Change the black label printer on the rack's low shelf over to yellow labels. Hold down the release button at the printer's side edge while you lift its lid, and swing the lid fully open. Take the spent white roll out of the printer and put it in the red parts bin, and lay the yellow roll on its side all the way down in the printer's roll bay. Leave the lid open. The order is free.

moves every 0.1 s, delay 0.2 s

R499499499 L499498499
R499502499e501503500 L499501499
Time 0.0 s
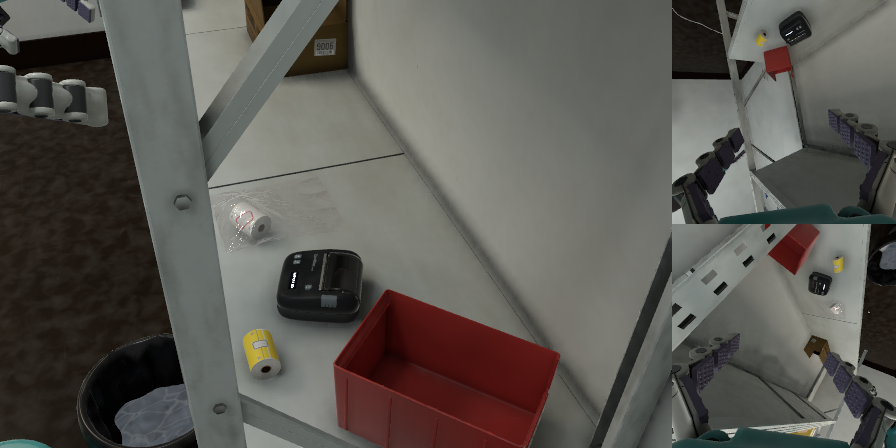C539 R450564356553552567416540536116e323484313 L406599476578535448555502583116e343500455

R499508499e501509500 L499508499e500510500
R499516499e501517500 L500516499e500518500
R500520499e500522500 L500520499e500522500
R500519499e500521500 L500518499e500521499
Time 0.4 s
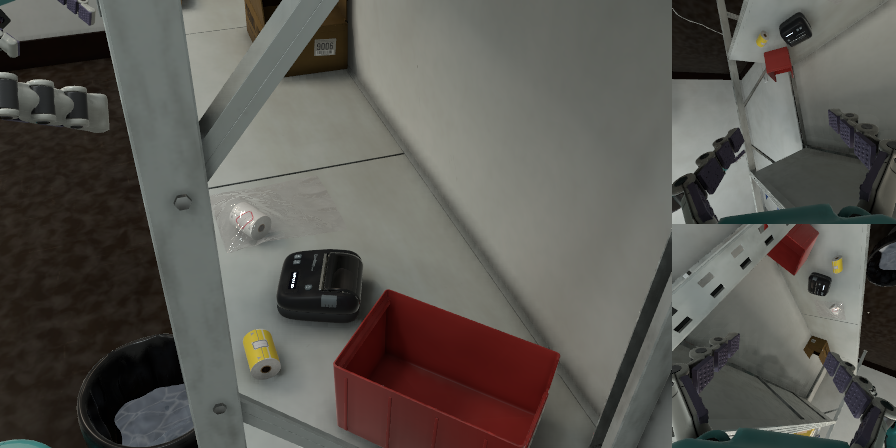C539 R449566357553552566416540536116e323485313 L406601476578535448555502583116e343502456

Re500514500 L499511499e500513499
R499505498
hold
hold
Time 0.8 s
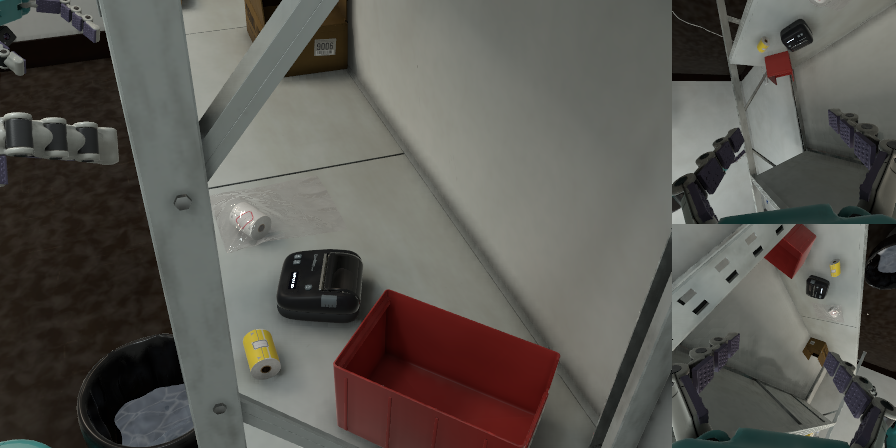C539 R450572357553552567416540536116e323492313 L406607476578534448555502583116e343508455

R499499499
hold
hold
R501505508499496500495 L509504497502502502495
R503512519497492500484 L520511495505505505484
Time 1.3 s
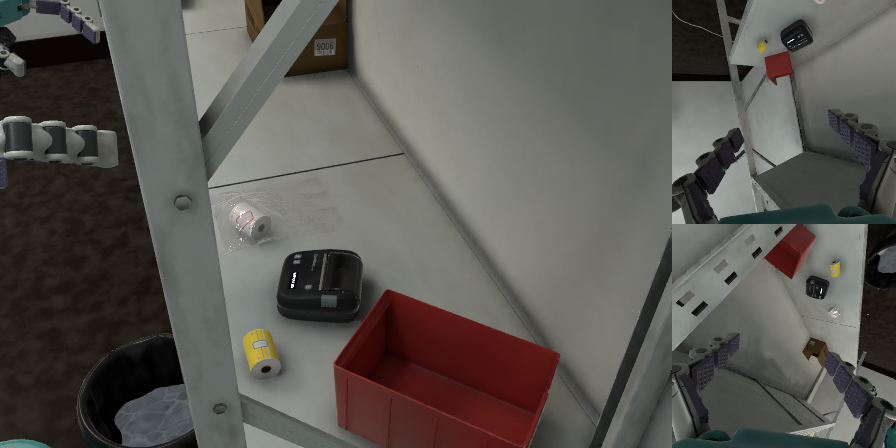C539 R450572356553552566416540536116e323492313 L406607476578534448555502583116e343508456

R506522533494487499500 L536521493508508508500
R507530543492483499481 L548528490511511510485
R505535550491481498500 L554532488514512511500
R504538552490480497488 L556534486516512511489
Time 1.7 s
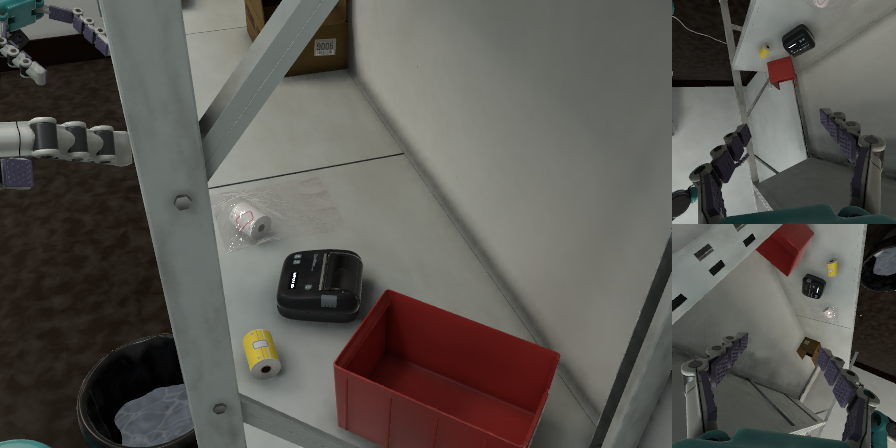C539 R450576362549554569414541528100e332489312 L412611475574540446559501581100e347509455

R503541551490480496500 L556534485517513510500
R503543550490480495488 L556534485518513509488
R503545548489480494500 L556534484519513507500
R504547546489481494488 L556534484520513506489
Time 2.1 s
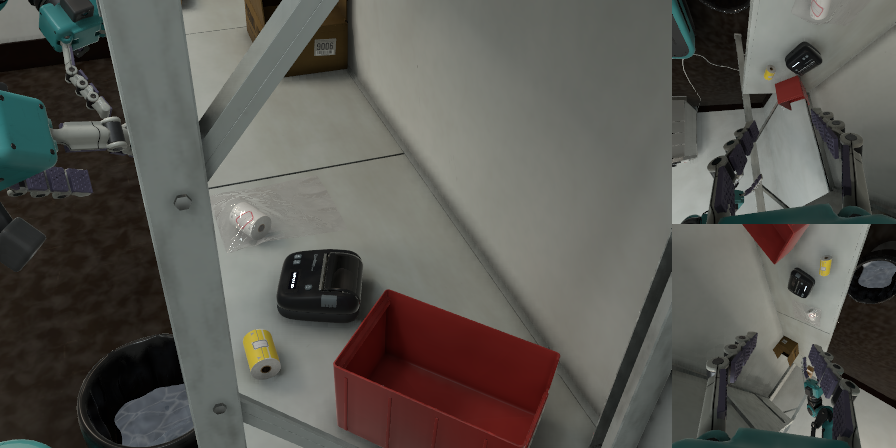C539 R452589379535560571412547504078e356486314 L430622471559558444570497571080e361512453

R505549542489481493500 L555533483520513505500
R507551540489482492489 L555532482520513504489
R509554536489482491500 L556531482521513503500
R511555534490483490489 L556531482521513502490
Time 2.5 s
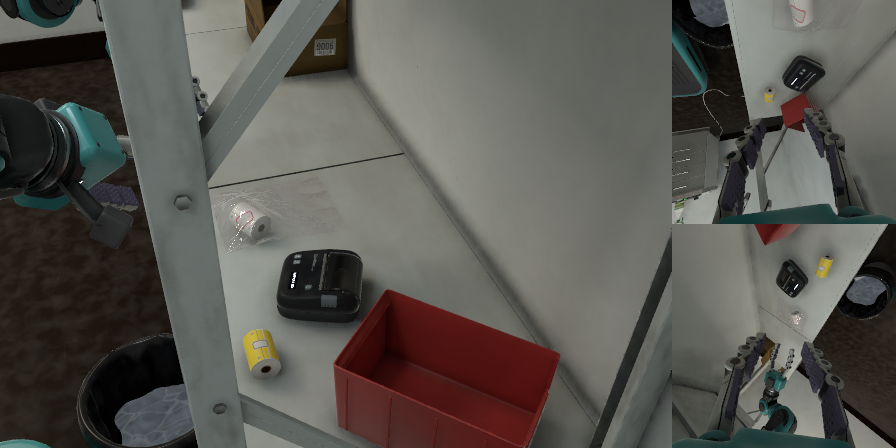C539 R454603394526566570416551482056e379490324 L447633467547572448580490559058e375517448

R513556530490484490500 L557530481521513501500
R516557526490485489490 L557530480521513499489
R518558523490486489500 L558529479521514498500
R521558519490486489490 L558528479520513497490
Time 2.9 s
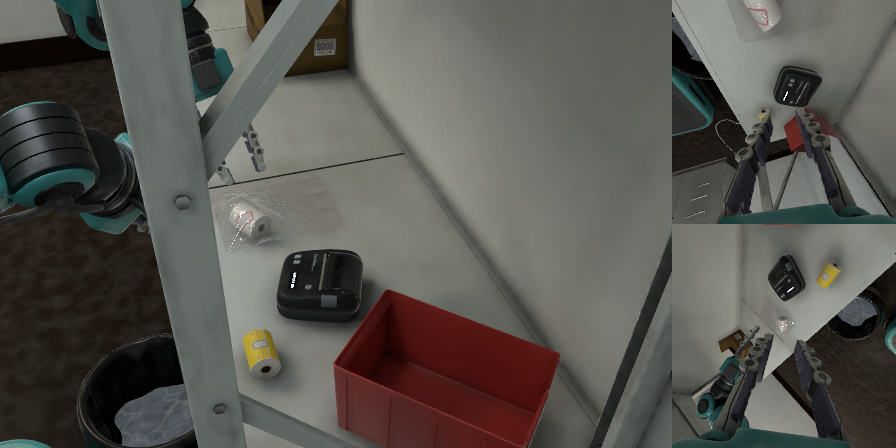C539 R457621406519572567428557460034e398501338 L466644461536584460589482543037e387524442

R523559516490486489500 L559527478520513497500
R525559512490487488493 L559525476520513496492
R527559508490488488500 L559524475520514495500
R527557505490488489495 L558522475519513495494
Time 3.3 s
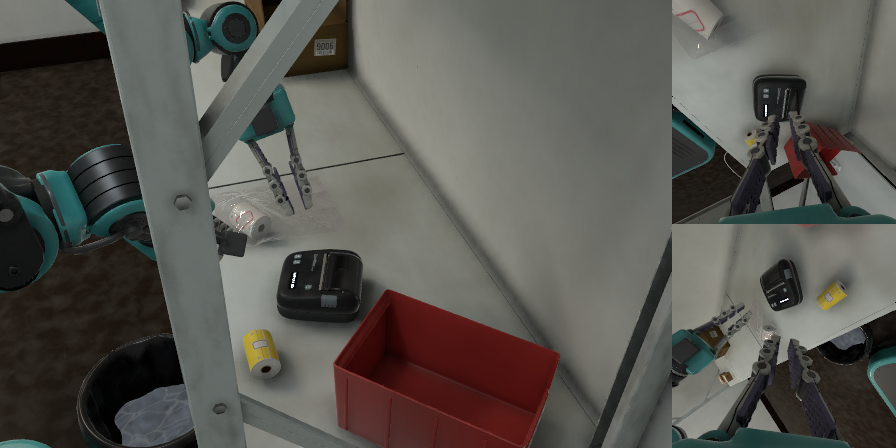C539 R463641414518577562444560443014e411516349 L486655455532591475594474523016e399533434

R524548502491490490500 L549518477516511495500
R520537501493492492500 L539513481513509495500
R512521500 L523506488
hold
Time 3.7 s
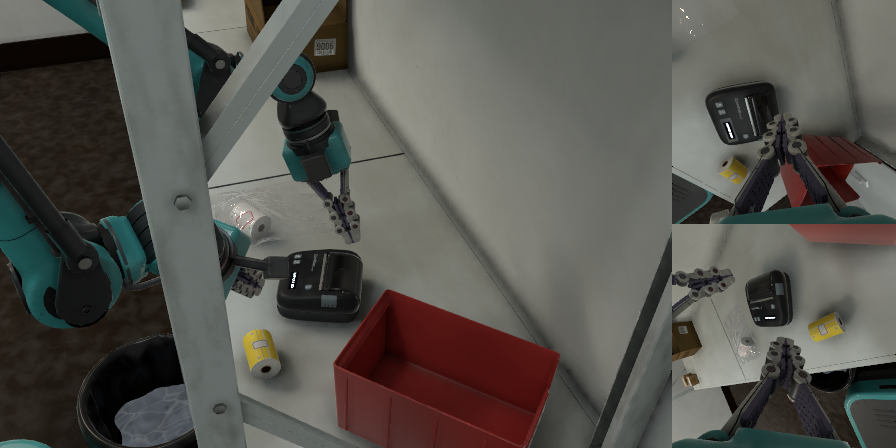C539 R472662417520581556461559429000e421533356 L505664447533594490594467502000e408545425

R501502499 L503499499502501499500
hold
hold
hold
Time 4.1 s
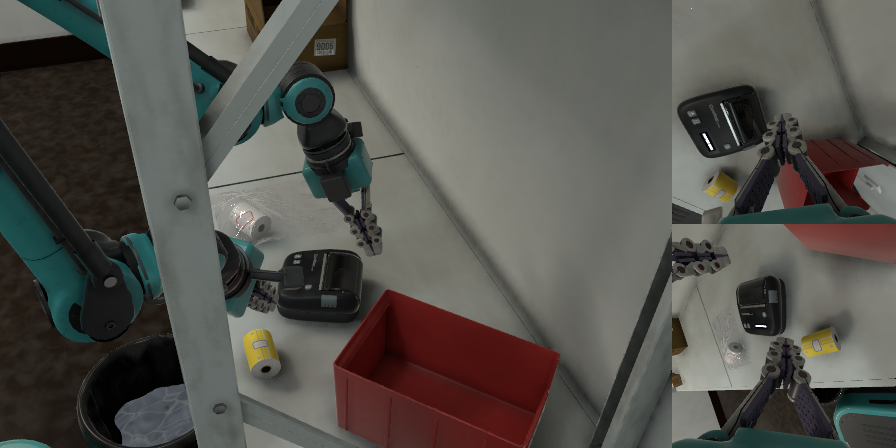C539 R477669418522582553469557424000e423538358 L513666443536593497593464492000e410548422

hold
hold
R499496500 L499497500
hold
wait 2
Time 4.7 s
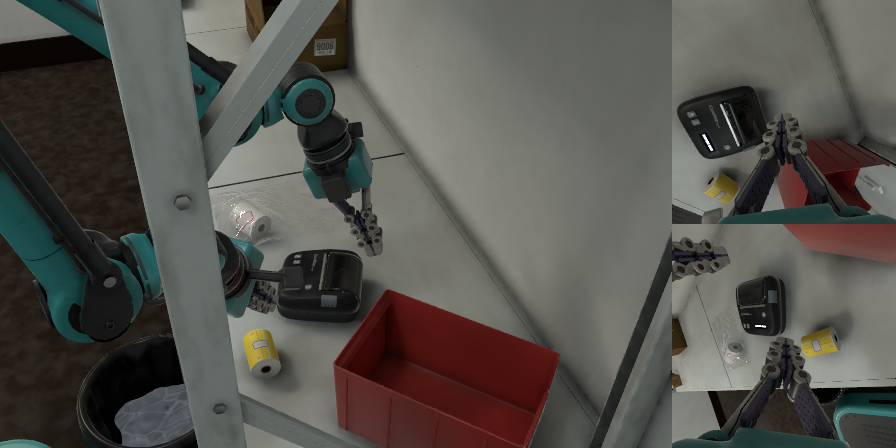C539 R477669418522582553468557424000e423538358 L513666443536593497593464492000e410548422

hold
L501510500500500497500
L503522501499500495500
L504532503499500494500
L504534504499500493500
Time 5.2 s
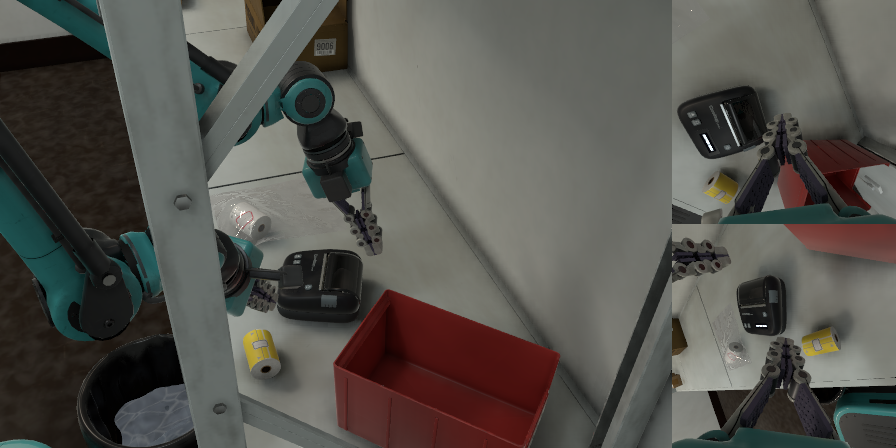C539 R477669418522582553468557424000e423537358 L513667444536593497593464492000e410549422

L504535503499500493500
L503533503500500493500
L497523502500500495500
L490511501
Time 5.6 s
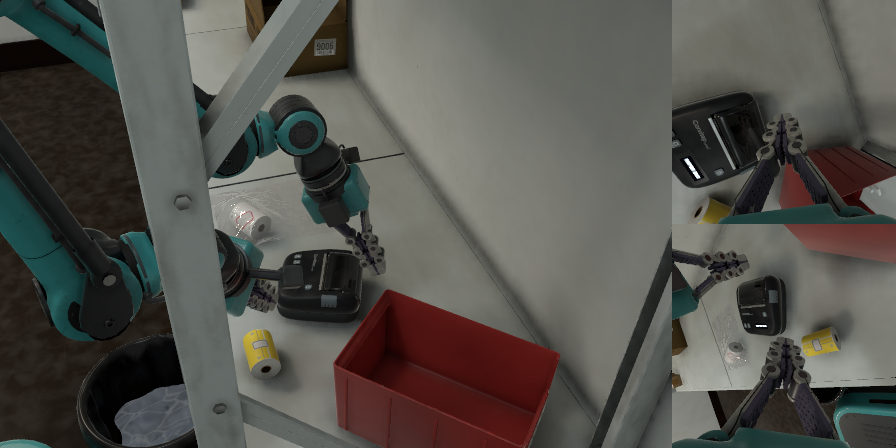C539 R477669418522582553468557424000e423537358 L515679445543590496590457492000e412558424

L485502501
L484499502500498500500
L482500504
L482500504500497501500
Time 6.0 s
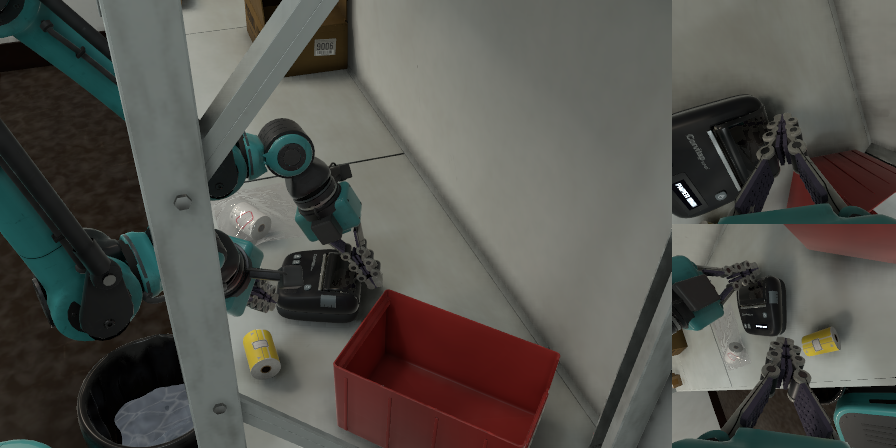C539 R477669418522582553468557424000e423537358 L513685445547588496588452492000e413562425

L482500504500497501500
L482500503500497500500
L482500503500497500500
L481500503500497500500
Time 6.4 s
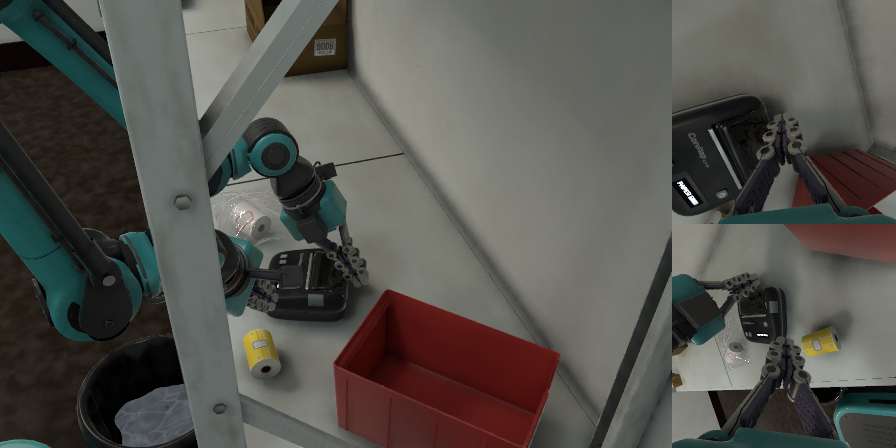C539 R477669418522582553468557424000e423538358 L508684446547588497588453495000e412559426

L481500503500497501500
L481500503500497501500
L481500503500497501500
L482500502500497500500
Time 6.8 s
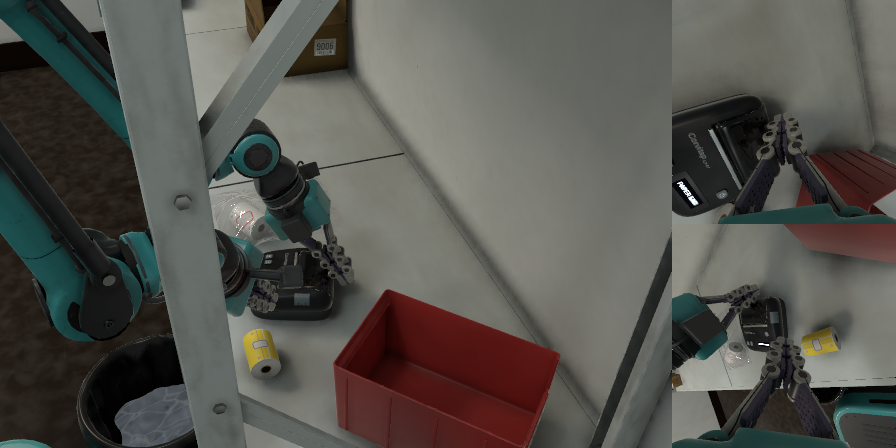C539 R476669418522582553468557424000e423538358 L502684447548588499588452498000e411556427

L482500502500497500500
L482500502500497500500
L481500502500497501500
L481500502500497501500
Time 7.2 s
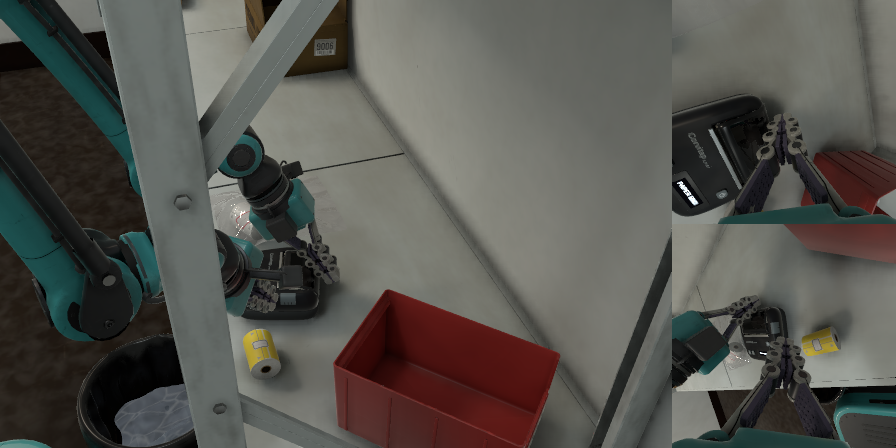C539 R477669418522582553468557424000e423538358 L497684448548588500588452501000e410554427

L481500501500497501500
L482498501500497500500
L488491501
L495481501
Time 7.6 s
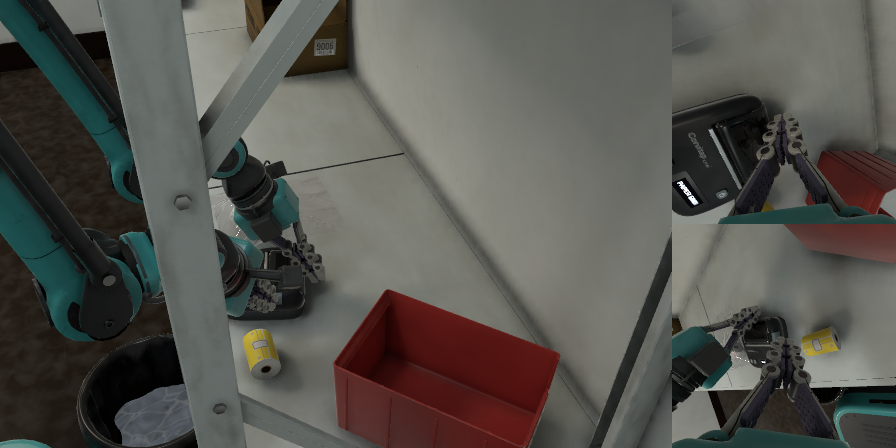C539 R477669418522582553468557424000e423538358 L492684448547588502588453504000e409551428

L495469500
L492462500499500501522
L488465501495500503500
L486472503489500505540
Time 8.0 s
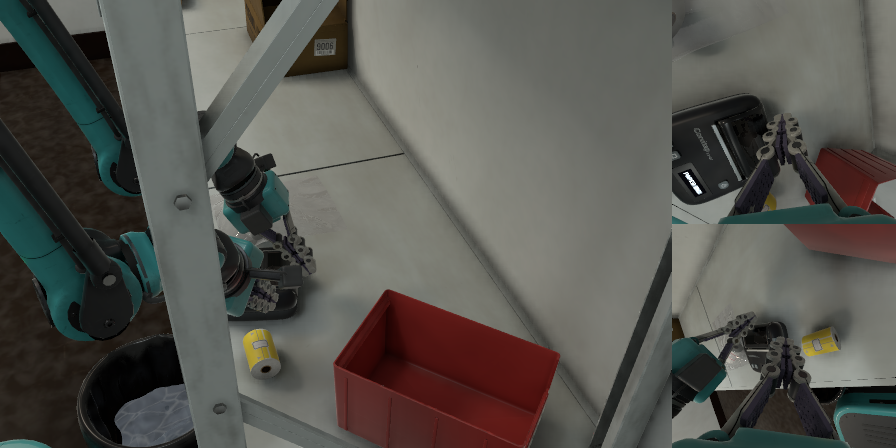C539 R477669418522582553468557424000e423538358 L488680449547588503588452506000e408546428

L486481504484501506538
L486485505480501507540
L487487506479502508528
L487488506479502508500
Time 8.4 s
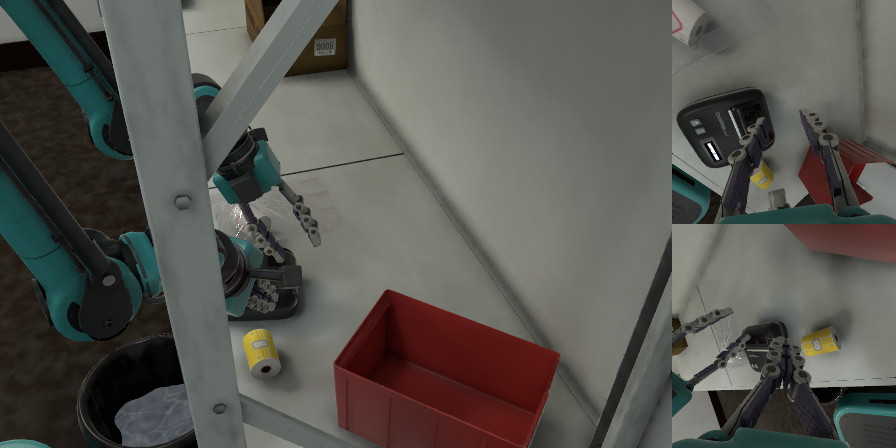C539 R476669418522582553468557424000e423538358 L484670450543590494590458510050e403537430

L491491504485502505500
hold
L498497500
hold
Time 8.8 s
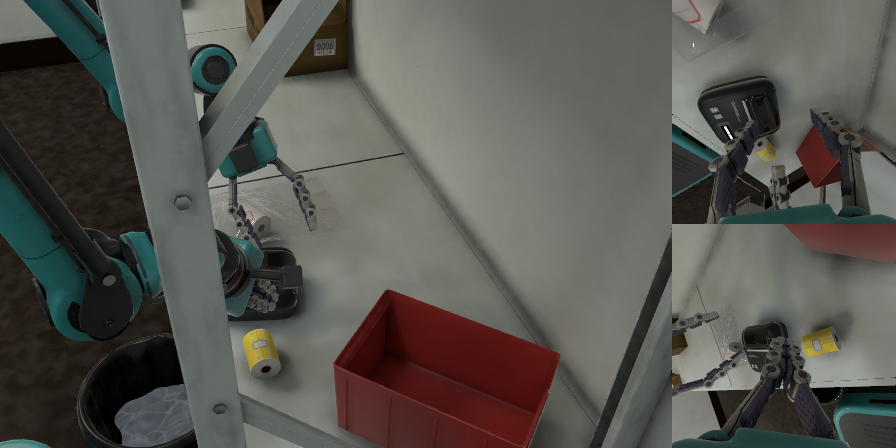C539 R477669418522582553468557424000e423538358 L480667452535589473593468517078e400538437

hold
hold
R498506507500495500500 L499503497
R496513514500491500500 L498507495
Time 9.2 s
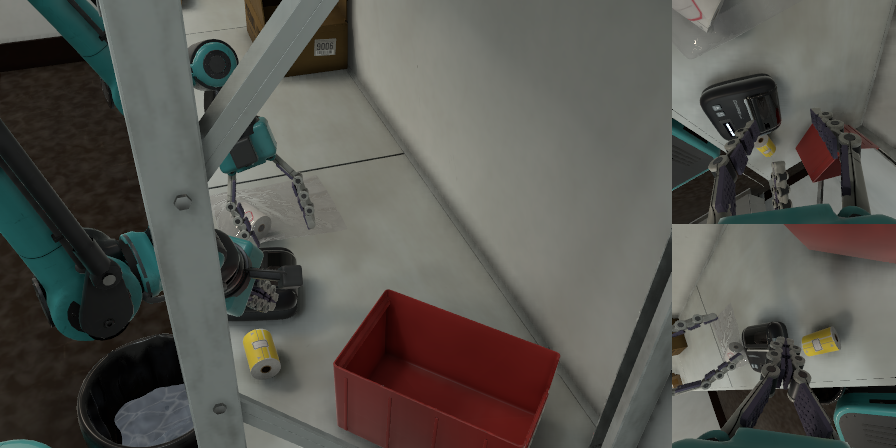C539 R477669418522582553468557424000e423538358 L480667452535589470594469517078e399538438

R495518520500487500500 L498511493
R495519521500487499500 L498512493500500501500
R495516519500489499500 L498512493
R496512515500493500500 L498512493
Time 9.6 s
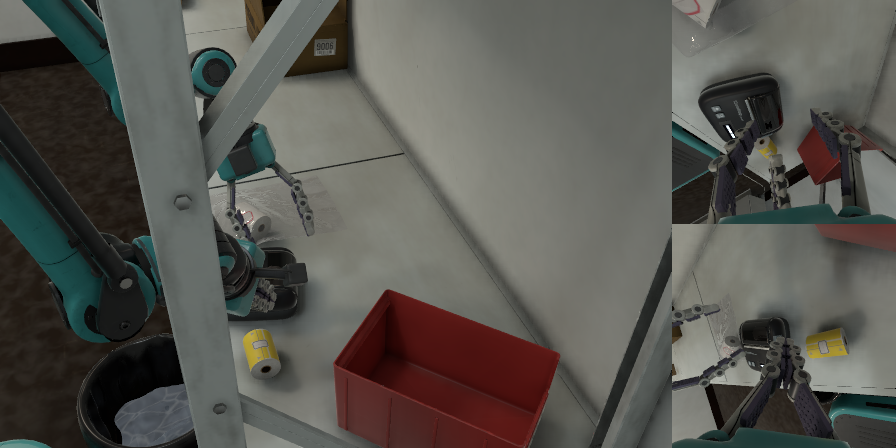C539 R475674423516582555476557421000e424542359 L479669450535589470594469517078e400540438

R497508511500496500500 L499508495500501500500
R498506508
R499504507
R500504506
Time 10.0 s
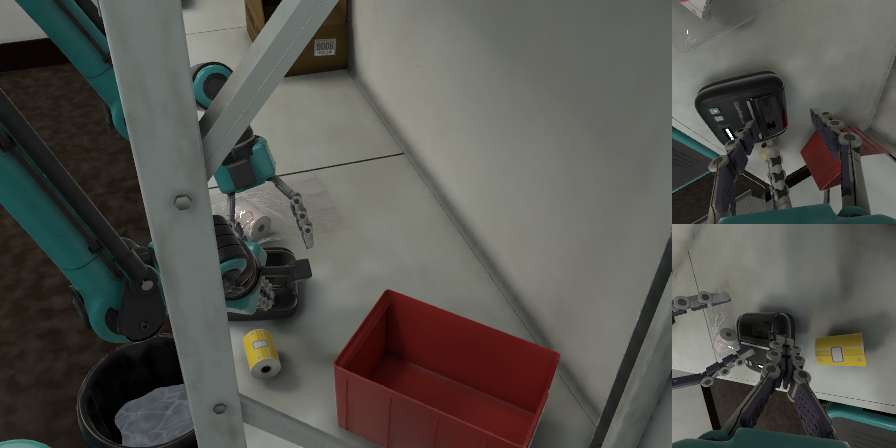C539 R474678427512582556483557420000e424547362 L479673449534589470594470517078e402543438

R500502504
hold
hold
hold
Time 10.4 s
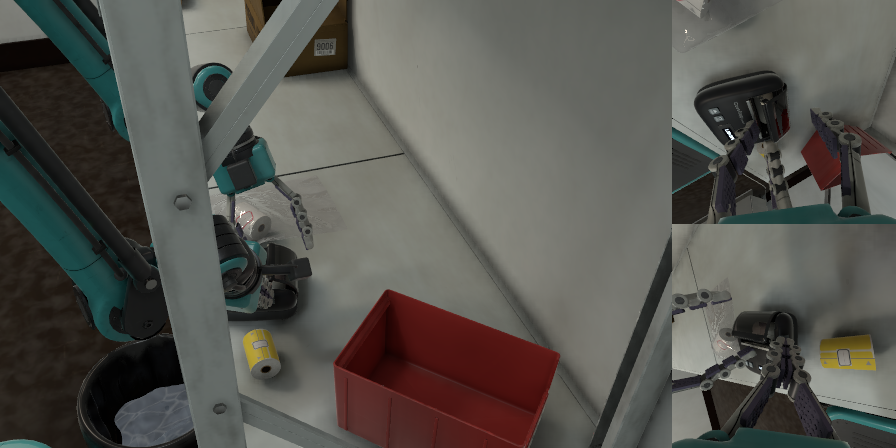C539 R474679429512582556484557420000e424549363 L479674449534589470594470517078e402543438

hold
L505499500
L511500500
L515498500
L516495500
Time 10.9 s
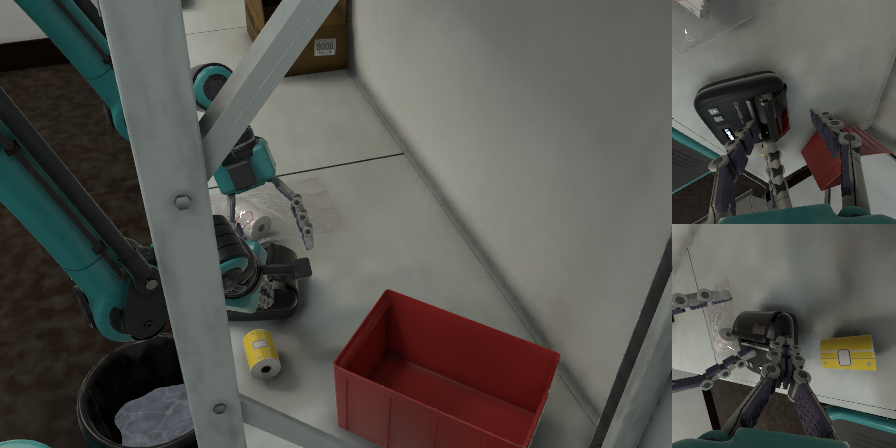C539 R474679430512582556484557420000e424549363 L479674449534589470594470517078e402544438

L515492500
L515492500
L515492500
L516492501
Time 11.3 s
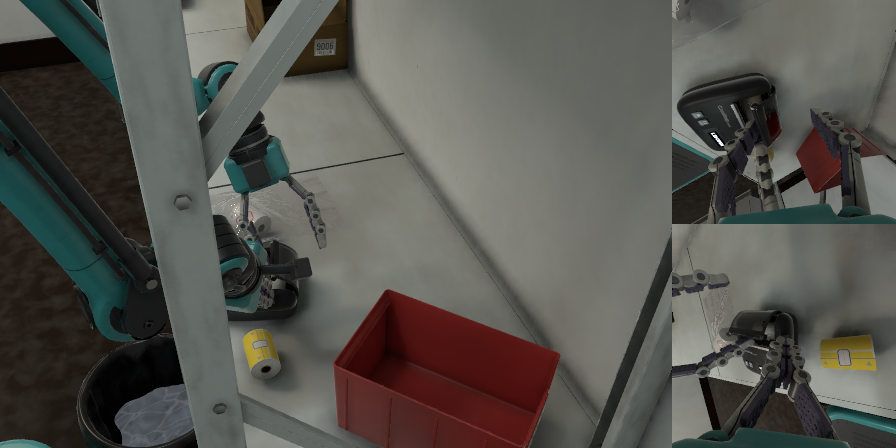C539 R474680430512582556484557420000e424549363 L484673449534589470594470516078e403545437

L516494501
L517495500
L517497500
L517499500
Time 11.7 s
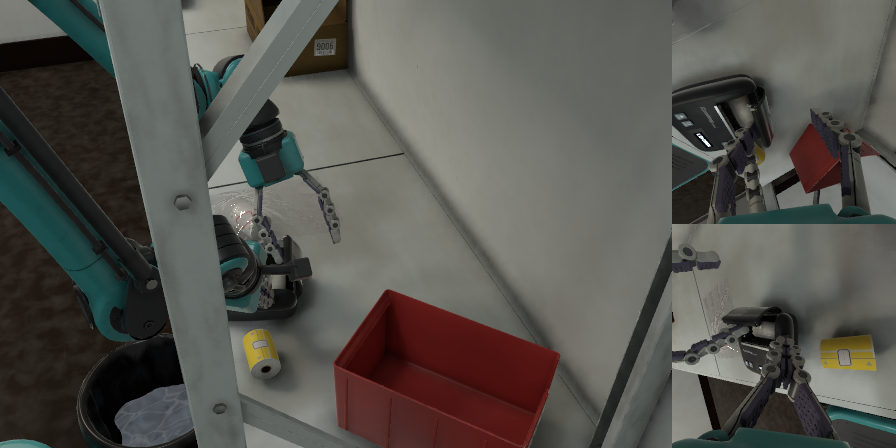C539 R474679430512582556484557420000e424549363 L490671449534589470594470516078e404546436

L516501500
R500500500 L515502500
R500496495 L512502500
R500491489 L509501500
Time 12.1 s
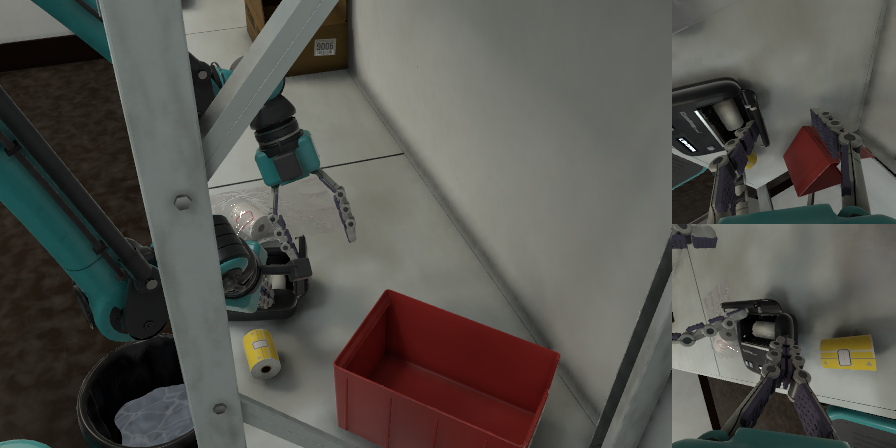C539 R474679430512582556484557420000e424549363 L495671449534589470594470516078e405549436

R501483480 L505500500
R500478473499500500511 L501499500
R498481473495498498500 L490498499
R495489477489497495523 L479498498501500501500
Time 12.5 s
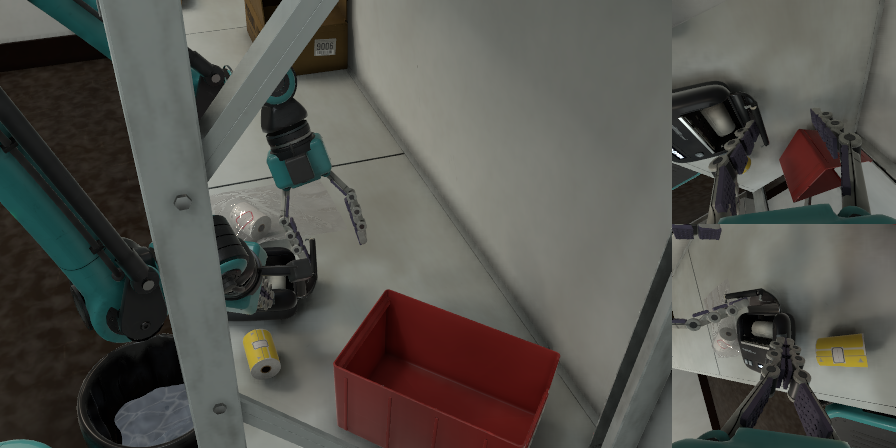C539 R474678427512582556484557420000e424547362 L499672450534589470594470516078e406552435

R493495481483496492500 L476501497504500505500
R492496483480496490522 L479504496508501510500
R494494483479496489500 L485506496511502514500
R495491482479496489515 L489507496513503516497
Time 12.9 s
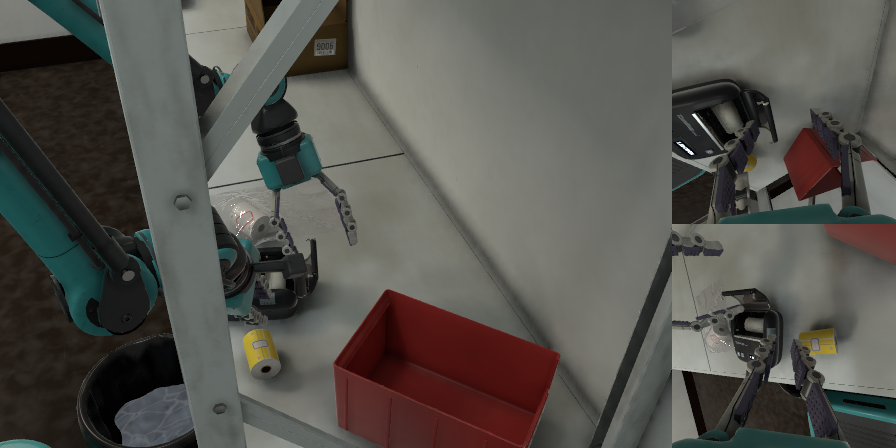C539 R473673419514587548488549414023e422540360 L494672449533590471594471516078e406549435

R497488482479496488500 L491508495515503517500
R499484482479496488514 L491509495515503517500
R500480482480496487500 L491509495515503517500
R501478484482497487500 L491508496514503516500
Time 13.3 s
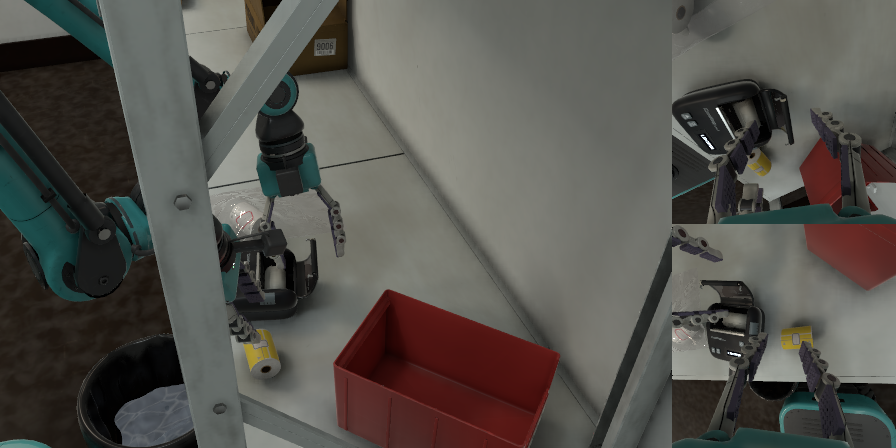C539 R472671413524593527498529404049e416534363 L490675448516597483598486511077e408549430

R501483488487498490500 L494505497511502512500
hold
hold
R500498499499500499500
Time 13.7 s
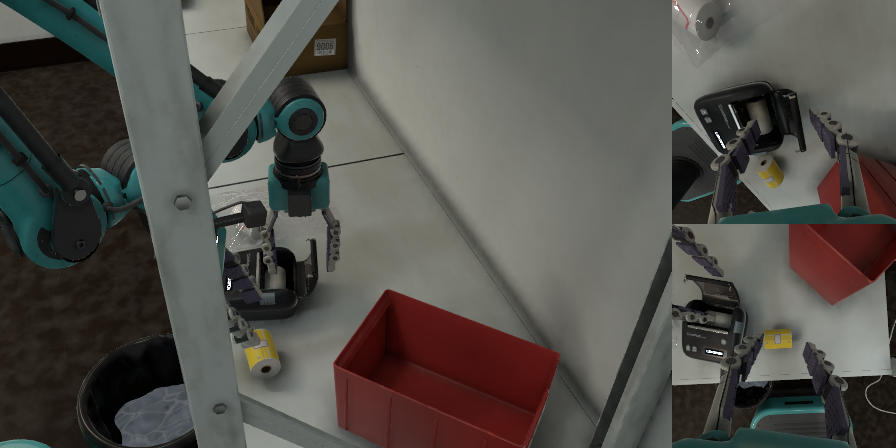C539 R472665408536593509504508400062e410529365 L487679447498600498600502506075e411554424

hold
hold
R500493497497499497507 L497504500500500498500
R501489495495499495500 L496509500500500497500
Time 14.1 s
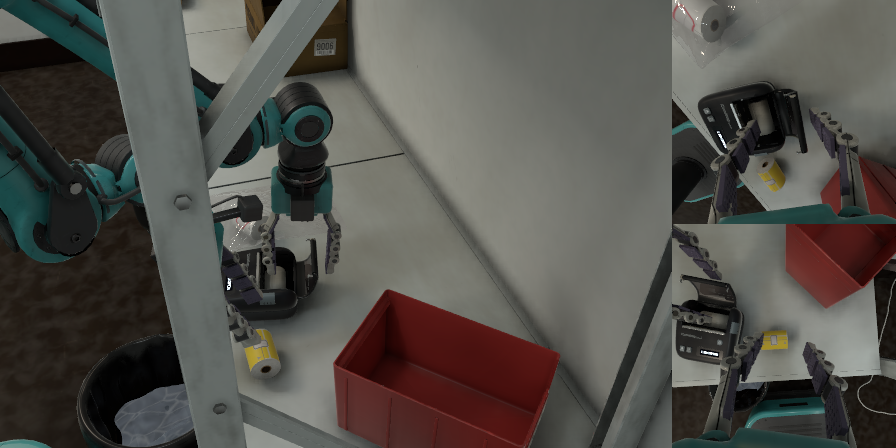C539 R472665407538592507505506400062e410528366 L487679447495600500600505506075e412555423

R501490496495499496500 L496510500
R500493497 L497507500
L499505499
L500504499
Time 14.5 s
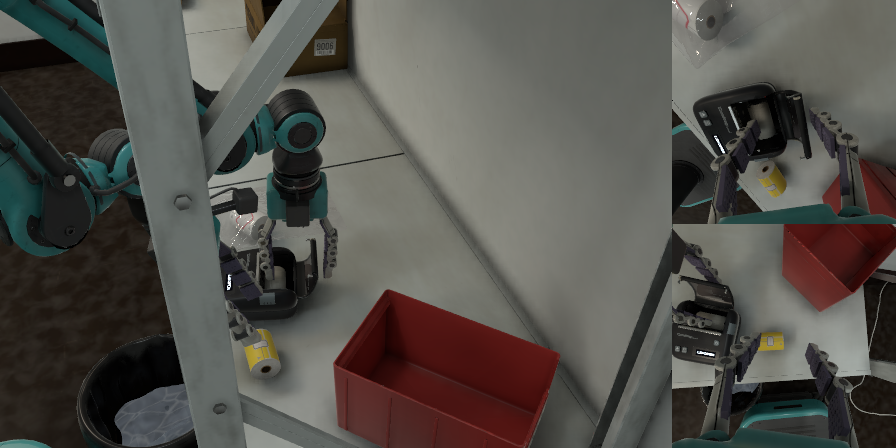C539 R473662406542591503506501400069e408527366 L486682447498600500600502506075e412555424

L503502499
L506500500
L509500500
L510500500
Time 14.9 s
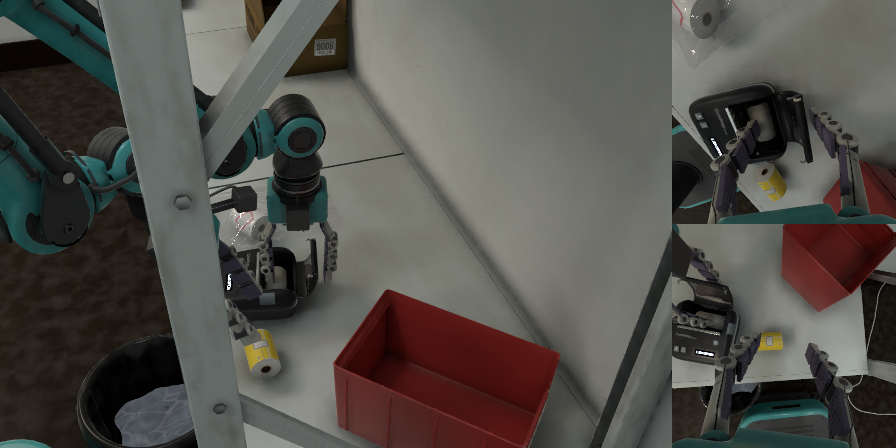C539 R473662406542591503506500400069e408527366 L486683447498600500600502506075e412557424

L510499500
L510499500
L510499500
L510499500
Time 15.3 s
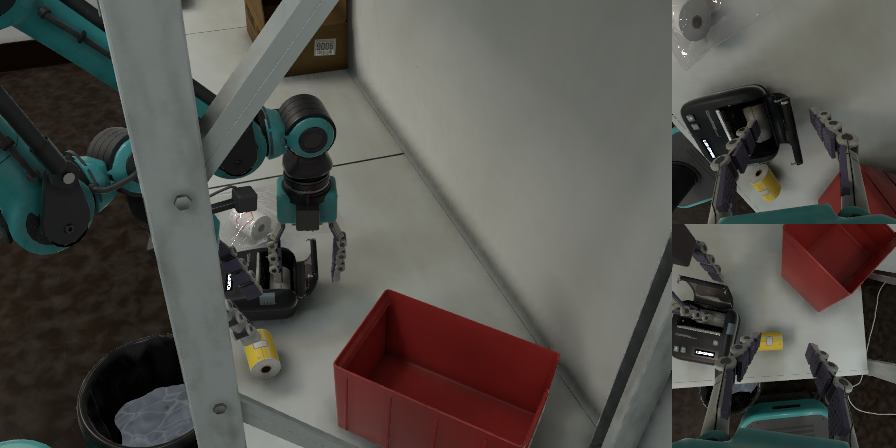C539 R473662406542591503506500400069e408527366 L490683447497600500600503506075e413560424

L506497500
L502495500
L498494499
L495493499
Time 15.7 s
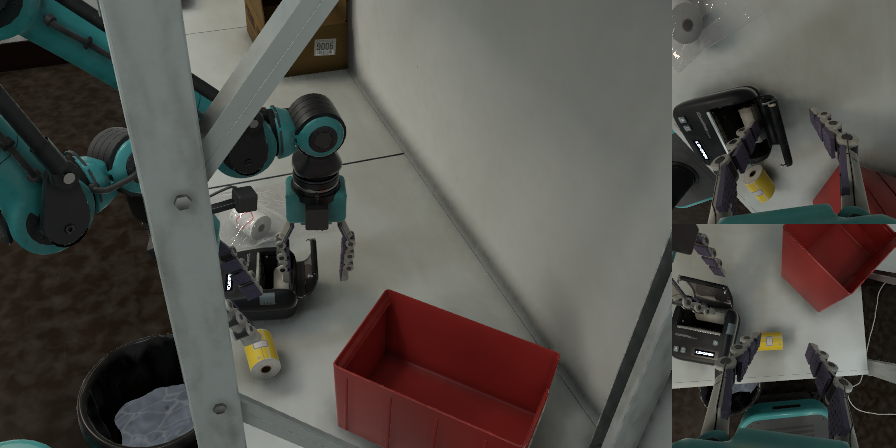C539 R473662406542591503506500400069e408527366 L493683447497600500600503506075e413562423

L491494499500500500500
L486496499
L482498499500500501500
L482499499
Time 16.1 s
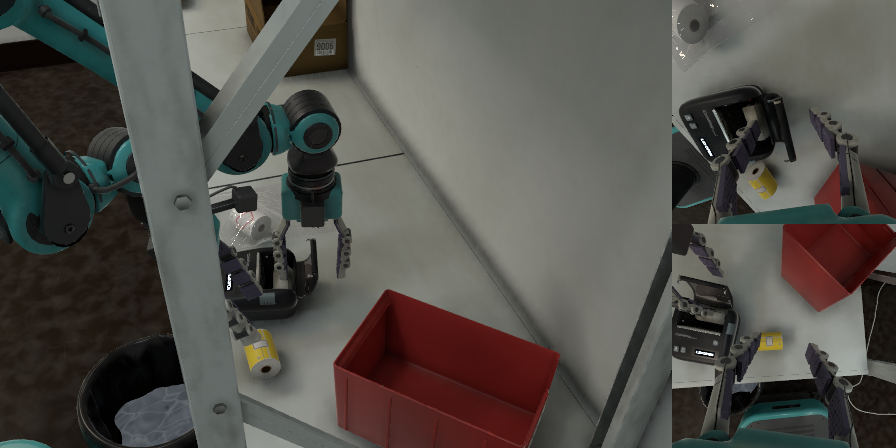C539 R473662406542591503506500400069e408527366 L491682447498600500600502506075e413559423

L487498499
L493498499500500501500
hold
hold
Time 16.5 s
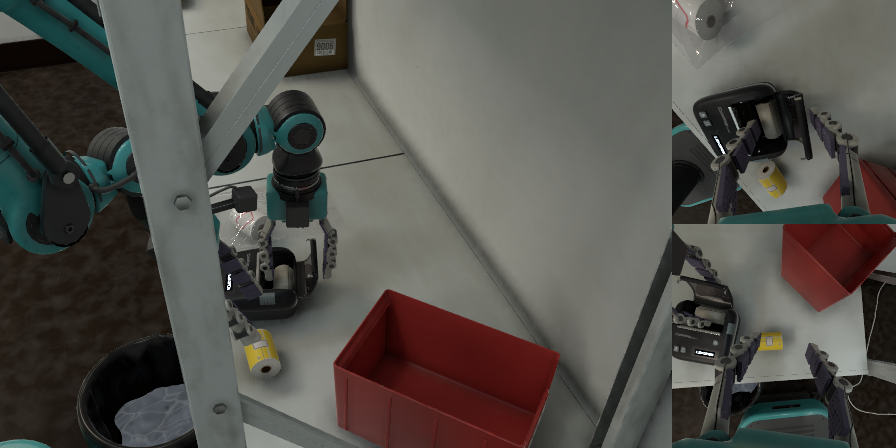C539 R473662406542591503506500400069e408527366 L486682447497600500600503506075e412556424

hold
L499502499
L498506499500500501500
L497509500
L497509500
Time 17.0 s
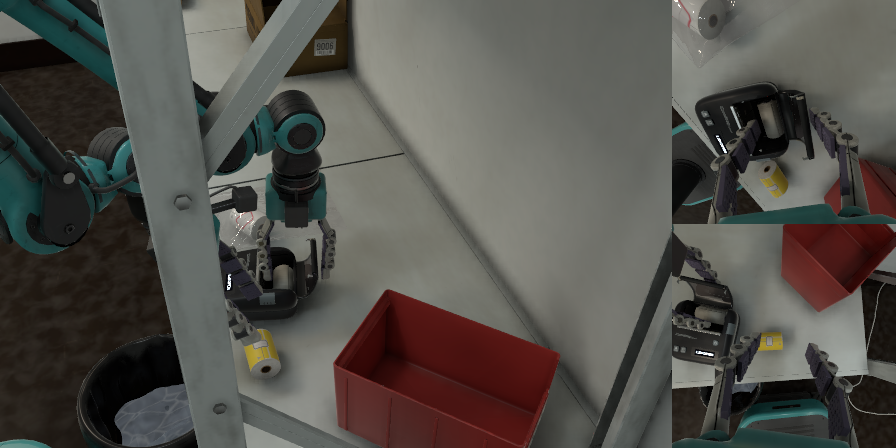C539 R473662406542591503506500400069e408527366 L485682447497600500600503506075e412556424

L499507500
L501504500
L502502500
L502502499
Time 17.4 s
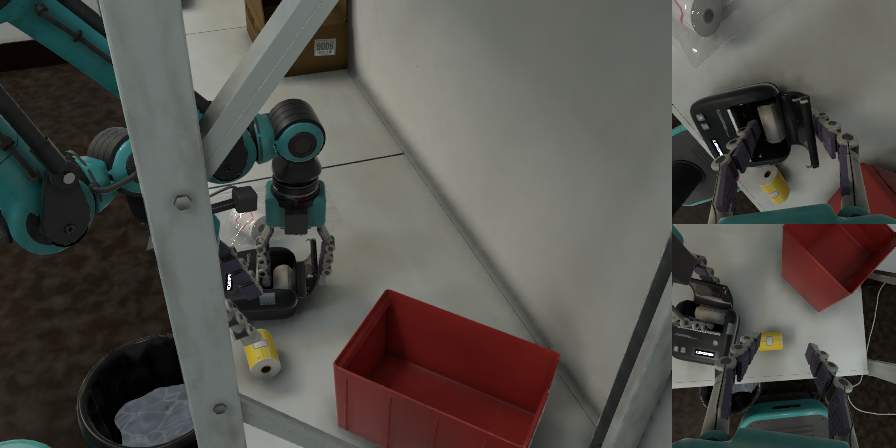C539 R473662406542591503506500400069e408527366 L485685447495600500600505506074e412559424

L502504499
L501506499
L500508499
L500508500
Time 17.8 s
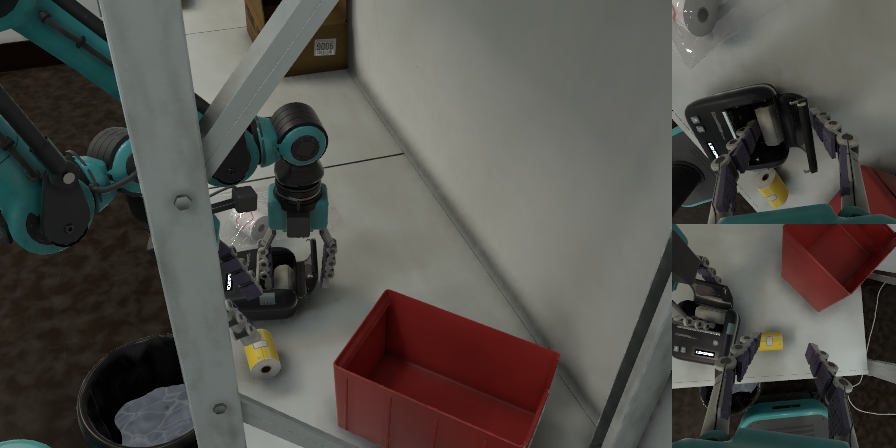C539 R473662406542591503506500400069e408527366 L485687447495600500600505506075e413560424

L500505500
L499499500
L499494499
L499490499
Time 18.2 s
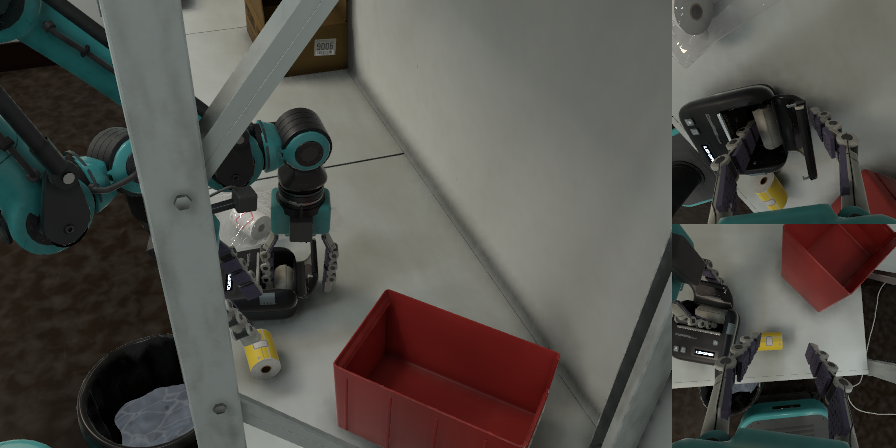C539 R473662406542591503506500400069e408527366 L486689447494600500600506506075e413563424

L499488499
L499488500
L500489500
L500489500
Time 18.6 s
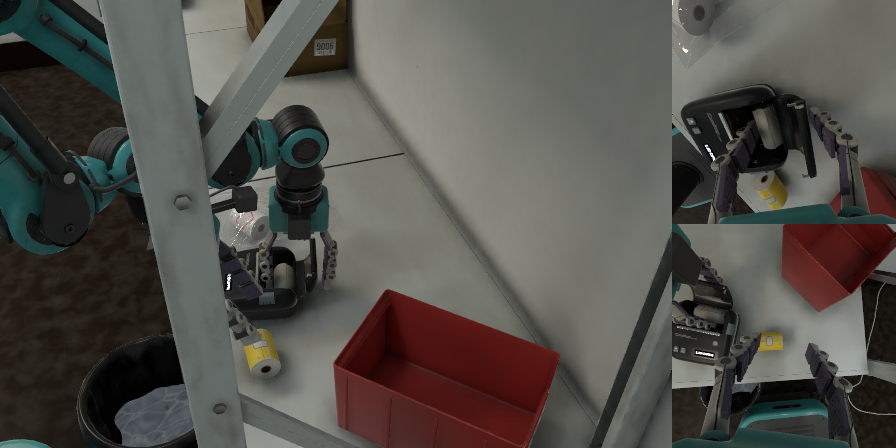C539 R473662406542591503506500400069e408527366 L486687447496600500600504506075e413561424

L501489499
L502489499
L502489499
L503490500500500500496
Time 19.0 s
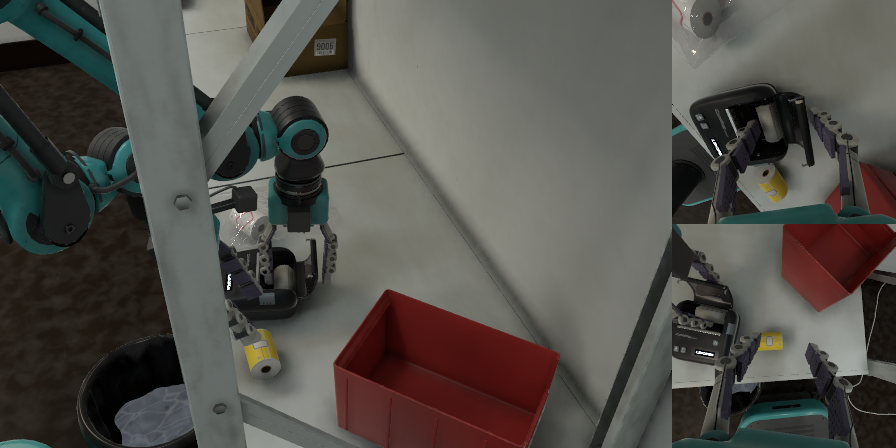C539 R473662406542591503506500400069e408527366 L486684447496600500600504506075e412558424

L503490500
L503490500500500500491
L503490499
L503490499500500499493
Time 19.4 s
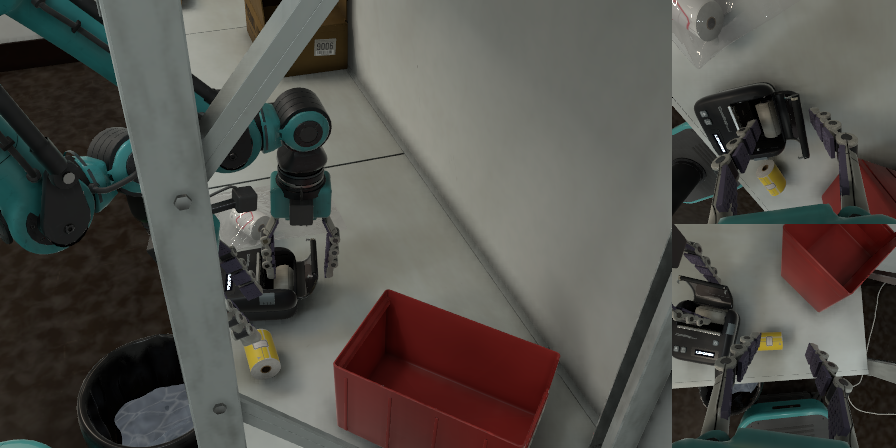C539 R473662406542591503506500400069e408527366 L487681447496600500600504506071e412556424

L504490499
L504490500500500498491
L505491500
L506492500501500498497
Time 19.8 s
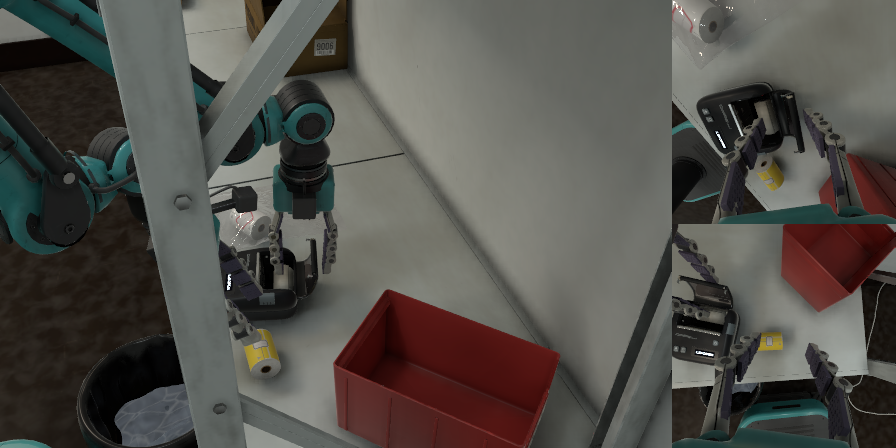C539 R473662406542591503506500400069e408527366 L488678447496600499600504506059e412555423

L507494500501500498500
L507495500500500498500
L505496500
L503497500500500499500
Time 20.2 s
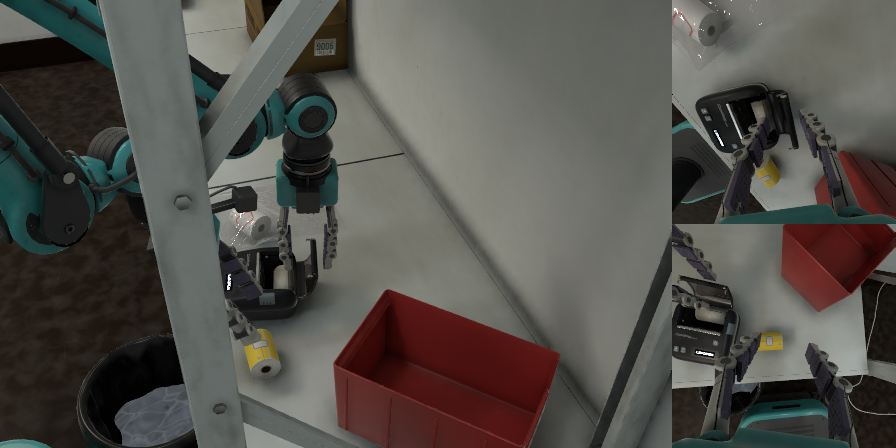C539 R473662406542591503506500400069e408527366 L490676447498600500600502506046e412553423

hold
hold
L499498499
hold
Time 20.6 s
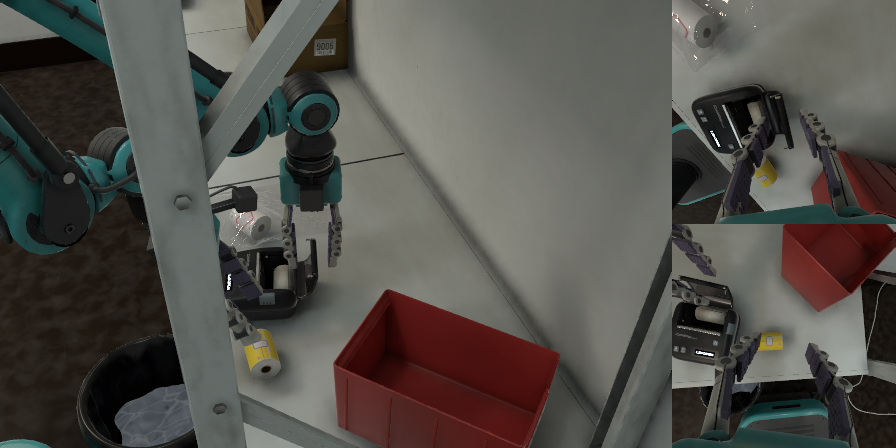C539 R473662406542591503506500400069e408527366 L492675447499600500600501506046e412554423

L497500499500500501521
L492504499500500502500
L488508498500500503528
L486512498
L487514499
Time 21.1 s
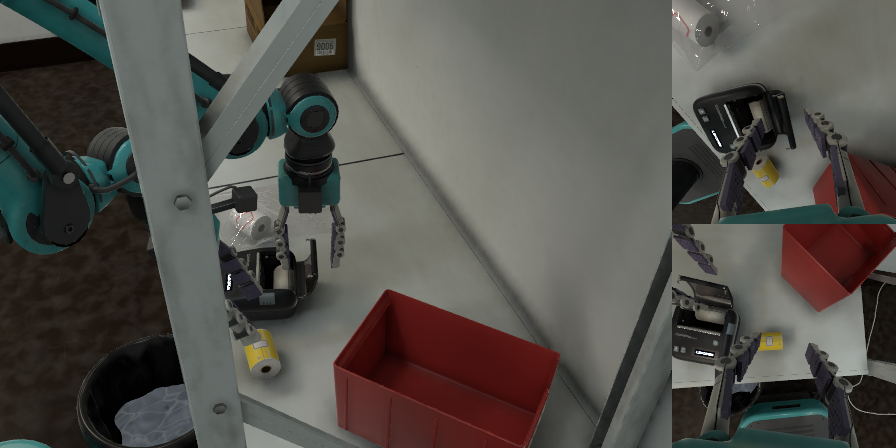C539 R473662406542591503506500400069e408527366 L490676447498600500600502506073e412554423

L489515499
L492514499
L495514499
L498512499
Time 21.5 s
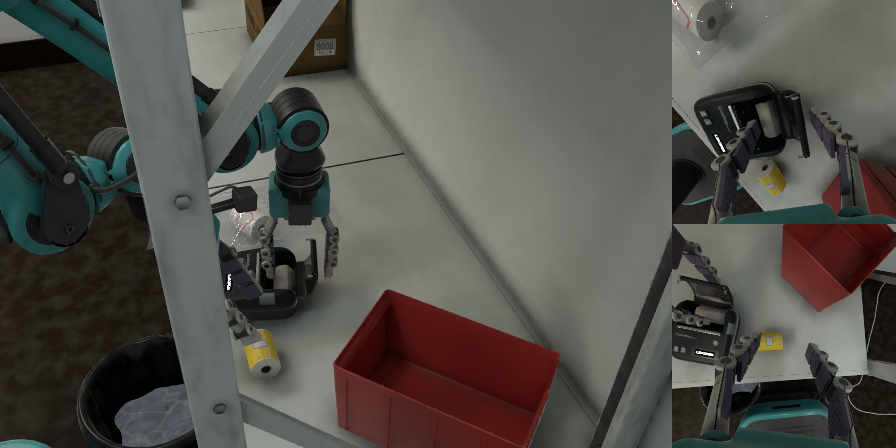C539 R473662406542591503506500400069e408527366 L486682447497600500600503506074e412556424

L500508500
L502503500
L503501500
L502501499
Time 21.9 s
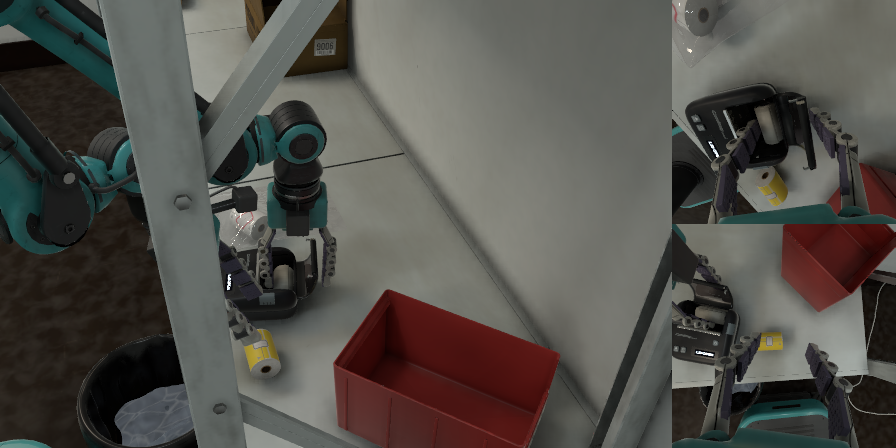C539 R473662406542591503506500400069e408527366 L486686447496600500600504506074e412559424

L502501499
L502503499
L502505499
L502507499
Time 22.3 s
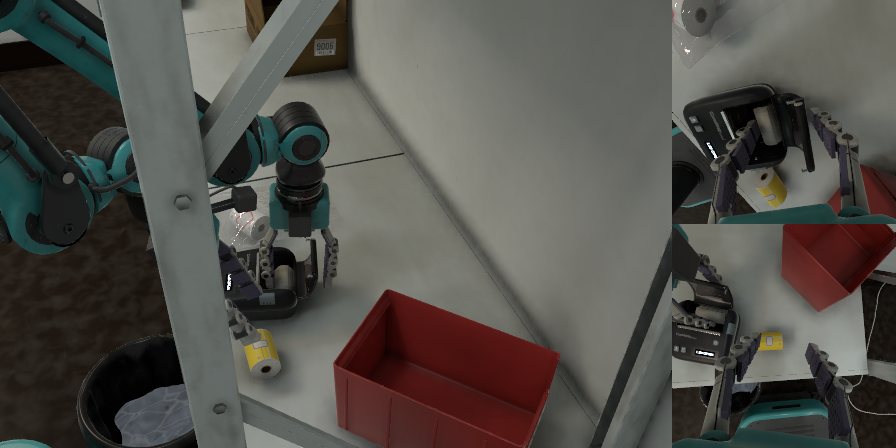C539 R472662406542591503506500400069e408527366 L486686447496600500600504506075e413560424

L502508500
L501507500
hold
hold
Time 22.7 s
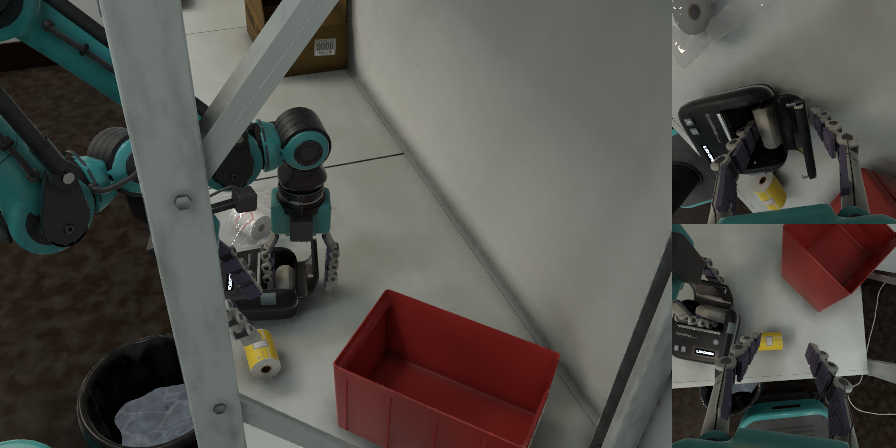C539 R473662406542591503506500400069e408527366 L486689447495600500600505506075e413563424

hold
hold
L501499499
hold
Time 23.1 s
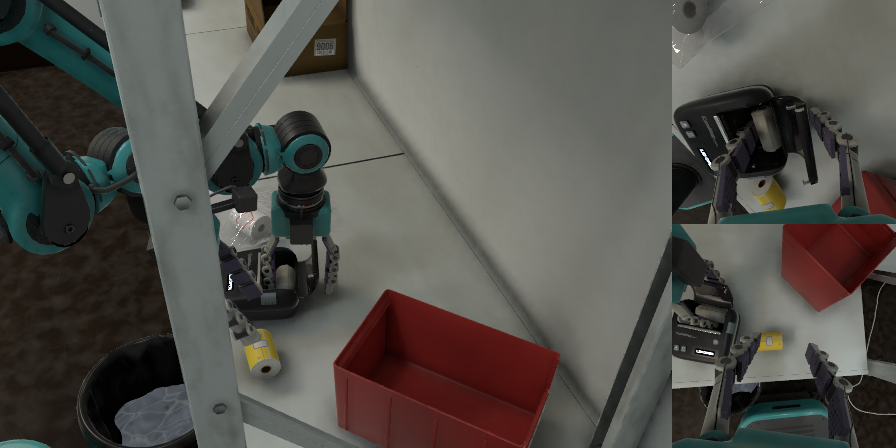C539 R473662406542591503506500400069e408527366 L486690447496600500600504506075e413564424

hold
L501496499
L501493499
L501490499
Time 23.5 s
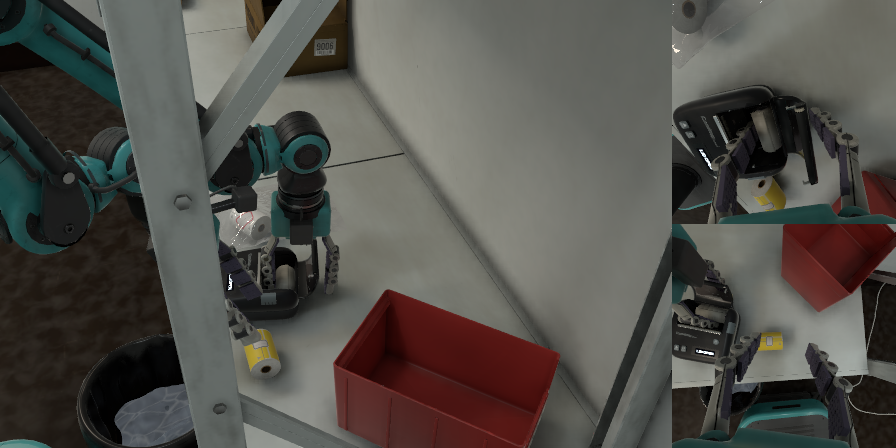C539 R473662406542591503506500400069e408527366 L486690447496600500600504506075e413564424

L500488500
L500488500
L500489500
L500489499
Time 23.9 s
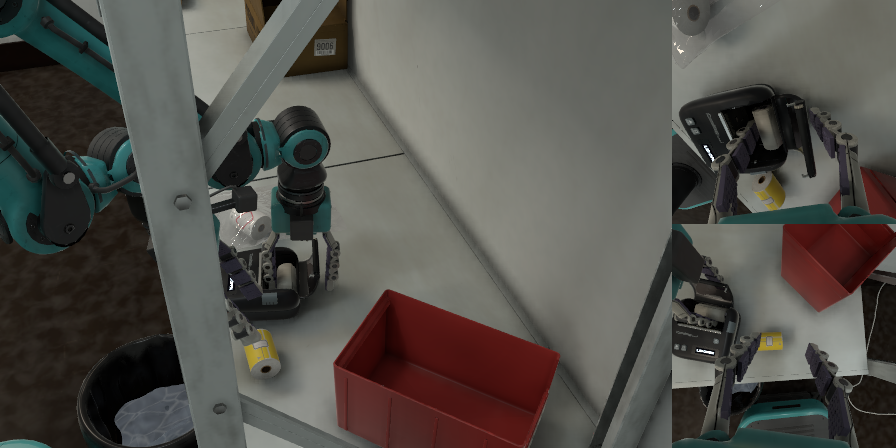C539 R473662406542591503506500400069e408527366 L487687447496600500600504506074e413562424

L501489499
L502489499
L502489499
L503490500
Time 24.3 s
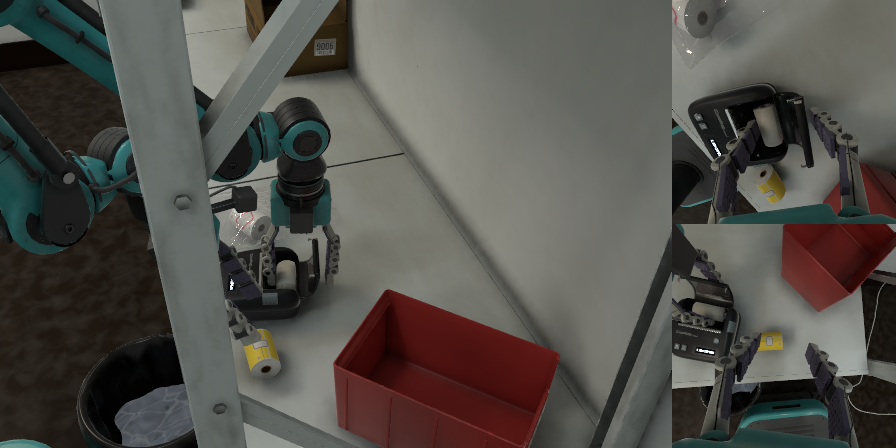C539 R473662406542591503506500400069e408527366 L487684447496600500600504506075e413559424

L503490500500500499496
L503490500
L504490500500500499491
L504490500
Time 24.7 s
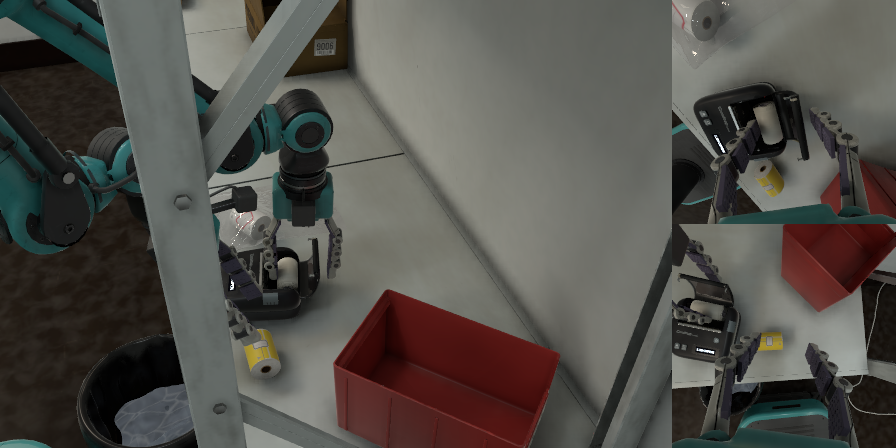C539 R473662406542591503506500400069e408527366 L488681447496600500600504506075e412557424

L504491499501500499493
L504490499
L505492499500500498491
L506492500500500498500
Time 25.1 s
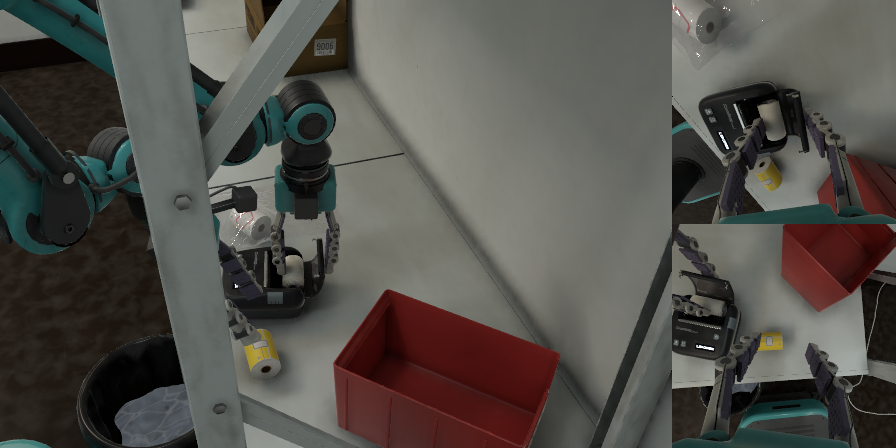C539 R473662406542591503506500400069e408527366 L489678447497600500600503506059e412555423

L507494500500500497496
L508495500
L508497500
hold
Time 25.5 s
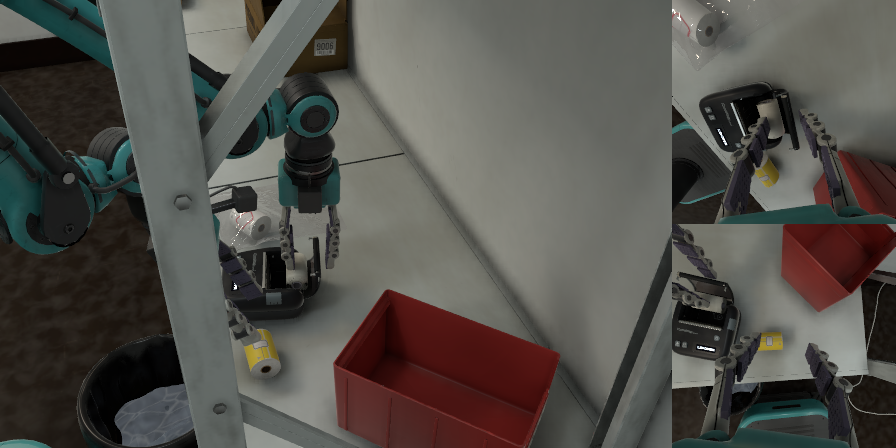C539 R473662406542591503506500400069e408527366 L491676447498600500600502506046e412554423

hold
hold
L500499499500500499500
hold
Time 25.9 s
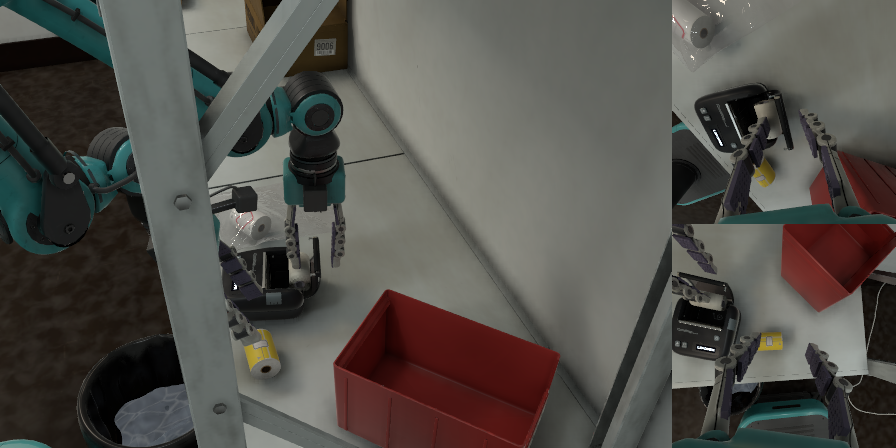C539 R473662406542591503506500400069e408527366 L493675447499600500600501506046e412554423

hold
hold
R500499510501500497500
R501500523502499495500
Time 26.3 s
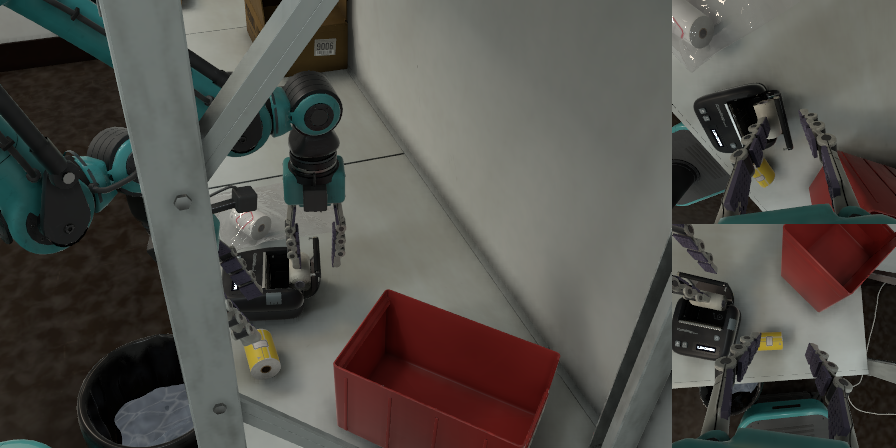C539 R473662406542591503506500400069e408527366 L493675447500600500600500506046e412554423

R501501540503498491500
R501502553505497488500
R501502561506497487500
R501503564506496486500
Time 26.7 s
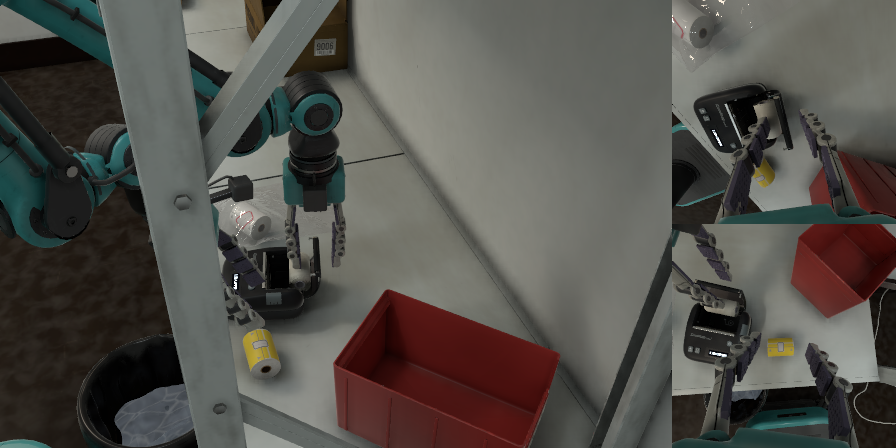C539 R473663414548588505507502400069e407529369 L493675447500600500600500506046e412554423

R504506563505497486500
R508510558504498487500
R517520544501500491500
R525528528498502495500
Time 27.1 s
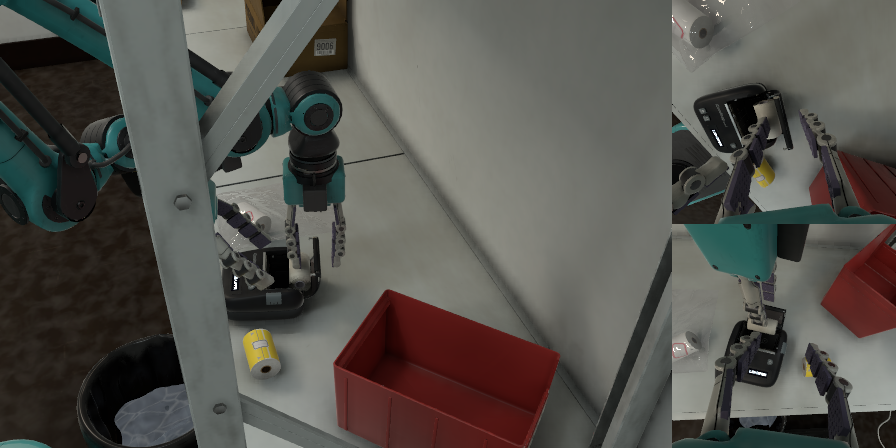C539 R474665436560579512511506401069e402537379 L493675447500600500600500506046e412554423

R527531515496504498500
R525528508496504499500
R519521504497503500500
R513514502498502500500
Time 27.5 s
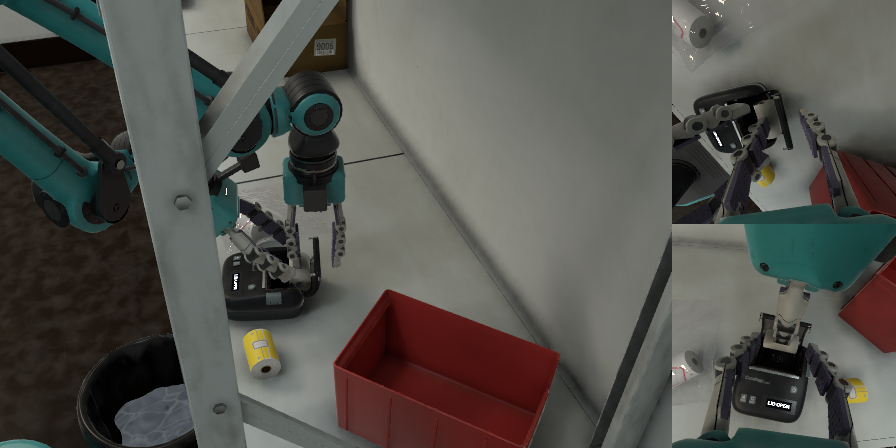C539 R481674446565575508509503400069e403552385 L493675447500600500600500506046e412554423

R509508501498502500500
R506505500
hold
hold
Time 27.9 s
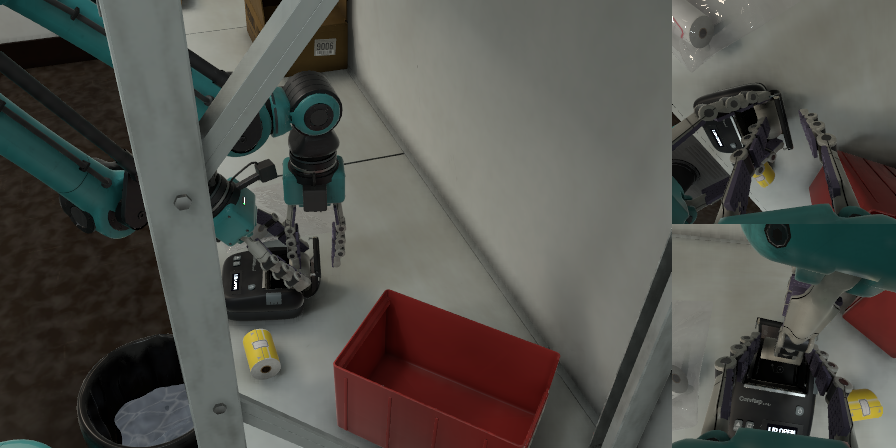C539 R486679447565575504506500400069e405562386 L493675447500600500600500506046e412554423

R500499499
R500499499500500500478
hold
hold
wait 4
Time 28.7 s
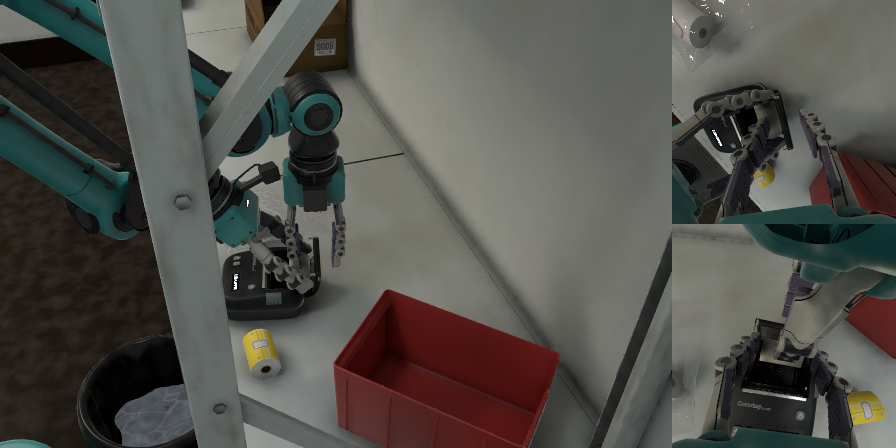C539 R487680447565575504506500400069e405563386 L493675447500600500600500506046e412554423

hold
hold
hold
hold
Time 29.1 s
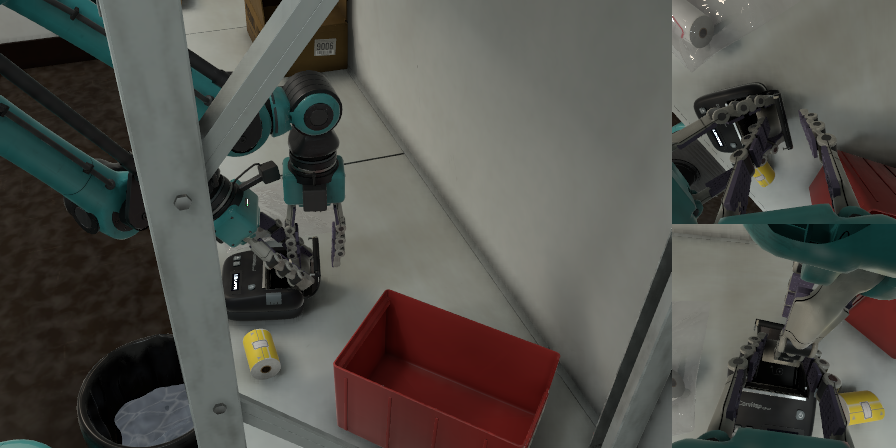C539 R487680447565575504506500400050e405563386 L493675447500600500600500506046e412554423

R500499499500500500495
hold
hold
hold
hold
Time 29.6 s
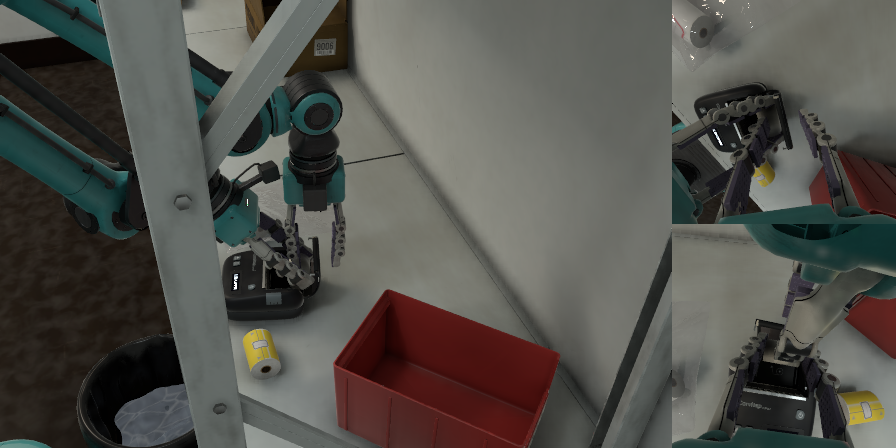C539 R487680447566575504506500400049e405563386 L493675447500600500600500506046e412554423

L504497500
L509495501
L513493501
R499498499 L513493500501500499500
R497494498502498500500 L512496500
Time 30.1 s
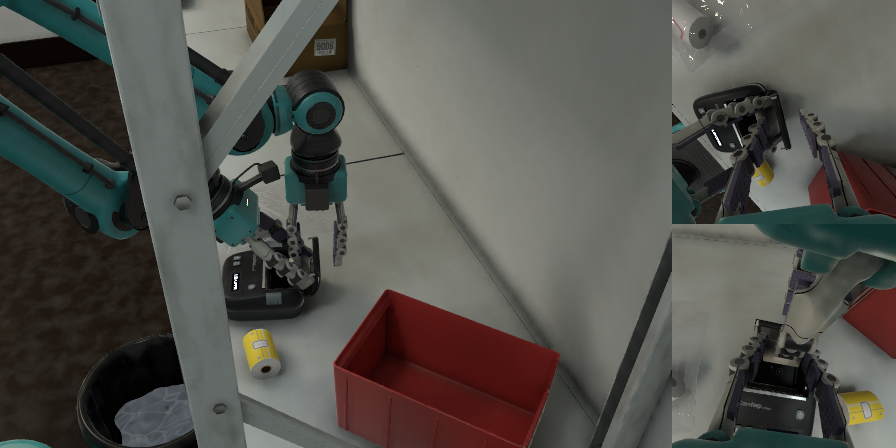C539 R487680447565576504506500400049e405563386 L494675447500600500600500506046e412555423

R494489496504496500500 L510499500
R489480493507494500500 L509501500
R485474491510492500500 L509501499500500499500
R484469487511491500500 L509499499500500497500
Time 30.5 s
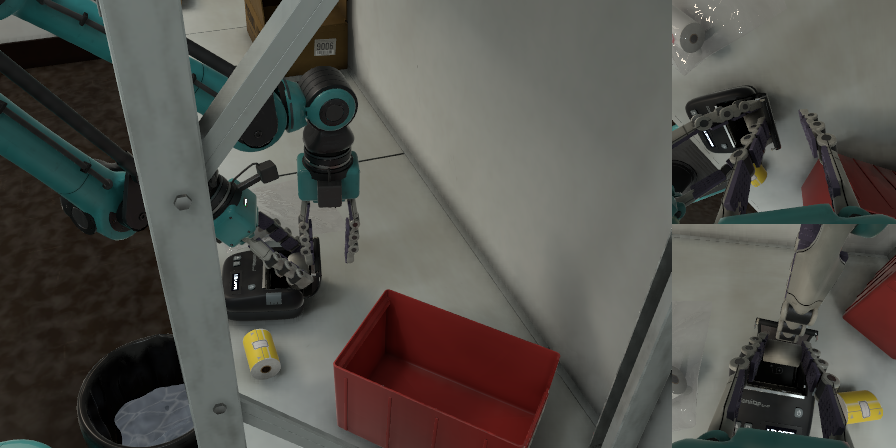C539 R486679446565575506508501400049e405561385 L498674448500600500600500506046e413558423

R487467483511490501500 L510498499500500496500
R495465472508493501500 L511498500500500495500
R505464461 L512498500500500495500
R512464453 L512498500501500495500
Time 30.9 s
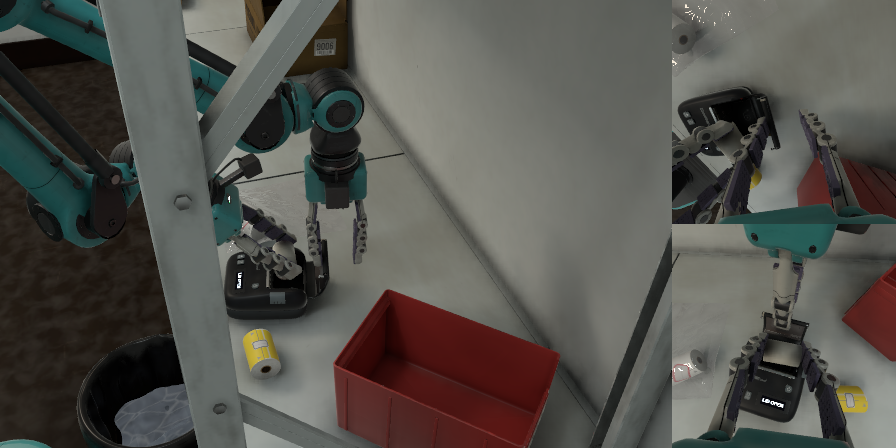C539 R481670443564574521518513402049e405547381 L501674448502600500600498506047e413560423

R518466449 L511497500501500494500
R523472448499498502500 L511497500501500494500
R527478448496496504500 L511497500500500494500
R533486450493494508500 L511498500500500495500
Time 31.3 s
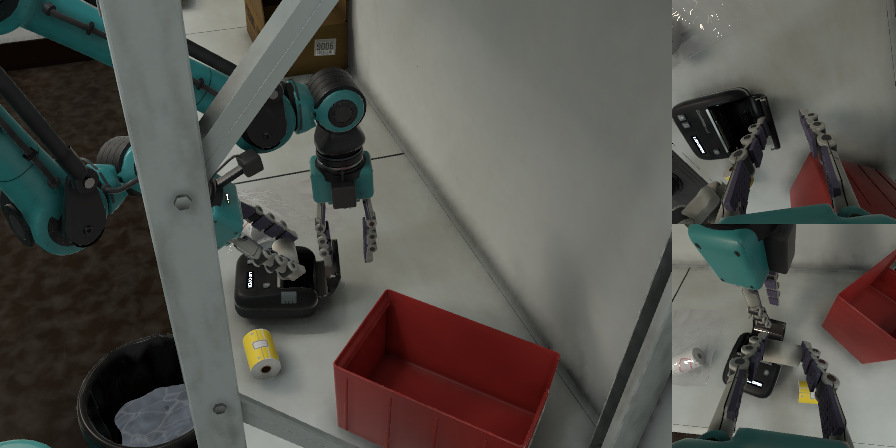C539 R484658429562574526521517404049e408534372 L505674448508600501600492506046e413560422

R537493451490492511500 L511498500500500495500
R540499452489490513500 L511497500500500495500
R541501452488489513500 L511497500500500494500
R542502453488489513500 L511497500501500494500
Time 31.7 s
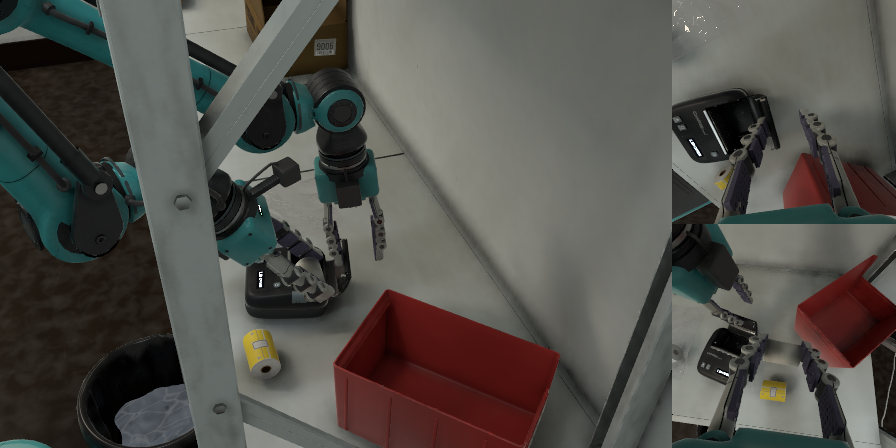C539 R495653412555580524526512404049e414527360 L509674448513599501599487506046e413560423

R541503454489489513500 L510496500501500495500
R535502461490491511500 L506491502
R527501469492493509500 L501484504500500498500
R516499481495496505500 L496474506
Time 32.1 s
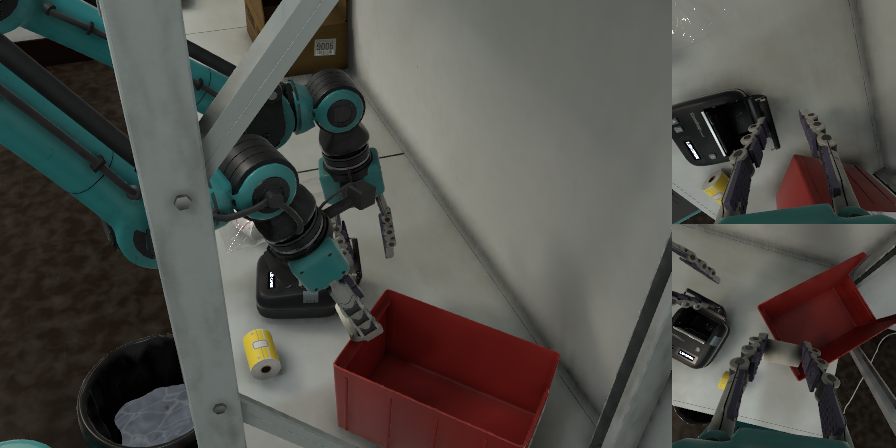C539 R509654397538590518537503407049e422529350 L513673449519598502598481506046e413560423

L490467510500500499504
L480470522501500497500
L470477535501500494510
L462485545502500492500
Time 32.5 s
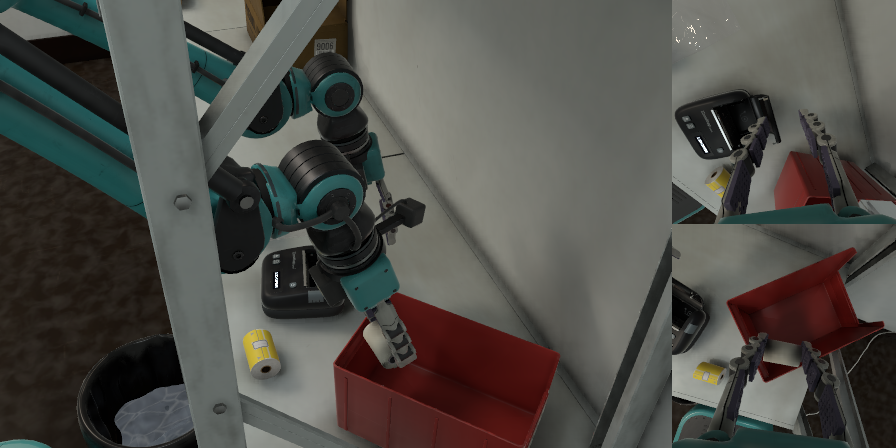C539 R516655389530594514542500409049e426532346 L512667450521598502598479506046e412554423

L458488549503500491505
L456489550503500491500
L455489551504500491505
L455488551505500491500
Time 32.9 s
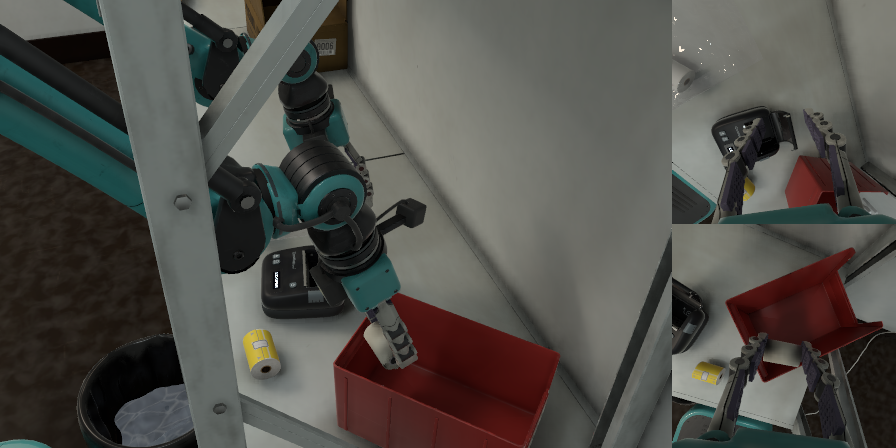C539 R517655389530594514542500409049e426532346 L501661463529596504595471505062e405541429

L455488551506499492506
L456487551507499492500
L457487549507499492500
L462488542507499493503
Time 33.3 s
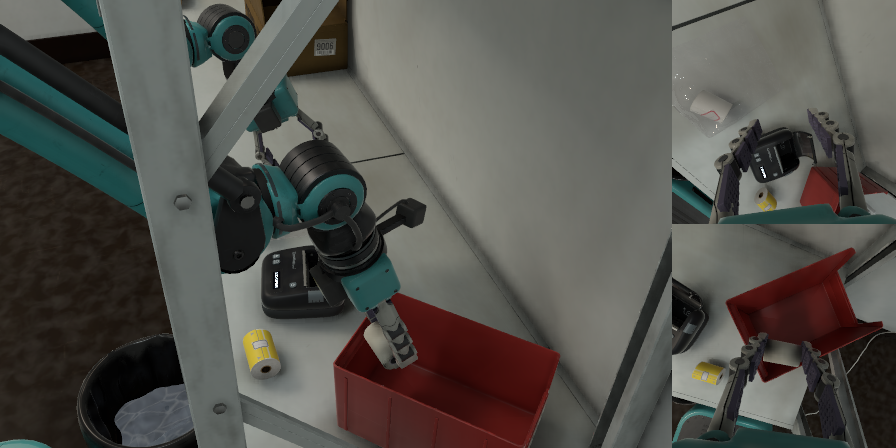C539 R517655389530594514542500409049e426532346 L486658481539592509592460504074e397533438

L470490532506499495500
L482493519
L491496509
hold
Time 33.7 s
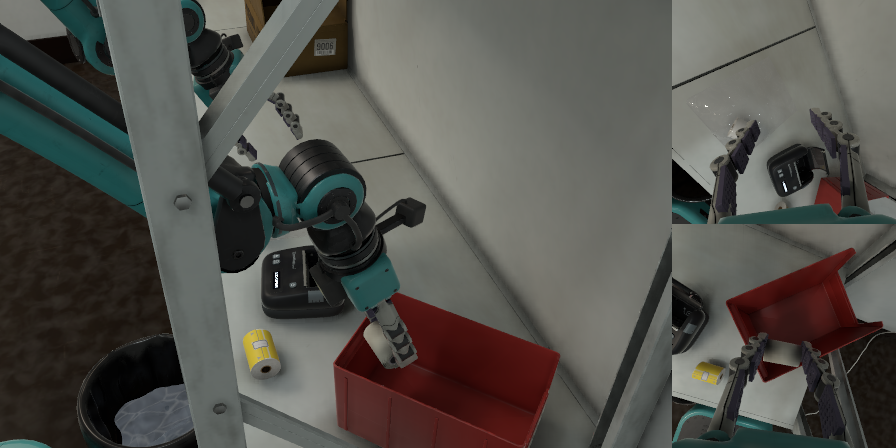C539 R517655389530594514542500409049e426532346 L473654495547587516588453501076e389528444

hold
hold
hold
hold
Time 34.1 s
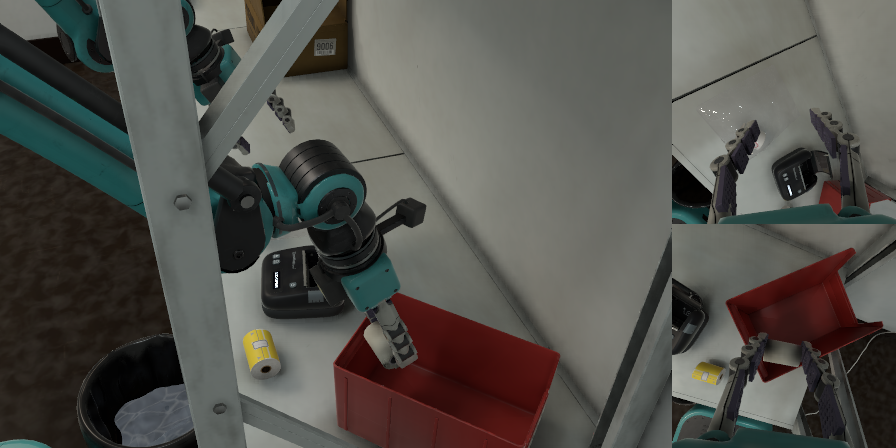C539 R517655389530594514542500409049e426532346 L471654498547586517588452501076e388528445

hold
R500499498
hold
L500497499
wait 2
L500498499
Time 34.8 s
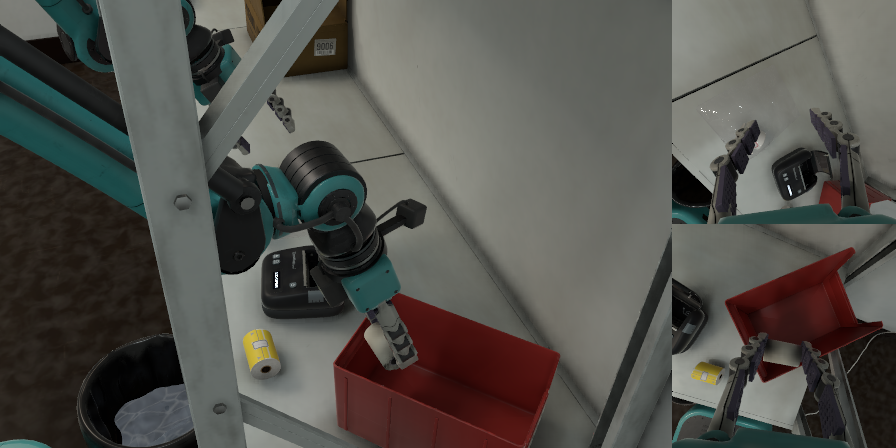C539 R517655389530594514542500409049e426532346 L471654498547586517588452501076e388527445

hold
R503500499
R511503498500500501500
R516514499
R519530502
R518543505
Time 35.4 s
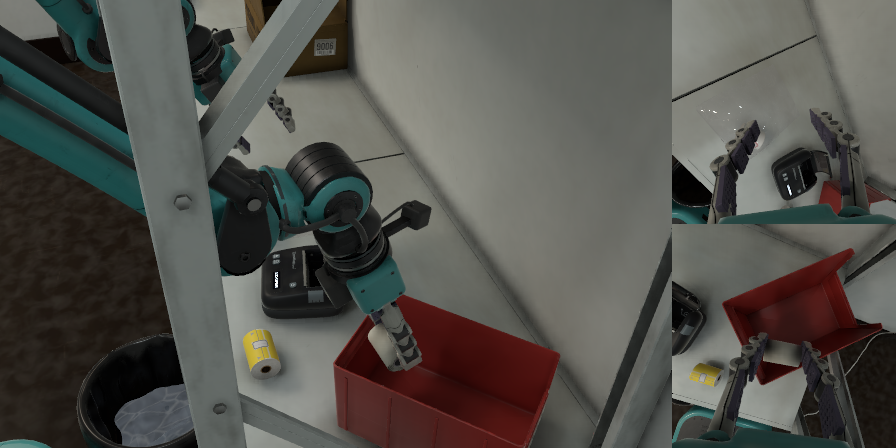C539 R519656389529595514542500409049e427533346 L471653498547586517588452501076e388527445

R517550506
R515549506
R513544506 L499498499
R510534504
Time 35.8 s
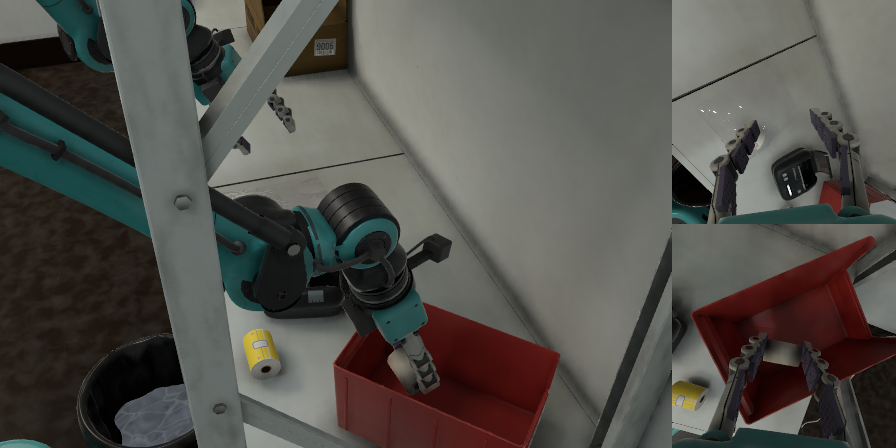C539 R525671390529595514542500409049e432547348 L471654498547587517588452501076e388527445

R507523503
R504512501500501499519
hold
R500501500500500500500
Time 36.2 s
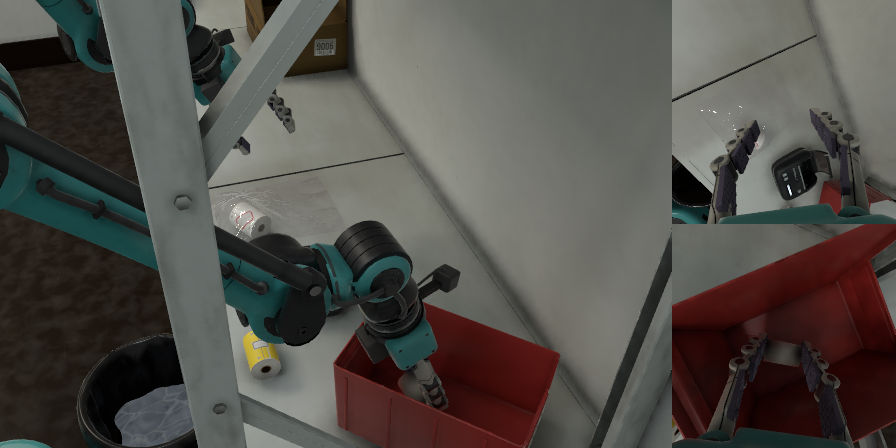C539 R528682392529595514542500409049e435561349 L471654498547587517588452501076e388527445

hold
hold
hold
hold
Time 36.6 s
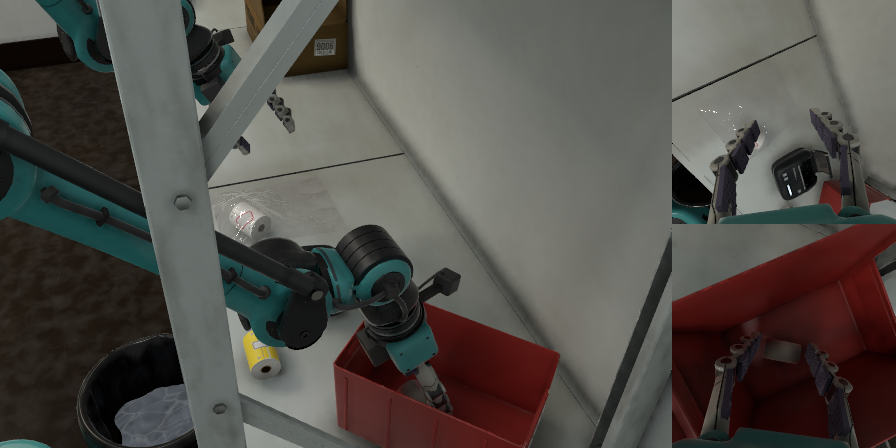C539 R529683392529595513542500409068e435563350 L471654498547586517588452501076e388527445

hold
R497488498
R493476496
R488460494
R484449492
R481441491
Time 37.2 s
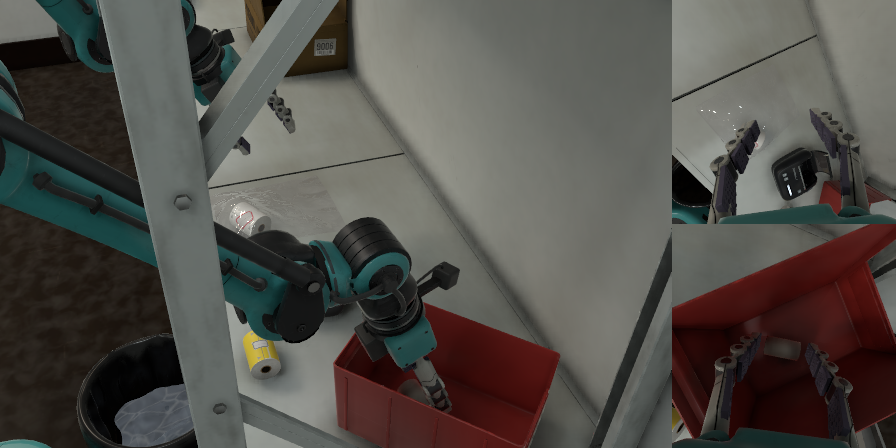C539 R528681392529595513542500409068e435560349 L471654498547587517588452501076e388527445

R479440493500501500503
R473448500500503499500
R465460510501505498504
R455475521501507497500
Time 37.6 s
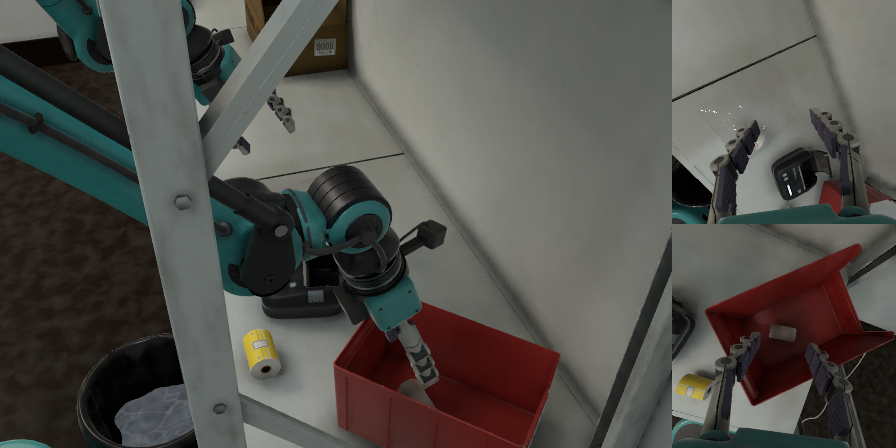C539 R522663389529595513542500409068e430541347 L471654498547586517588452501076e388527445

R447488528501508497500
R442498532501507497500
R441506531501506497500
R441513529502504497503
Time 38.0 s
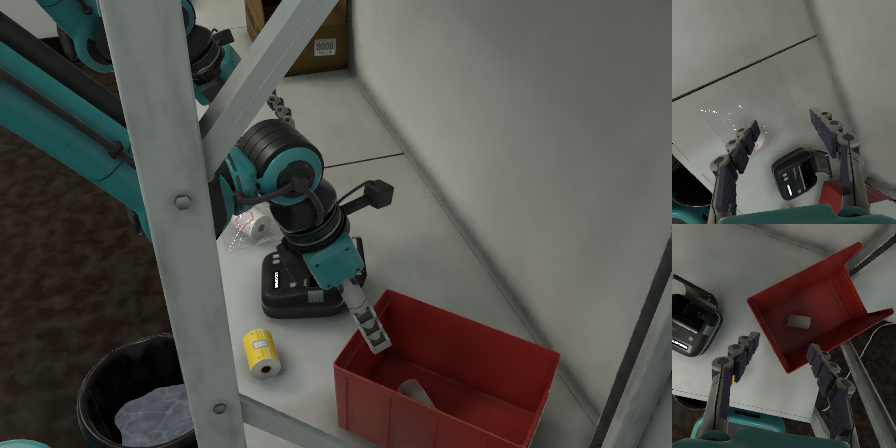C539 R506653396534593512534500406072e421528350 L471654498547586517588452501076e388527445

R442521527502502497500
R443528525501500497500
R447532522501499498500
R455531517501498499500
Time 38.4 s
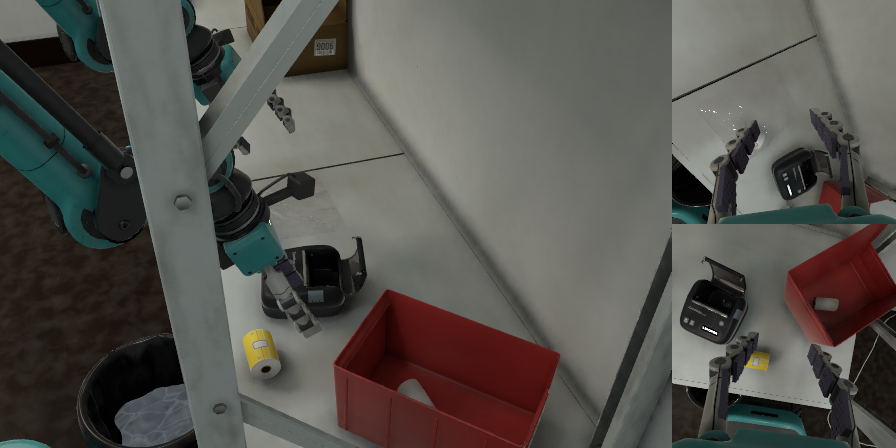C539 R487658406538592512530500405075e414526358 L471654498547587517588452501076e388527445

R466525512500497500500
R479515506
R490507503
hold
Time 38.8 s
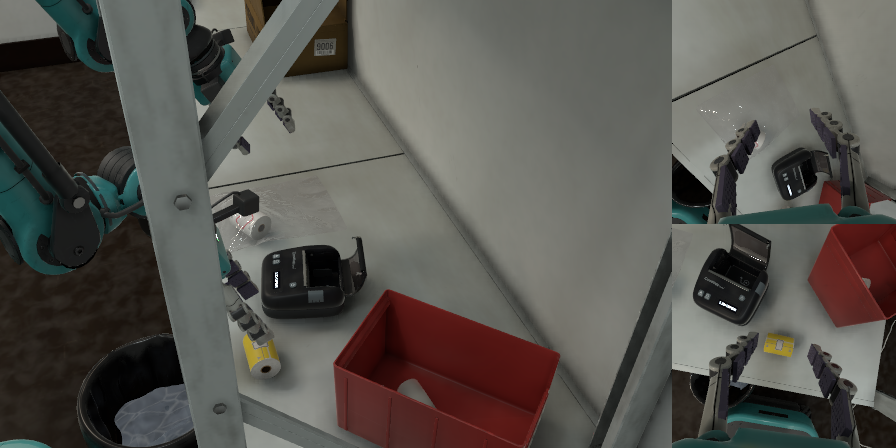C539 R472668412540591514532500405075e411531367 L471654498547587517588452501076e388527445

hold
hold
hold
R502511499
R505523499501500499497
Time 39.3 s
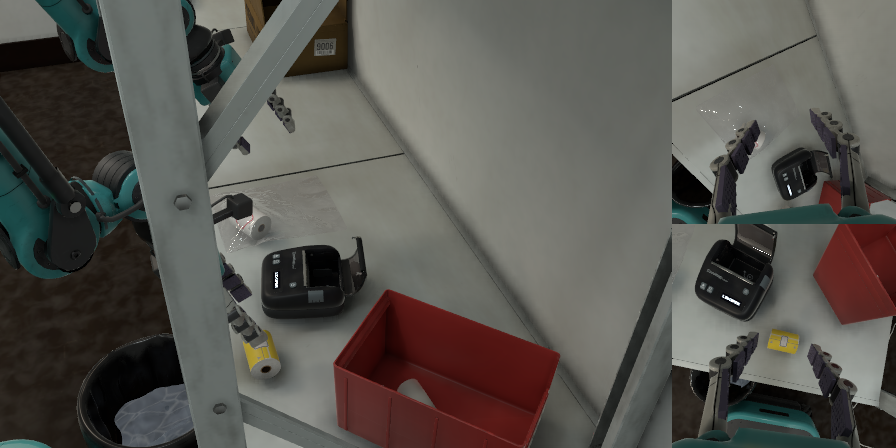C539 R471670412539591513533500405075e411533369 L471654498547586517588452501076e388527445

R506529499
R505527499
R503521499
R501515499
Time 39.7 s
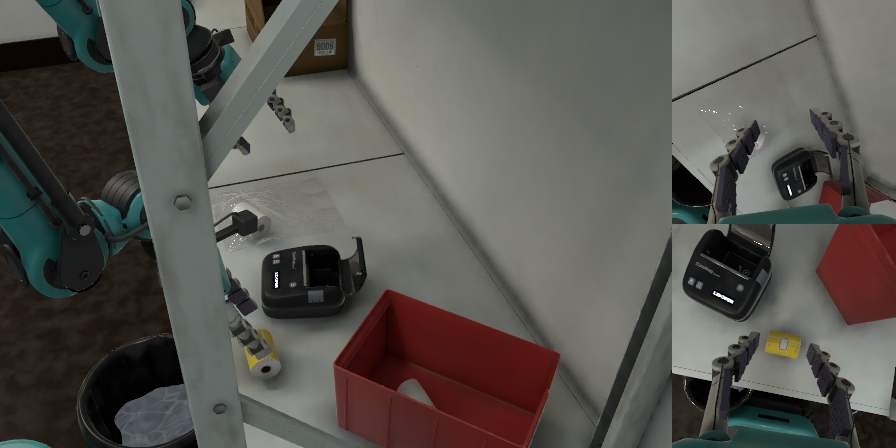C539 R472677412540591514533500405072e413539370 L471654498547587517588452501076e388527445

R500509499
hold
hold
R499498500500501500477
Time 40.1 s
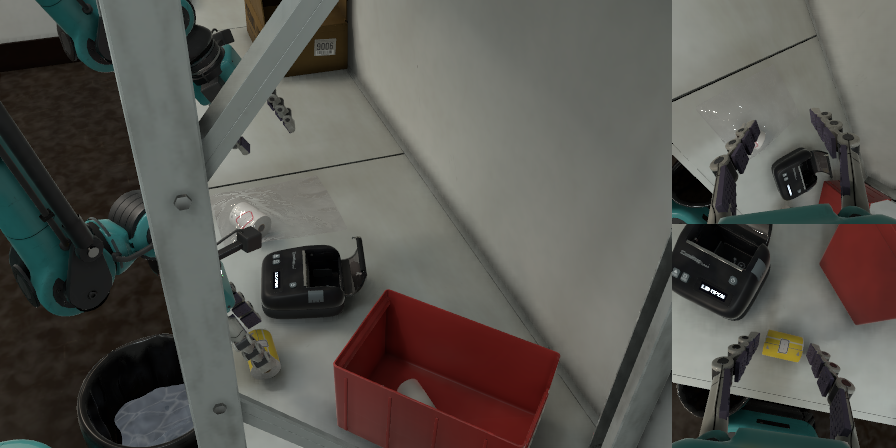C539 R473683412540590514533500405072e415545372 L471654498547587517588452501076e388527445

hold
R500498500
R500499499500500500500
hold
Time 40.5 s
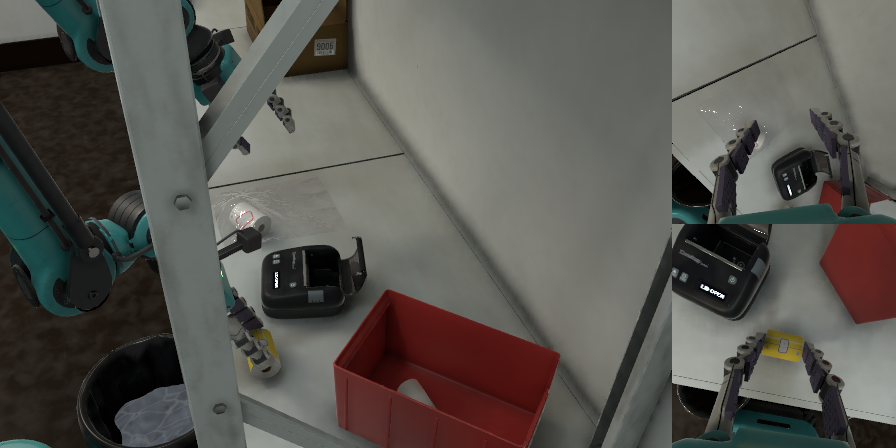C539 R473683412540591514532500405057e415545372 L471654498547586517588452501076e388527445

hold
R500499499500500500490
hold
hold
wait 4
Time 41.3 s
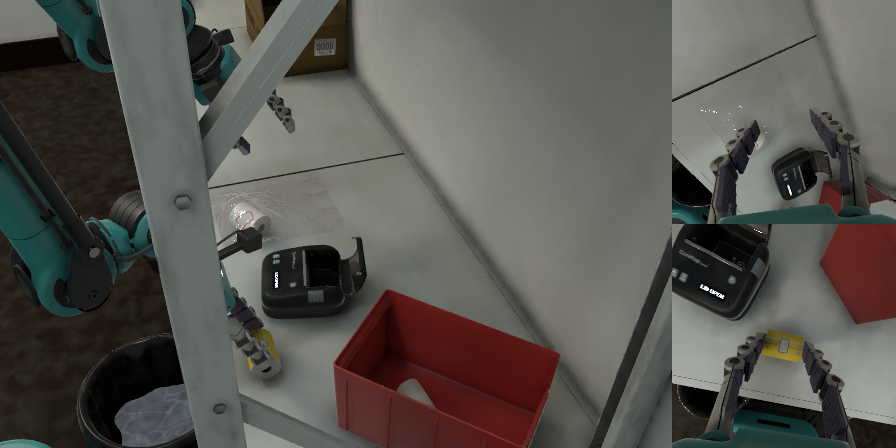C539 R473683412540591514532500405056e415545372 L471654498547586517588452501076e388527445

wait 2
R500492500
R500484500
R499473500
R500465501
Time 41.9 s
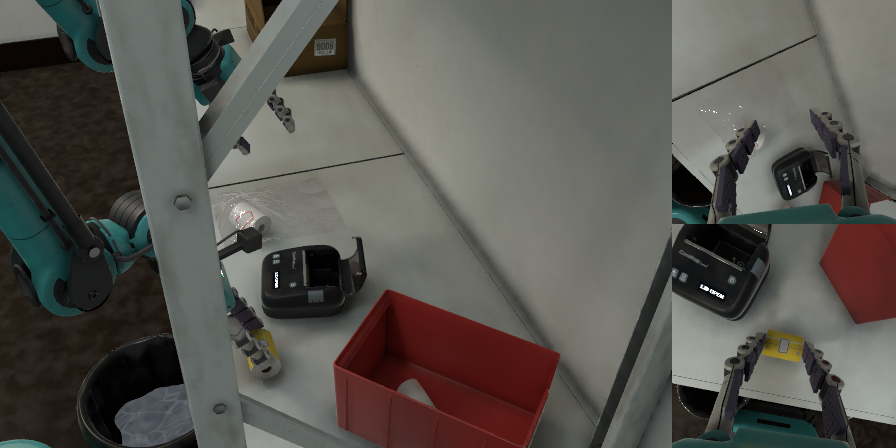C539 R473682412540591514532500405056e415545372 L471654498547586517588452501076e388527445

R506458508500502499500
R513456517500504498500
R521466530500507497500
R528480541500509495500
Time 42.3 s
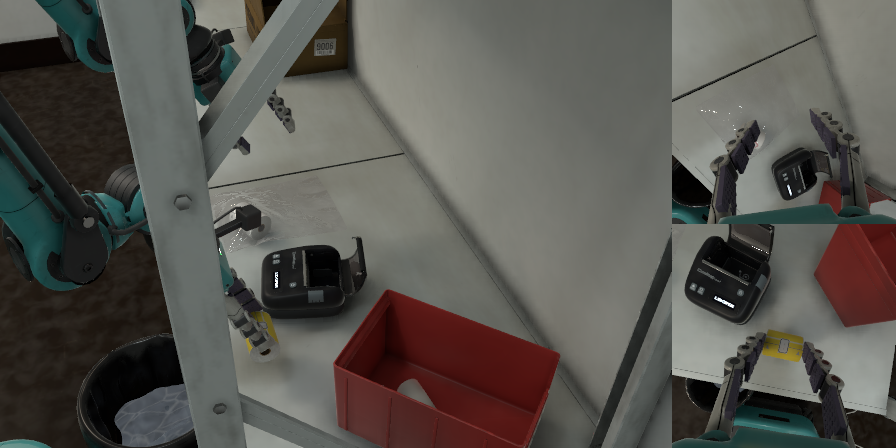C539 R473674412540591514532500405056e412536369 L471654498547586517588452501076e388527445

R531491550501511494500
R532497554501511494500
R530498555502511493500
R528499554502511493500
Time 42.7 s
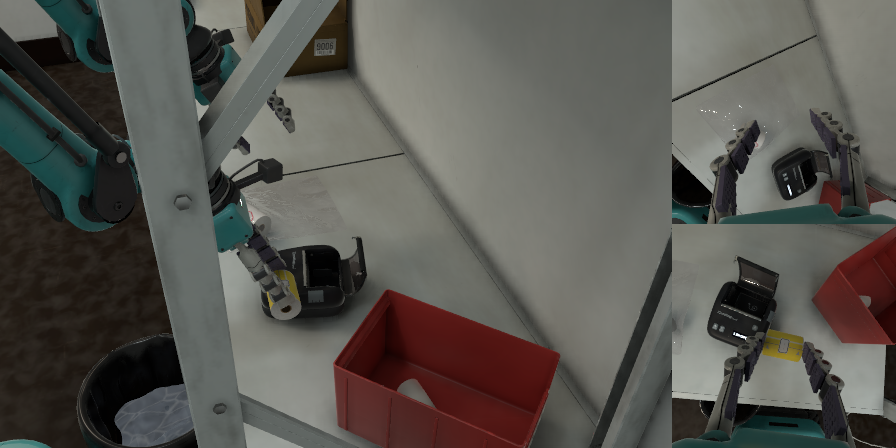C539 R482664425544589509522498403056e409535372 L471654498547586517588452501076e388527445

R521505544503508494500
R514510531502506496500
R507510517502503497500
hold
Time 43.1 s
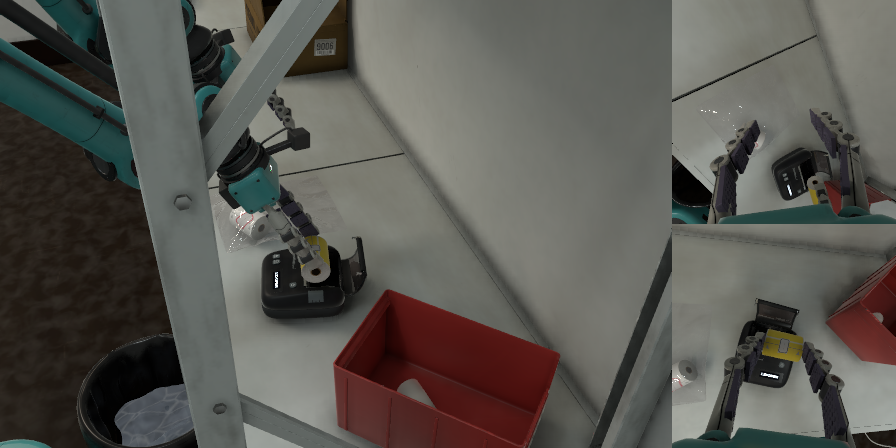C539 R491665443551586503510498400056e409548379 L471654498547587517588452501076e388527445

hold
hold
hold
R501508500
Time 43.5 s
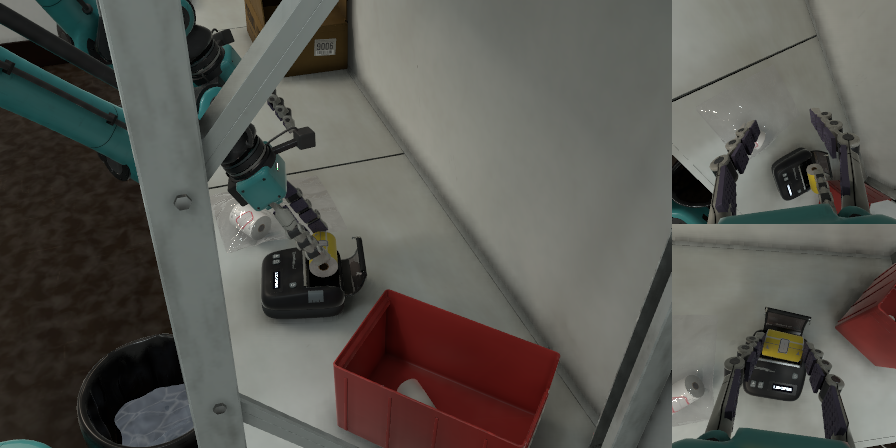C539 R493668448553585503507500400056e409554381 L471654498547586517588452501076e388527445

R502516501
R502519501
R501516501
R500512500
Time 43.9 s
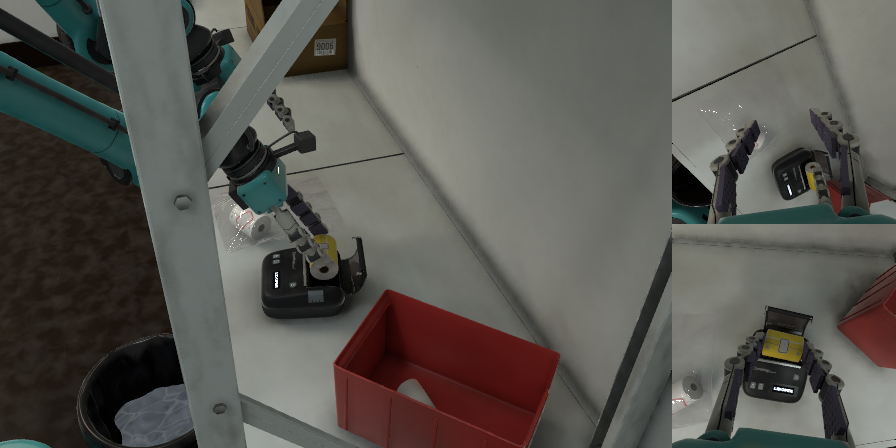C539 R494670448553585503507500400056e409556381 L471654498547586517588452501076e388527445

R499510499
R499510499
R499509499
R500506499
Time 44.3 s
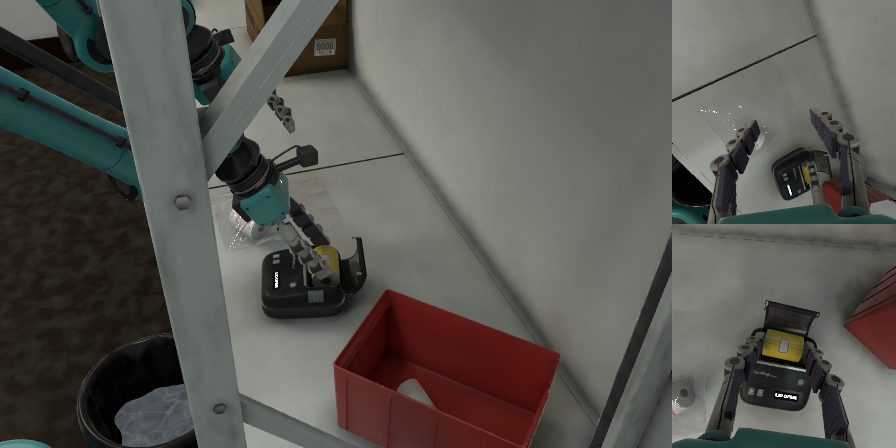C539 R494676448553585503507500400056e410561382 L471654498547586517588452501076e388527445

R500502499500500500510
hold
hold
hold
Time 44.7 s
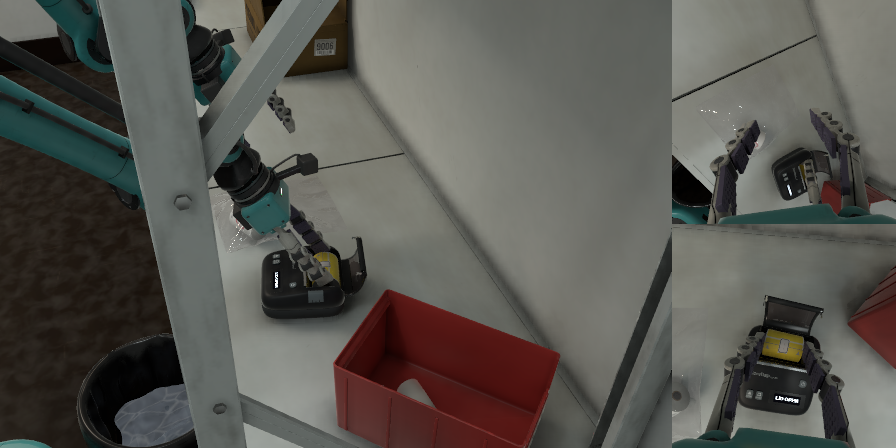C539 R494679448553585504507500400056e410564382 L471654498547587517588452501076e388527445

R499498500500500500490
R499498500500500500490
R499498500501500500490
R499498499501500500497
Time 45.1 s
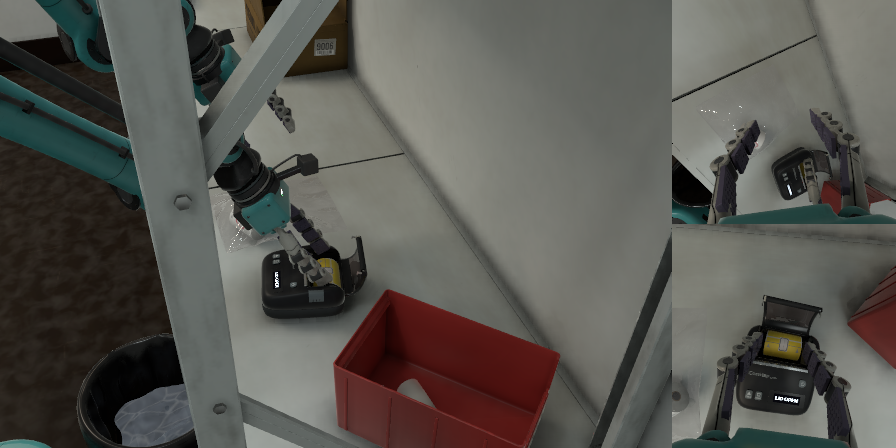C539 R494679448553585503507500400066e410564382 L471654498547586517588452501076e388527445

hold
R500498499
hold
hold
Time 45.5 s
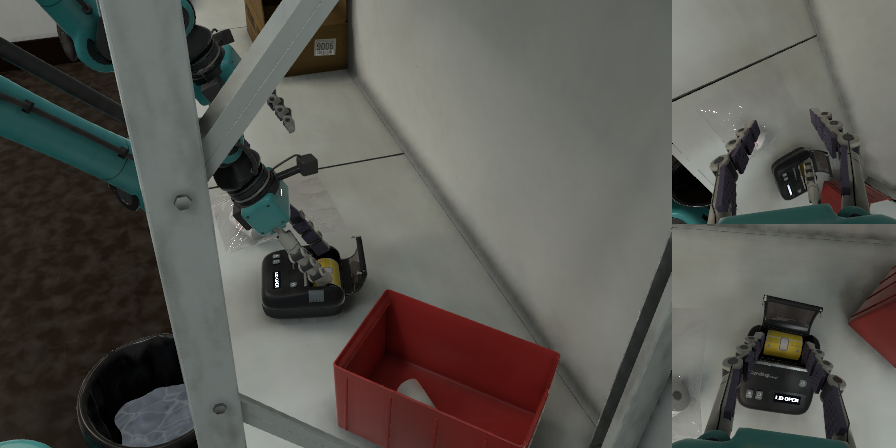C539 R494679448553585504507500400059e410564382 L471654498547586517588452501076e388527445

hold
R500495499
R499490499500500500503
R497482498
R494473496500500500510
R488463492
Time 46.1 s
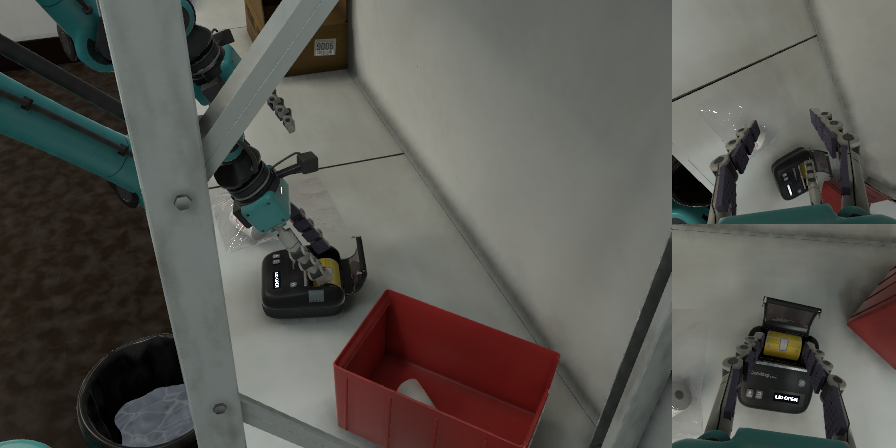C539 R494677448553585504507500400059e410563382 L471654498547587517588452501076e388527445

R483455488500500500507
R479449486
R478449485500501500504
R480455487
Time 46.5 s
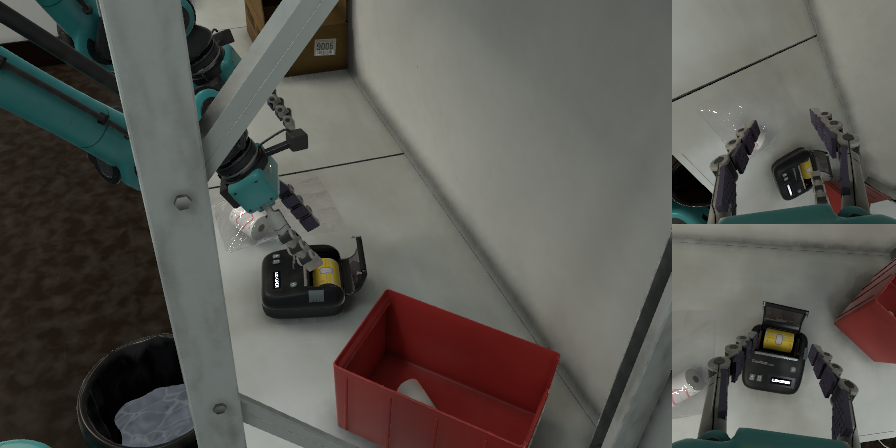C539 R490665446553585504507500400076e408551381 L471654498547586517588452501076e388527445

R484465490
R490478493
hold
hold
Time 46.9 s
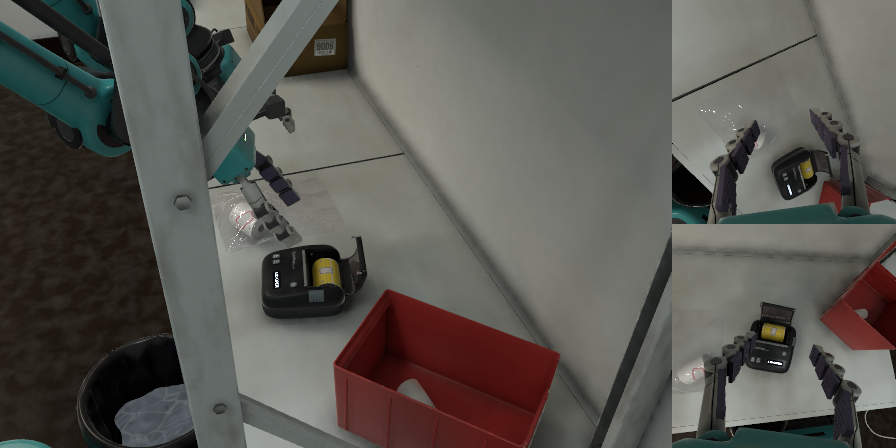C539 R484651442553585504506501400081e403535377 L471654498547586517588452501076e388527445

hold
hold
hold
hold
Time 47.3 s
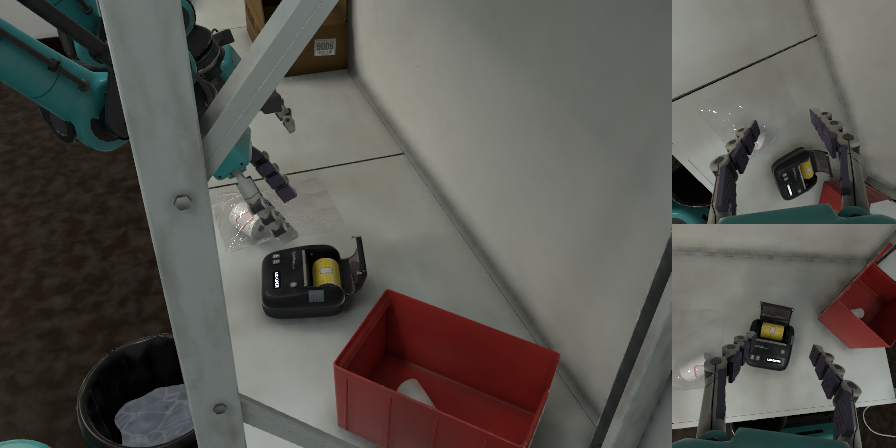C539 R483650441553585503506500400081e402533376 L471654498547586517588452501076e388527445

hold
hold
hold
hold
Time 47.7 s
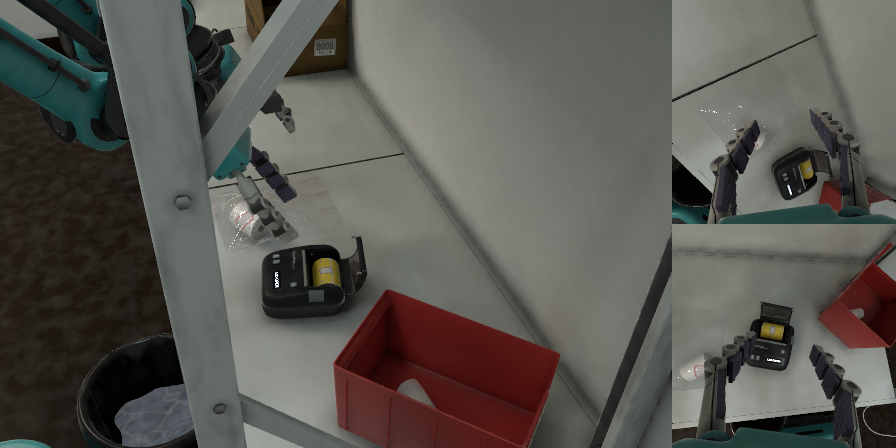C539 R483650441553585503506500400081e402533376 L471654498547586517588452501076e388527445

hold
hold
hold
hold
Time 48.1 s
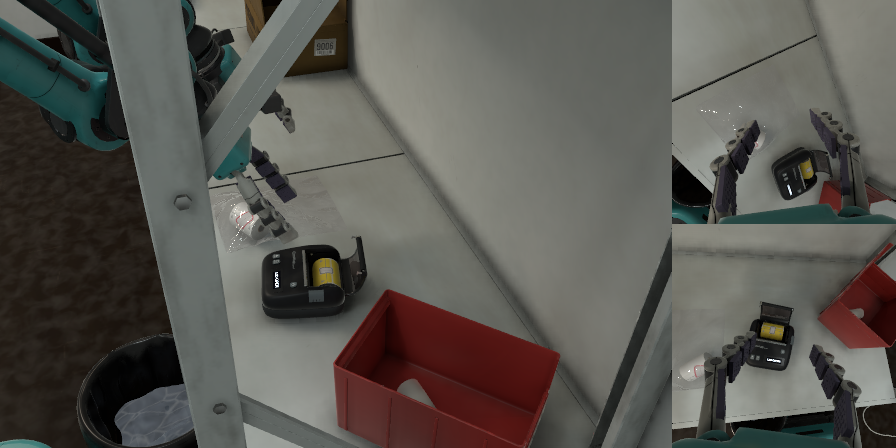C539 R483650441553585503506500400081e402533376 L471654498547586517588452501076e388527445

done
